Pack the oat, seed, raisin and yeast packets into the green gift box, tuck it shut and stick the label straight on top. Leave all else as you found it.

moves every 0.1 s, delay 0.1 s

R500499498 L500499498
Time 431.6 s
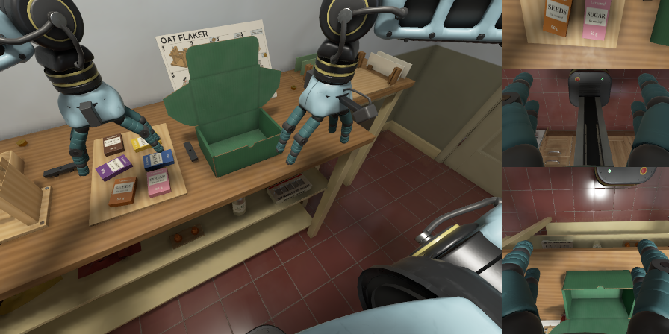C547 R532568335500600500411500455112t519434631i519566631m481566631r481434631e597509295 L438568329500600500589500545112t519566631i519434631m481434631r481566631e405524260 E473548

R500500498500498500500
R499502499500490500500
R498506501500478500500e497499503
R497509502500463500500e496498504 L499500499
R497512503500452500500e495498505
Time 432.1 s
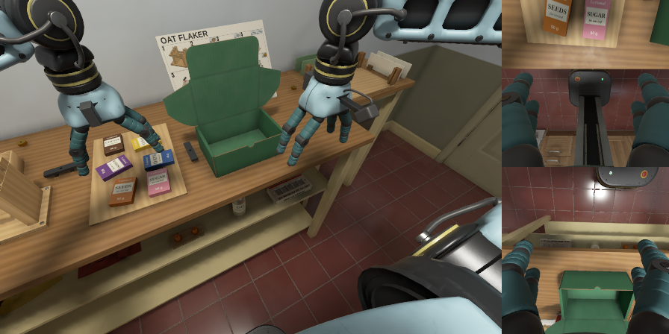C547 R532568335500600500415500448112t519434631i519566631m481566631r481434631e597510296 L438568329500600500589500545112t519566631i519434631m481434631r481566631e405524260 E473548

R497513503501448500500e495499506
R498513502501452500500e496500505
R498509501501464500500e497500504
R499505500500478500500e498500503
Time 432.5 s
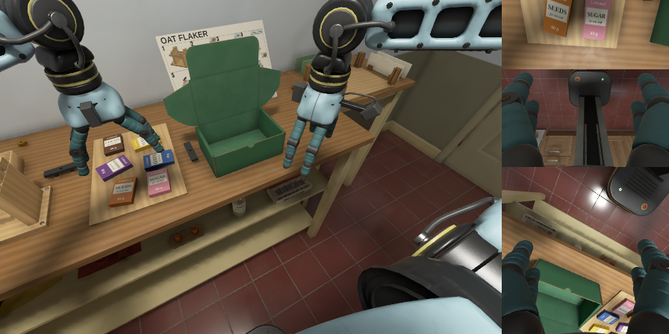C547 R531572337500600500451500413112t519434631i519566631m481566631r481434631e596509297 L438568329500600500589500545112t519566631i519434631m481434631r481566631e406524260 E473548

hold
R499500499500496500500
hold
hold
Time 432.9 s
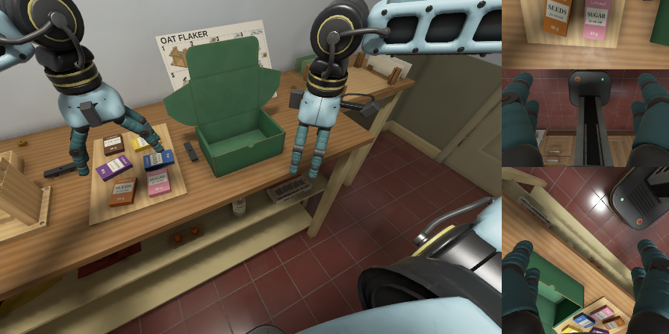C547 R531574337500600500469500405112t519434631i519566631m481566631r481434631e596509298 L438568329500600500589500545112t519566631i519434631m481434631r481566631e405524260 E473548

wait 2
R500499498
R500499497
hold
R500499497
hold
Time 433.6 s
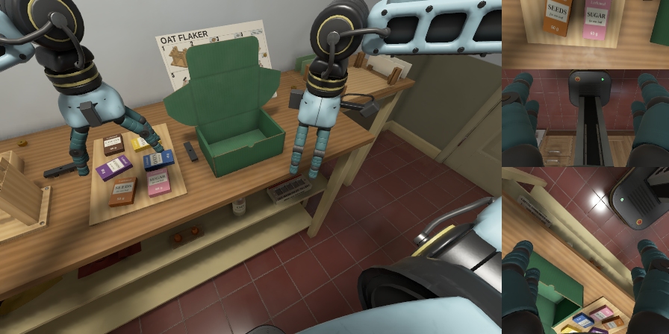C547 R531574337500600500469500405112t519434631i519566631m481566631r481434631e596509298 L438568329500600500589500545112t519566631i519434631m481434631r481566631e405524260 E473548

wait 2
R499498498 L500498498
R499492498e498493501 L500493498e500494500
R499484498e498484501 L500485498e500486501
R500475499e499475500 L499475498e501477501
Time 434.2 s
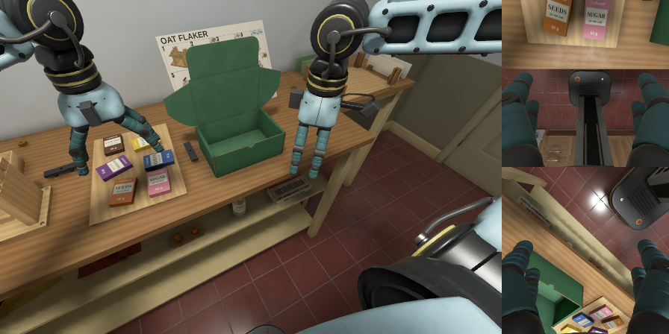C547 R531573337500600500469500405112t519434631i519566631m481566631r481434631e596510298 L438568329500600500589500545112t519566631i519434631m481434631r481566631e406524260 E473548

R500467499e499470500 L499468498e501471501
R500464499e499468500 L499464498e502469501
R500464498e499468500 L500465498e502469501
R500468498e499469500 L500468499e501470501
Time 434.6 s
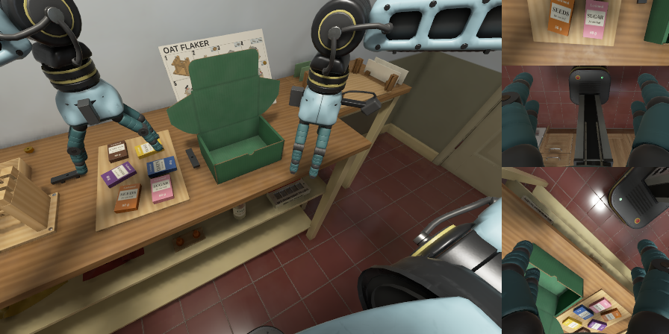C547 R531572337500600500469500405112t519434631i519566631m481566631r481434631e596509297 L438567329500600500589500545112t519566631i519434631m481434631r481566631e406523260 E473548

R500470498e499470501 L500470499e501471501
R500470498e499470501 L500470499e501471501
R500470499e499470501 L500470498e501471501
R499472499e498470501 L500472498e500472500
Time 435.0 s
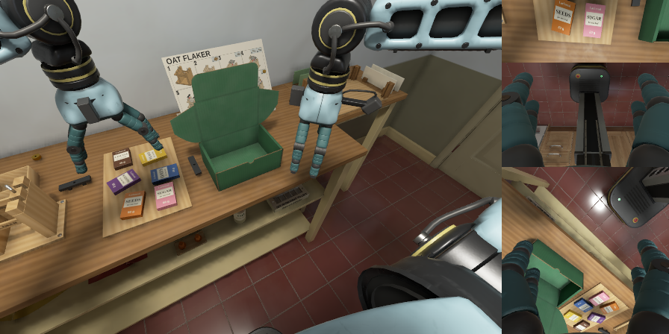C547 R531572337500600500469500405112t519434631i519566631m481566631r481434631e596509297 L438566329500600500589500545112t519566631i519434631m481434631r481566631e406523260 E473548

R499477499e499472502 L499477498e499474500
R499485498e499480503 L499485498e499482501
Re499489502
R500497498
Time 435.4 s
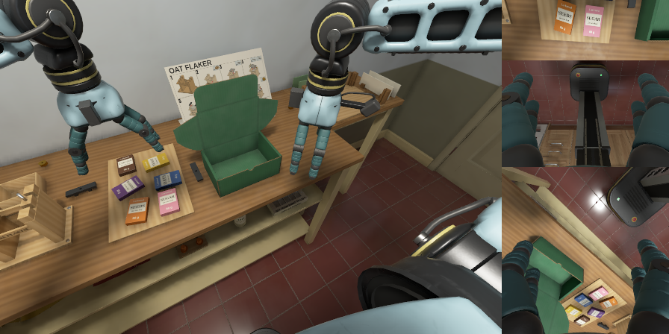C547 R531573337500600500469500405112t519434631i519566631m481566631r481434631e596510298 L438568329500600500589500545112t519566631i519434631m481434631r481566631e406524260 E473548

hold
hold
E507498
E529494
E561487
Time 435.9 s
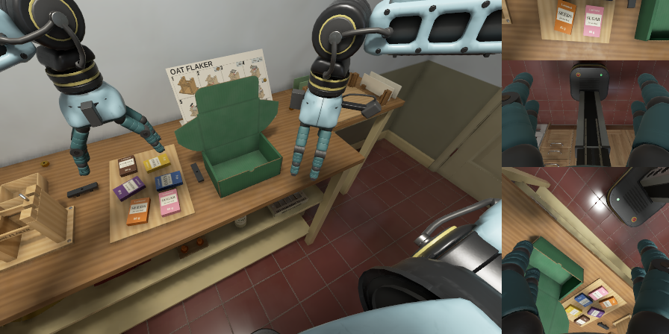C547 R534574336500600500466500406112t519434631i519566631m481566631r481434631e598509295 L441568330500600500590500543112t519566631i519434631m481434631r481566631e406524263 E475547

E590480
E605477
E598478
E570484
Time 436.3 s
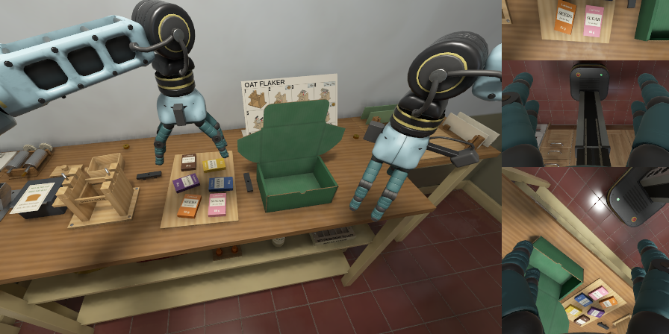C542 R570575314500600500434500425112t519434631i519566631m481566631r481434631e614511252 L482569344500600500600500506112t519566631i519434631m481434631r481566631e424525294 E497542

hold
hold
hold
hold
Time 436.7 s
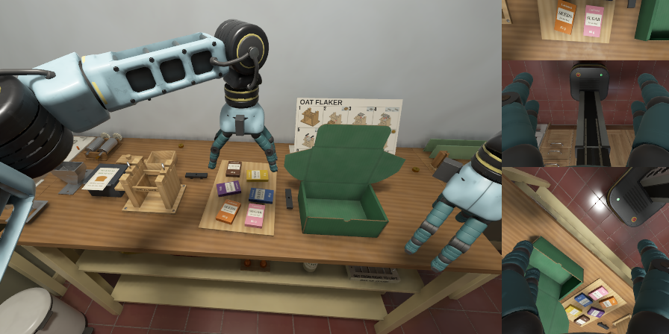C540 R580576304500600500424500435112t519434631i519566631m481566631r481434631e615511237 L497570345500600500600500492112t519566631i519434631m481434631r481566631e433526303 E504541

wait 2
L487502496500492500500t500498500i500502500m500502500r500497500
L475504494500484500500t500488500i500512500m500512500r500488500
L465506492500477500500t500488500i500512500m500512500r500488500
L460507491500475500500t500489500i500511500m500511500r500489500
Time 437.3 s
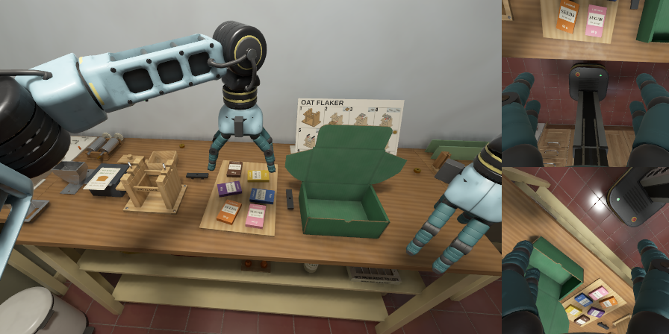C540 R580576304500600500424500435112t519434631i519566631m481566631r481434631e615511236 L494571344500600500600500498108t519562631i519437631m481437631r481562631e430526303 E504541

L459507490500474500500t500489500i500511500m500511500r500489500
L460507490500474500500t500489500i500511500m500511500r500489500
L460507490500473500500t500500499i500501500m500501500r500499500
L460507490500473500500t500491500i500515500m500515500r500485500
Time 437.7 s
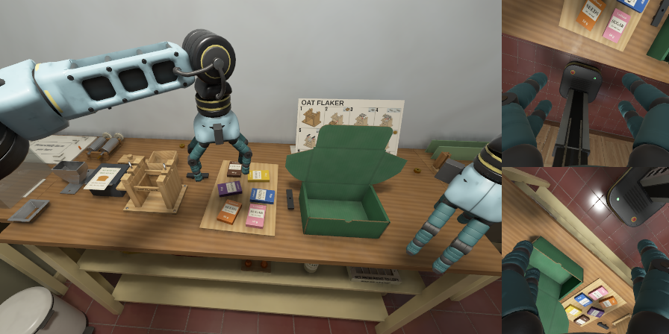C540 R580576304500600500424500435112t519434631i519566631m481566631r481434631e616511236 L483573342500600500597500525078t519546631i519452632m481452632r481548631e419527300 E504541

L460507490500473500500t500497500i500504500m500504500r500496500
L460507490499474500500e468501482
L460507490499474500500i500499499m500499499e470503482
L460508490499474500500e471504481
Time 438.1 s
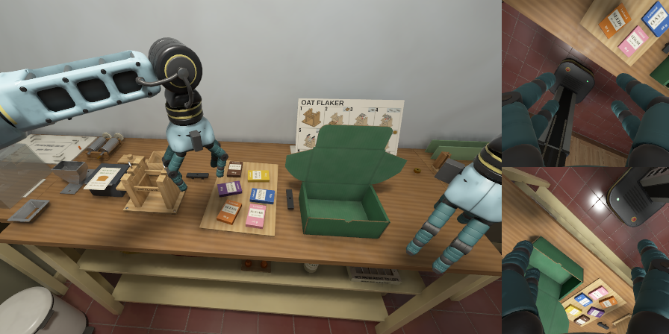C540 R580576304500600500424500435112t519434631i519566631m481566631r481434631e616511236 L469576339500600500584499555068t519542631i519458632m481458632r481541632e405528294 E504541

L460508490500474500500
L460508490500474500500
L460507490500474500500
L461507490499473501500
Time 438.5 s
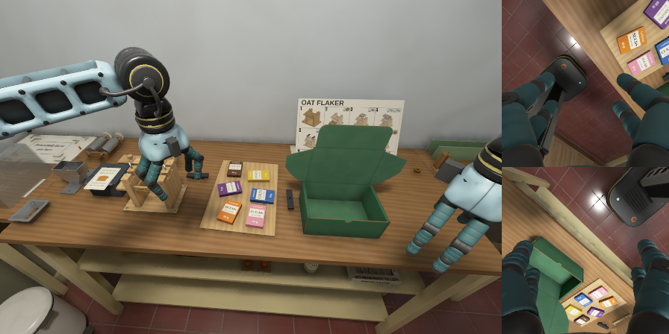C540 R580576304500600500424500435112t519434631i519566631m481566631r481434631e616511236 L458578337501600500568499573068t519542631i519458631m481458631r481542631e398530289 E504541

L461507490499473501500
L461507491500473501500
L461507490500474500500
L461507490500474500500
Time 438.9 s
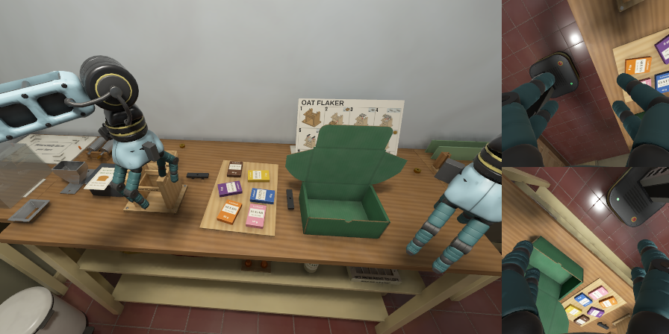C540 R580576304500600500424500435112t519434631i519566631m481566631r481434631e616511237 L446580334500600500544500590068t519542631i519458631m481458631r481542631e390533282 E504541

L460508490500474500500
L460507490500474500500
L461507490500474500500
L461507490500474501500
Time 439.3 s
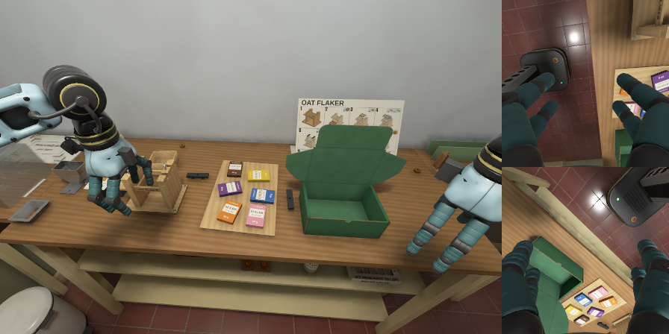C540 R580575304500600500424500435112t519434631i519566631m481566631r481434631e616511237 L433583331501600501514499599068t519542631i519458631m481458631r481542631e382538272 E504541

L461507491499473501500
L463507491499475501500
L473505493499481500500
hold
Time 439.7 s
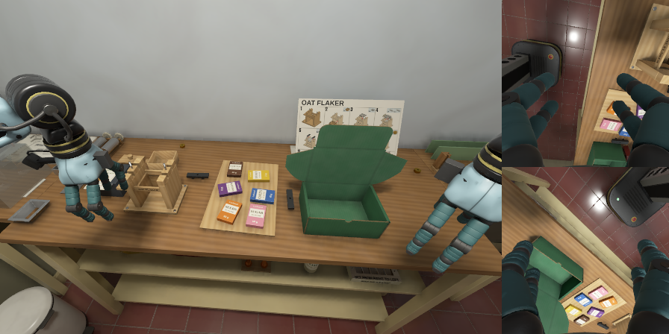C540 R580575304500600500424500435112t519434631i519566631m481566631r481434631e616511237 L422585329500600500489500599068t519542631i519458631m481458631r481542631e379541266 E504541

L494501497
hold
hold
hold
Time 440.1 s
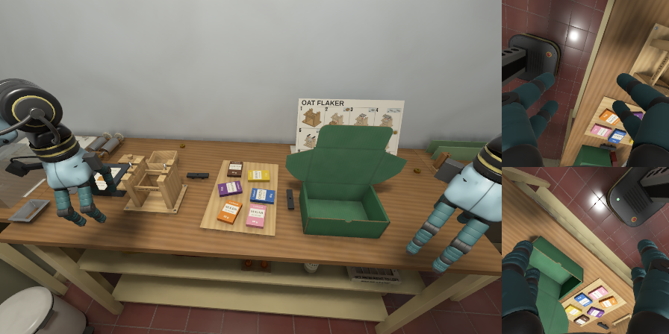C540 R580575304500600500424500435112t519434631i519566631m481566631r481434631e616511237 L418586328501600500480500598068t519542631i519458631m481458631r481542631e378543264 E504541

hold
hold
hold
L500499498
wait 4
B506496494
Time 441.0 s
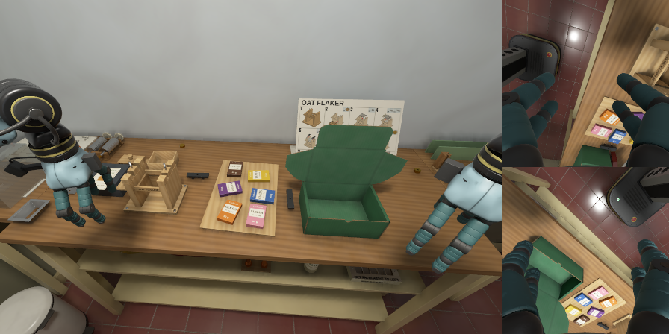C540 R580575304500600500424500435112t519434631i519566631m481566631r481434631e616511237 L418586328501600500480500598068t519542631i519458631m481458631r481542631e378543264 E504541

B516489484
B528480472
L506500504500500501500 B537472462
B544465453
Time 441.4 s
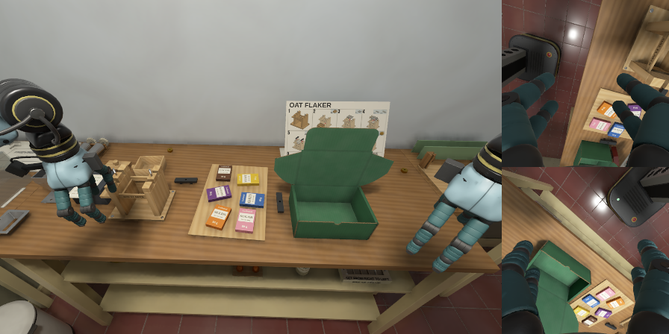C540 R581575305500600500424500435112t519434631i519566631m481566631r481434631e618512238 L419586328501600500480500598068t519542631i519458631m481458631r481542631e380543266 E504541

B549461448
B551460447
B550461448
B546464451
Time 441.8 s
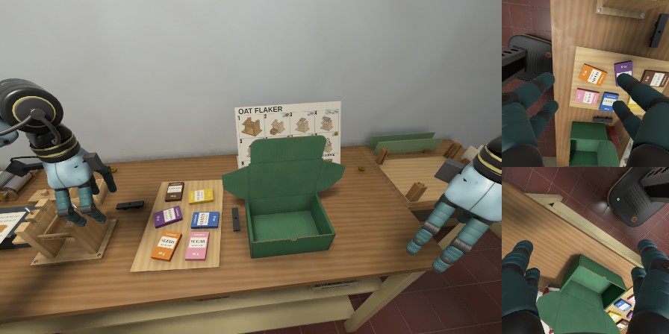C540 R580576304500600500424500435112t519434631i519566631m481566631r481434631e613511236 L418586328500600500480500598068t519542631i519458631m481458631r481542631e375543258 E504541

B540470458
B532477467
B521484478
B510492489
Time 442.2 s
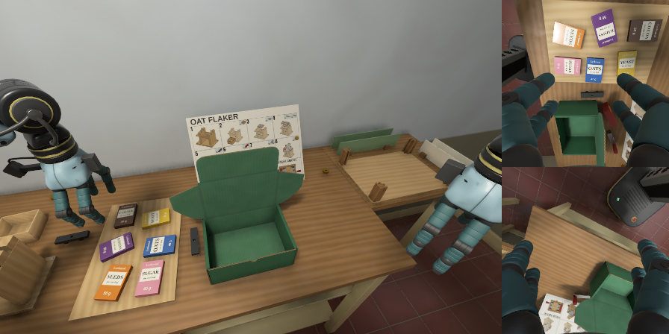C540 R580576303500600500424499435112t519434631i519566631m481566631r481434631e614511235 L418585327500600500480500598068t519542631i519458631m481458631r481542631e375543260 E504541

hold
hold
hold
hold
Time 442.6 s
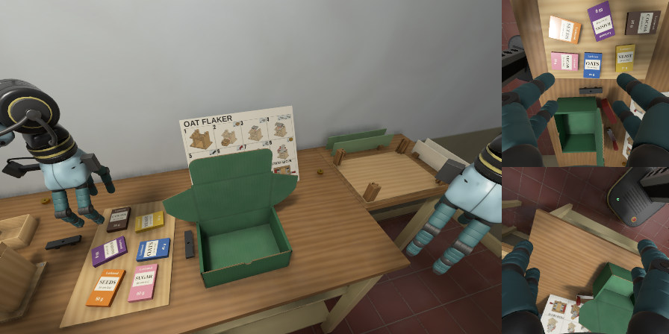C540 R580575304500600500424500435112t519434631i519566631m481566631r481434631e616512237 L418585328500600501480499598068t519542631i519458631m481458631r481542631e378543264 E504541

hold
hold
hold
hold
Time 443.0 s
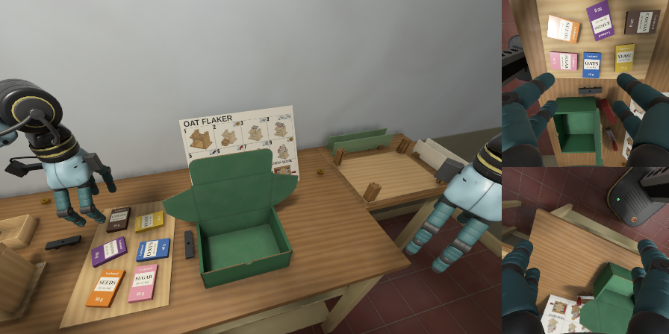C540 R580576304500600500424500435112t519434631i519566631m481566631r481434631e615511236 L418586328500600500480500598068t519542631i519458631m481458631r481542631e377543263 E504541

hold
hold
hold
hold
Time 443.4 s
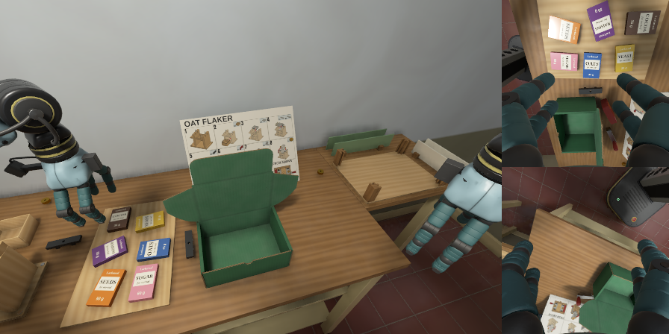C540 R580575304500600500424500435112t519434631i519566631m481566631r481434631e616511237 L418586328500600500480500598068t519542631i519458631m481458631r481542631e378543264 E504541

hold
L504519503500501500500
L507538507
L510556511500502500500
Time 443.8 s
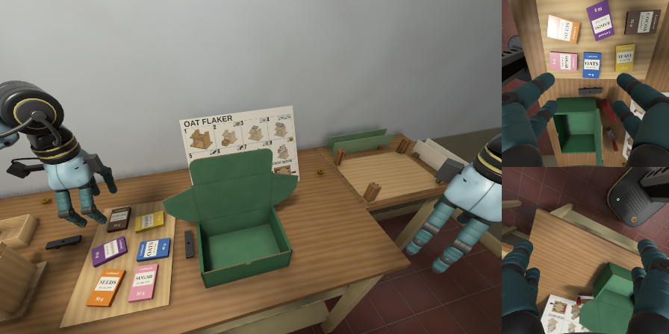C540 R580575304500600500424500435112t519434631i519566631m481566631r481434631e616511237 L419590329500600500480500598068t519542631i519458631m481458631r481542631e378543265 E504541

L511562513
L512564514500502500500
L512565513501502500500
L512565513501502500500e512507524
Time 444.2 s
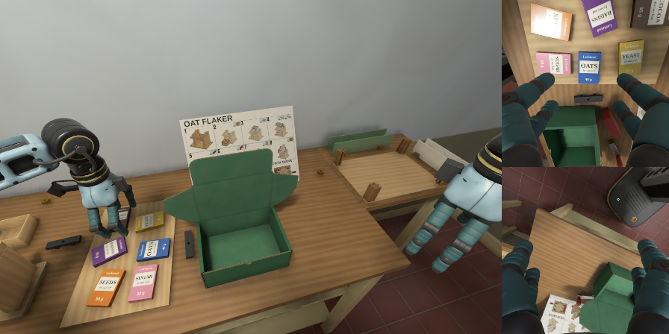C540 R580576304500600500424500435112t519434631i519566631m481566631r481434631e616511237 L422607333500600499482501598068t519542631i519458631m481458631r481542631e380545268 E504541

L511562512501502500500
L508546508501502500500
hold
hold
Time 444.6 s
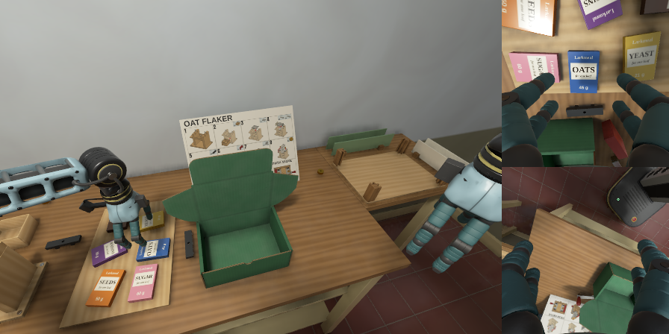C540 R580575304500600500424500435112t519434631i519566631m481566631r481434631e616511236 L425624336500600499484501599068t519542631i519458631m481458631r481542631e383547276 E504541

hold
L500500499
hold
L501503500
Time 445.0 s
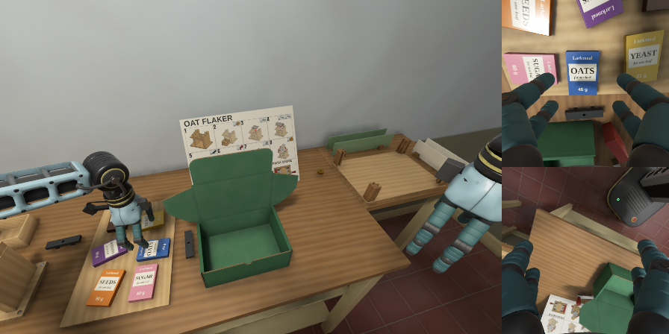C540 R580575304500600500424500435112t519434631i519566631m481566631r481434631e616511237 L425626337500600500484500599068t519542631i519458631m481458631r481542631e384548277 E504541

L504519501
L507536501500499500500
L507543500
L507540500
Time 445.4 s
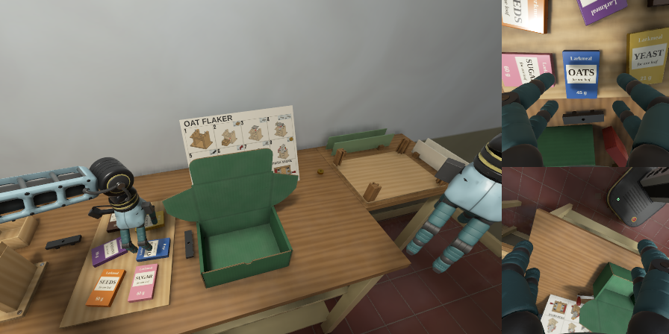C540 R580575304500600500424500435112t519434631i519566631m481566631r481434631e616511237 L427632337500600500484500599068t519542631i519458631m481458631r481542631e385549278 E504541

L504532499
L502525499
L501520499
L500517499501500500500t500494500i500506500m500506500r500495500
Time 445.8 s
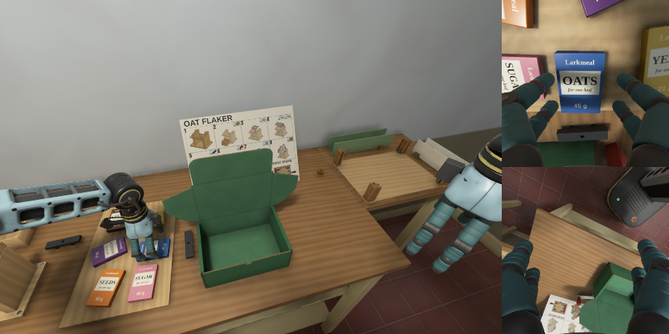C540 R580575304500600500424500435112t519434631i519566631m481566631r481434631e616511236 L428642337500600500483500599068t519542631i519458631m481458631r481542631e387553282 E504541

L500513499t500488500i500511500m500511500r500489500
Li500506500m500506500r500489500
L500504499t500497500i500506500m500506500r500495500
Lt500496499i500511499m500511499r500493499
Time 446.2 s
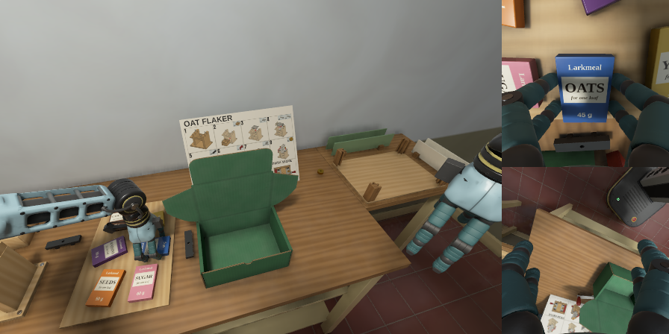C540 R580575304500600500424500435112t519434631i519566631m481566631r481434631e616511237 L428646337500600500483500599054t519534631i519464631m481464631r481535632e388554283 E504541

Lt500493499i500516498m500515498r500489498
Li500514498
hold
Lm500512498
Lt500493499
hold
L500497499
L500478499
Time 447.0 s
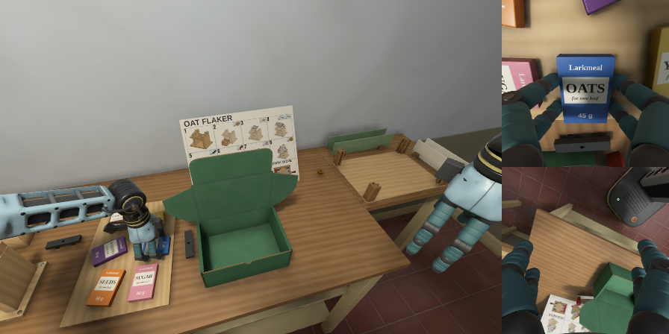C540 R580575304500600500424500435112t519434631i519566631m481566631r481434631e616511237 L428646337500600500483500599052t519534631i519466631m481466631r481535631e388554283 E504541

L502456496e491484490
L510443485500499500500e488481483
L520442471e488481482
L530450459500498500500
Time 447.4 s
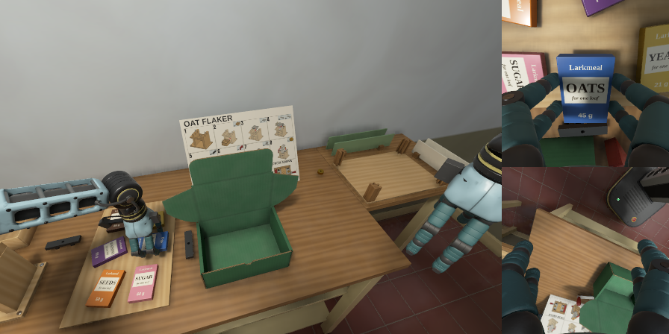C540 R580576304500600500424500435112t519434631i519566631m481566631r481434631e616511236 L429637336500600501483499599052t519534631i519466631m481466631r481535631e386551280 E504541

L539457454
L550466460499498500500
L560474471499498500500
L568483487499498500500
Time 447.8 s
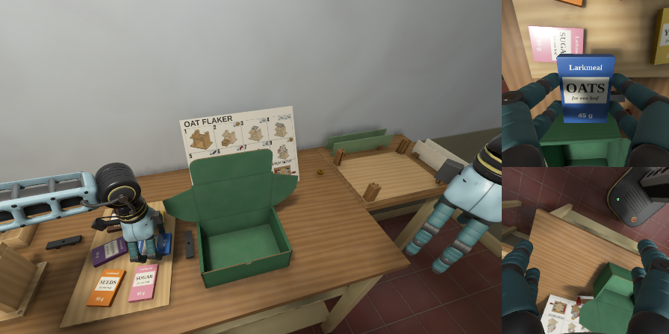C540 R580576304500600500424500435112t519434631i519566631m481566631r481434631e616511237 L442622323500600501481499598052t519534631i519466631m481466631r481535631e385547278 E504541

L572490501499498500500e543489550
L574496513499498500500e554491554
L574500520500498499500e560494551
L573502523500498499500
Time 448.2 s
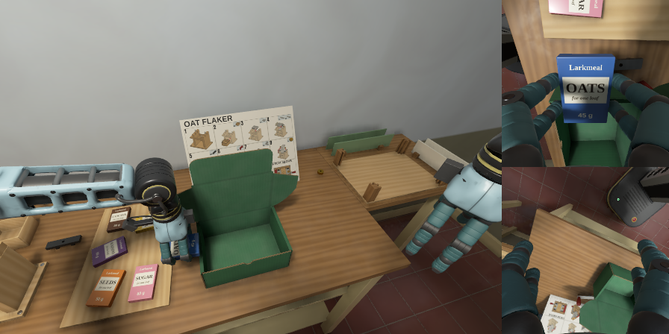C540 R580576304500600500424500435112t519434631i519566631m481566631r481434631e616511237 L460619323499600500479499598052t519534631i519466631m481466631r481535631e394544289 E504541

L573503524500498499500
L573503525500498499500
L573503525501498499500
L573503526501498499500
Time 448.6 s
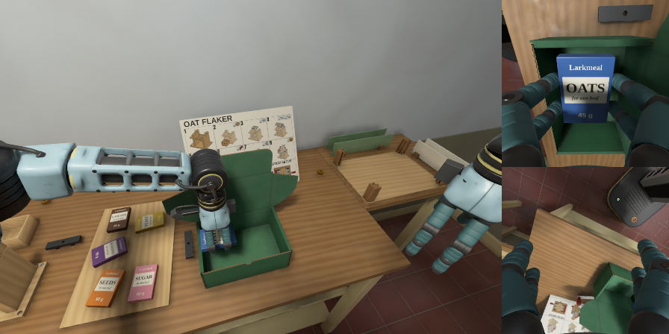C540 R580576304500600500424500435112t519434631i519566631m481566631r481434631e616511236 L482620331499600499477500597052t519534631i519466631m481466631r481535631e414545303 E504541

L569503524501498499500
L552502517
hold
hold
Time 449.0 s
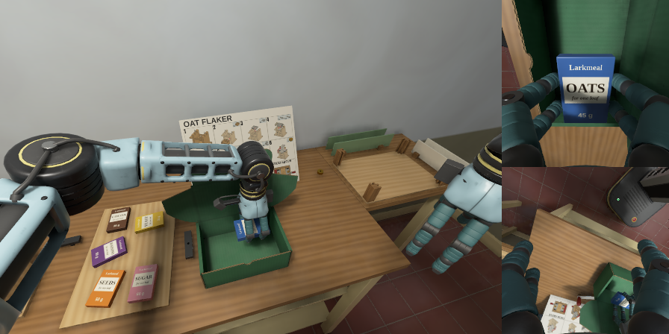C540 R580576304500600500424500435112t519434631i519566631m481566631r481434631e615511236 L503621338499600499475500597052t519534631i519466631m481466631r481535631e435548308 E504541

hold
hold
hold
hold
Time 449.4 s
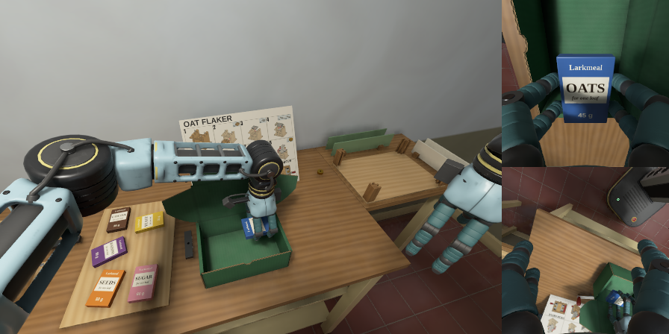C540 R580576304500600500424500435112t519434631i519566631m481566631r481434631e615511236 L506621339499600500475500597052t519534631i519466631m481466631r481535631e438548309 E504541

L500499499
L499511499
L499532499
L499553499500499499500
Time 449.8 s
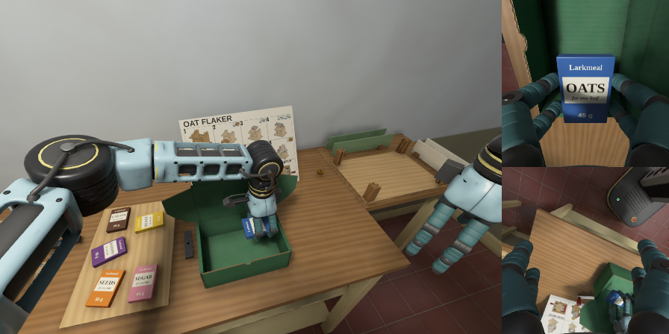C540 R580576304500600500424500435112t519434631i519566631m481566631r481434631e615511236 L506623339500600500475500597052t519534631i519466631m481466631r481535631e439550309 E504541

L499563499
L499560499
L498550498
L498536498t500496499i500506499m500506499r500494499
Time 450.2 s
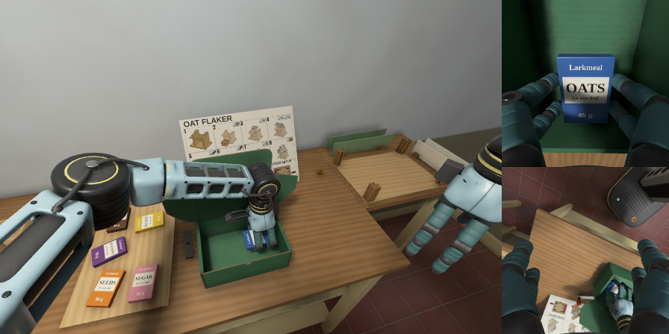C540 R580576304500600500424500435112t519434631i519566631m481566631r481434631e615511236 L507638339500600500474500597052t519534631i519466631m481466631r481535631e441557308 E504541

L498522498t500501500i500501500m500501500r500501500
Lt500502500i500498500m500498500r500502500
Lt500504500i500496500m500496500r500504500
Lt500506500i500493500m500493500r500506500
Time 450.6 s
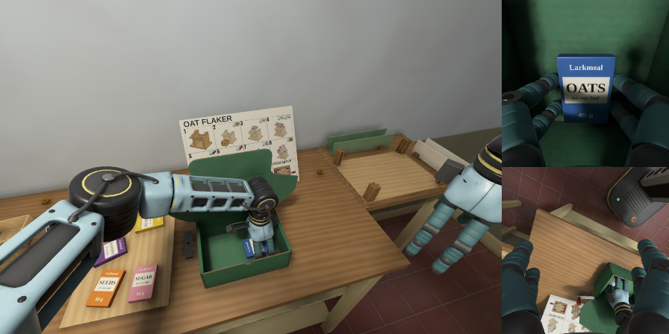C540 R580576304500600500424500435112t519434631i519566631m481566631r481434631e615511236 L506648339500600500474500597056t519537631i519464631m481465631r481537631e443563308 E504541

hold
Lt500503500i500496500r500503500
hold
hold
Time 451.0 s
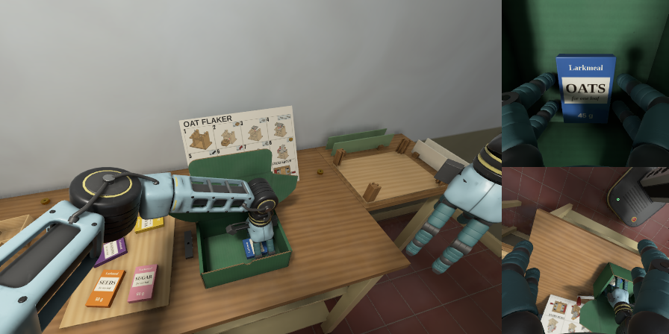C540 R580576304500600500424500435112t519434631i519566631m481566631r481434631e615511236 L506648339500600500474500597067t519542631i519458631m481458631r481542631e443563308 E504541

hold
hold
L498499500
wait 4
L499477499
L499455498e493473504
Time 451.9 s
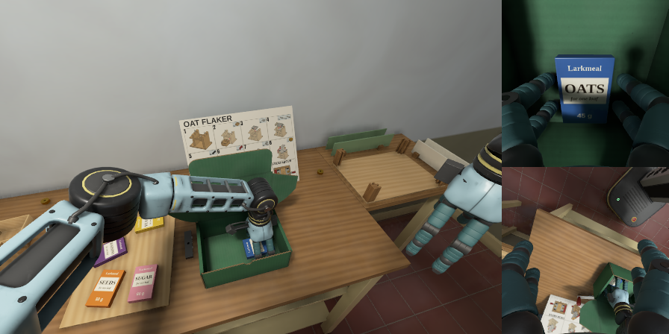C540 R580576304500600500424500435112t519434631i519566631m481566631r481434631e615511236 L506648339500600500474500597067t519542631i519458631m481458631r481542631e443563308 E504541

L499436499
L497430497
L489436493500497501500
L479447488500493501500
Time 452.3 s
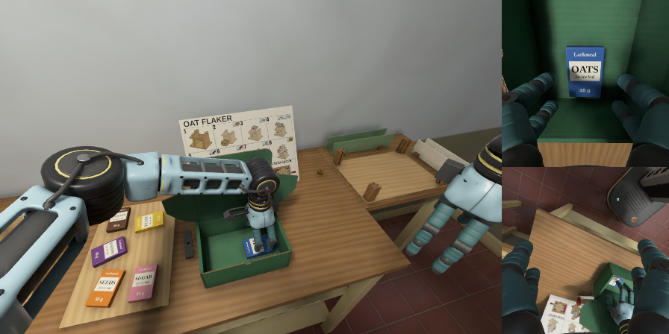C540 R580576304500600500424500435112t519434631i519566631m481566631r481434631e615511236 L506627339500600501473499596067t519542631i519458631m481458631r481542631e438550309 E504541

L463465479499486500500
L450480472499481500500
L440491467499477500500
L435496464499475500500
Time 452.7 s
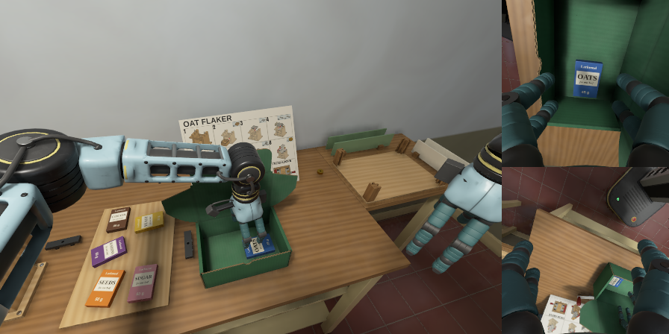C540 R580576304500600500424500435112t519434631i519566631m481566631r481434631e615511236 L493619332500600501458499591067t519542631i519458631m481458631r481542631e423544306 E504541

L434498463499474500500
L434499463499474500500
L434500465499474500500
L434501467499474501500
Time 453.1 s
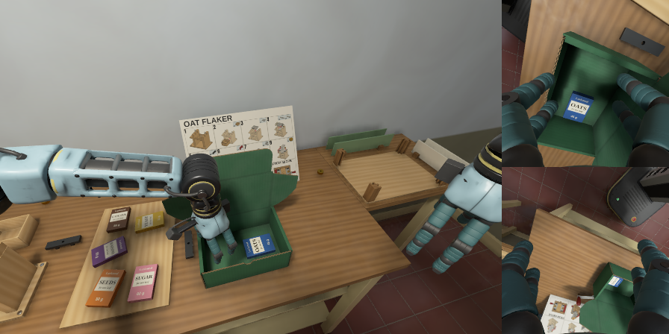C540 R580576304500600500424500435112t519434631i519566631m481566631r481434631e616511236 L476618323501600501438499578067t519542631i519458631m481458631r481542631e408543299 E504541

L433502471499474501500e444504450
L431504474499474501500e449507445
L430505479499474500500e451510438
L428507483499474500500
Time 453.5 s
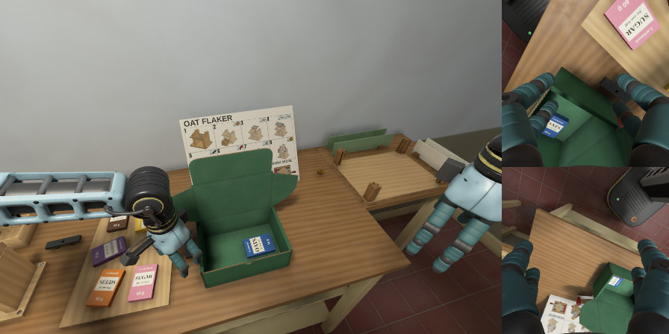C540 R580575304500600500424500435112t519434631i519566631m481566631r481434631e616511236 L453618314500600501417500556067t519542631i519458631m481458631r481542631e386545280 E504541

L427509487499474500500
L426511490499474501500
L426512493499474501500
L425512494499474501500
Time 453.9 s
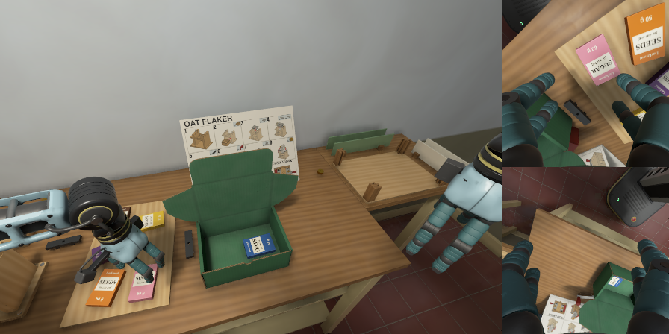C540 R580575304500600500424500435112t519434631i519566631m481566631r481434631e616511237 L433621311501600501406501534067t519542631i519458631m481458631r481542631e378549264 E504541

L425512494500474501500
L428511494500476501500
L447509495500482501500
L468506496
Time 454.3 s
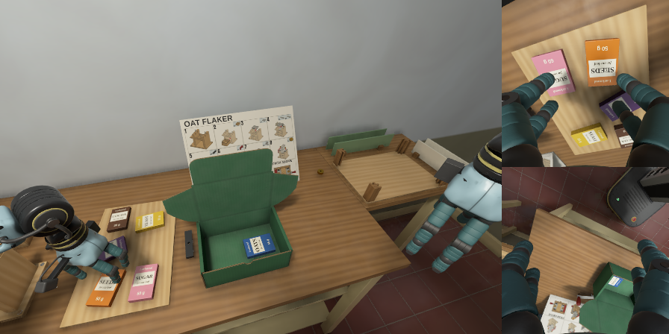C540 R580575304500600500424500435112t519434631i519566631m481566631r481434631e616511237 L409625310501600501400501506067t519542631i519458631m481458631r481542631e374554244 E504541

hold
hold
L499499499500499501500
hold
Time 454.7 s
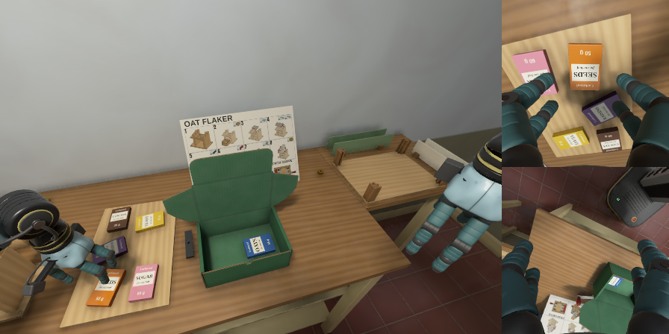C540 R580575304500600500424500435112t519434631i519566631m481566631r481434631e616511237 L406626310501600500400501502067t519542631i519458631m481458631r481542631e373555242 E504541

hold
L500516498
L500533498
L500545498
L500546499500501501500
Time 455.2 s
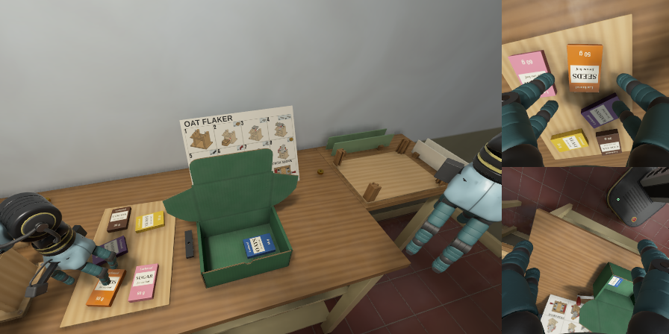C540 R580575304500600500424500435112t519434631i519566631m481566631r481434631e616511237 L406631310500600500400500502067t519542631i519458631m481458631r481542631e374554244 E504541

L500542498
L500536498t500494500i500506500m500506500r500494500
L500525498500500500500t500498500i500502500m500502500r500498500
L500514498t500495500i500508500m500508500r500492500
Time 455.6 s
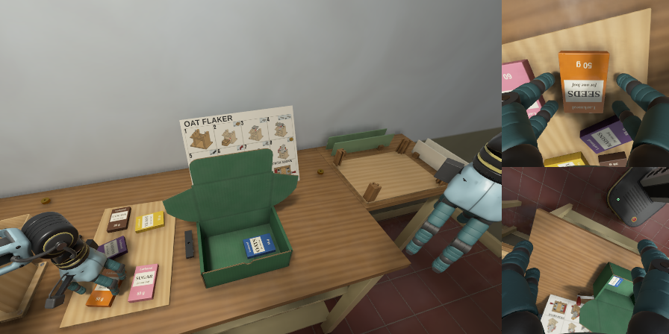C540 R580575304500600500424500435112t519434631i519566631m481566631r481434631e616511237 L406643309499600500400499502065t519541631i519459631m481459631r481541631e374554249 E504541

Lt500495500i500505500m500505500r500495500
L500502499t500495500i500505500m500505500r500495500
Lt500499500i500501500m500500501r500500499
Lt500497499i500506499m500506499r500495499
Lt500494499i500511498m500511498r500489498
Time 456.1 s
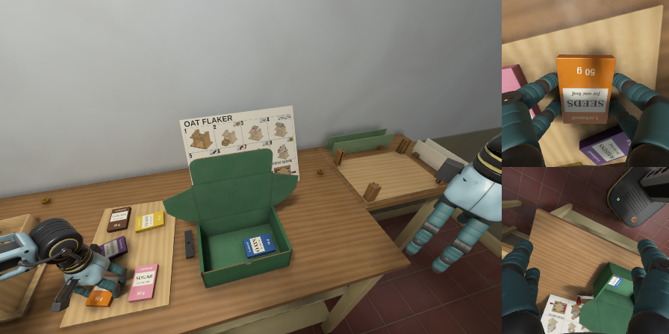C540 R580575304500600500424500435112t519434631i519566631m481566631r481434631e616511237 L406647309499600500400499502054t519535631i519465631m481465631r481535631e374554251 E504541

Lt500491499i500515498m500515497r500485498
Lm500514498
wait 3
L501500499
hold
hold
L502478499
L504458500
L511449501501504500500
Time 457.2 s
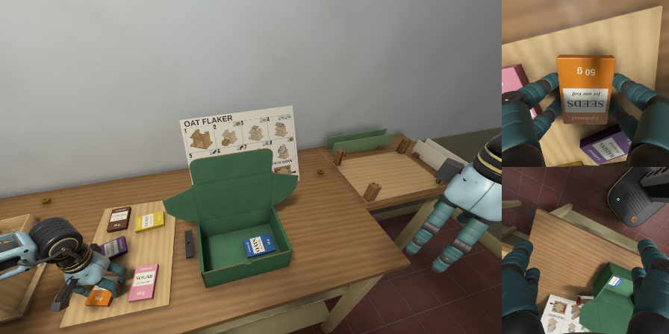C540 R580575304500600500424500435112t519434631i519566631m481566631r481434631e616511237 L406644309499600500400500502053t519535631i519466631m481466631r481534631e374554250 E504541

L520453503500508500500
L532466504500514500500
L540475507500519500500
L547482508500523500500
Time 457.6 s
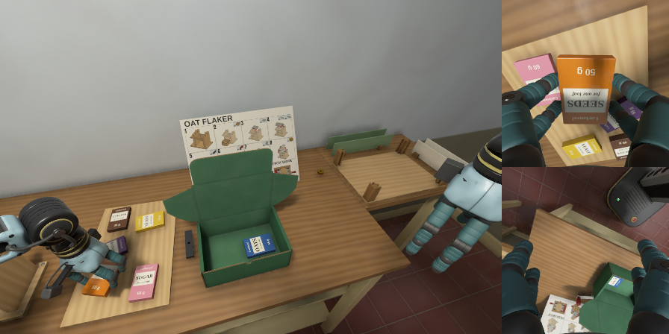C540 R580575304500600500424500435112t519434631i519566631m481566631r481434631e616511237 L412631311499600500401499511053t519535631i519466631m481466631r481534631e374554248 E504541

L550484508500525500500
L552484508500525500500
L553484508500525500500
Re500500501 L551485508500525499500e517489545
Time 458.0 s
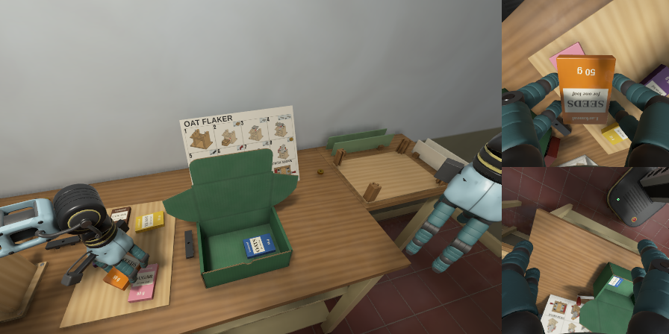C540 R580575304500600500424500435112t519434631i519566631m481566631r481434631e616511237 L427626313499600500407499536053t519535631i519466631m481466631r481534631e376552258 E504541

L548487507500525499500
L543488508500526499500
L541490508500525500500
L544491510500525500500
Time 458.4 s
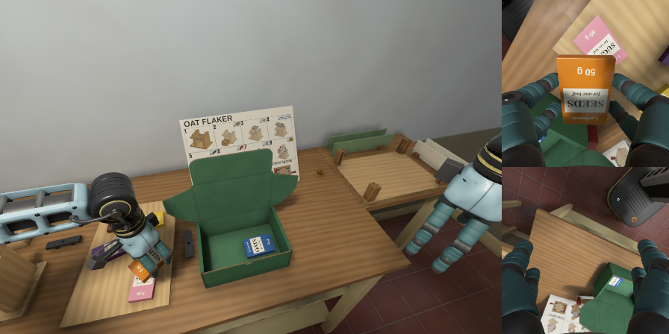C540 R580576304500600500424500435112t519434631i519566631m481566631r481434631e616511237 L444622316499600500422499563053t519535631i519466631m481466631r481534631e382548274 E504541

L548492513500525500500
L554493517500525499500
L559496521500525499500
L561498525500525499500e551494546
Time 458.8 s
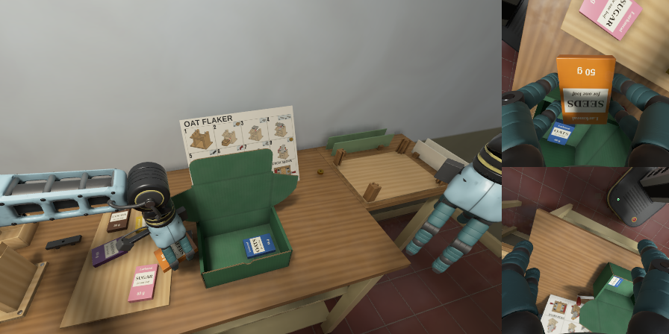C540 R580576304500600500424500435112t519434631i519566631m481566631r481434631e616511237 L457620321499600500439499579053t519535631i519466631m481466631r481534631e390547285 E504541

L561501527500526500500
L558503527500525499500
L552504525501524499500
L537503517501517499500
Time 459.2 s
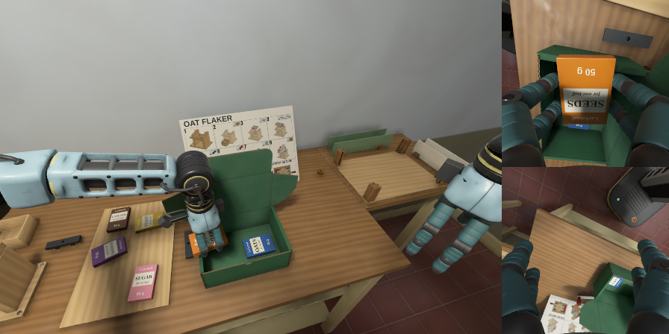C540 R580576304500600500424500435112t519434631i519566631m481566631r481434631e616511236 L475620329499600499463501593053t519535631i519466631m481466631r481534631e406546298 E504541

hold
L507500503501504499500
hold
L499500500
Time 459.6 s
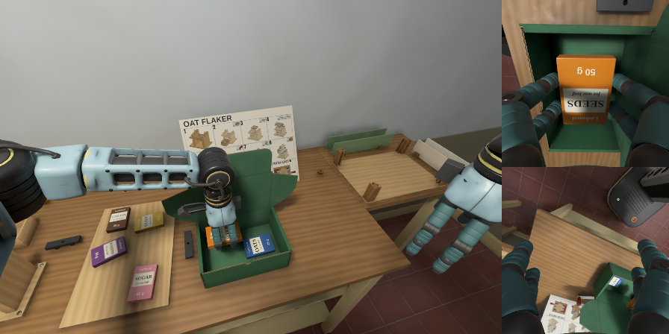C540 R580576304500600500424500435112t519434631i519566631m481566631r481434631e615511236 L482621332499600500474500597053t519535631i519466631m481466631r481534631e414547303 E504541

hold
L499503500
L499522500
L498544499
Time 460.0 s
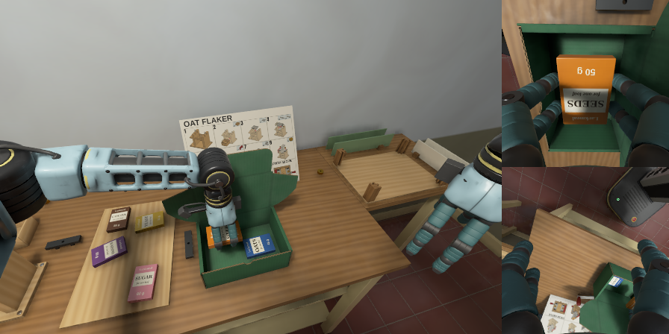C540 R580576304500600500424500435112t519434631i519566631m481566631r481434631e616511236 L483621333500600500474500597053t519535631i519466631m481466631r481534631e415547303 E504541

L497560499
L497564498
L497555499501501499500
L498544499t500494500i500510499m500510499r500490499
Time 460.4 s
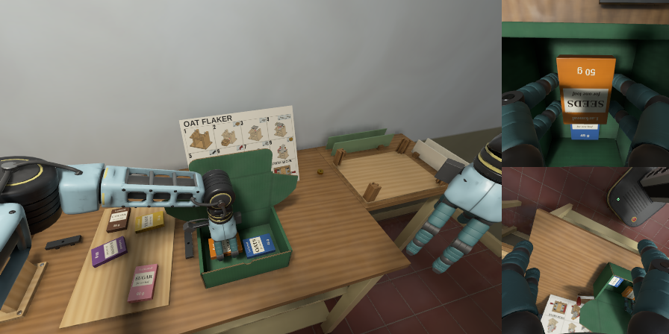C540 R580576304500600500424500435112t519434631i519566631m481566631r481434631e616511236 L482638333499600499474500597053t519535631i519466631m481466631r481534631e417554304 E504541

L499528499t500498500i500503500m500503500r500497500
L499516498t500501500i500499500m500499500r500501500
Lt500503500i500497500m500497500r500503500
Lt500505500i500495500m500495500r500505500
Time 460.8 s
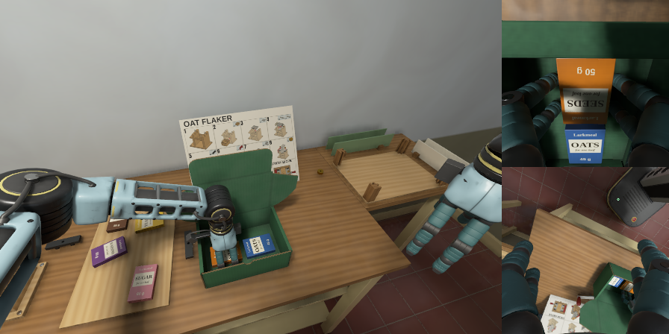C540 R580576304500600500424500435112t519434631i519566631m481566631r481434631e616511236 L482648333500600500475500597057t519537631i519464631m481464631r481536631e418560304 E504541

Lt500506500i500493500m500494500r500506500
Lt500504500i500495500r500504500
Li500498500m500498500
hold
hold
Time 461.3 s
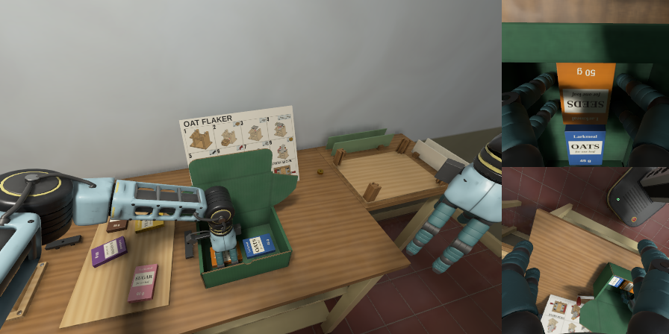C540 R580576304500600500424500435112t519434631i519566631m481566631r481434631e616511236 L482648333500600500475500597067t519542631i519459631m481459631r481541631e418560304 E504541

hold
L499499499
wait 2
L499476499
L499453499e493474500
L499433500e488466498
L497428497499499501500i500499500m500499500r500501500
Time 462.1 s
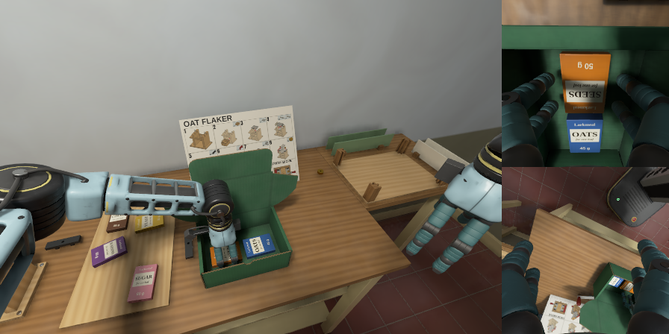C540 R580576304500600500424500435112t519434631i519566631m481566631r481434631e616511236 L482640333500600501475499597067t519542631i519459631m481459631r481541631e417557304 E504541

L485435491499498501500
L470447482499497501500
L453465474499495500500
L440480470499494500500
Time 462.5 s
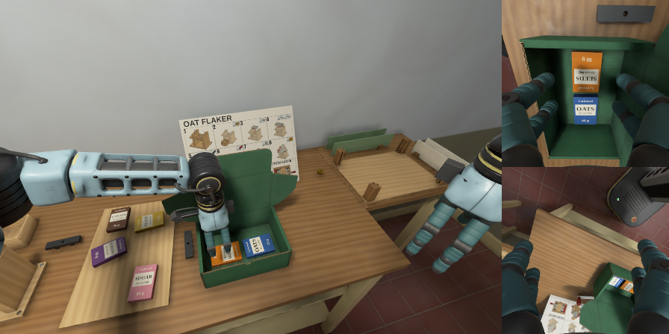C540 R580576304500600500424500435112t519434631i519566631m481566631r481434631e615511236 L477621330500600501473499596068t519542631i519458631m481458631r481542631e410547301 E504541

L431492472499494500500
L427499477499494501500
L425503487499493501500
L424505496499492501500
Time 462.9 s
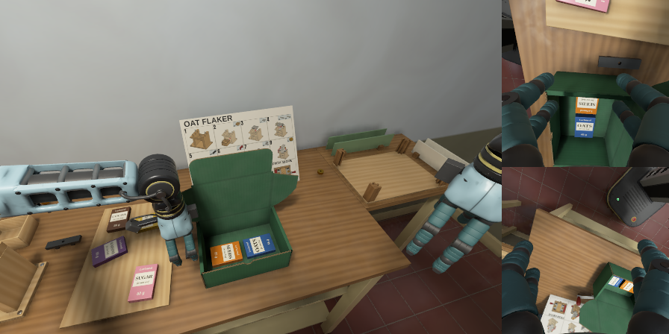C540 R580575304500600500424500435112t519434631i519566631m481566631r481434631e616512237 L457618323500600501467500594068t519542631i519458631m481458631r481542631e393546288 E504541

L424507505499492501500e467507452
L424508511499492501500e475506458
L424509515500492501500e482506465
L424510517500492501500e486506470
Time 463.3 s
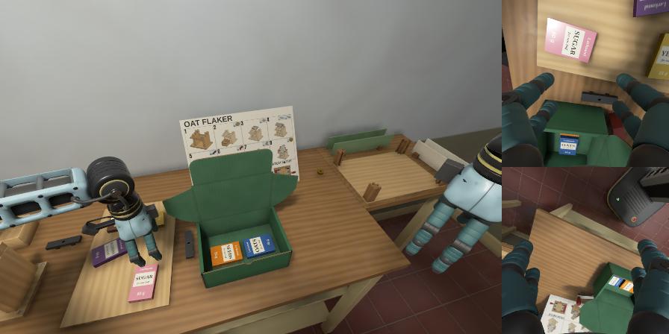C540 R580576304500600500424500435112t519434631i519566631m481566631r481434631e616512237 L434620324500600500459500591068t519542631i519458631m481458631r481542631e382549273 E504541

L424510518500492501500e490505476
L424510519500492501500e493504483
L424510519500493501500e496503489
L428509518500493501500e498502494
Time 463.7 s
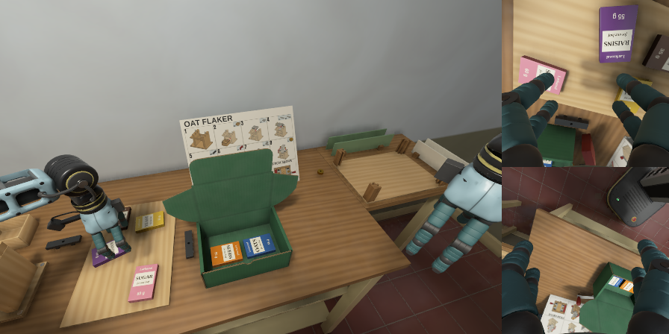C540 R580576304500600500424500435112t519434631i519566631m481566631r481434631e616511237 L411623331500600499452501587068t519542631i519458631m481458631r481542631e378550264 E504541

L447507512
L468504507
hold
hold
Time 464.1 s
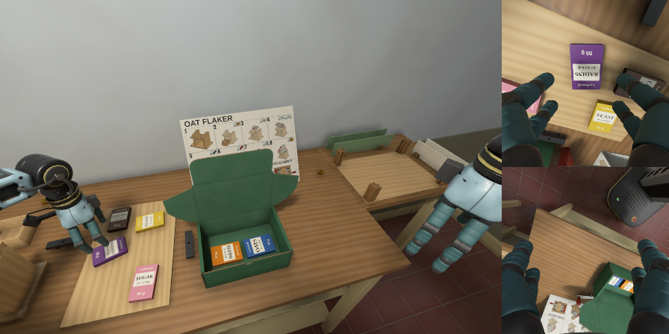C540 R580576304500600500424500435112t519434631i519566631m481566631r481434631e616511237 L395625335500600499447501585068t519542631i519458631m481458631r481542631e377551263 E504541

hold
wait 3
L501500499
L502499499
hold
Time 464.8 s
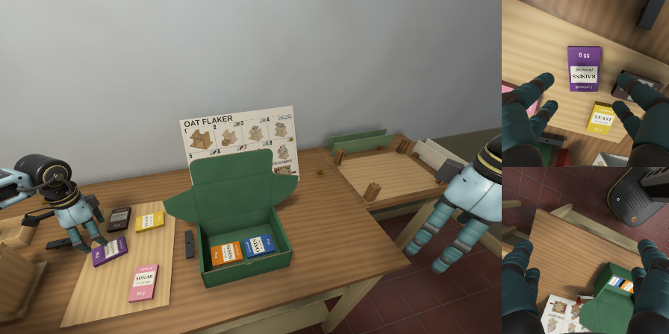C540 R580576304500600500424500435112t519434631i519566631m481566631r481434631e616511237 L395625335500600499447500585068t519542631i519458631m481458631r481542631e377551263 E504541

hold
hold
hold
L501517499
L501534499501500500500
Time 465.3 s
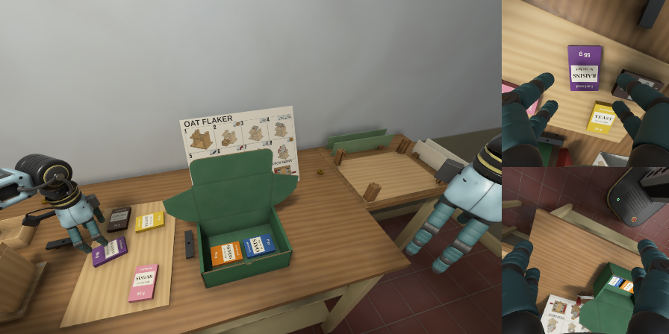C540 R580576304500600500424500435112t519434631i519566631m481566631r481434631e616511237 L395625335500600499447500585068t519542631i519458631m481458631r481542631e377551263 E504541

L501546499
L501548499
L501543499
L500537498t500494500i500506500m500506500r500494500
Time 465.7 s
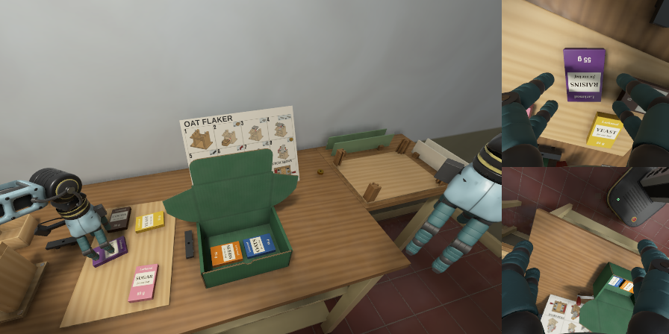C540 R580576304500600500424500435112t519434631i519566631m481566631r481434631e616511237 L395638335500600500447500585068t519542631i519458631m481458631r481542631e379553267 E504541

L500525498t500498500i500502500m500502500r500497500
L500514499t500495500i500508500m500508500r500492500
L501506499t500495500i500505500m500505500r500495500
Lt500495500i500505500m500505500r500495500
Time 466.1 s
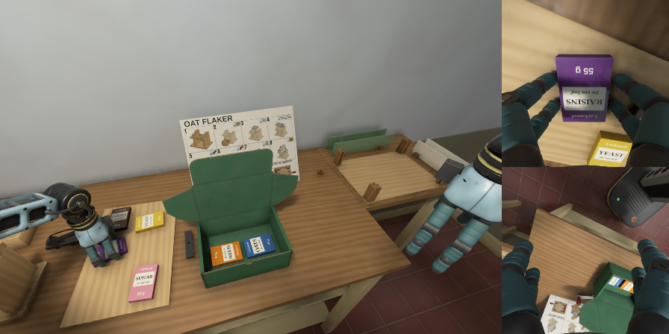C540 R580576304500600500424500435112t519434631i519566631m481566631r481434631e616511237 L395646335500600500447500585061t519538631i519461631m481462631r481538631e380555269 E504541

Lt500495500i500500499m500500499r500499500
Lt500497500i500505500m500505500r500495500
Lt500494499i500511499m500511499r500490499
Lt500492499i500516498m500516498r500485498
hold
Lt500492499m500514498
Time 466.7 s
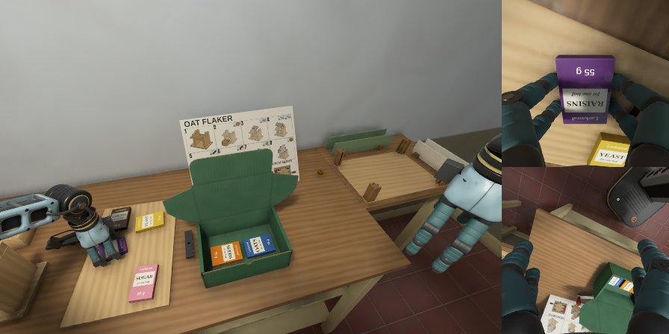C540 R580576304500600500424500435112t519434631i519566631m481566631r481434631e616511237 L395647335500600500447500585053t519534631i519465631m481466631r481534631e380555269 E504541

L500496499
L501477499
L505456498
L520447493500501500500
L538451488500502500500
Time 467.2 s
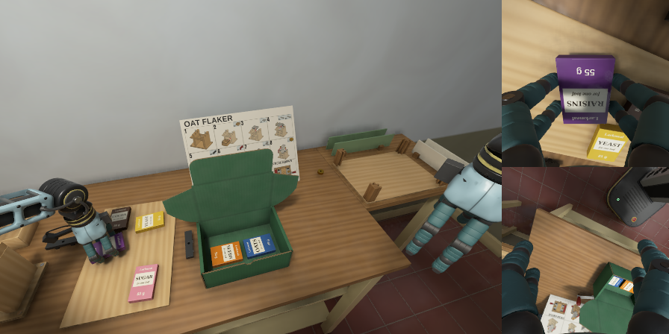C540 R580576304500600500424500435112t519434631i519566631m481566631r481434631e616511236 L396640335500600500447500585053t519534631i519465631m481466631r481534631e379554267 E504541

L555462483500504500500
Re500500500 L566472481500505500500e502492506
L571478480499506500500
L573481479499506499500
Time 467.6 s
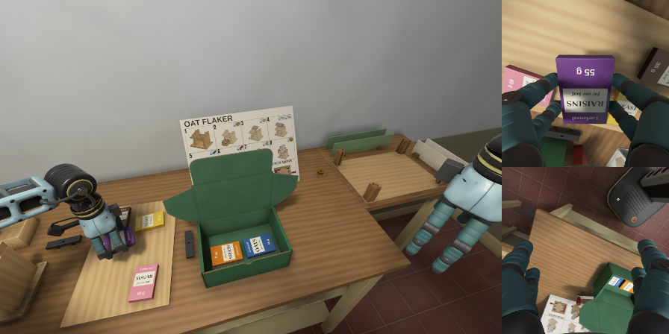C540 R580575304500600500424500435112t519434631i519566631m481566631r481434631e616511237 L412628331499600501450499587053t519534631i519465631m481466631r481534631e378552265 E504541

L573482478499506499500
L574483478500506499500
L574484480500506499500
L576486484499506499500e528489544
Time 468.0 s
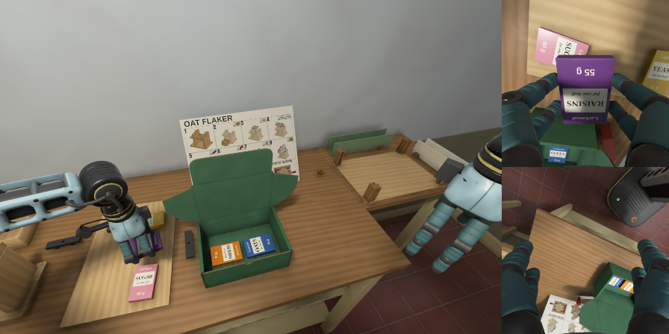C540 R580575304500600500424500435112t519434631i519566631m481566631r481434631e616511237 L434622325499600501456499590053t519534631i519465631m481466631r481534631e380549271 E504541

L577488491499506499500
L577491498499506500500
L577495506500506499500
L576498513500506499500
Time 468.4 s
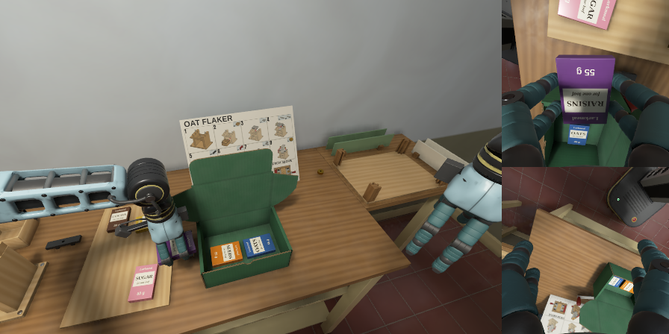C540 R580576304500600500424500435112t519434631i519566631m481566631r481434631e616511237 L457619322499600500461499592053t519534631i519465631m481466631r481534631e390546285 E504541

L575500519500506499500
L574502523500506499500e567501541
L574503525500506499500e570504535
L573504526500506499500e571504528
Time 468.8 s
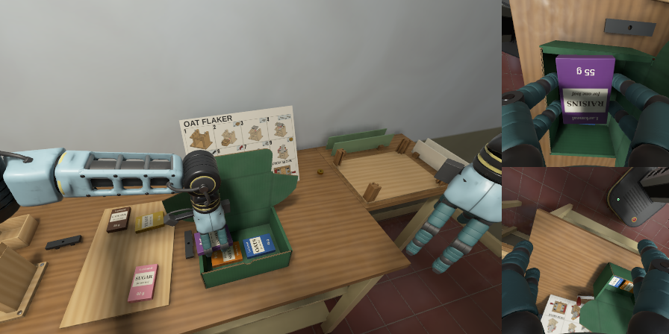C540 R580576304500600500424500435112t519434631i519566631m481566631r481434631e616511236 L479619328499600500467500594053t519534631i519465631m481466631r481534631e408546300 E504541

L573504527501506499500
L569504525501505499500
L552502518501504499500
hold
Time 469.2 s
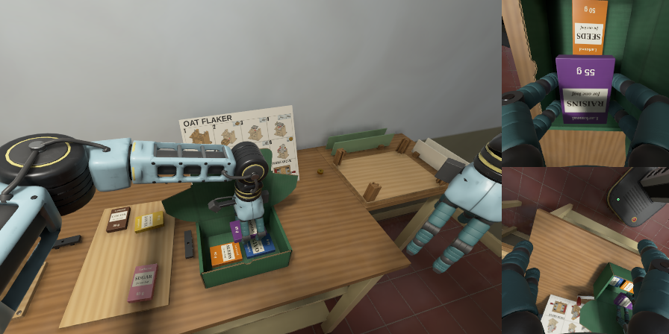C540 R580575304500600500424500435112t519434631i519566631m481566631r481434631e615511236 L501620337499600499473500596053t519534631i519465631m481466631r481534631e430547308 E504541

hold
hold
hold
hold
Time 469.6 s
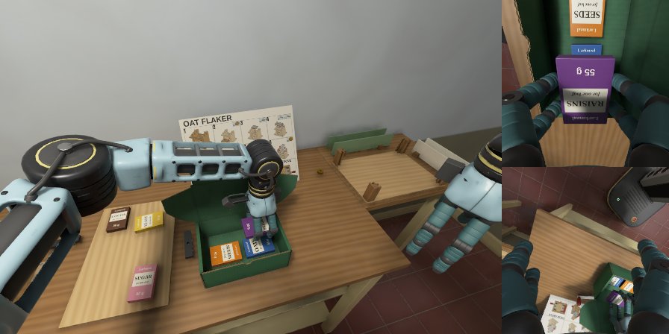C540 R580575304500600500424500435112t519434631i519566631m481566631r481434631e615511236 L506620339499600500474500597053t519534631i519465631m481466631r481534631e438548309 E504541

hold
hold
L499520500
L499539500500500499500
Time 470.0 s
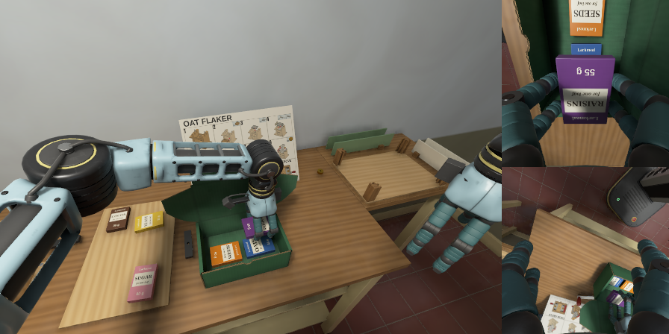C540 R580575304500600500424500435112t519434631i519566631m481566631r481434631e615511236 L506620339499600500474500597053t519534631i519465631m481466631r481534631e438548309 E504541

L499554500
L499555499
L499547499
L499537498t500494499i500510498m500510498r500490498
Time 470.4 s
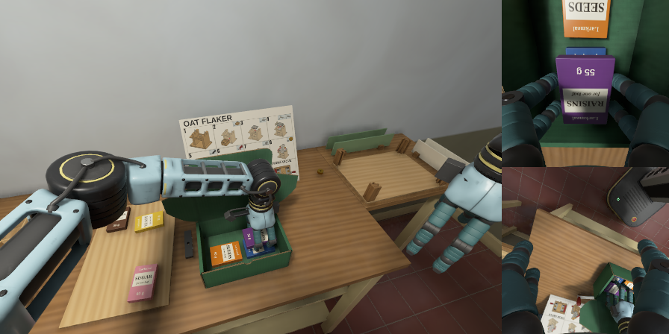C540 R580575304500600500424500435112t519434631i519566631m481566631r481434631e615511236 L506638339500600500474500597053t519534631i519465631m481466631r481534631e441557308 E504541

L499524498t500498500i500503500m500503500r500496500
L498513498t500501500i500499500m500499500r500501500
L498505499t500503500i500497500m500497500r500503500
Lt500505500i500495500m500495500r500505500
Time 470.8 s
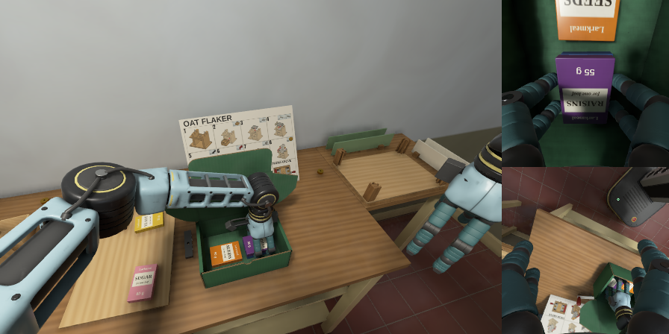C540 R580575304500600500424500435112t519434631i519566631m481566631r481434631e615511236 L506644339500600500474500597056t519536631i519464631m481464631r481536631e442560308 E504541

L499500499t500507500i500494500m500494500r500507500
Lt500504500i500496500m500496500r500505500
Lr500502500
hold
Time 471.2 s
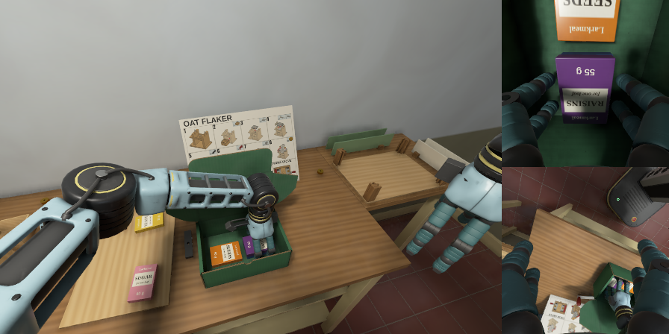C540 R580575304500600500424500435112t519434631i519566631m481566631r481434631e615511236 L506644339500600500474500597067t519542631i519459631m481459631r481542631e442561308 E504541

hold
hold
L498499499
hold
hold
L498499499
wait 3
L499477499
L499454499
L497434498
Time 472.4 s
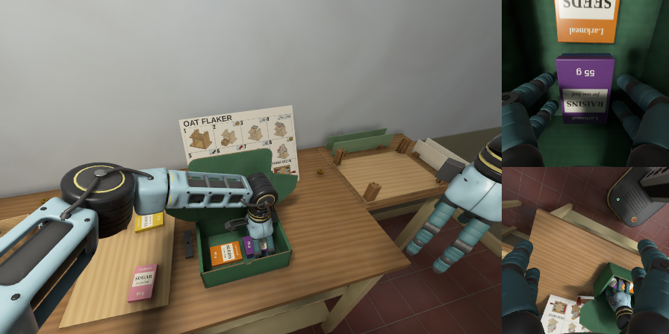C540 R580575304500600500424500435112t519434631i519566631m481566631r481434631e615511236 L506643339500600500474500597067t519542631i519459631m481459631r481542631e441560308 E504541

L492430495m500499500r500501500
L475443488
L457461479
L441479473500499501500
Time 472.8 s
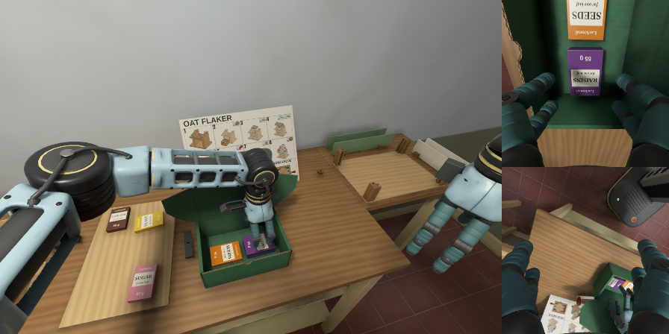C540 R580575304500600500424500435112t519434631i519566631m481566631r481434631e615511236 L504623338501600501474500597067t519541631i519459631m481458631r481542631e435550308 E504541

L433490469
L430496467499498500500e433491474
L430498466
L430499466
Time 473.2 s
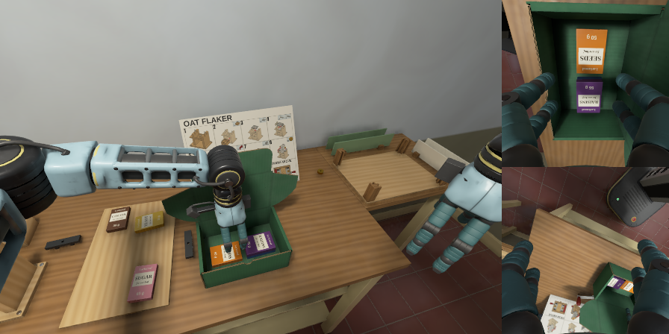C540 R580575304500600500424500435112t519434631i519566631m481566631r481434631e616511236 L486618330500600501473499596067t519541631i519459631m481458631r481542631e415546303 E504541

L429499466499499501500
L429499466499499501500
L429500467
L429500469499499501500
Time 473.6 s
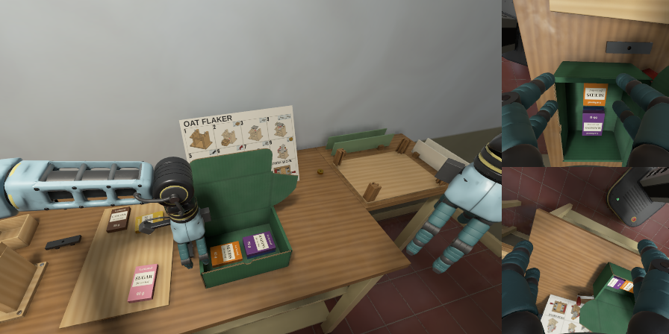C540 R580575304500600500424500435112t519434631i519566631m481566631r481434631e616511236 L464618320501600501472499596067t519541631i519459631m481458631r481542631e395545290 E504541

L428501475499499501500
L429502491499498501500
L433505509
L443508532
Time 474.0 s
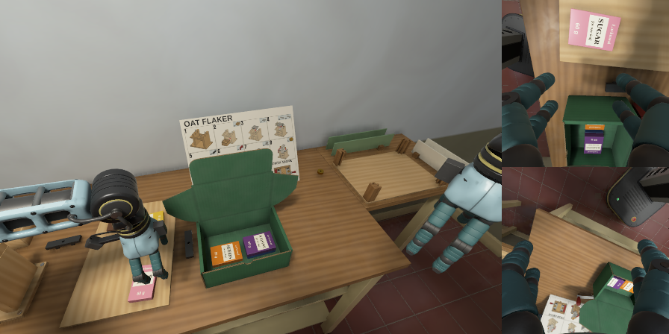C540 R580575304500600500424500435112t519434631i519566631m481566631r481434631e616511237 L443618313501600501471499596067t519541631i519459631m481458631r481542631e380548270 E504541

L454510550499499501500e504497507
L465510563500499501500e512494527
L472510569e520493540
L476509571501499501500
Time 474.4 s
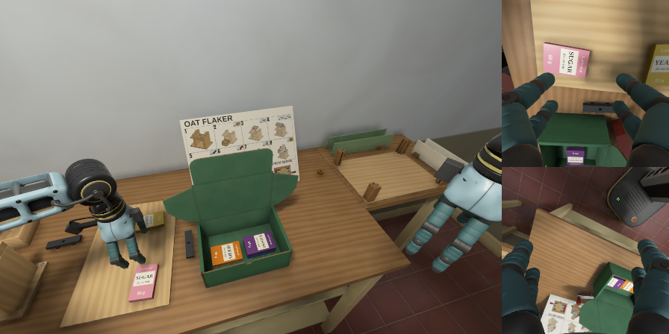C540 R580575304500600500424500435112t519434631i519566631m481566631r481434631e616511237 L427621325501600499470501595067t519541631i519459631m481458631r481542631e379549268 E504541

L478510572501499501500
L478510572
L480510569
L485507551502499500500
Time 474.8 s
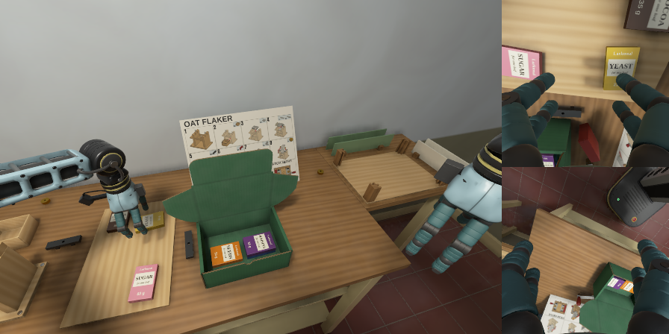C540 R580576304500600500424500435112t519434631i519566631m481566631r481434631e616511237 L420624347500600499469501595067t519541631i519459631m481458631r481542631e387548281 E504541

hold
hold
hold
hold
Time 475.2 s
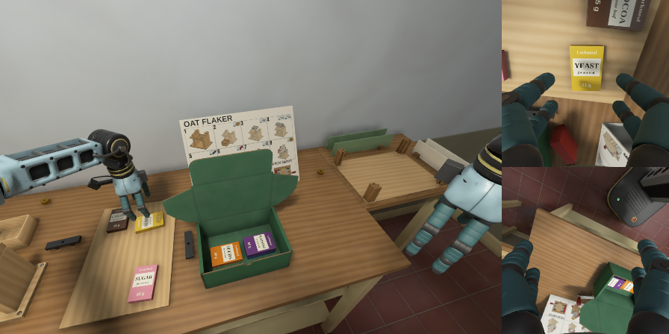C540 R580576304500600500424500435112t519434631i519566631m481566631r481434631e616511236 L416626360501600500468501595067t519541631i519459631m481458631r481542631e394550289 E504541

hold
hold
hold
L501500500
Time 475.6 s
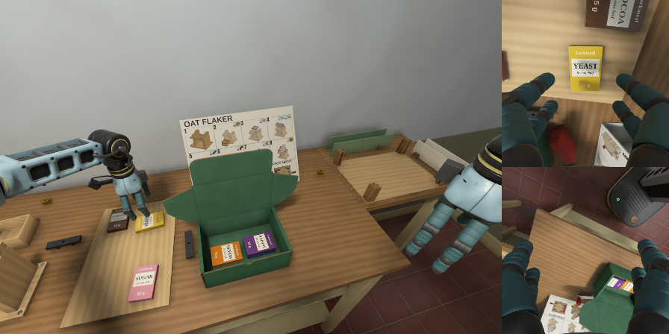C540 R580576304500600500424500435112t519434631i519566631m481566631r481434631e616511237 L416626360500600500468500595067t519541631i519459631m481458631r481542631e394550289 E504541

hold
hold
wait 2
L500516500
L500533500500500501500
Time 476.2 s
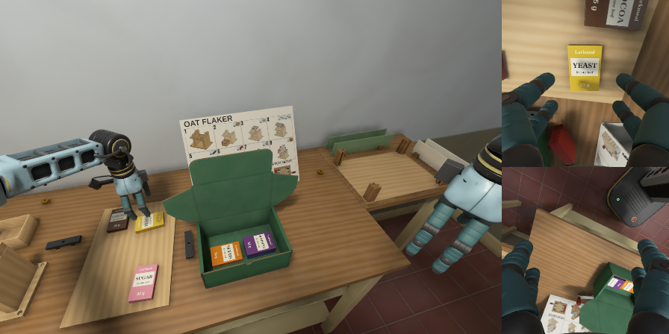C540 R580576304500600500424500435112t519434631i519566631m481566631r481434631e616511236 L416626360500600500468500595067t519541631i519459631m481458631r481542631e394550289 E504541

L500544500
L500546499
L500542499
L500536498500500500500t500494500i500506500m500506500r500495500
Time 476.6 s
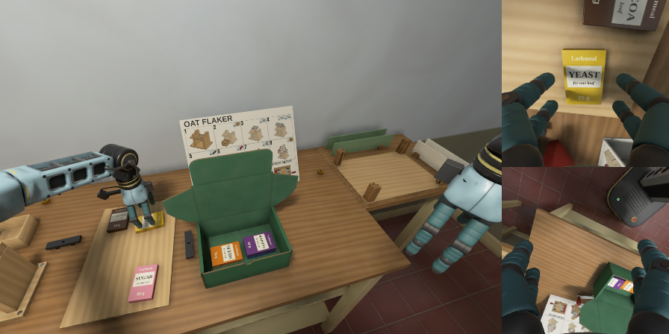C540 R580576304500600500424500435112t519434631i519566631m481566631r481434631e616511236 L416640361500600500468500595067t519541631i519459631m481458631r481542631e398556292 E504541

L500525498t500498500i500502500m500502500r500498500
L500514498t500495500i500508500m500508500r500492500
Lt500495500i500505500m500505500r500495500
L501502499i500505500m500505500r500495500
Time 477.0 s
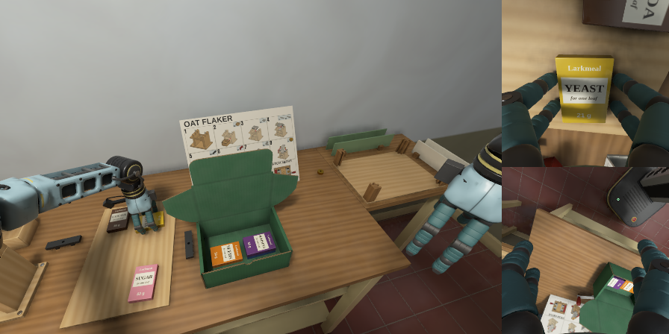C540 R580576304500600500424500435112t519434631i519566631m481566631r481434631e616511236 L416647361500600500468500595056t519536631i519464631m481464631r481537631e399559293 E504541

Lt500501500i500500499m500500499r500499500
Lt500497499i500506499m500505499r500495499
L500500499t500493499i500511498m500511498r500490498
Lt500490499i500515498m500515498r500486498
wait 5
L500499498
hold
hold
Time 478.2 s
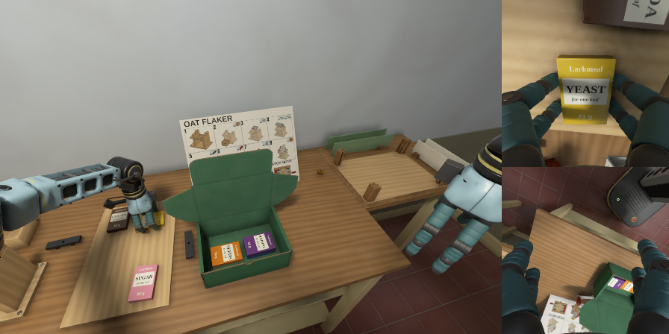C540 R580576304500600500424500435112t519434631i519566631m481566631r481434631e616511236 L416647361500600500468500595052t519535631i519466631m481466631r481535631e399559293 E504541

L500499499
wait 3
L500477498
L501456495e488478493
L502443482e477470483
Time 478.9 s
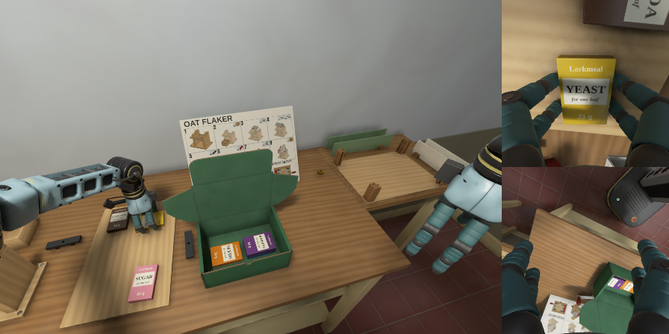C540 R580576304500600500424500435112t519434631i519566631m481566631r481434631e616511236 L416646360500600500468500595052t519535631i519466631m481466631r481535631e399559293 E504541

L503444466500501500500
L504452450
L506460440
L509466434499501500500
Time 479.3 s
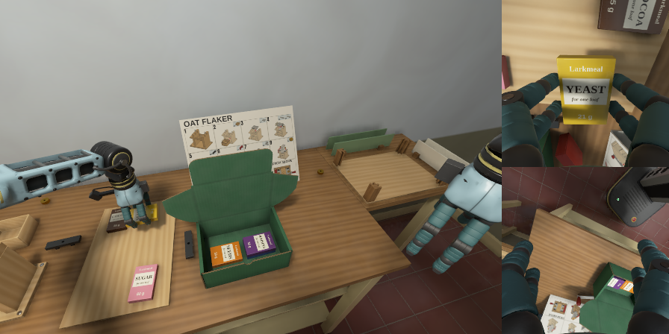C540 R580576304500600500424500435112t519434631i519566631m481566631r481434631e616511236 L417629353499600501469499595052t519535631i519466631m481466631r481535631e390550285 E504541

L514469433499502500500
L524472436
L535476441
L549483453
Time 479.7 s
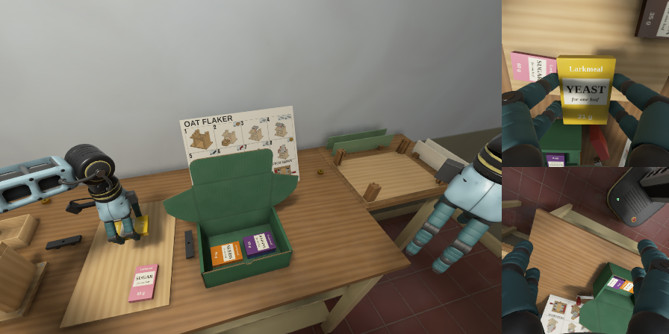C540 R580576304500600500424500435112t519434631i519566631m481566631r481434631e616511237 L422618332499600501470499595052t519535631i519466631m481466631r481535631e379548268 E504541

L560490466499502500500
L568497481e519490536
L572502492e530487549
L573505502499502499500
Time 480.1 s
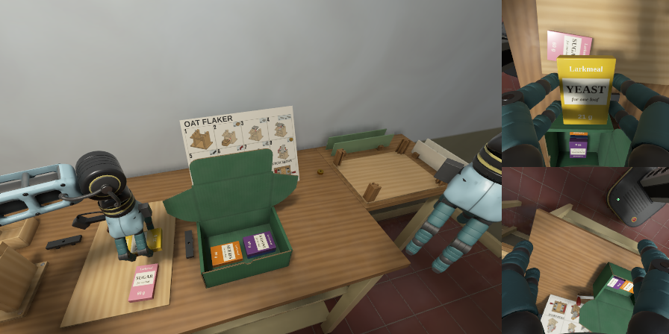C540 R580576304500600500424500435112t519434631i519566631m481566631r481434631e616511237 L440615322499600501472499596052t519535631i519466631m481466631r481535631e384546276 E504541

L573507510
L572508516
L572510520500501499500
L571510523500501499500
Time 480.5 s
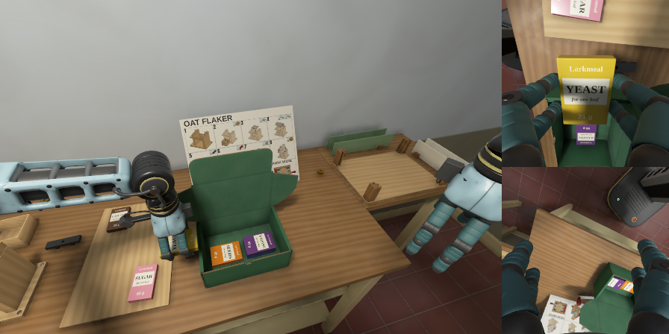C540 R580575304500600500424500435112t519434631i519566631m481566631r481434631e616511237 L459617324499600500473500596052t519535631i519466631m481466631r481535631e394544289 E504541

L568510523500502499500
L550508517
L530504509
hold
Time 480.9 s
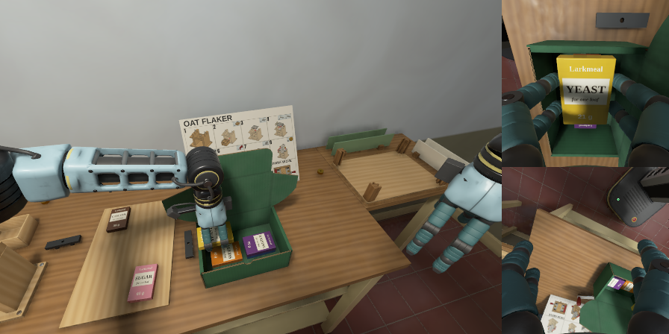C540 R580575304500600500424500435112t519434631i519566631m481566631r481434631e615511236 L480620332498600499474501597052t519535631i519466631m481466631r481535631e413546302 E504541

hold
L500500499501500499500
hold
L500503500
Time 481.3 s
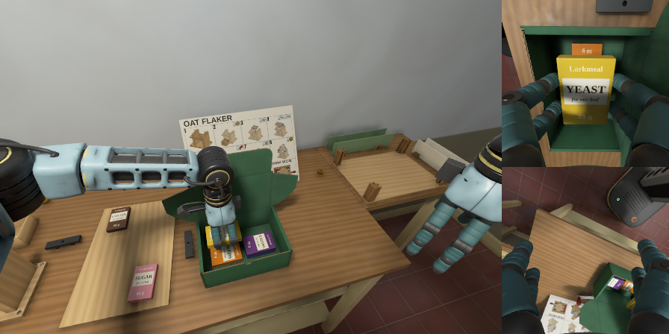C540 R580575304500600500424500435112t519434631i519566631m481566631r481434631e616511236 L482620332499600500475500597052t519535631i519466631m481466631r481535631e415546303 E504541

L499520500
L498539500
L498552499501500499500e509523504
L498555499e508523503
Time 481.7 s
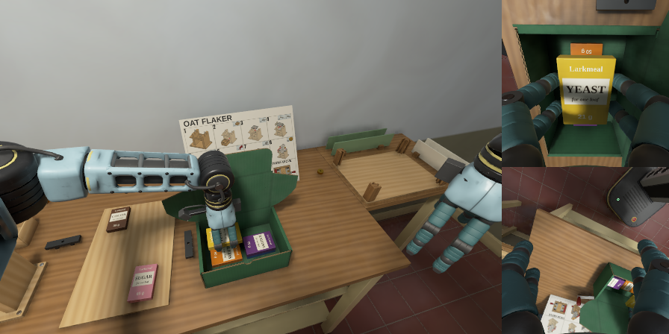C540 R580575304500600500424500435112t519434631i519566631m481566631r481434631e615511236 L482625333500600500475500597052t519535631i519466631m481466631r481535631e415548303 E504541

L498547499501500499500e509519503
L498538499t500493499i500510499m500509499r500490499e508518502
L499524499t500498500i500503500m500503500r500497500
L499513498t500501500i500499500m500499500r500501500
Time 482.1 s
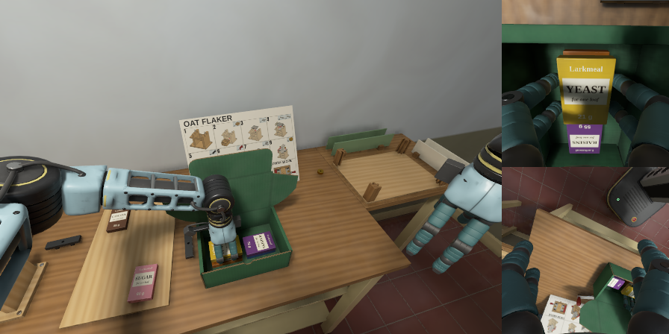C540 R580576304500600500424500435112t519434631i519566631m481566631r481434631e616511236 L482641333500600500474500597053t519535631i519466631m481466631r481535631e418555304 E504541

L499506499t500503500i500497500m500497500r500503500
L499502499t500505500i500495500m500495500r500505500
Lt500506500i500493500m500494500r500506500
Lt500504500i500495500r500504500
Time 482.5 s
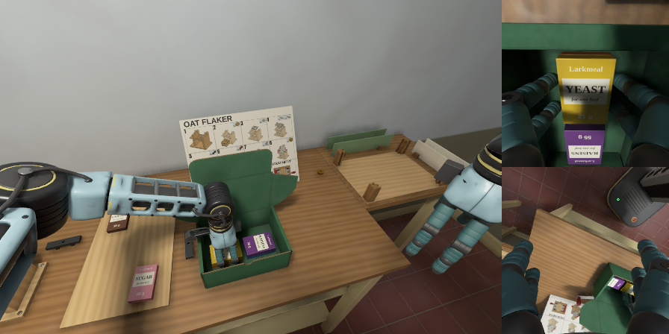C540 R580576304500600500424500435112t519434631i519566631m481566631r481434631e616511236 L482645333500600500474500597061t519539631i519462631m481462631r481539631e418557304 E504541

hold
Lm500499500
Rt500506500i500494500m500494500r500506500 L499496499
Rt500512500i500488500m500488500r500512500 L499478499
Rt500511500i500489500m500489500r500511500 L500457499
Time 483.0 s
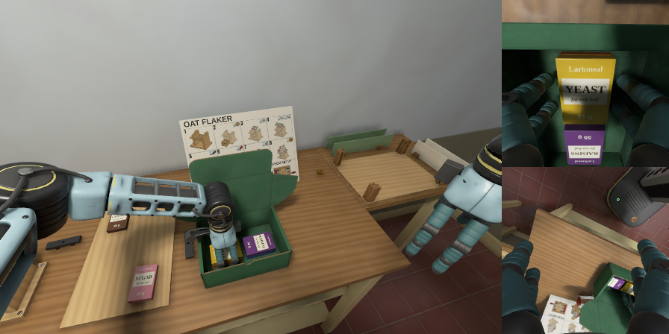C540 R580576304500600500424500435112t519436631i519565631m481565631r481435631e616511236 L482645333500600500474500597067t519542631i519458631m481458631r481541631e418557304 E504541

Rt500511500i500489500m500489500r500511500 L500440499
Rt500511500i500489500m500489500r500511500 L500432496t500494500i500506500m500506500r500494500
Rt500511500i500489500m500489500r500511500 L501431489t500488500i500512500m500512500r500488500
Rt500511500i500490500m500490500r500510500 L503436482t500488500i500512500m500512500r500488500
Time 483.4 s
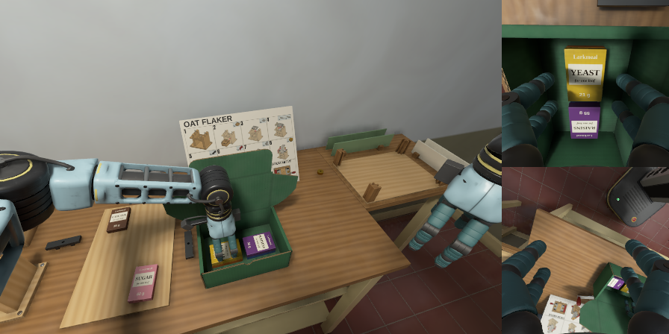C540 R580576304500600500424500435083t519451631i519550632m481550632r481450632e616511236 L482630333501600501474499597065t519541631i519459631m481459631r481540631e415550303 E504541

Rt500511500i500490500m500490500r500510500 L503454483t500488500i500512500m500512500r500488500
Rt500511500i500489500m500489500r500511500 L502473488t500498500i500503500m500503500r500497500e499487498
Rt500512500i500489500m500489500r500511500 Lt500495499i500508498m500508498r500492498e500492499
Rt500512499i500489499m500489499r500511499 Lt500496500i500505500m500505500r500495500
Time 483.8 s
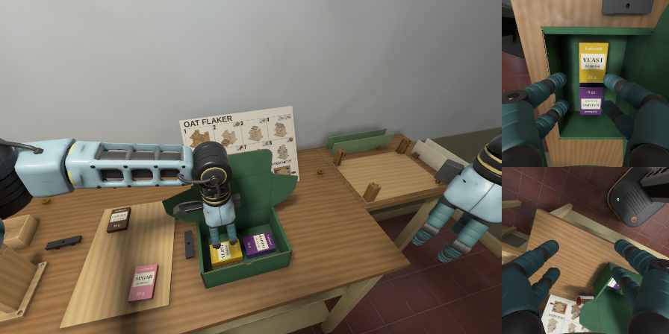C540 R580576304500600500424500435057t519465632i519538632m481538632r481462632e616511237 L483614328501600501474499597039t519527631i519472631m481472631r481528631e412543302 E504541

Rt500506499i500488499m500488499r500512499 Lr500496500
Rt500504500i500494500m500494500r500506500 Lt500498500i500504500m500504500r500496500
Ri500495500m500495500r500505500 Li500500501m500500501r500499500
Rt500505500i500494499m500494499r500506499 Li500500501
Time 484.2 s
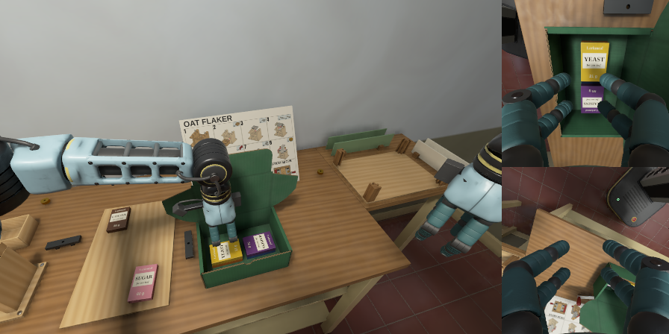C540 R580576304500600500424500435034t519476631i519526631m481526631r481474631e616511236 L483612328500600500474500597030t519523631i519477631m481478631r481522631e412542302 E504541

Rt500513496i500481494m500481494r500519494 Lm500499500r500501500
R502499499t500499500i500499500m500499500r500501500 L499500499t500500501
R509497501502501501500t500496501
R519495502503502502500 Li500500499
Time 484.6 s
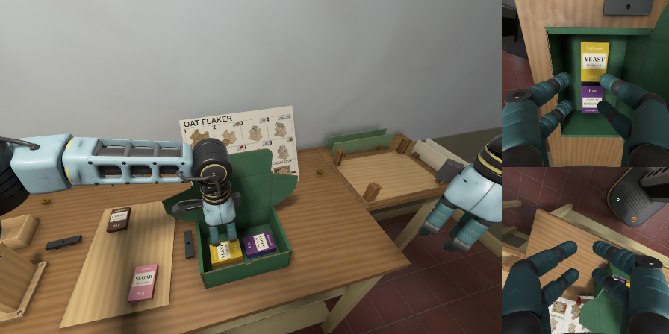C540 R580576304500600500424500435015t519483629i519515629m481515629r481485629e616511236 L483612328500600500474500597030t519523631i519477632m481477631r481523631e412542302 E504541

R531494503505503504500e512518482
R541496503506504505500e515525478
R548499503507503507500
R550505503507502508500
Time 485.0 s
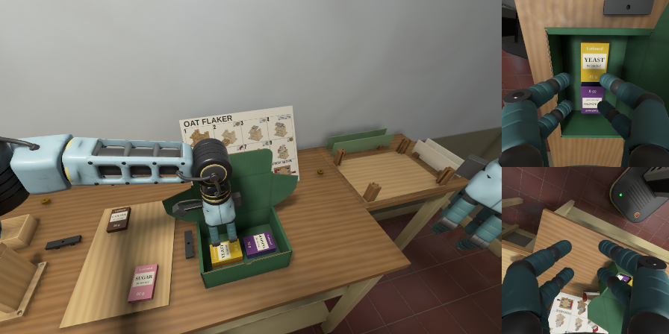C540 R588574305496600504422500437029t519477631i519522631m481522631r481478631e619516232 L483612328500600500474500597030t519523631i519477631m481477631r481523631e412542302 E504541

R547513504507499510500e520552484
R540522507506495510500e519560492
R529531512505490510500e517566506
R515537518503484508500e512564520
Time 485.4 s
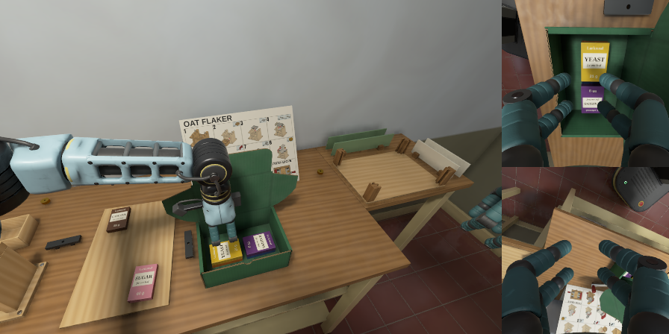C540 R603577307485598512422496437029t519477631i519523631m481522631r481477631e625531226 L483612328500600500474500597030t519523632i519477631m481477631r481523631e412542302 E504541

R499539526502478506500e508561535
R485537533501473502500e501557549
R475531538501470498500e495545557
R469523540501468494500e490526562
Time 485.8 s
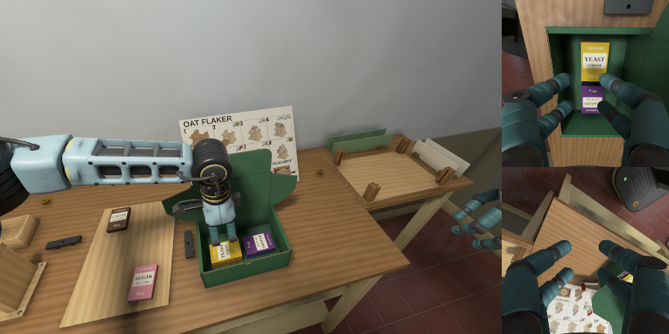C540 R605590315474596510440492421029t519477631i519523631m481523631r481477631e627554238 L483613328500600500474500597030t519523632i519477631m481477631r481523631e412542302 E504541

R466514540500467489500e486509563
R468504538500468486500e484496558
R473497534501471483500e482488554
R479492529501476483500e482484546
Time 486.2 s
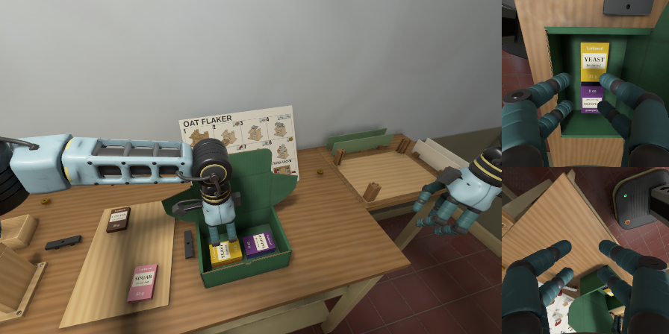C540 R596594327481598501469495405029t519477631i519523631m481523631r481477631e623555255 L483612328500600500474500597030t519523632i519477631m481477631r481523631e412542301 E504541

R485490523501481485500e484484536
R490490516501486488500e487488526
R494492510501491491500e492491518
hold
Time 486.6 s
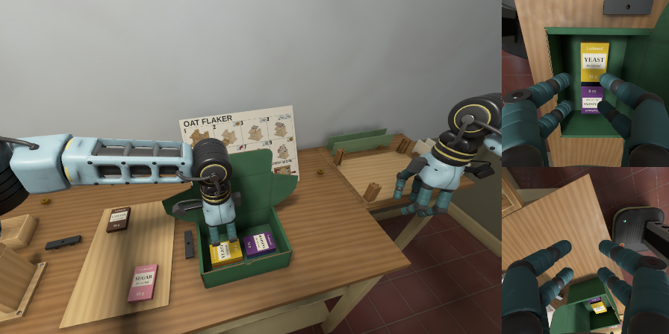C540 R592592335497600499489499401029t519477631i519523631m481523631r481477631e619551265 L483612328500600500474500597030t519523632i519477631m481477631r481523631e412542301 E504541

R498497502
hold
hold
hold
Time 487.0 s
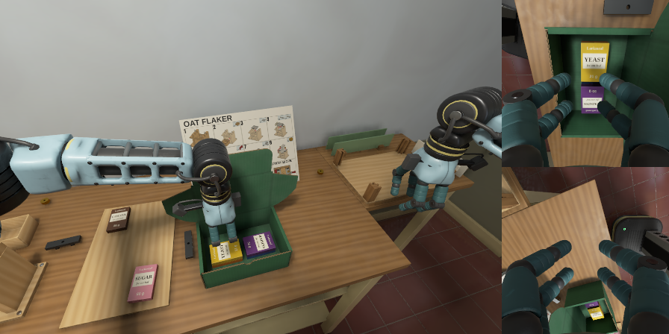C540 R591591336500600500492500400029t519477631i519523631m481523631r481477631e618550266 L483612328500600500474500597030t519523632i519477631m481477631r481523631e412542301 E504541

B500500501
B499498509
B496495525
B493492543
B491489558
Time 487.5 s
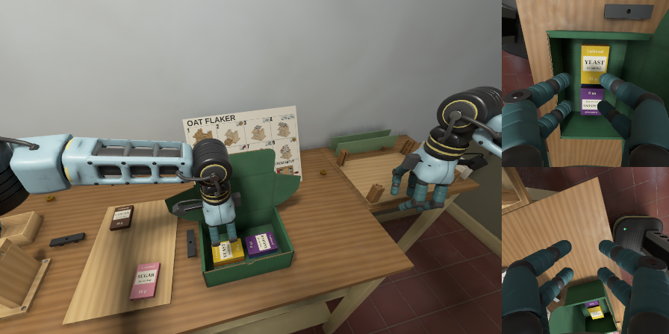C540 R591591336500600500492500400029t519477631i519523631m481523631r481477631e618550267 L483613327500600500474500597030t519523632i519477631m481477631r481523631e411542299 E504541

B490487566
R499499498 B490487569
B490488566
B491489557
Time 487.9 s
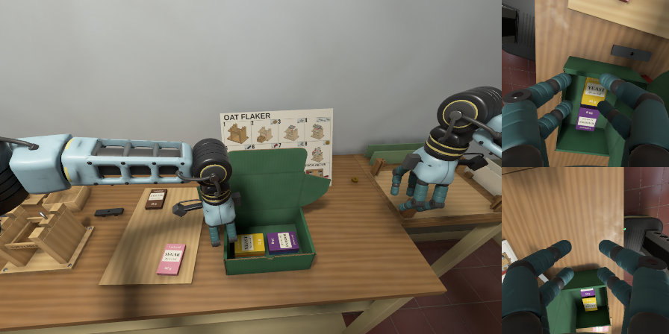C540 R591591336500600500492500400029t519477631i519523631m481523631r481477631e619550266 L483612328500600500474500597030t519523632i519477631m481477631r481523631e412542301 E504541

B493492543
B496495525
hold
hold
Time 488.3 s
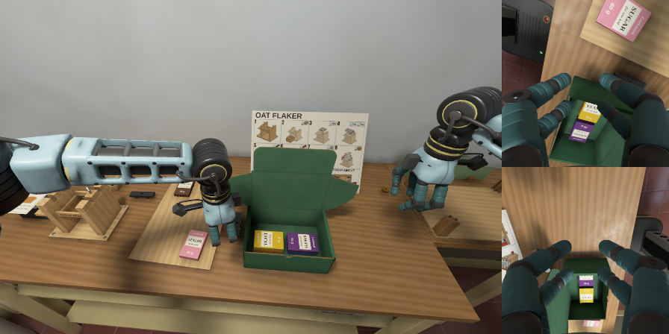C540 R591591336500600500492500400029t519477631i519523631m481523631r481477631e618551266 L483612328500600500474500597030t519523632i519477631m481477631r481523631e412542302 E504541

hold
hold
hold
R484493513500500503500 L495497507501502493500
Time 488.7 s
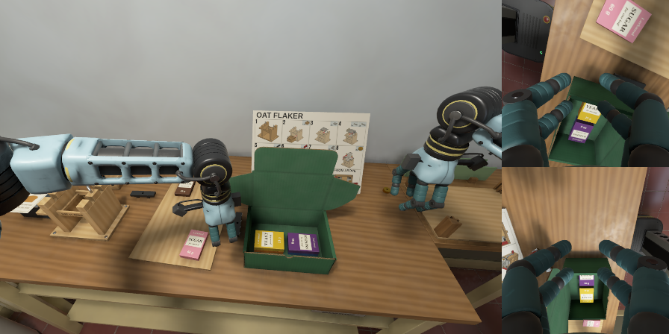C540 R591591336500600500492500400029t519477631i519523631m481523631r481477631e618550265 L483613328500600500474500597030t519523632i519477631m481477631r481523631e412542301 E504541

R468487529501499507500 L491495516501504486500
R454482544501499510500 L487493524501506480500
R448482548501499510500 L484493528502507477500
R451496544501499509500 L484492528502507476500
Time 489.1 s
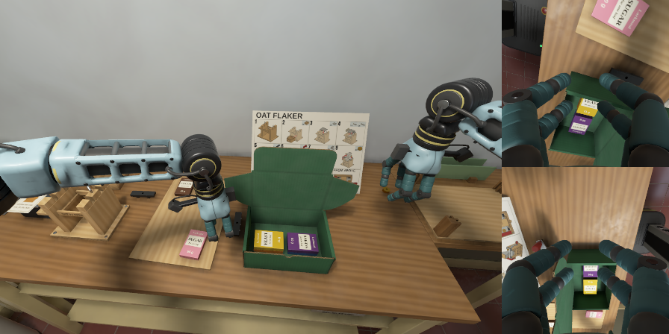C540 R584589343494600500492500400029t519477631i519523631m481523631r481477631e613550273 L481611332511599501478502597030t519523632i519477631m481477631r481523631e407543299 E504541

R458510535502499508500 L485491528503507476500
R471515522 L486491527503507476500
L487492528503507476500
L487492528503507476500
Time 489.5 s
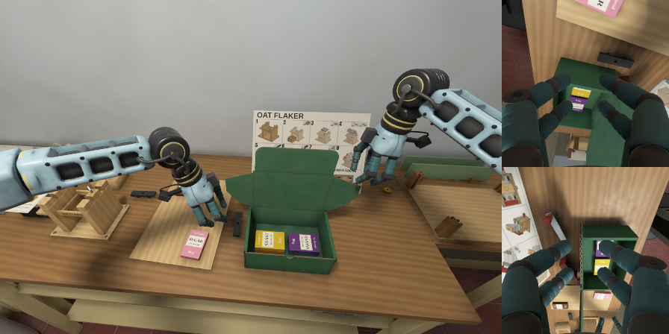C540 R571589355486599500493499400029t519477631i519523631m481523631r481477631e604550283 L478609340536593500486505599030t519523632i519477631m481477631r481523631e399548293 E504541

L486492529503507477500
L486493528502507477500
L486493529502507476500
L487493528502507476500
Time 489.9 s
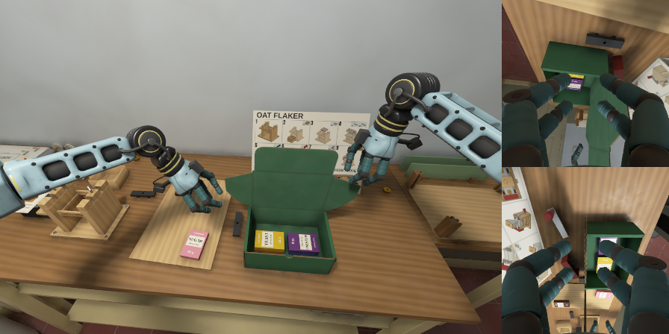C540 R569590356485599501493500400029t519477631i519523631m481523631r481477631e603551284 L474606350560580498497505600030t519523632i519477631m481477631r481523631e395555290 E504541

L487493527503507476500
L490495522503506476500
L494497517503506477500
L505503516502505481500
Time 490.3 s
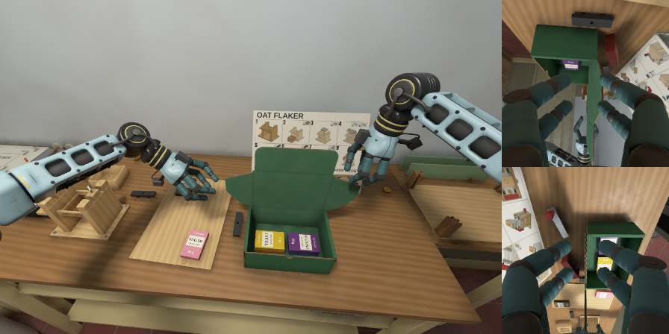C540 R569591356485599501493500400029t519477631i519523631m481523631r481477631e603551284 L471604359578562494505503600030t519523632i519477631m481477631r481523631e398562291 E504541

L514508516502504487500
L516508513
hold
hold
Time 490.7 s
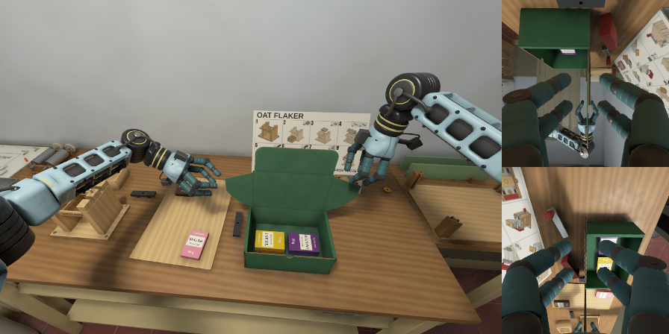C540 R569591356485599501493500400029t519477631i519523631m481523631r481477631e603551284 L474606363586551491510500600030t519523632i519477631m481477631r481523631e405566295 E504541

hold
hold
hold
R500500499
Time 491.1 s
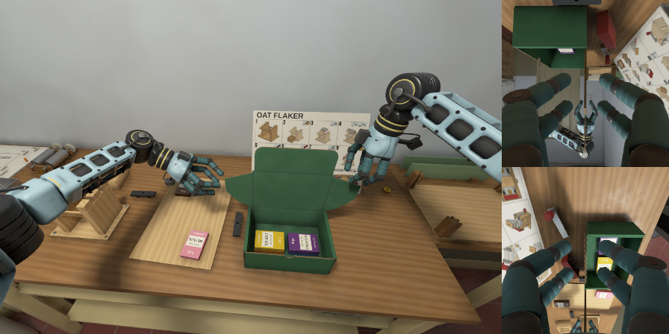C540 R569590356485599501493500400029t519477631i519523631m481523631r481477631e603551284 L475606364586550491510500600030t519523632i519477631m481477631r481523631e405566296 E504541

hold
R501500499
hold
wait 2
R499512499 L511505498500499499500
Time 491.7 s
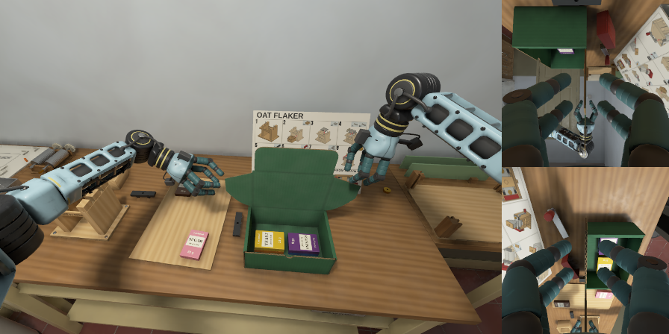C540 R570591356485599501493500400029t519477631i519523631m481523631r481477631e603551284 L475606364586550492510500600030t519523632i519477631m481477631r481523631e405566296 E504541

R497524499 L522511496
R495535499 L531517495501498499500
R495536499500499501500 L533518495
R496527498 L525513496
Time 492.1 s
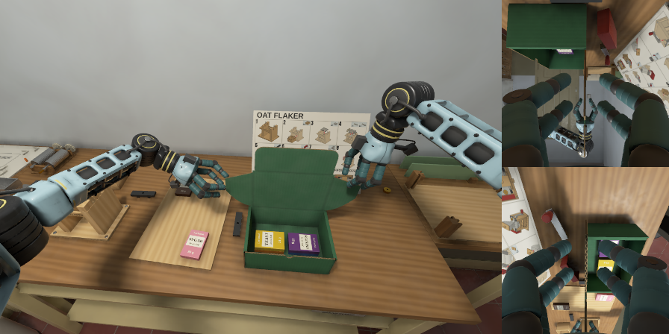C540 R569596356485599501494500400029t519477631i519523631m481523631r481477631e603553284 L480609364586550492509500600030t519523632i519477631m481477631r481523631e407568296 E504541

R497516498
L506502497
Rt500505500i500495500m500495500r500505500 Lt500494499i500504500m500504500r500496500
hold
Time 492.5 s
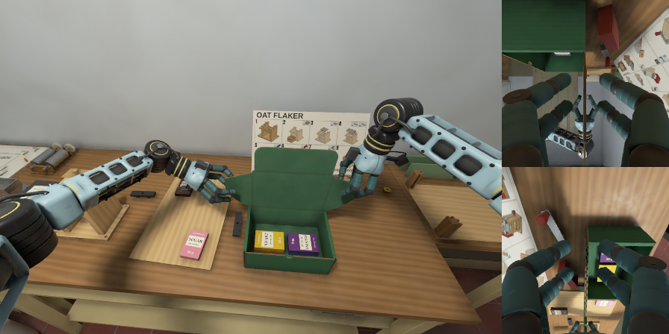C540 R568603356484599501494500400029t519477631i519522631m481522631r481478631e603556283 L486612363587550494508499600030t519523631i519477631m481477631r481523631e408569297 E504541

Rt500505500r500505500 Lt500494499i500504500m500504500r500496500
Rt500505500i500495500m500495500r500505500 Lt500496500i500504500m500504500r500496500
Rt500505500i500495500m500495500r500505500 L500499499t500496500i500504500m500504500r500496500
Rt500505500r500505500 Lt500496500i500504500m500504500r500496500
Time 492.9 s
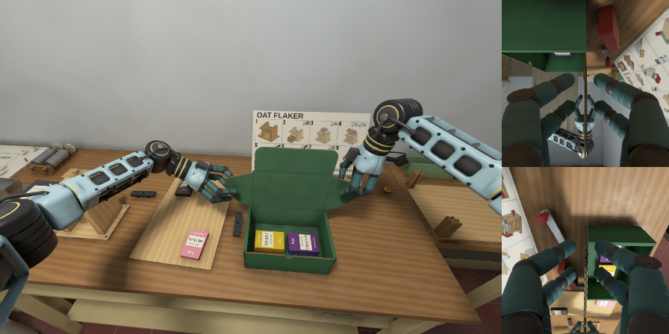C540 R568603356484599501494500400018t519483631i519517631m481517631r481483631e603556283 L486612363587550494508499600019t519516631i519481631m481481631r481519631e408569297 E504541

Rt500505500i500495500m500495500r500505500 Lt500496500i500504500m500504500r500496500
Rt500505500i500495500m500495500r500505500 Lt500496500i500504500m500504500r500496500
Rt500505500i500495500m500495500r500505500 Lt500496500i500504500m500504500r500496500
Rt500505500i500495500m500495500r500505500 Lt500496500i500504500m500504500r500496500
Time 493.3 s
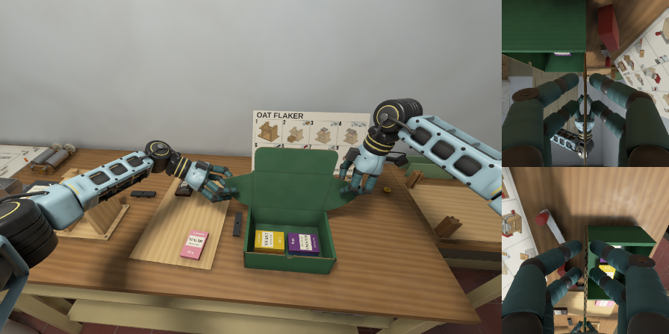C540 R568603356484599501494500400006t519490631i519512631m481512631r481489631e603556283 L486612363587550494508499600009t519511631i519486631m481486631r481514631e408569297 E504541

Rt500505500i500495500m500495500r500505500 Lt500496500i500504500m500504500r500496500
Rt500501500i500501500m500498500r500501500 Lt500496500i500504500m500504500r500496500
Rt500504497i500494497m500494497r500506497 Lt500496500i500504500m500504500r500496500
Rt500508496i500487494m500488494r500512494 Lt500501500i500499500m500504500r500496500
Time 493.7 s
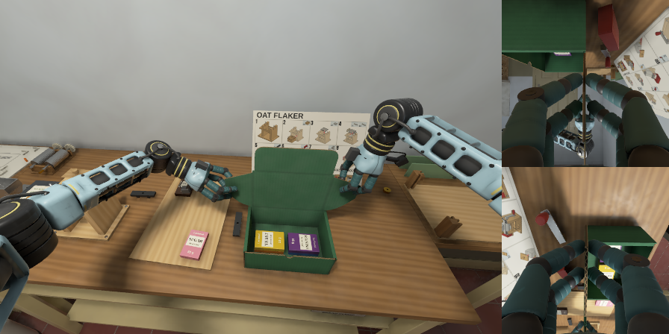C540 R568603356484599501494500400001t519493632i519510632m481509632r481492632e603556284 L486612363587550494508499600001t519507631i519490631m481490631r481509631e408569297 E504541

Rt500511494i500482491m500484491r500516491 Li500499500m500499500r500496500
Ri500484492m500485492r500515492 Lt500495498i500507498m500506498r500495498
Rt500510495 Lt500490496i500513494m500512494r500489494
Lt500488495i500517492m500517492r500485492
Le502496502
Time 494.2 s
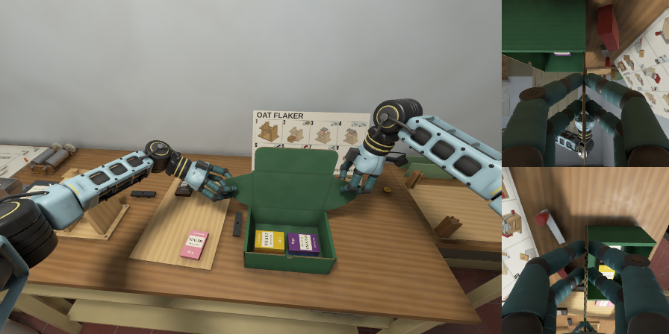C540 R568603356484599501494500400000t519494630i519508631m481507631r481493630e603556283 L486612363587550494508499600000t519506631i519491631m481491631r481506631e408569297 E504541

Lt500490495e502488505
Le503479508
L500499498e504473509
Le507470511
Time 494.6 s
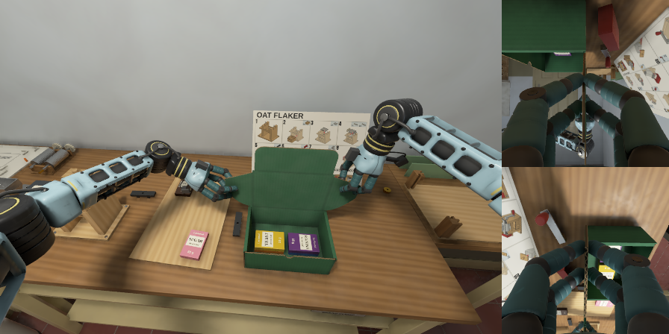C540 R568603356484599501494500400000t519494630i519508631m481507631r481493630e603556283 L486612363587549494508499600000t519505630i519491631m481492631r481506630e408564298 E504541

Le509468510
Le512470511
Le515470511
Re498500501 Le518472510
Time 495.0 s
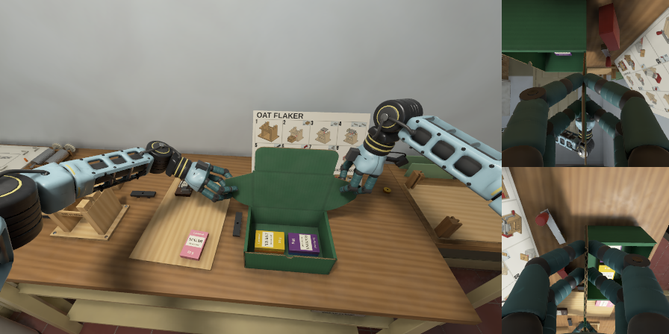C540 R568603356484599501494500400000t519494630i519508631m481507631r481493630e603556283 L486612362587549493508499600000t519505630i519491631m481492631r481506630e410557300 E504541

Re498499501 Le521472510
Le524473510
Le525476509
R500499496500505500500 L499499496500494500500
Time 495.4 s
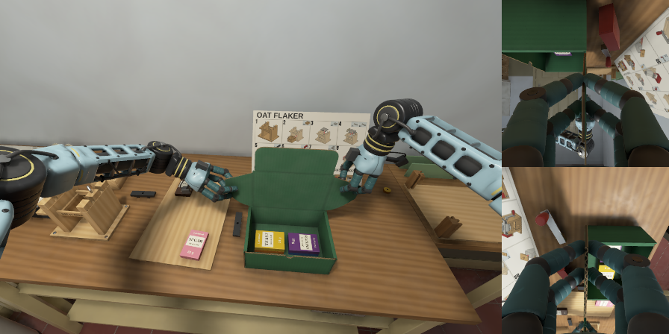C540 R568603356484599501494500400000t519494630i519508631m481507631r481493630e603556283 L486612362587549493508499600000t519505630i519491631m481492631r481506630e416546303 E504541

R499499493500512500500 L499500491500486500500
R498499490500519500500 L499500486500480500500e470485484
R497498488500523500500 L500500483499476500500e462491479
R497499488500524500500 L501500482499475500500e460499477
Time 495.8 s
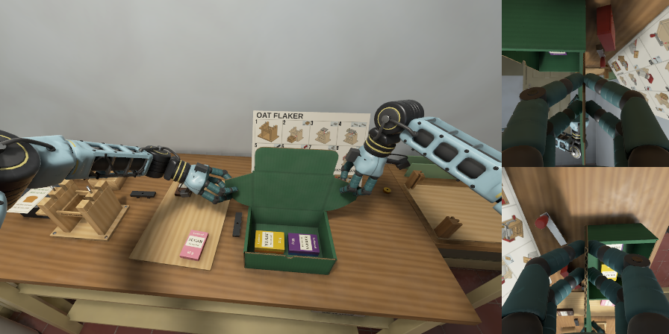C540 R568604355484599503485500401000t519494631i519508631m481507631r481493630e604556282 L486612361587549503497499600000t519505630i519491631m481492631r481506630e413541301 E504541

R496499489500524500500 L503499483499474500500e462506477
R496499490500524500500 L504499483500475500500
R495499490500524500500 L506499483500474499500
R495499490500524500500 L507499483500475499500
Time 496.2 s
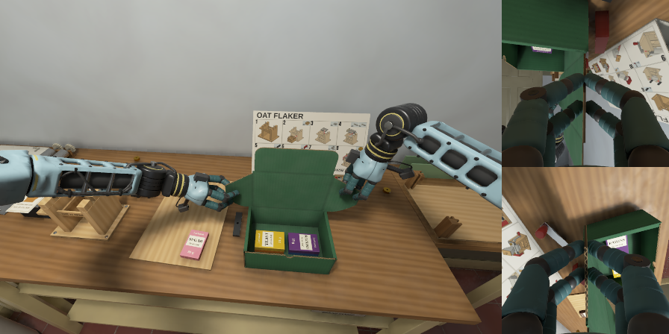C540 R567603352486599507461501408000t519494631i519508631m481508631r481494630e608556279 L487612357583550526471499596000t518506631i519492630m481492631r481506630e401541294 E504541

R494499490500524500500 L508499483500474499500
R493499490500524500500 L509499484500475500500
R493500490500524501500 L509500485500475500500r500487493
R492500491500524501500 L509499487500474500500
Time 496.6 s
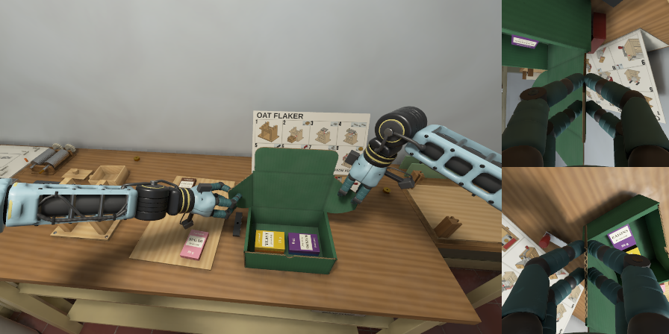C540 R565603350488599510439501421000t519494631i519508631m481508631r481494630e610557277 L489612353573549547446500584000t519506631i519492630m481492631r481506630e393549288 E504541

R492500492500524501500 L510499488500474500500
R491499492500525500500 L511499489500474499500
R491499493500525500500 L513499490500474499500
R490499493500525500500 L513499490500474499500
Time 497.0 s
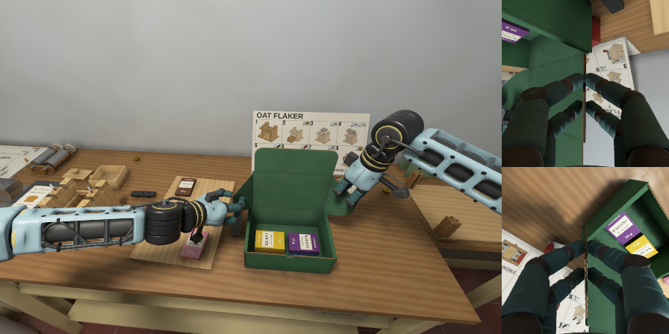C540 R563604347490599513420500439000t519494631i519508631m481508631r481494630e610557276 L491613350558550565425499567000t519506631i519492630m481492631r481506630e392561286 E504541

R490499494500524501500 L514499491500473499500
R490499494500524501500 L515499492500473499500
R490499495500524500500 L516499493501473499500
R489499496500524500500 L517500493502474499500
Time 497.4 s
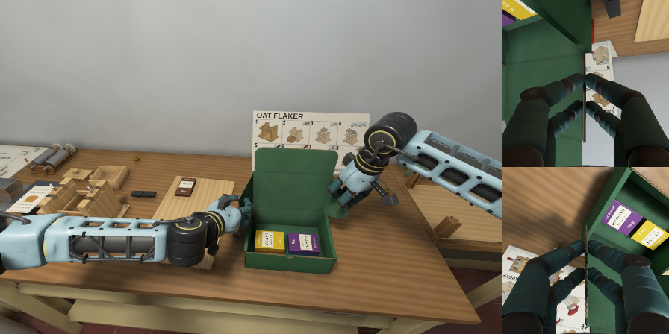C540 R560604346494599515407500462000t519494631i519508630m481508631r481494630e610557277 L495612347538550578410500544000t519506631i519492630m481492631r481506630e400568292 E504541

R489499496500524500500 L517501492504474498500
R488500496501524501500 L517503492505474498500
R488500494503524501500 L517504492506474498500
R488501493505524501500 L513506491509480497500
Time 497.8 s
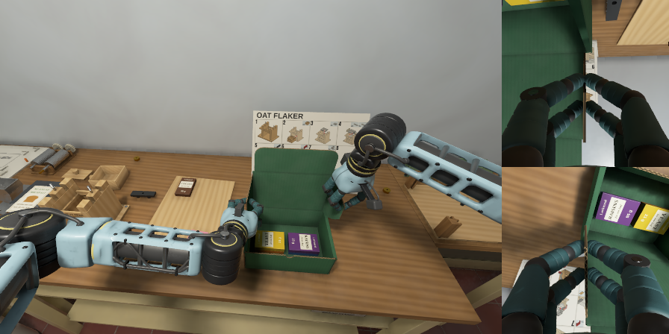C540 R557604345498599516401500487000t519494631i519508631m481508631r481494630e608557278 L499613346516547587402500518000t519506631i519492630m481492631r481506630e415575298 E504541

R489502493506524501500e498500502 L508509490513488497500
R491504491509519500500e503500497 L503511489516496498500
R494505487512511500500t500510496m500484492r500513494 L499514489518500499500
R496507484515503499500 L498515489519502499500
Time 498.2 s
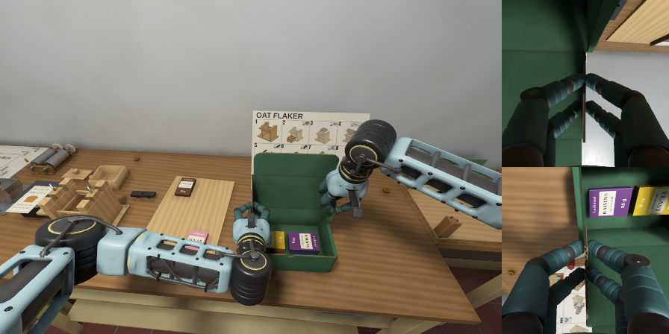C540 R554605343502597523401500512000t519494631i519508631m481508631r481494630e608558279 L501614343501537593400501501000t518506631i519492630m481492631r481506630e425582299 E504541

R499509482517499499500 L499517490519503499500
R500511482517497498500 L500517491519503499500
R500512483518497498500 L500517492519502499500
R499513484517498498500 L500514493515502499500
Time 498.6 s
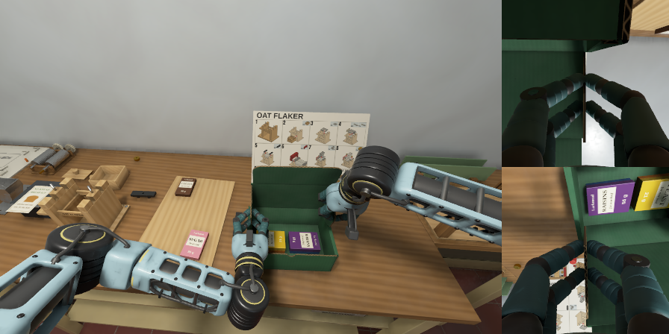C540 R553608339504591542401499513000t519493631i519507630m481508630r481494630e614560271 L501619341504516599400502503000t518506630i519492630m481492631r481506630e427587297 E504541

R498513484517499498500
R498510487513499499500 L501506498
Lt500489495i500514493r500488494
R498502495504500500500
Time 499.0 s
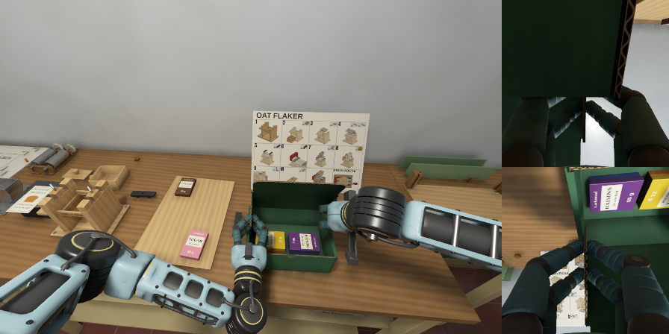C540 R553611335505583556401499511000t519494631i519507630m481507630r481493631e616562267 L500621339505506600400502505000t518506631i519492630m481492631r481506630e428589296 E504541

R498501498
hold
hold
Rt500509496i500487494m500487494r500513494
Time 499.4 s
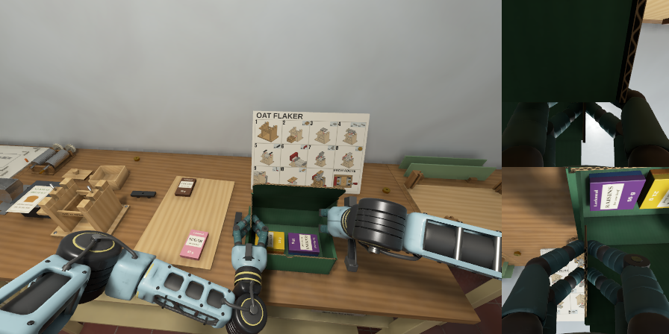C540 R553612334505581558401498512000t519494631i519507630m481507630r481493631e617563266 L501622340505506600400502505000t518506631i519492630m481492631r481506630e428589296 E504541

Rt500504498i500494497m500494497r500506497
Rt500499500i500501500m500501500r500499500
Rt500497500i500503500m500503500r500497500
Rt500496500i500504500m500504500r500496500
Rt500489500i500510500m500510500r500490500
Rt500489499i500508500m500508500r500490499
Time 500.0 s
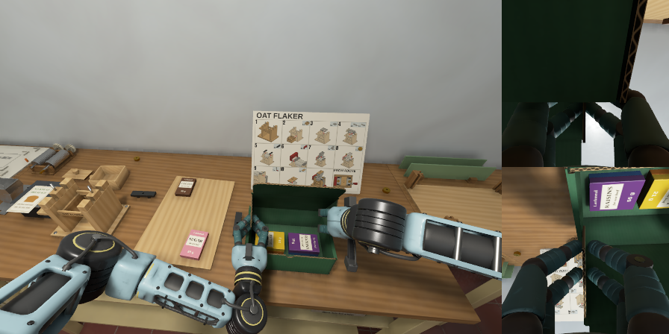C540 R553612334505581558401498511006t519489631i519511631m481511631r481489631e617563266 L501621340505506600400502505000t518506631i519492630m481492631r481506630e428589296 E504541

Rt500491499r500494500
R499498499i500503500m500503500r500497500 L499500499
R498486490t500488500i500513500m500514500r500487500
R497468477t500486500i500518500m500518500r500483500
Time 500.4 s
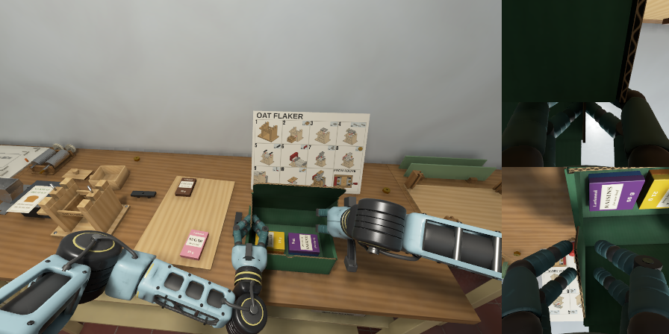C540 R553612334505581558401498511025t519478631i519519631m481518631r481481631e617563266 L501621340505506600400502505000t518506631i519492630m481492631r481506630e428589296 E504541

R496457470499497499500i500515500m500515500
R496454471498492497500t500494500
R496460478496486494500e506481494
R496466485495481492500e504481496
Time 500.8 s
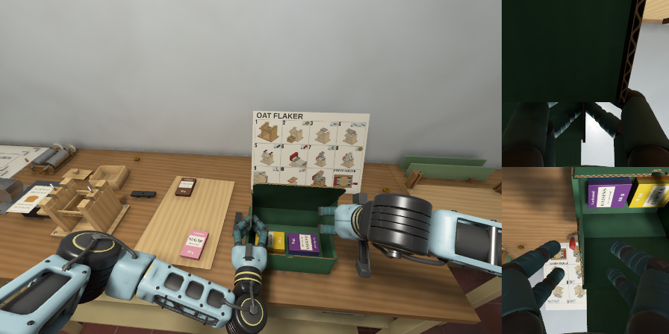C540 R552599326503582557400500505054t519465631i519535631m481535631r481465631e620558263 L501621340505506600400502505000t518506631i519492630m481492631r481506630e428589296 E504541

R496470490494478491500e504482497
R496471492493477491500 Le502499502
R496471492493476491500 Lm500516491r500489495
R495470492493476491500
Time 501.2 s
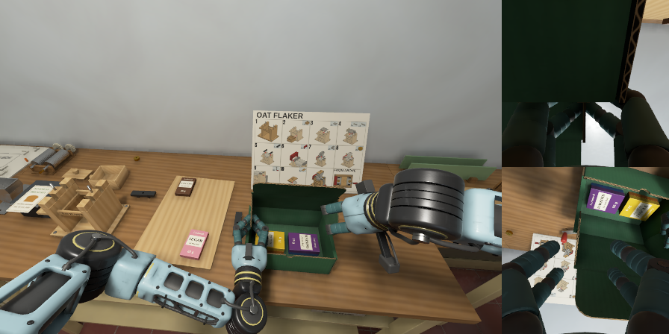C540 R551589323498585552402510481055t519464631i519535631m481535631r481465631e620552263 L501621340505506600400502505000t518506631i519492630m481492631r481506630e429588296 E504541

R494470493493476491500
R492470494493476491500
R490472498494476491500
R487475502494476491500
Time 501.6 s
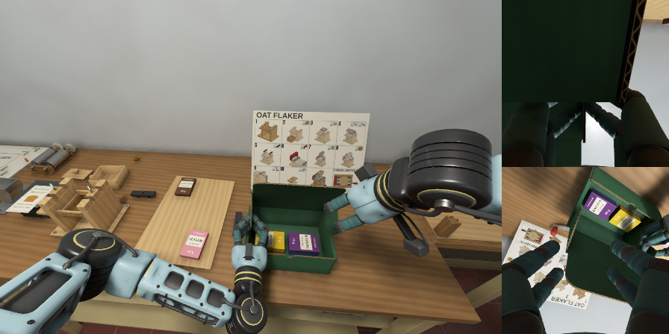C540 R549581321495589546410516459055t519464631i519535631m481535631r481465631e620549264 L501621340505506600400502505000t518506631i519492630m481492630r481506630e429588296 E504541

R485480508494476491500
R482484512493476490500
R479487517493477490500
R475489521494477490500
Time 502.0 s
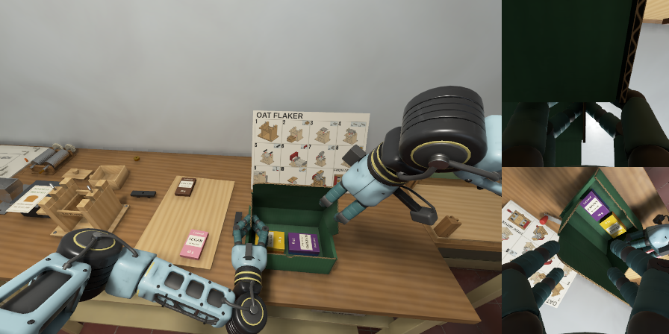C540 R545575323493592537426520436055t519464631i519535631m481535631r481465631e616546270 L501621339505506600400502505000t518506631i519492630m481492630r481506630e429588296 E504541

R473490524494477491500
R472490525494476491500
R472490525494476491500
R472490525494476491500
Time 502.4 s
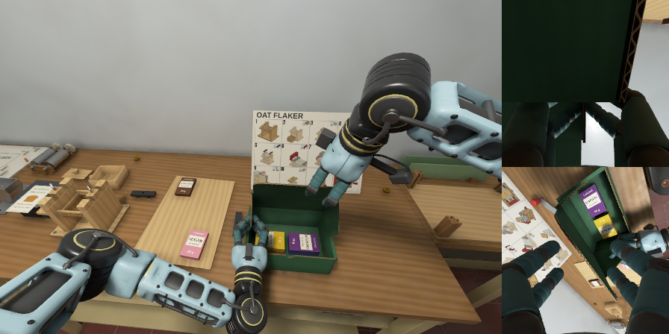C540 R536572332494596528449521416055t519464631i519535631m481535631r481465631e603543283 L501621339505506600400502505000t518506631i519492630m481492630r481506630e429588296 E504541

R472490525494476491500
R472490525495476491500
R474491524495476491500
R476493522495477491500
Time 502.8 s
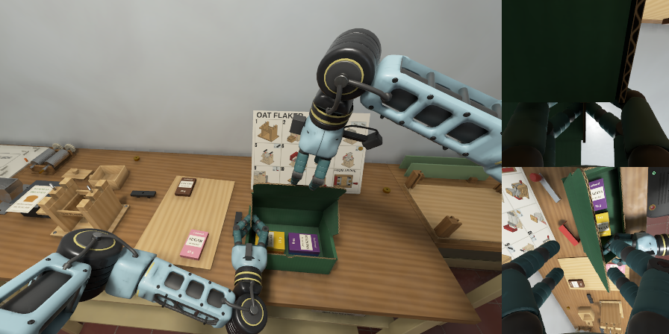C540 R528569339498598519474518405055t519464631i519535631m481535631r481465631e591539291 L501621339505506600400502505000t518506631i519492630m481492630r481506630e429588296 E504541

R481507523496481493500 Lt500488494m500516492
R486526525
R492532522499494498500
R496525514
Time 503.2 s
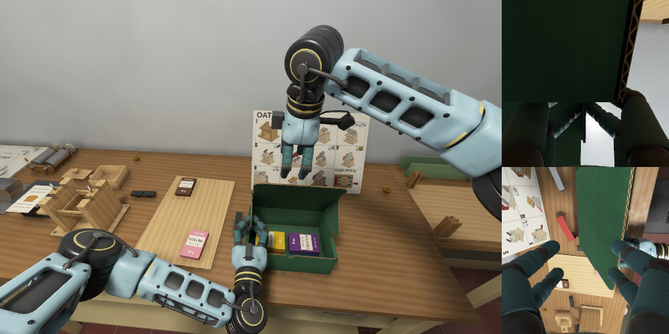C540 R523572346501599515491515402055t519464631i519535631m481535631r481465631e583538294 L501621339505506600400502505000t518506631i519492630m481492631r481506630e429588296 E504541

hold
R500504501
hold
hold
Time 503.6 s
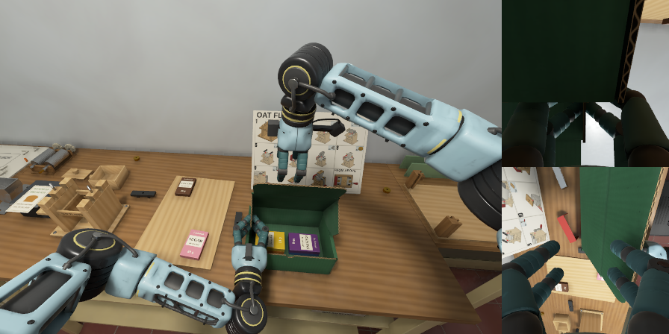C540 R522577349501599515492515401055t519464631i519535631m481535631r481465631e581541295 L501621339505506600400502505000t518506631i519492630m481492631r481506630e429588296 E504541

R499506489
R497512479501500500500
R497516474
R498517476
R498519480
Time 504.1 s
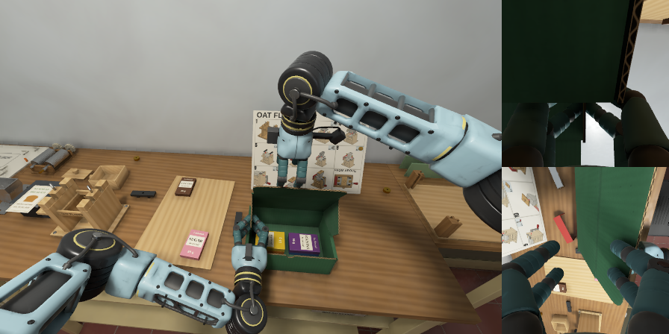C540 R522580345501599516492516402054t519464631i519535631m481535631r481465631e583542295 L501621339505506600400502505000t518506631i519492630m481492631r481506630e429588296 E504541

R499521483
R499522486i500503501m500503501
R499523489m500504501
R499524492i500504501m500505501
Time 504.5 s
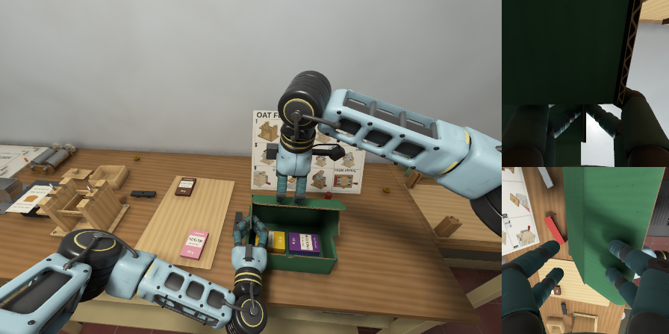C540 R521585339501599516492516402053t519464631i519533630m481533630r481465631e586545294 L501622339505505600400502505000t519506631i519492630m481492630r481506630e429588296 E504541

R500524495i500504501
R500525498
R500524500m500504500
R500523503i500504500m500504500
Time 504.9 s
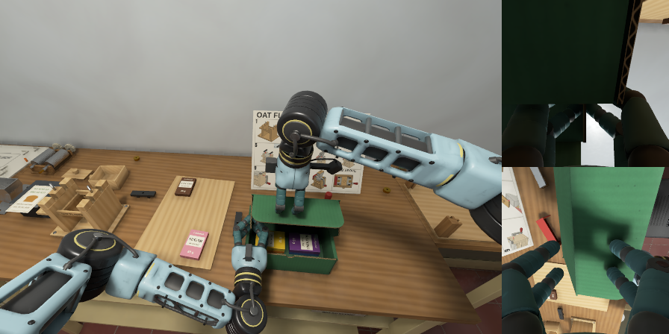C540 R521592338501599516492516402054t519464631i519534631m481535631r481465631e587548293 L501621339505505600400502505000t519506631i519492630m481492630r481506630e429588296 E504541

R500522505500500500500m500502500
R500520507496500500500m500499500 Lr499490496
R501517508492500501500m500498500
R501515508488500501500
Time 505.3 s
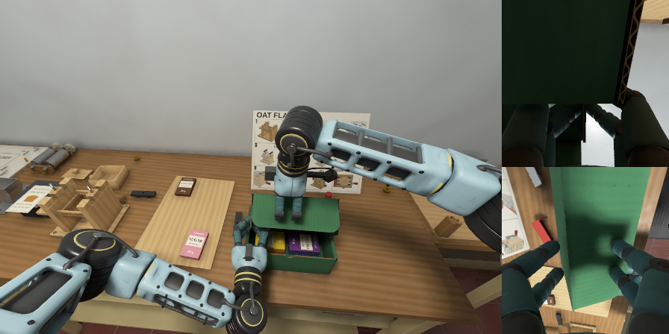C540 R521599339501599515492515401056t519464631i519537631m481538631r481465631e587551294 L501621339505506600400502505000t519506631i519492630m481492630r481506630e429588296 E504541

R501514509487500501500i500502501m500498500
R501513509486500501500
R501513509486500501500i500500501m500498500
R501513509486500501500i500499500
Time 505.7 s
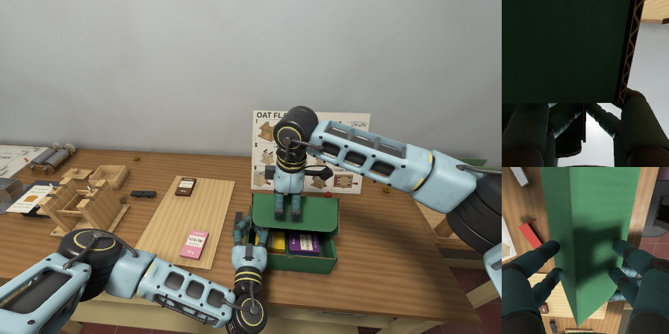C540 R522603341500600501492501400058t519464631i519539631m481537631r481465631e583553295 L501621339505506600400502505000t519506631i519492630m481492631r481506631e429588296 E504541

R501512508487500501500i500498500m500497500
R500509506491500501500i500497500
Rm500497500
hold
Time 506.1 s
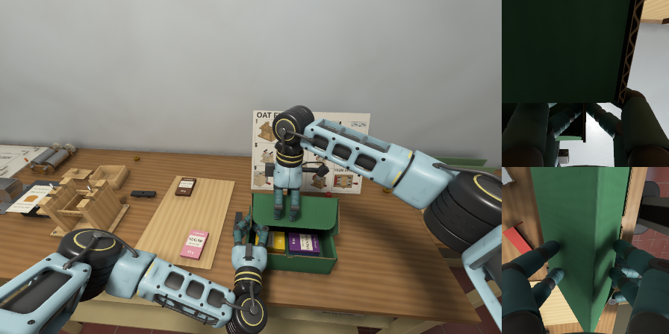C540 R522606344499599486493486401058t519464631i519538632m481537631r481465631e576555297 L501621339505506600400502505000t518506631i519492630m481492631r481506631e429588296 E504541

Ri500497499m500496500
Ri500496499
hold
hold
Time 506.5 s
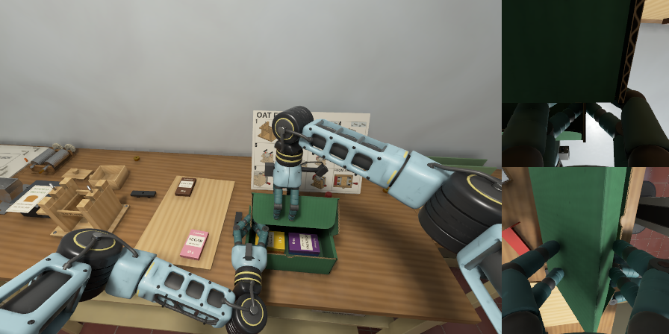C540 R522607344499599484493484402057t519464631i519537631m481536631r481465631e575556297 L501621339505506600400502505000t518506631i519492630m481492631r481506631e429588296 E504541

R501500500500501500500i500496500 Lt500490495i500511495m500512494r500492496
R502500500500502500500 L499499497t500497499i500504499m500504499r500497499
L498498484t500501500i500499500m500499500r500501500
L497497469t500503500i500497500m500497500r500503500e497511491
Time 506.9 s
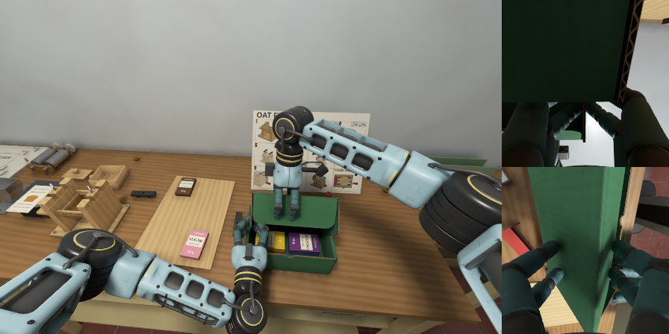C540 R522607344498599484492484402056t519464631i519536631m481536631r481465631e576556297 L501621339505506600400502505000t518507631i519491631m481490631r481507631e429588296 E504541

L497497454t500505500i500495500m500496500r500505500e494523481
R501501498501501500500i500497500 L496496446t500509500i500493500m500493500r500509500e491531472
R500504494507501499500 L496496449t500507500i500495500m500495500r500508499e491532469
R500509489513501498500m500497501 L492496456e488528469
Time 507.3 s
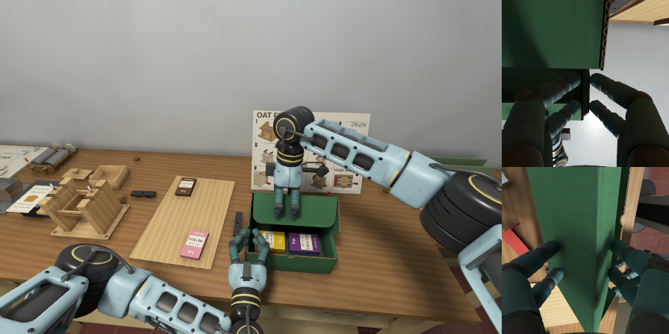C540 R522607344498599485491484402054t519464631i519535631m481535631r481465631e576556297 L500620326505506600400502505012t518514631i519486631m481486631r481514631e427593292 E504541

R499513484519500498500 L475495473r500501500e469517469
R499515482521500498500 L456493489t500506500i500493500m500494500r500505500e448504467
R499517482522500498500t500501500i500499500m500498500 L445491502501501503500t500508500i500492500m500492500r500507500e437489473
R499518483522500498500 L443490508499502506500i500493500e437475480
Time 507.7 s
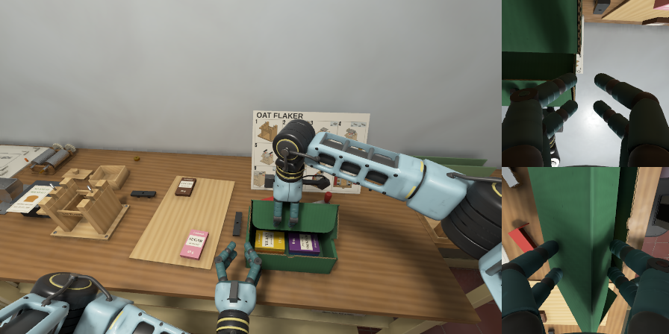C540 R522611340501600506491506401055t519463631i519534631m481535632r481464631e585557295 L490619319505507600400502505025t518521631i519480631m481480631r481520631e414599280 E504541

R499519484522500498500t500502501 L446491512497505512500e439463486
R499520485522500498500i500499500r500501501 L448490515495508516500e439452485
R499521487522500498500i500501500 L445490518493509520500e437442479
R499521488522500499500t500502500m500499499 L440489520492510521500e438433469
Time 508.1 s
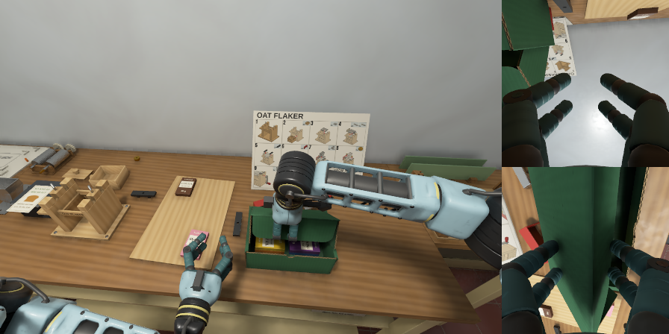C540 R521616336503596527491527404055t519464632i519534631m481535632r481464631e590558292 L475616322510511599401490511031t518524631i519476631m481476631r481524631e400590277 E504541

R499519490518500499500r500502500 L436488521492510522500
R500515493513500500500t500496500i500507500m500505499r500495500 L434488521492510522500
R500508495501500500500t500492500i500510500m500508500r500492500 L433488521492510522500
R500503496490500501500t500491500i500510500m500508500r500491500e497497502 L433488522492511522500
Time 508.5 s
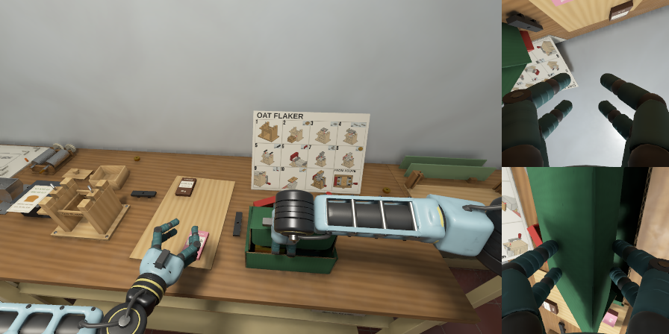C540 R521621334504590544491545411061t519461631i519539631m481539631r481461632e592561291 L456613329517523596408469524032t518524631i519476631m481476631r481524631e381570266 E504541

R501500497481500502500t500494500i500507500m500506500r500493500 L433488522492511522500
R501499497476500502500t500496500i500505500m500504500 L433488522492511522500
R501500496474500503500t500500499i500497500m500497500r500501499 L434488521491511522500
R500503494474500503500t500507500i500489500m500488500r500511500 L434487521491511522500
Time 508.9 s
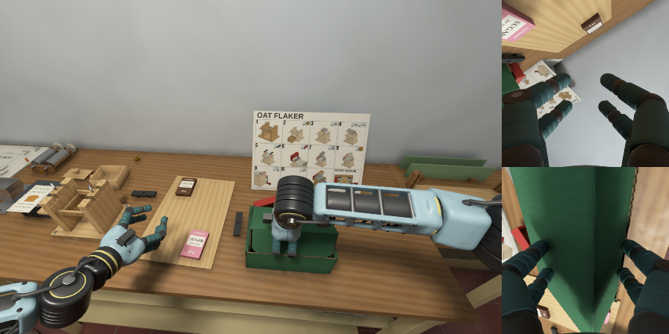C540 R521621333503596528491528404080t519452631i519548631m481547631r481452631e592560292 L436611336521536591421451538032t518524631i519476631m481476631r481524631e374553246 E504541

R500507494478500503500m500488500 L435487521491511522500
R500510494483500502500t500508500i500491500m500491500r500511500 L435486521492511522500
R500513494488500501500t500508500i500492500m500491500r500511500 L435485521493511522500
R500515495492500501500t500509500i500491500m500489500r500513500 L435484521493511522500
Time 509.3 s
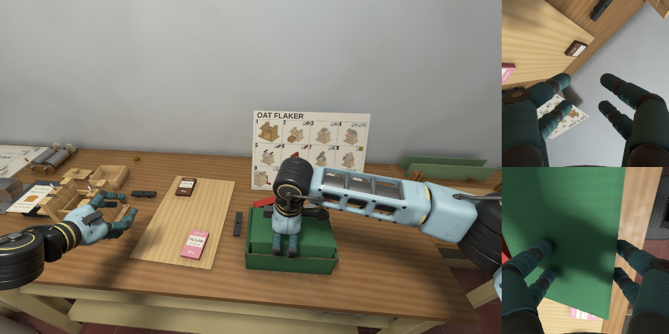C540 R521623330500600505490505401066t519456631i519538631m481539631r481456631e589561292 L412607343521551583442438553032t518524631i519476631m481476631r481524631e375540237 E504541

R501515497t500511500i500490499m500488499r500515499 L436484523493511522500
R501514499t500511500i500488498m500487498r500517499 L438485524493511522500
Rt500509500i500492499m500490499r500513500 L440486525492512522500
R502507501t500507500i500493499m500491499r500508500 L440487525492512523500
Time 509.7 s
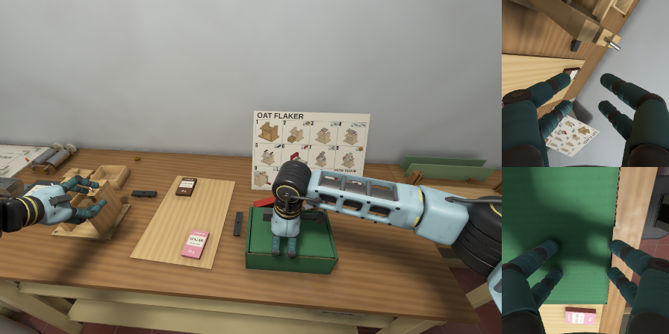C540 R521626330500600502491502400052t519464631i519532631m481532631r481467630e588563293 L393604350518561577461432562032t518524631i519476631m481476631r481524631e378527244 E504541

Rt500496501i500506501m500507501r500494501 L440487525492512523500
Rt500494501i500508501m500510501r500491501 L439488523492511523500
Ri500509501m500511501r500490501 L438488523492510523500
R502500499t500494500r500493500 L441489521492510522500
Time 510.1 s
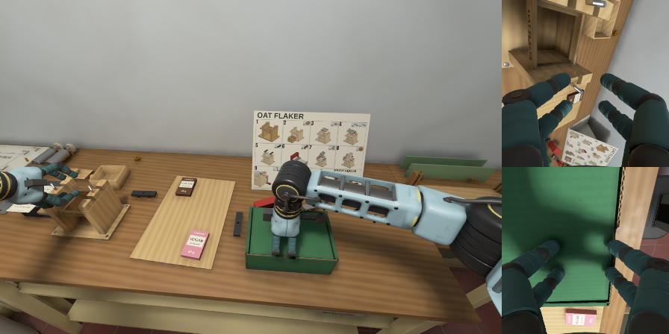C540 R521627330500600501490501400054t519463631i519533631m481533631r481465631e588563293 L374600357512571570487432572032t518524631i519476631m481476631r481524631e385517257 E504541

R504483500i500507501m500507500r500495500 L456491515494507516500e512503532
R510464501t500511499i500490499m500489499r500512499 Le507503519
R525455504t500520497i500477496m500476496r500524496
R542458508t500518497i500476495m500476495r500524495
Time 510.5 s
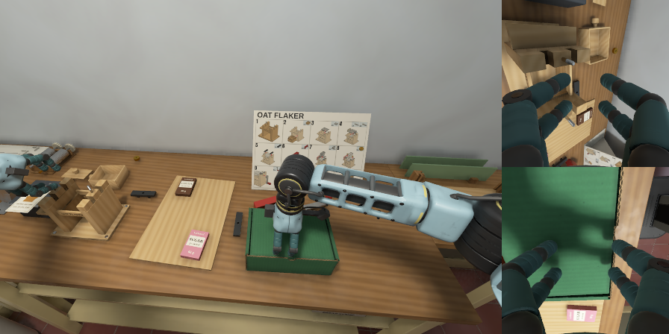C540 R523619330500600501490500400042t519470631i519529631m481527631r481471631e590560291 L360598361505577564504436577032t518524631i519476631m481476631r481524631e389517266 E504541

R555468511t500502500i500498500m500498500r500502500
R563476514t500508502i500495502m500495502r500505502
R567481516500499500500t500508502i500494503m500495503r500507503
R568483516t500511500
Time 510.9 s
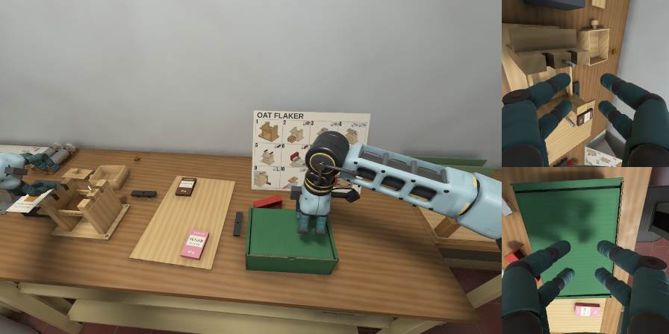C540 R538611334499600501491501400024t519479631i519519630m481518630r481480630e598556288 L360598362504577564504436576032t518524631i519476631m481476631r481524631e389517267 E504541

R568484515500499499500t500505500i500496500r500504500
R568483515t500507498i500490496m500490496r500510496
R569483514t500518491i500473485m500473485r500527485
R566484514t500505498i500492497m500491497r500508497
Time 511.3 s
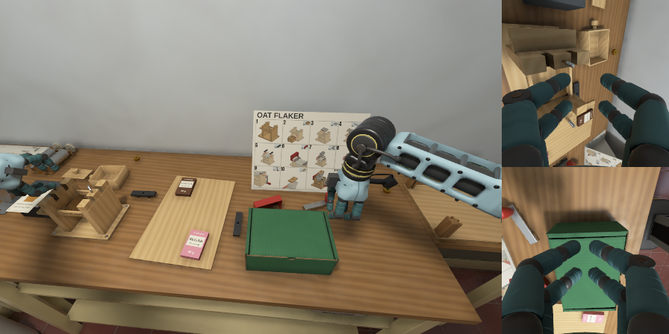C540 R559606339499600500492500400004t519489630i519509629m481508629r481491629e607554280 L360598361504577564504436576032t518524631i519476631m481476631r481524631e389517267 E504541

R548488510t500495503i500507504m500507503r500494503
R528493505i500508504r500493503
Rt500497502r500495502
Rr500498501
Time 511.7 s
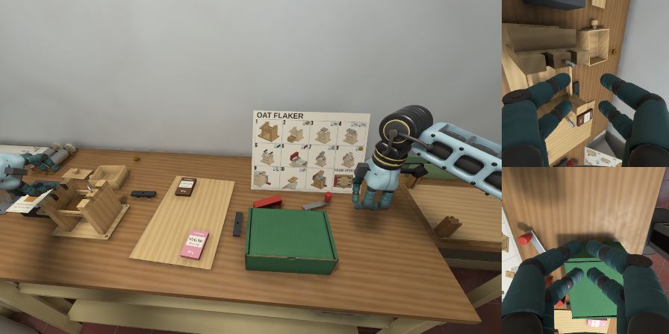C540 R573602343500600500492500400006t519488631i519510630m481510630r481489630e611552276 L360598361504577564504436576032t518524631i519476631m481476631r481524631e388517267 E504541

R501500499
hold
L501499499
hold
B500503500
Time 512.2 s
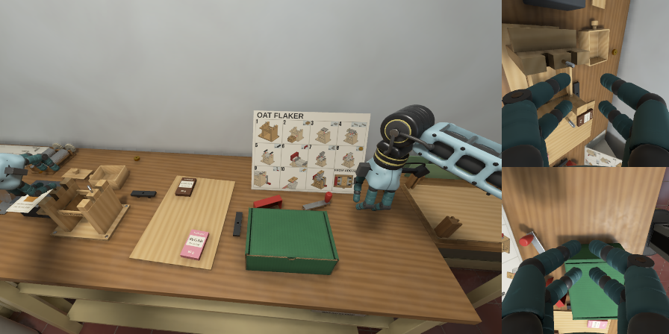C540 R574603343500600500492500400008t519488631i519512631m481512631r481488631e612552276 L360598362504577564504436576032t518524631i519476631m481476631r481524631e388517267 E504541

B498512500
B497526499
B495540499
B494550499
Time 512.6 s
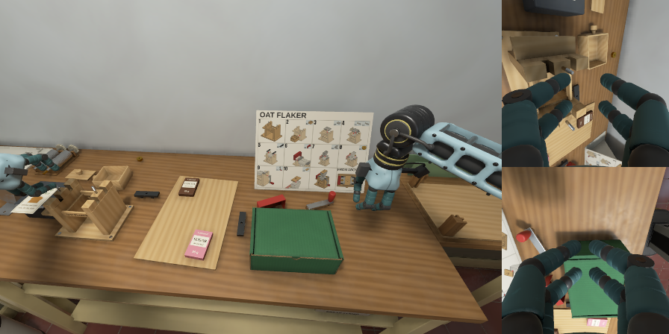C540 R573603343499600500492500400008t519488631i519512631m481512631r481488631e611552276 L359597361504577564504436576032t518524631i519476631m481476631r481524631e388517267 E504541

B493555499
B493557499
B493554499
B494548499
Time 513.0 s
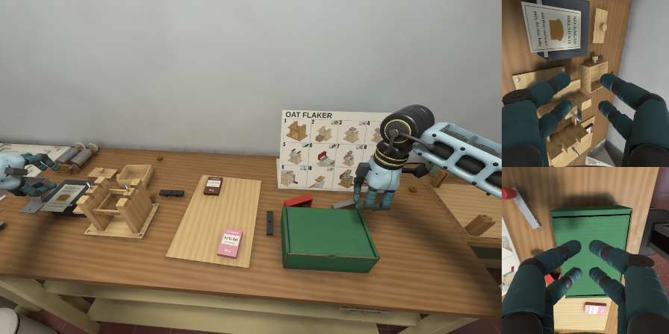C540 R574602343500600500492500400008t519488631i519512631m481512631r481488631e616552276 L360598362504577564503436576032t518524631i519476631m481476631r481524631e392517267 E504541

B495538499
B497526499
B498512500
hold
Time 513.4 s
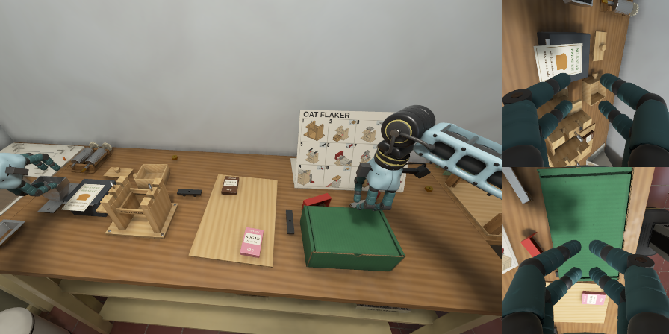C540 R575602343501600500492501400008t519488631i519512631m481512631r481488631e614552276 L361599362505576564503436576032t518524631i519476631m481476631r481524631e391517267 E504541

hold
hold
hold
hold
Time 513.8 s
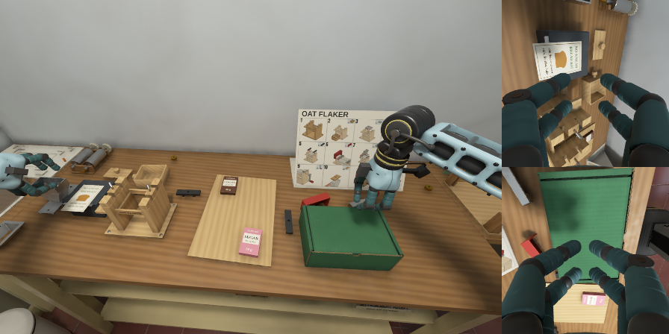C540 R573603343500600500492500400008t519488631i519512631m481512631r481488631e611552276 L360598362504577564504436576032t518524631i519476631m481476631r481524631e387517267 E504541

hold
hold
hold
hold
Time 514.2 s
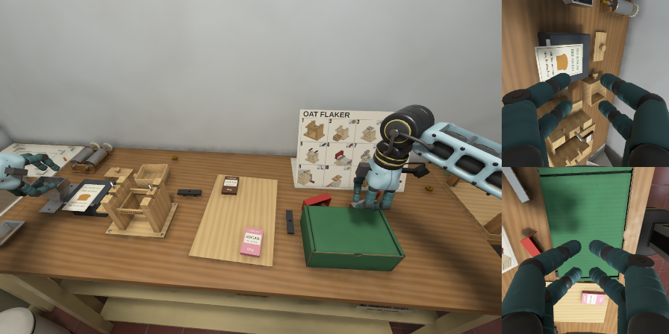C540 R574602343500600500492500400008t519488631i519512631m481512631r481488631e612552276 L360598362504577564504436576032t518524631i519476631m481476631r481524631e389517267 E504541

hold
hold
hold
L499516495
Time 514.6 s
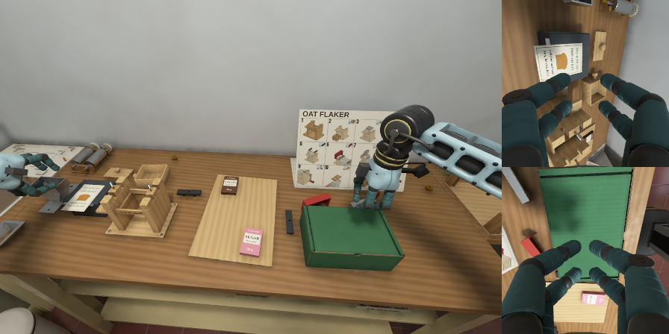C540 R574603343500600500492500400008t519488631i519512631m481512631r481488631e612552276 L360598362504577564504436576032t518524631i519476631m481476631r481524631e388517267 E504541

L498533491500500501500
L498548488
L497551488
L498538491
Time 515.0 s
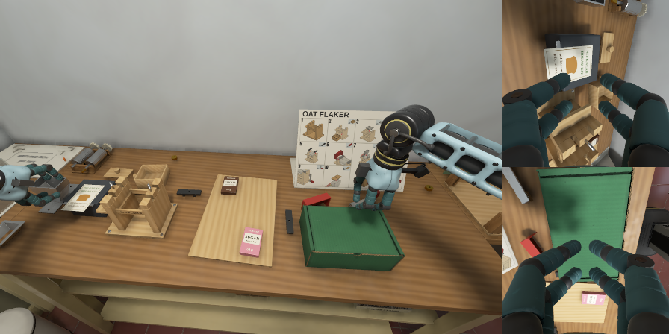C540 R574603343500600500492500400008t519488631i519512631m481512631r481488631e612552276 L359608360504577564504436577032t518524631i519476631m481476631r481524631e386522267 E504541

L499522493
hold
hold
hold
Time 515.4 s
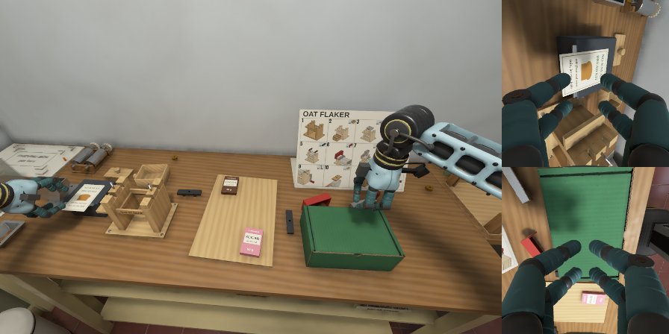C540 R574602343500600500492500400008t519488631i519512631m481512631r481488631e612552276 L359616358504577564504436577032t518524631i519476631m481476631r481524631e383528266 E504541

hold
L500499499
hold
L502509501500501500500
L504528505500502500500
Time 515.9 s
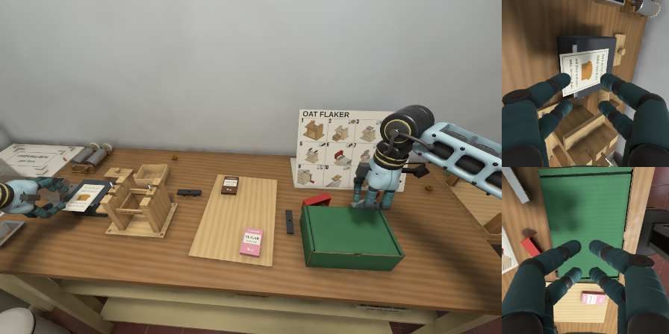C540 R574603343500600500492500400008t519488631i519512631m481512631r481488631e612552276 L359616358504577564504436577032t518524631i519476631m481476631r481524631e383528266 E504541

L504541507500503500500
L503545506
L501536506
L501524508
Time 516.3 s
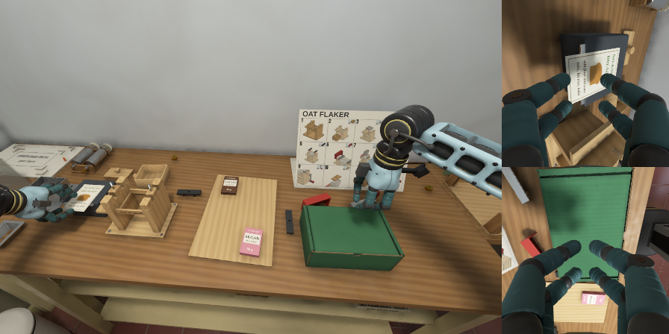C540 R574603343500600500492500400008t519488631i519512631m481512631r481488631e612552276 L360626360505577564506436577032t518524631i519476631m481476631r481524631e382536269 E504541

L501513509t500495500i500505500m500505500r500496500
hold
L502500503m500505500r500496500
Lt500495500i500505500m500505500r500496500
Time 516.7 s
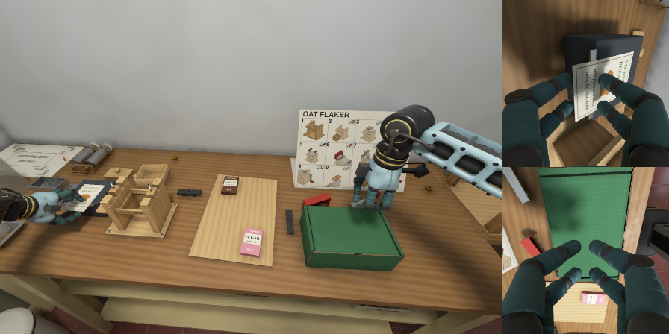C540 R574602343500600500492501400008t519488631i519512631m481512631r481488631e612552276 L360632363506577564506436577025t518520631i519479631m481479631r481522631e382543273 E504541

L501497499i500505500m500505500r500496500
L501496499t500495500i500505500m500505500r500496500
Lt500495500i500505500m500505500r500496500
L501497499t500495500i500505500m500505500r500496500
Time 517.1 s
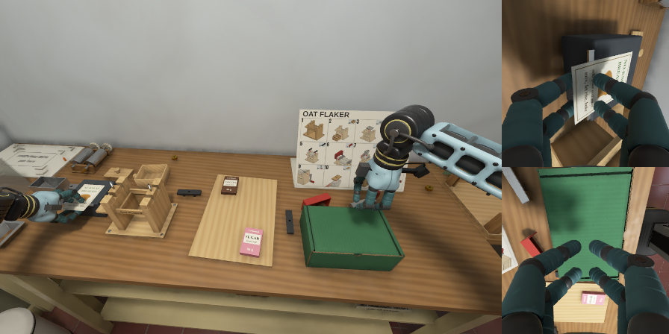C540 R574603343500600500492500400008t519488631i519512631m481512631r481488631e612552276 L360632363505577564506436576015t518515631i519484631m481485631r481517631e382543273 E504541

Lt500495500i500505500m500505500r500496500
Lt500495500i500505500m500505500r500496500
Lt500495500i500505500m500505500r500496500
Lt500501500i500505500m500505500r500496500
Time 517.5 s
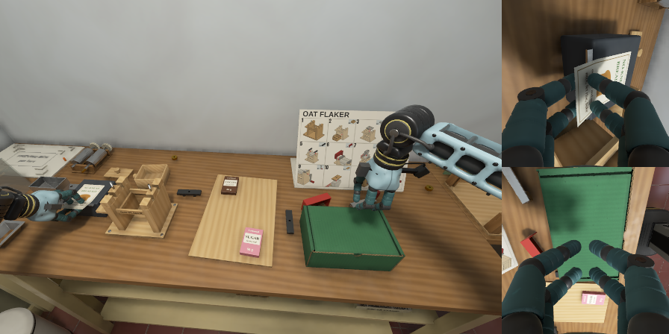C540 R574603343500600500492500400008t519488631i519512631m481512631r481488631e612552276 L360631363505577564506436576003t518509631i519490631m481490631r481513631e382542273 E504541

Lt500501500i500500499m500504500r500496501
Li500499500m500500499r500496501
Lt500496499i500505498m500504498r500497499
Lt500492497i500511496m500511495r500492496
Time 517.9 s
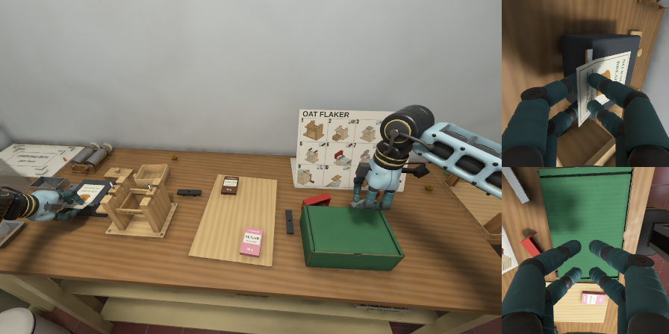C540 R574603343500600500492500400008t519488631i519512631m481512631r481488631e612552276 L360631364505577564506436576003t518510631i519491631m481493632r481510632e382542273 E504541

L501498499t500489495i500517492m500517491r500486492
L501492500t500489495m500516492r500485492
L501485502t500489495i500513494
L501477504m500513493
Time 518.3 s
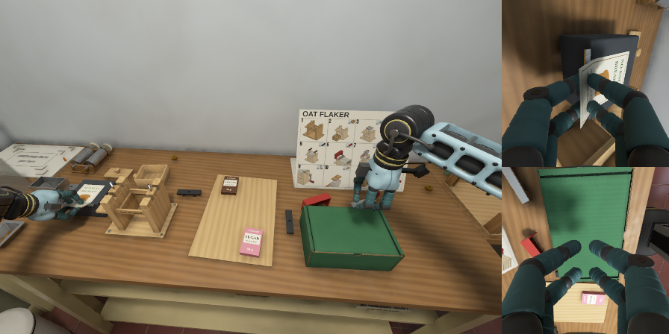C540 R574603343500600500492500400008t519488631i519512631m481512631r481488631e612552276 L360630364505577564506436576000t518508631i519496630m481496630r481509631e383541273 E504541

L501470505m500512494
L502464506
L502460506
L502450505e511467502
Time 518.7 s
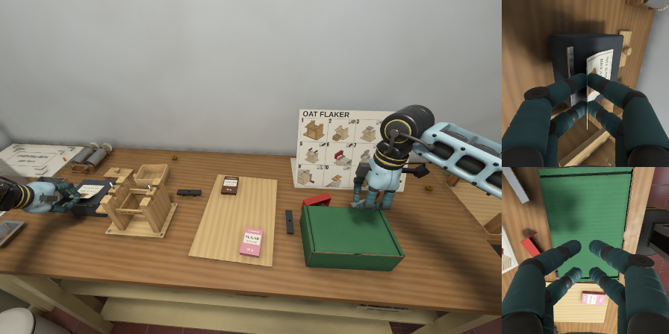C540 R574602343500600500492500400008t519488631i519512631m481512631r481488631e612552276 L360623365506577564506436576000t518508631i519496630m481497630r481508630e383537273 E504541

L501441501e513460497
L500434490
L499433477
L497439460
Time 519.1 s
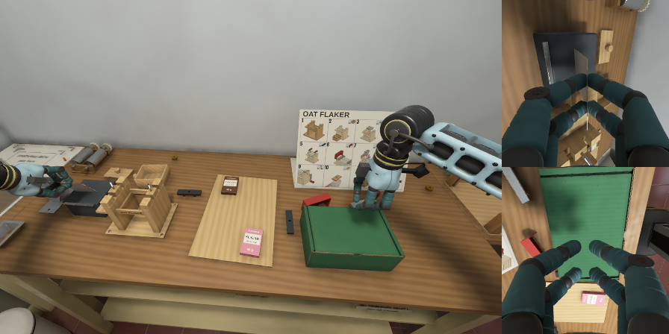C540 R574603343500600500492500400008t519488631i519512631m481512631r481488631e612552275 L360605366506577564506436576000t518508631i519496630m481497630r481508630e387522269 E504541

L496446448
L495453439
L496460438e511465449
L497472453m500511495r500485492
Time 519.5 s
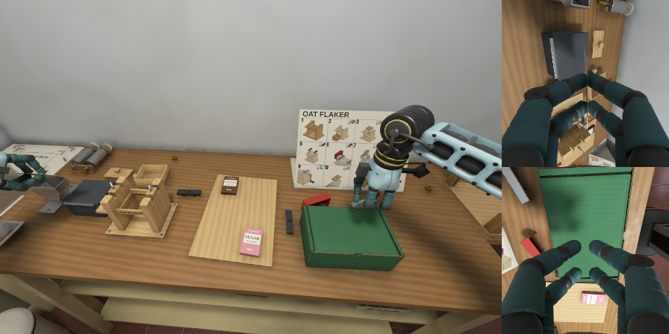C540 R574603343500600500492500400008t519488631i519512631m481512631r481488631e612552276 L359588351505576565506435576000t518508631i519496630m481497630r481508630e389509254 E504541

L499484472
hold
hold
hold
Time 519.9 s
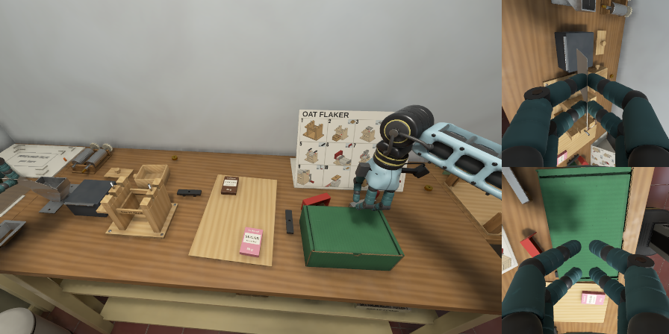C540 R574603343500600500492500400008t519488631i519512631m481512631r481488631e611552276 L358582343505576564506435576000t518508631i519496630m481497630r481508630e391506249 E504541

L501499498500500500500
hold
hold
hold
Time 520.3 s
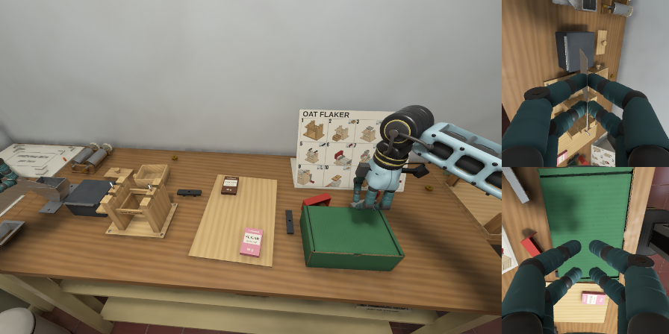C540 R574603343500600500492500400008t519488631i519512631m481512631r481488631e612552276 L358583342505577564506436576000t518508631i519496630m481497630r481508630e391505248 E504541

Le495506496
Le490511490
Le485516485
Le483519483
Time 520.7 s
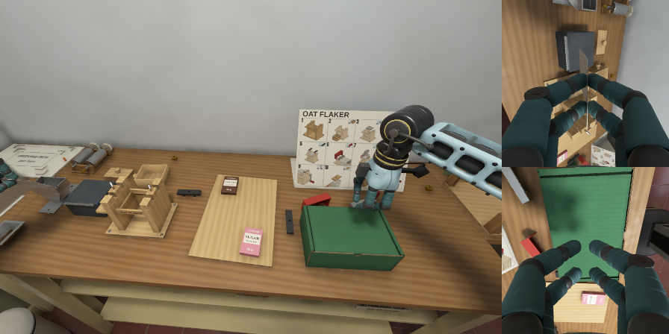C540 R574603343500600500492500400008t519488631i519512631m481512631r481488631e612552276 L358582342505577564506436576000t518508631i519496630m481497630r481508630e389508245 E504541

Le483522483
Le483524484
Le484526485
Le484528485
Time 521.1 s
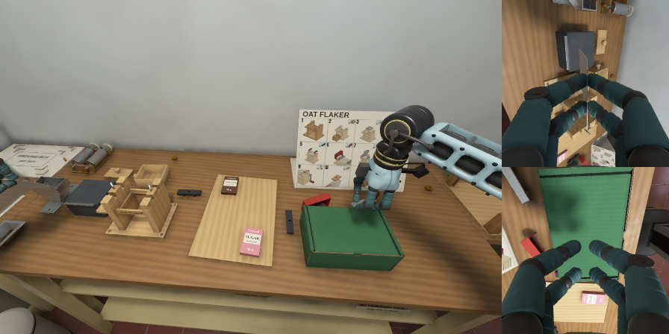C540 R574603343500600500492500400008t519488631i519512631m481512631r481488631e612552276 L358583342506577564506436576000t518508631i519496630m481497630r481508630e385513241 E504541

Le484531487
Le485532487
Le486534489
Le487535491
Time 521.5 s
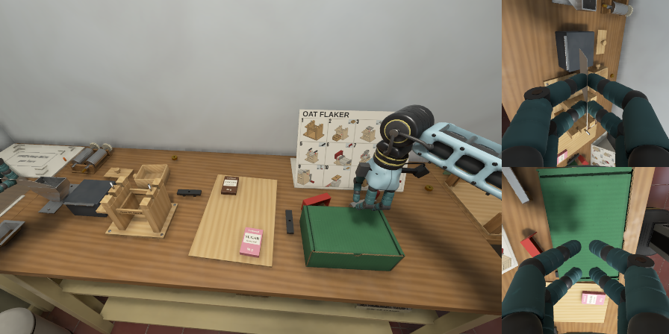C540 R574603343500600500492500400008t519488631i519512631m481512631r481488631e612552276 L358582342506577564506436576000t518508631i519496630m481497630r481508630e379524235 E504541

Li500511495m500510495e489535492
Le490535495
Le492534496
Le493534498
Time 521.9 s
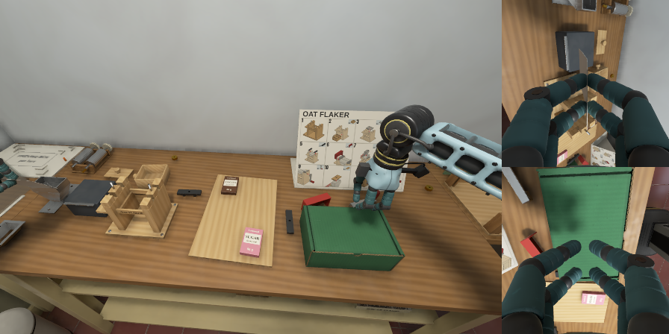C540 R574603343500600500492500400008t519488631i519512631m481512631r481488631e612552276 L358582342506577564506436576000t518508631i519496630m481497630r481508630e376532233 E504541

Le494532501
Le496528500
Le497526501
Le497525503
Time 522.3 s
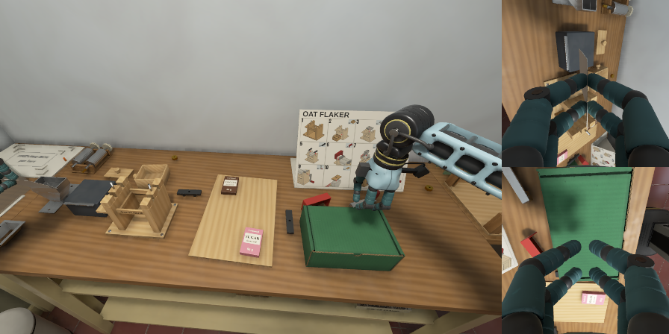C540 R574603343500600500492500400008t519488631i519512631m481512631r481488631e612552276 L358583342505577564506436576000t518508631i519496630m481497630r481508630e375542232 E504541

Re498500501 Lr500484491e498525504
hold
L506499499
L525499497
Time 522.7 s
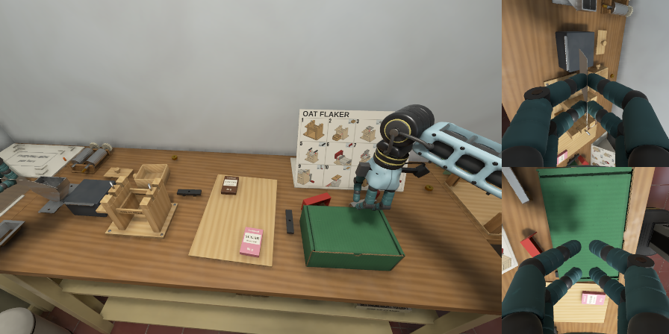C540 R574602343500600500492500400008t519488631i519512631m481512631r481488631e612552276 L358582342505577564506436576000t518508631i519496630m481496630r481508630e374549233 E504541

L547500495
L564499494
L572500493
L574500493
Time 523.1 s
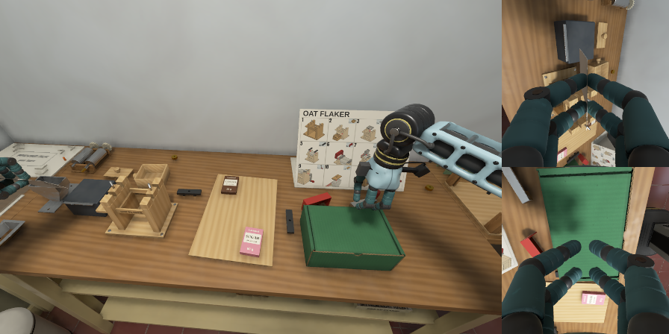C540 R574602343500600500492500400008t519488631i519512631m481512631r481488631e612552276 L371582341505577564506436576000t518508631i519496630m481496630r481508630e374549229 E504541

L575501492
L575501492
L575501492
L575501493
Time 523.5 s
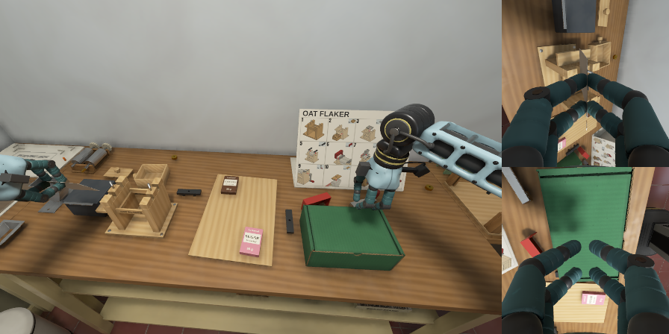C540 R574602343500600500492500400008t519488631i519512631m481512631r481488631e612552276 L394583339504577564506436576000t518508631i519496630m481496630r481508630e374547230 E504541

L574501493
L574502494
L574502494
L574504495
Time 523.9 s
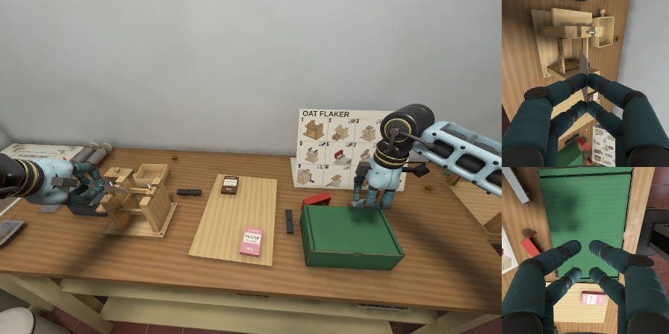C540 R574602343500600500492500400008t519488631i519512631m481512631r481488631e611552276 L413583338504577564506436576000t518508631i519496630m481496630r481508630e374547236 E504541

L574504495e506506560
L574505496502500499500
L574505496
L574506496503500499500t500489495i500510495m500509496
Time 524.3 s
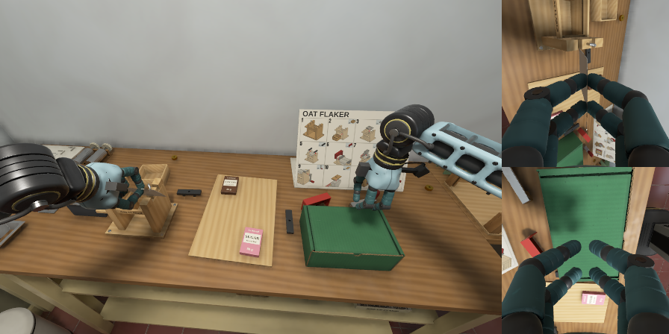C540 R574603343500600500492500400008t519488631i519512631m481512631r481488631e612552276 L436585337505577564506436576000t518508631i519496630m481496630r481508630e375550253 E504541

L574506497e534500577
Re499499501 L574507497503500500500e543478574
L573507497503500500500e551472571
Re499503501 L572508497
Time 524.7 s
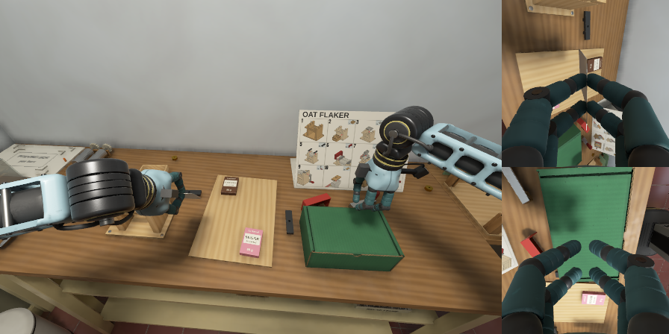C540 R574603343500600500492500400008t519488631i519512631m481512631r481488631e612552276 L462588336505575566505433574000t518507631i519496630m481496630r481508630e388549282 E504541

L572508497502500500500
L573508498502501500500
L573508498503501500500
L573508497e576501537
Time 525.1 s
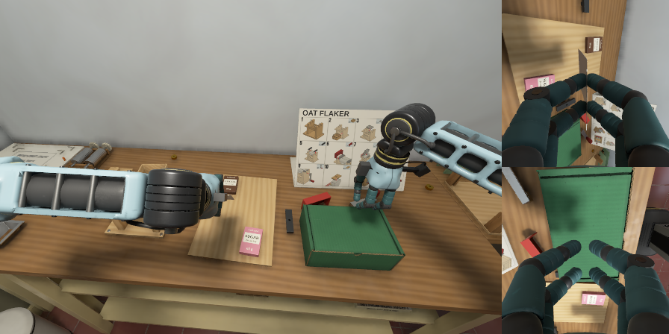C540 R573602343500600500492500400008t519488631i519512631m481512631r481488631e611551276 L484589336504573568506432573000t518507631i519496630m481496630r481508630e408545300 E504541

L573508497503500499500
L574508497
L569508497502501499500
L549505497502501499500
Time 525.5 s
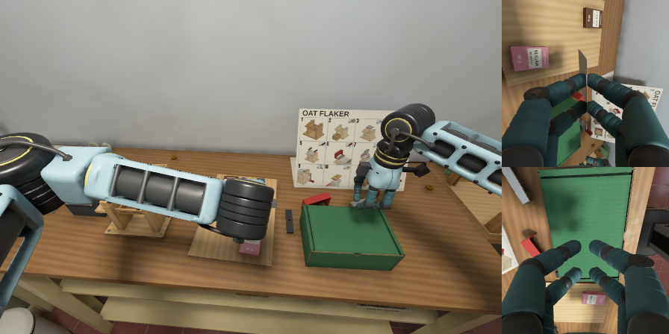C540 R573602343500600500492500400008t519488631i519512631m481512631r481488631e611551276 L504592336504572570506430571000t518507631i519496630m481496630r481508630e426546307 E504541

L527503497
hold
hold
hold
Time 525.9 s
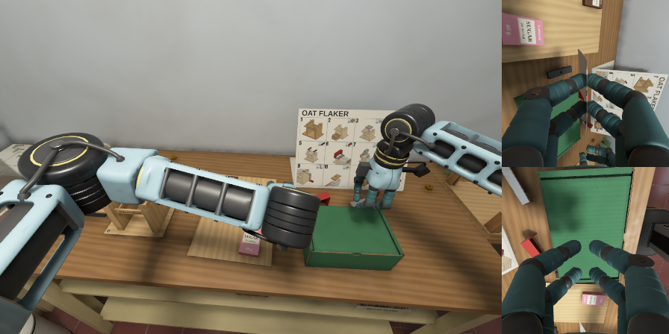C540 R573602343500600500492500400008t519488631i519512631m481512631r481488631e611551276 L516593335504570571506429570000t518507631i519496630m481496630r481508630e438547308 E504541

hold
B500499500
B500493501
B501481502
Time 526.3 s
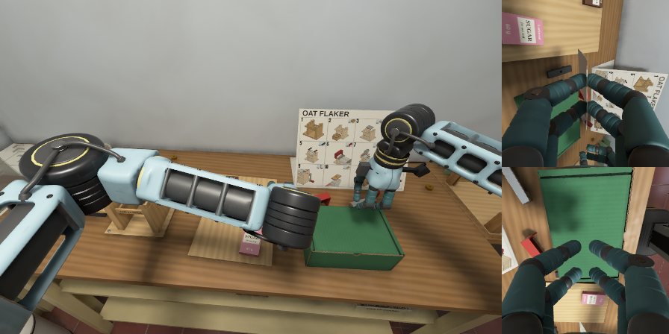C540 R573602343500600500492500400008t519488631i519512631m481512631r481488631e611551276 L516593335505570571506429570000t518507631i519496630m481496630r481508630e439548308 E504541

L501499499 B502468503
B503457504
B504449505
B504444506
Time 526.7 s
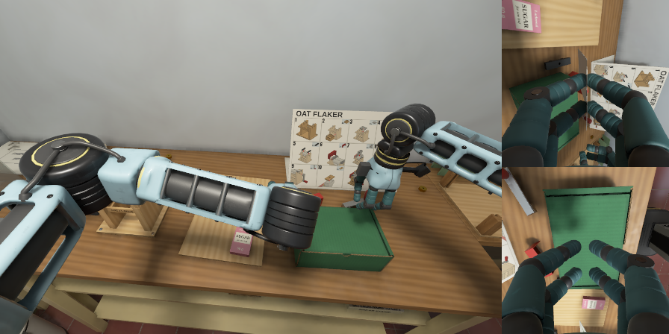C540 R574602343500600500492500400008t519488631i519512631m481512631r481488631e615551276 L517593336505570571505429570000t518507631i519496630m481496630r481508630e443548308 E504541

B504442506
B504444505
B504450505
B503458504
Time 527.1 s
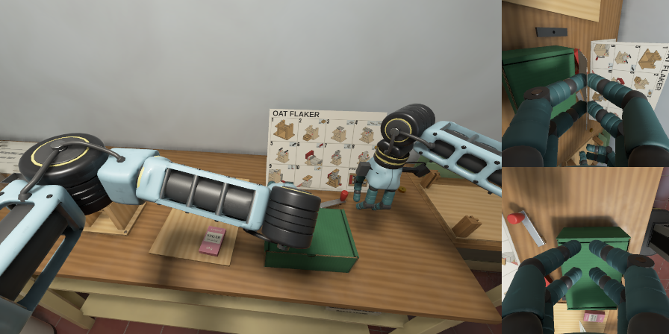C540 R573602343500600500492500400008t519488631i519512631m481512631r481488631e611551276 L516593335505570571506429570000t518507631i519496630m481496630r481508630e438548308 E504541

B502469503
B501481502
hold
hold
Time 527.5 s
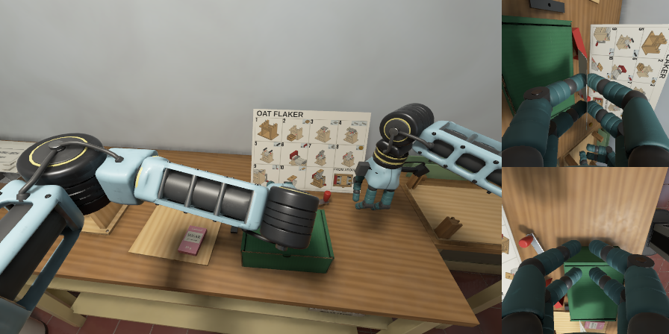C540 R572602343500600500492500400008t519488631i519512631m481512631r481488631e609551276 L515593335505570571506429570000t518507631i519496630m481496630r481508630e436548308 E504541

hold
hold
hold
hold
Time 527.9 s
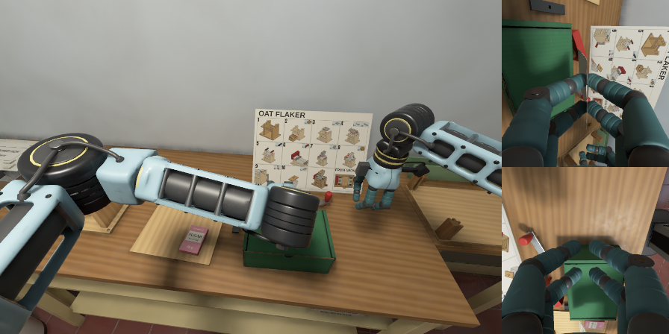C540 R574602343500600500492500400008t519488631i519512631m481512631r481488631e612551276 L517593336505570571505429570000t518507631i519496630m481496630r481508630e439548308 E504541

hold
hold
hold
R481505504 L511519502503500499500
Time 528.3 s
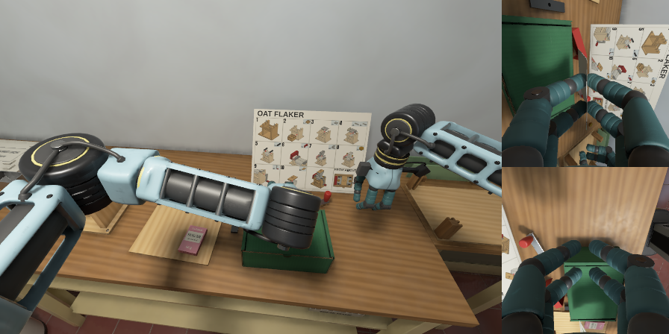C540 R573602343500600500492500400008t519488631i519512631m481512631r481488631e611551276 L516593335505570571506429570000t518507631i519496630m481496630r481508630e438548308 E504541

R464511509 L523538505507501499500
R449516513 L527551503509501499500
R442518514 L522553500510501499500
R438517512500500500500 L513549492509501498500e523522497
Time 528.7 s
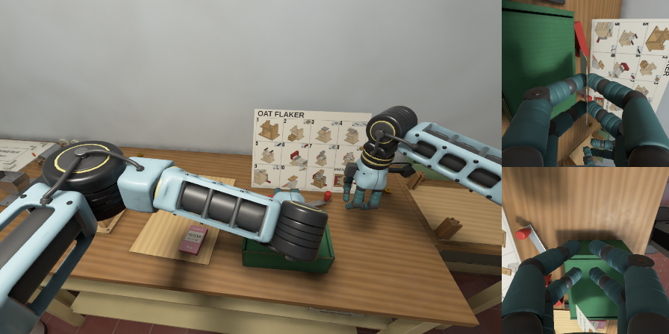C540 R566605345500600500492500400008t519488631i519512631m481512631r481488631e607553280 L521601337505567574506426566000t518507631i519496630m481496630r481508630e444552309 E504541

R437517509 L505544486508501498500e521511497
R436516506 L500539481507501499500e521502497
R437515505 L498533481505501499500e520497497
R437515503 L498523485
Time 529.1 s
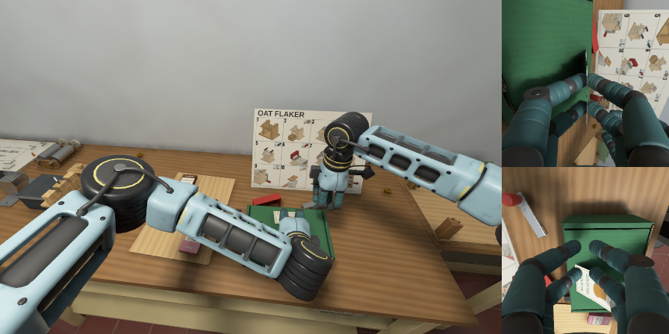C540 R547610348500600500492500400008t519488631i519512631m481512631r481488631e595555289 L525616334507559580505420559000t518507631i519496630m481496630r481508630e452557307 E504541

R440514502
R455511501 L498505496
L499501498500500500500
hold
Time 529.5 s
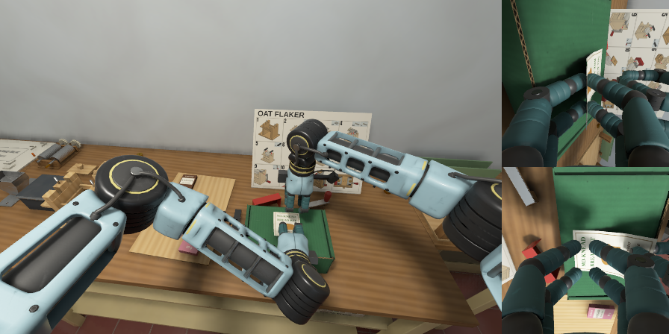C540 R529615350501600500492500400008t519488631i519512631m481512631r481488631e582557295 L525622331508557582505418557000t518507631i519496630m481496630r481508630e455556307 E504541

hold
hold
hold
R499499499
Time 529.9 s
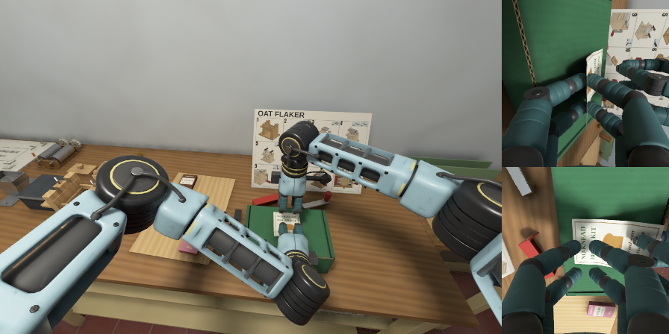C540 R526616350500600500492500400008t519488631i519512631m481512631r481488631e580558296 L525622331508557582505418557000t518507631i519496630m481496630r481508630e455557307 E504541

hold
R498498499 L498500499
hold
hold
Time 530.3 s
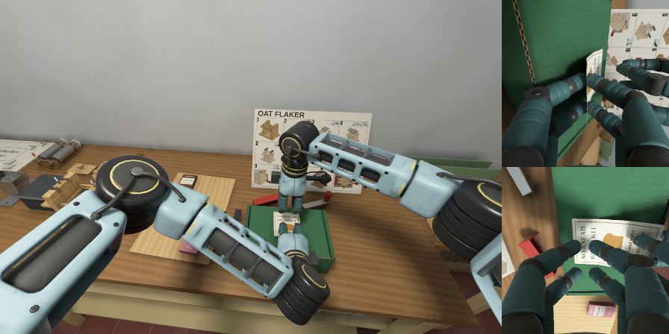C540 R526615350500600500492500400008t519488631i519512631m481512631r481488631e580557296 L525622331508557582505418557000t518507631i519496630m481496630r481508630e455557307 E504541

hold
R499499498
hold
hold
hold
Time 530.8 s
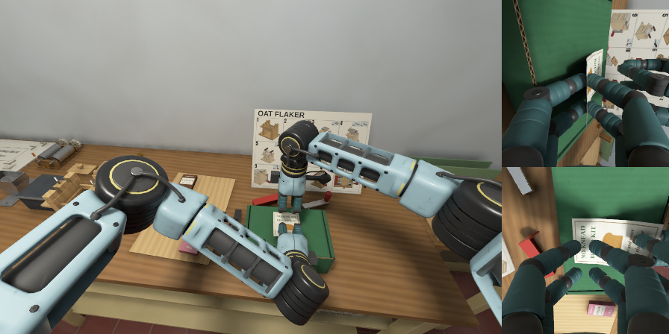C540 R526615350500600500492500400008t519488631i519512631m481512631r481488631e580557296 L525622331508557582505418557000t518507631i519496630m481496630r481508630e455557307 E504541

R501515498
R502528497
R502531496
R501525497
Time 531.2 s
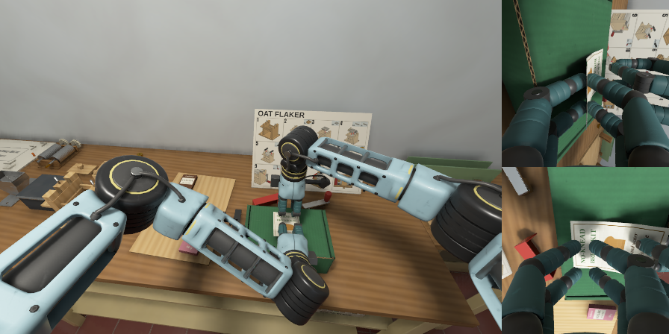C540 R526620350500600500492500400008t519488631i519512631m481512631r481488631e580559296 L525622331508557582505418557000t518507631i519496630m481496630r481508630e455557307 E504541

R500516498
R499512498
hold
R499504499
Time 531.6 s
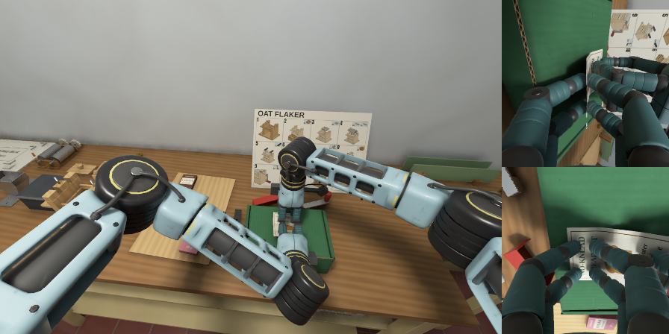C540 R527626349500600500492500400008t519488631i519512631m481512631r481488631e580562295 L524622331508557582505418557000t518507631i519496630m481496630r481508630e455557307 E504541

hold
hold
hold
Rr500499501 Lt500495498i500505498m500505498r500492496
Rt500498501 Lt500501500i500499500m500501500r500501500
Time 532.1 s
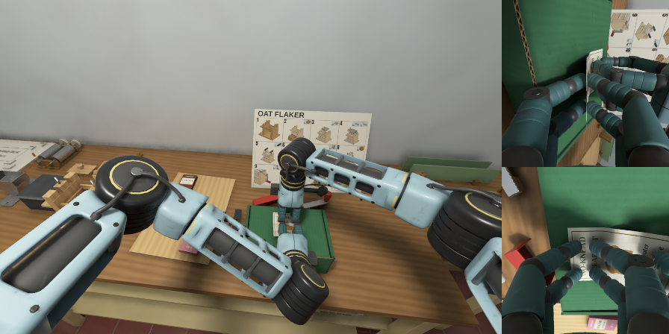C540 R527626350500600501492501400007t519489631i519512631m481512631r481489631e580562295 L525622331508557582505418557000t518507631i519496630m481496630r481508630e455557307 E504541

Lt500502500i500498500m500498500r500502500
Rr500498501 L499499500t500504500i500496500m500496500r500504500
Lt500507500i500491500m500490500r500507500
Rt500497501 Li500489500m500490500r500507500
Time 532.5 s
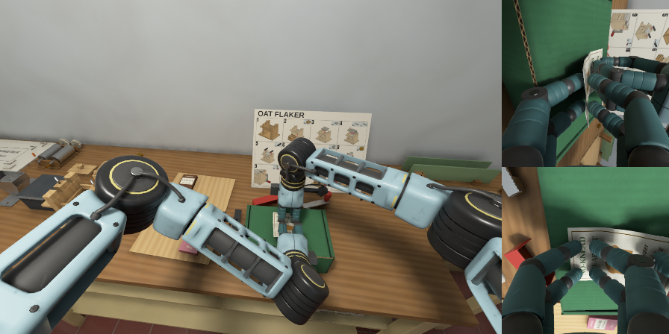C540 R526626350500600501492501400007t519489631i519512631m481512631r481489631e580562295 L524622331508557582505418557002t518511631i519493630m481493631r481511630e455557307 E504541

Li500489501m500493500r500504501
Li500492501
L499500499
Rr500497501 L499500498
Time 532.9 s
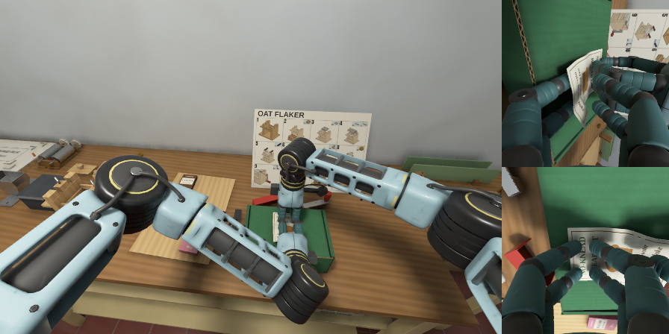C540 R526626350500600501492501400007t519489631i519512631m481512631r481489631e580562295 L524622331508557582505418557018t518516631i519481631m481484631r481516631e455557307 E504541

L499500497
Rt500497501 L499499496
Rt500496501 L498499495i500501500
L498499495
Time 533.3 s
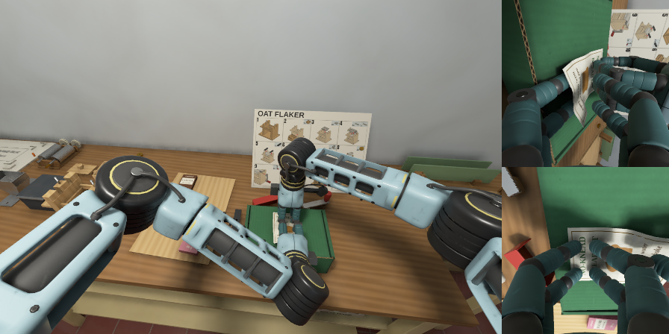C540 R526626350500600501492501400007t519489631i519512631m481512631r481489631e580562295 L524622331508557582505418557019t518516631i519480631m481484631r481516631e455557307 E504541

L498499495i500502500
Rr500497502 L498499494i500502499
Rt500496502 Li500502499
L499499494i500502499
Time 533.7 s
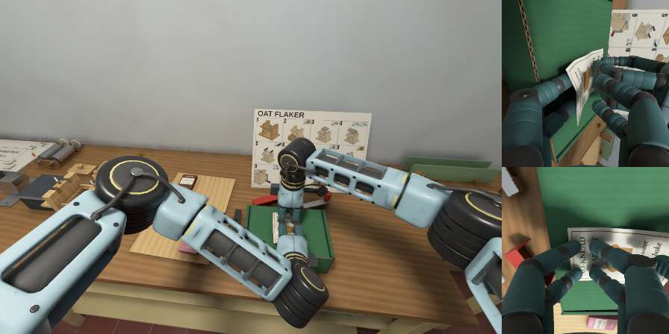C540 R526626350500600500492500400008t519488631i519512631m481512631r481489631e580562295 L524622330508557582505418557018t518516631i519482632m481484631r481516631e455557307 E504541

R500503498r500496502 L499499494i500503499
L499498494
L499499495i500501500
Rr500496501 L499499496
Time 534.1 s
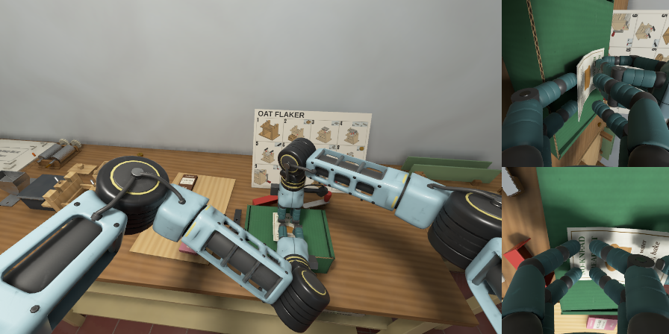C540 R527626350500600501492501400009t519487632i519512631m481512631r481488632e580562296 L524622328508557582505418557015t518516631i519484631m481484631r481516631e456557307 E504541

Rt499498501 L499500495
L499499494
L499499493
Rt500498501 L499499492e506495499
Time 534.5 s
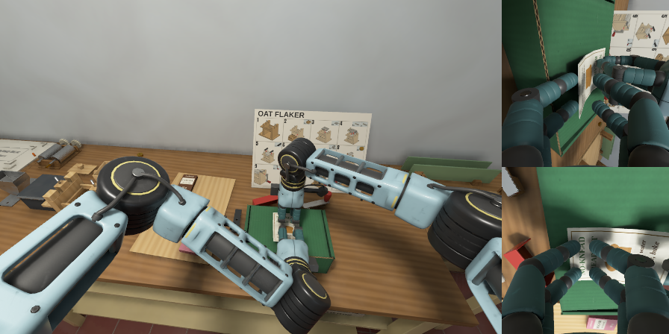C540 R527626350500600501492501400009t518487631i519512631m481512631r481488631e580562296 L524622327508557582505418557015t518516631i519484631m481484631r481516631e456557307 E504541

Rr500497501 L499499491e507492499
L499499489e508490499
L499498488e510490498
Rt500499501 L499498486e508496498
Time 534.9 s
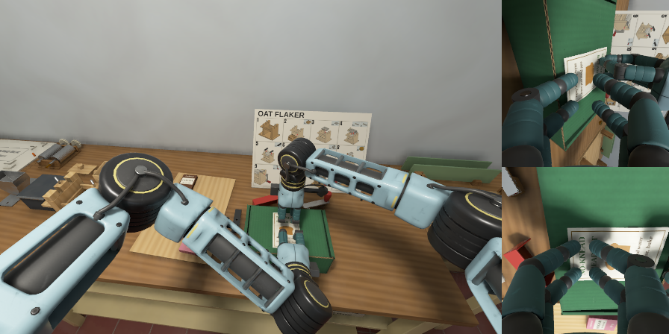C540 R527626350500600501492501400009t518487631i519512631m481512631r481488631e580562296 L524621324508557582505418557015t518516631i519484631m481484631r481516631e457555307 E504541

L498498488e504498499
Le503500499
hold
Rt500498500
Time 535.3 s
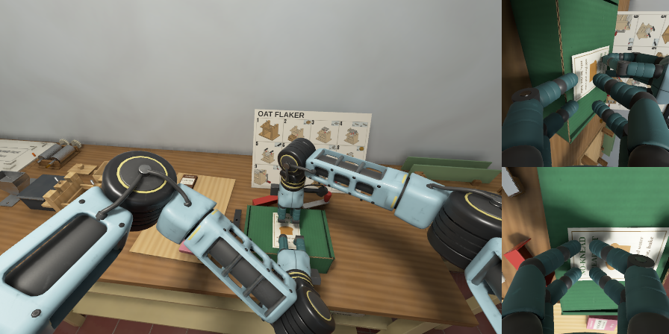C540 R527626350500600501492501400008t518488632i519512631m481512631r481488631e580562296 L524621321508557582505418557015t518516631i519484631m481484631r481516631e459554307 E504541

hold
hold
Rr500498501
R500499498t500499501 L489497500t500512500i500488500m500488500r500512500
R499492497 L470490502
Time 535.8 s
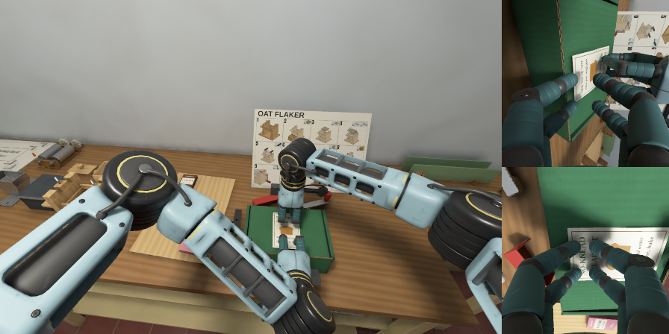C540 R527626350500600501492501400008t518488631i519512631m481512631r481487631e580562295 L524621321508557582505418557016t518516631i519484631m481484631r481516631e459554307 E504541

R498489485 L451484503t500510500
R496489464r500500499 L439479505
R495496455t500501499r500501499 L438478505498499500500
R497504463r500502499 L443479505493499501500e436470497
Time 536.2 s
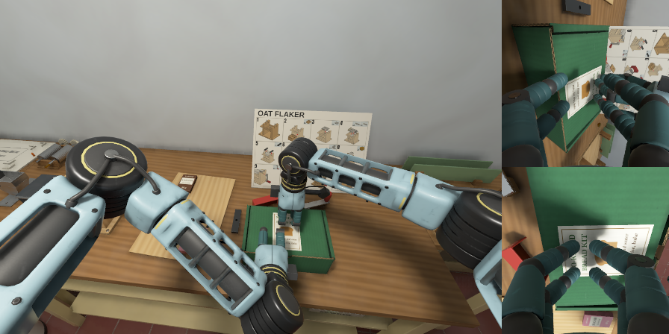C540 R526623342500600501492501400009t518487632i519512631m481512631r481487631e585561293 L507615322508558581505418558039t518528631i519472631m481472631r481528631e444547308 E504541

R498509478 L451481507487499502500
R500511491r500501500 L457483509482499503500
R500509497 L460483510478499502500
L461483510477499502500
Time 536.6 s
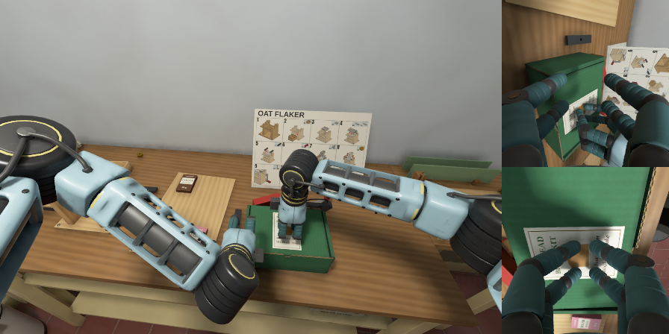C540 R526626337500600500492500400008t518488631i519512631m481512631r481488631e587562292 L494611324506568573506427568040t518528631i519472631m481472631r481528631e429540307 E504541

L461482510476499502500
L462482510476499502500
R500497498 L461482511476499502500
R500490497 L462482511476499501500e463492473
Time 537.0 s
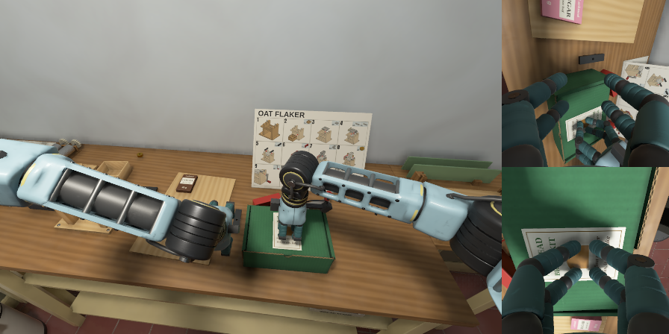C540 R526626337500600500492500400008t518488631i519512631m481512631r481488631e588563292 L481605328503586551507449586040t518528631i519472631m481472631r481528631e407534297 E504541

R499487491 L468485509480500501500
R499489481 L480489505486500500500
R499496477 L490494501
R500504481
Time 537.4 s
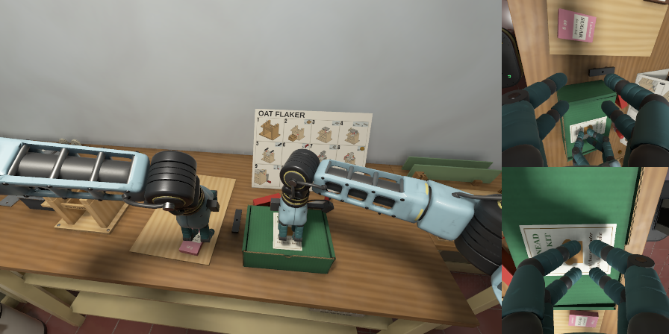C540 R525623333500600500492500400008t518488631i519512631m481512631r481488631e590562291 L473602330503594534507465594040t518528631i519472631m481472631r481528631e400533291 E504541

R500510488
R500512495
R500510498
hold
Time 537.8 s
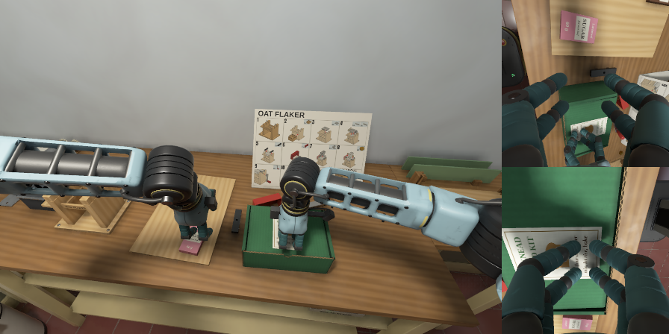C540 R525626331500600500492500400008t518488631i519512631m481512631r481488631e590563291 L472602330503594534507466594040t518528631i519472631m481472631r481528631e399533291 E504541

hold
hold
R501491498
R503472499
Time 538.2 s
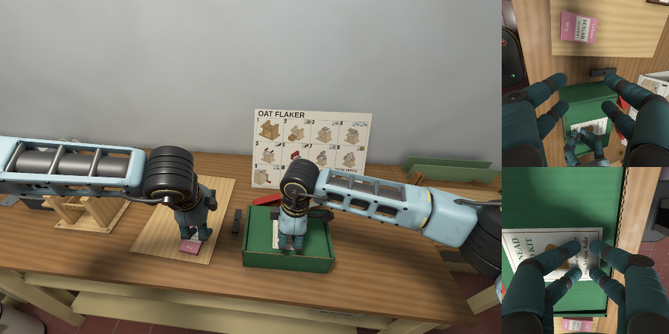C540 R525627331500600500492500400008t518488631i519512631m481512631r481488631e590563291 L472602330503594534507466594040t518528631i519472631m481472631r481528631e399533291 E504541

R513457499t500487500i500513500m500513500r500487500
R529453499t500484500i500516500m500516500r500484500
R545460500
R557469500
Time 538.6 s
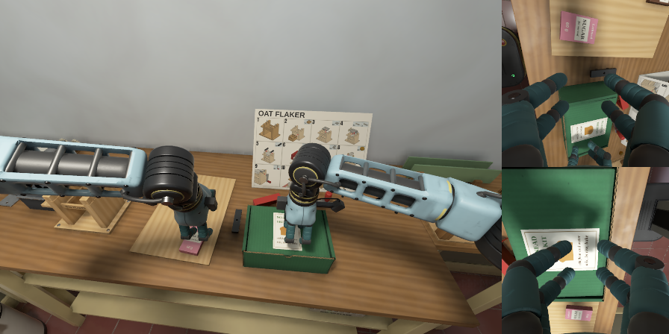C540 R530615330500600500492500400032t518475631i519523631m481523631r481477631e594559290 L472602330503594534507466594040t518528631i519472631m481472631r481528631e399533290 E504541

R563475501
R565478501e536487471
R565479500e533488470
R565480500e530488470
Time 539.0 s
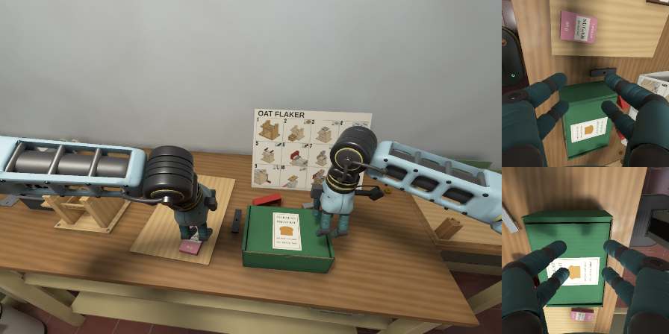C540 R549607331500600500492500400040t518472631i519528631m481528631r481472631e605555282 L472602330503594534507466594040t518528631i519472631m481472631r481528631e399533291 E504541

R565480500
R565481500
R555483500
R536489499
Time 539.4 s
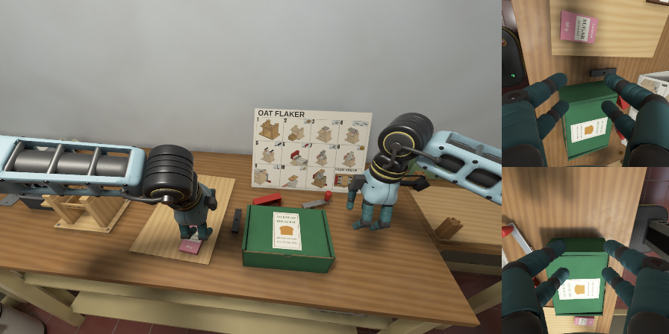C540 R571600332500600500492500400040t518472631i519528631m481528631r481472631e616551270 L472601330503594534507466594040t518528631i519472631m481472631r481528631e399533291 E504541

hold
hold
hold
hold
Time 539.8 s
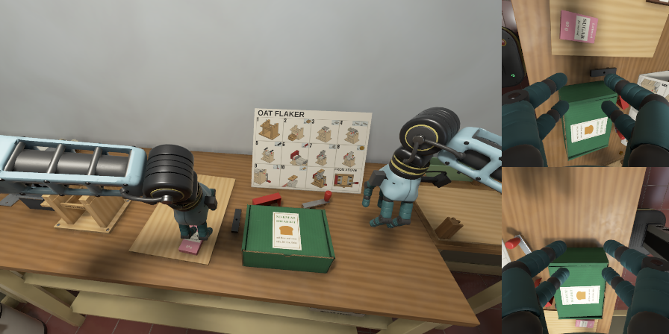C540 R575599332500600500492500400040t518472631i519528631m481528631r481472631e617550268 L472601330503594534507466594040t518528631i519472631m481472631r481528631e399533291 E504541

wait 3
R500500499 L500500499
hold
hold
L500499498
hold
hold
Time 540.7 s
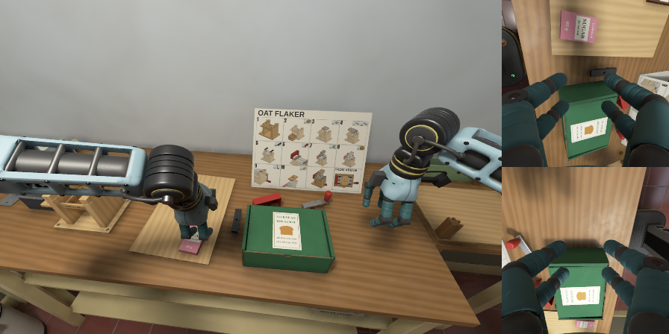C540 R575599332500600500492500400040t518472631i519528631m481528631r481472631e617550268 L473601330503594534507466594040t518528631i519472631m481472631r481528631e399533291 E504541

L500500499
hold
hold
hold
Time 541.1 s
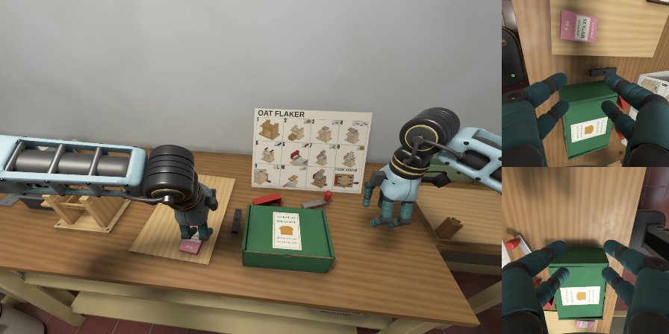C540 R575599332500600500492500400040t518472631i519528631m481528631r481472631e617550268 L473601330503594534507466594040t518528631i519472631m481472631r481528631e399533291 E504541

hold
hold
hold
hold
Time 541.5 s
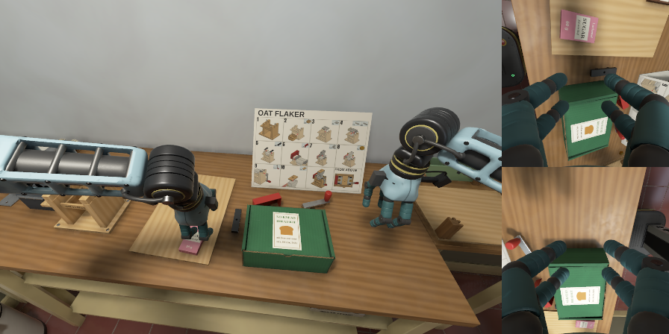C540 R575599332500600500492500400040t518472631i519528631m481528631r481472631e617550268 L473601330503594534507466594040t518528631i519472631m481472631r481528631e399533291 E504541

done
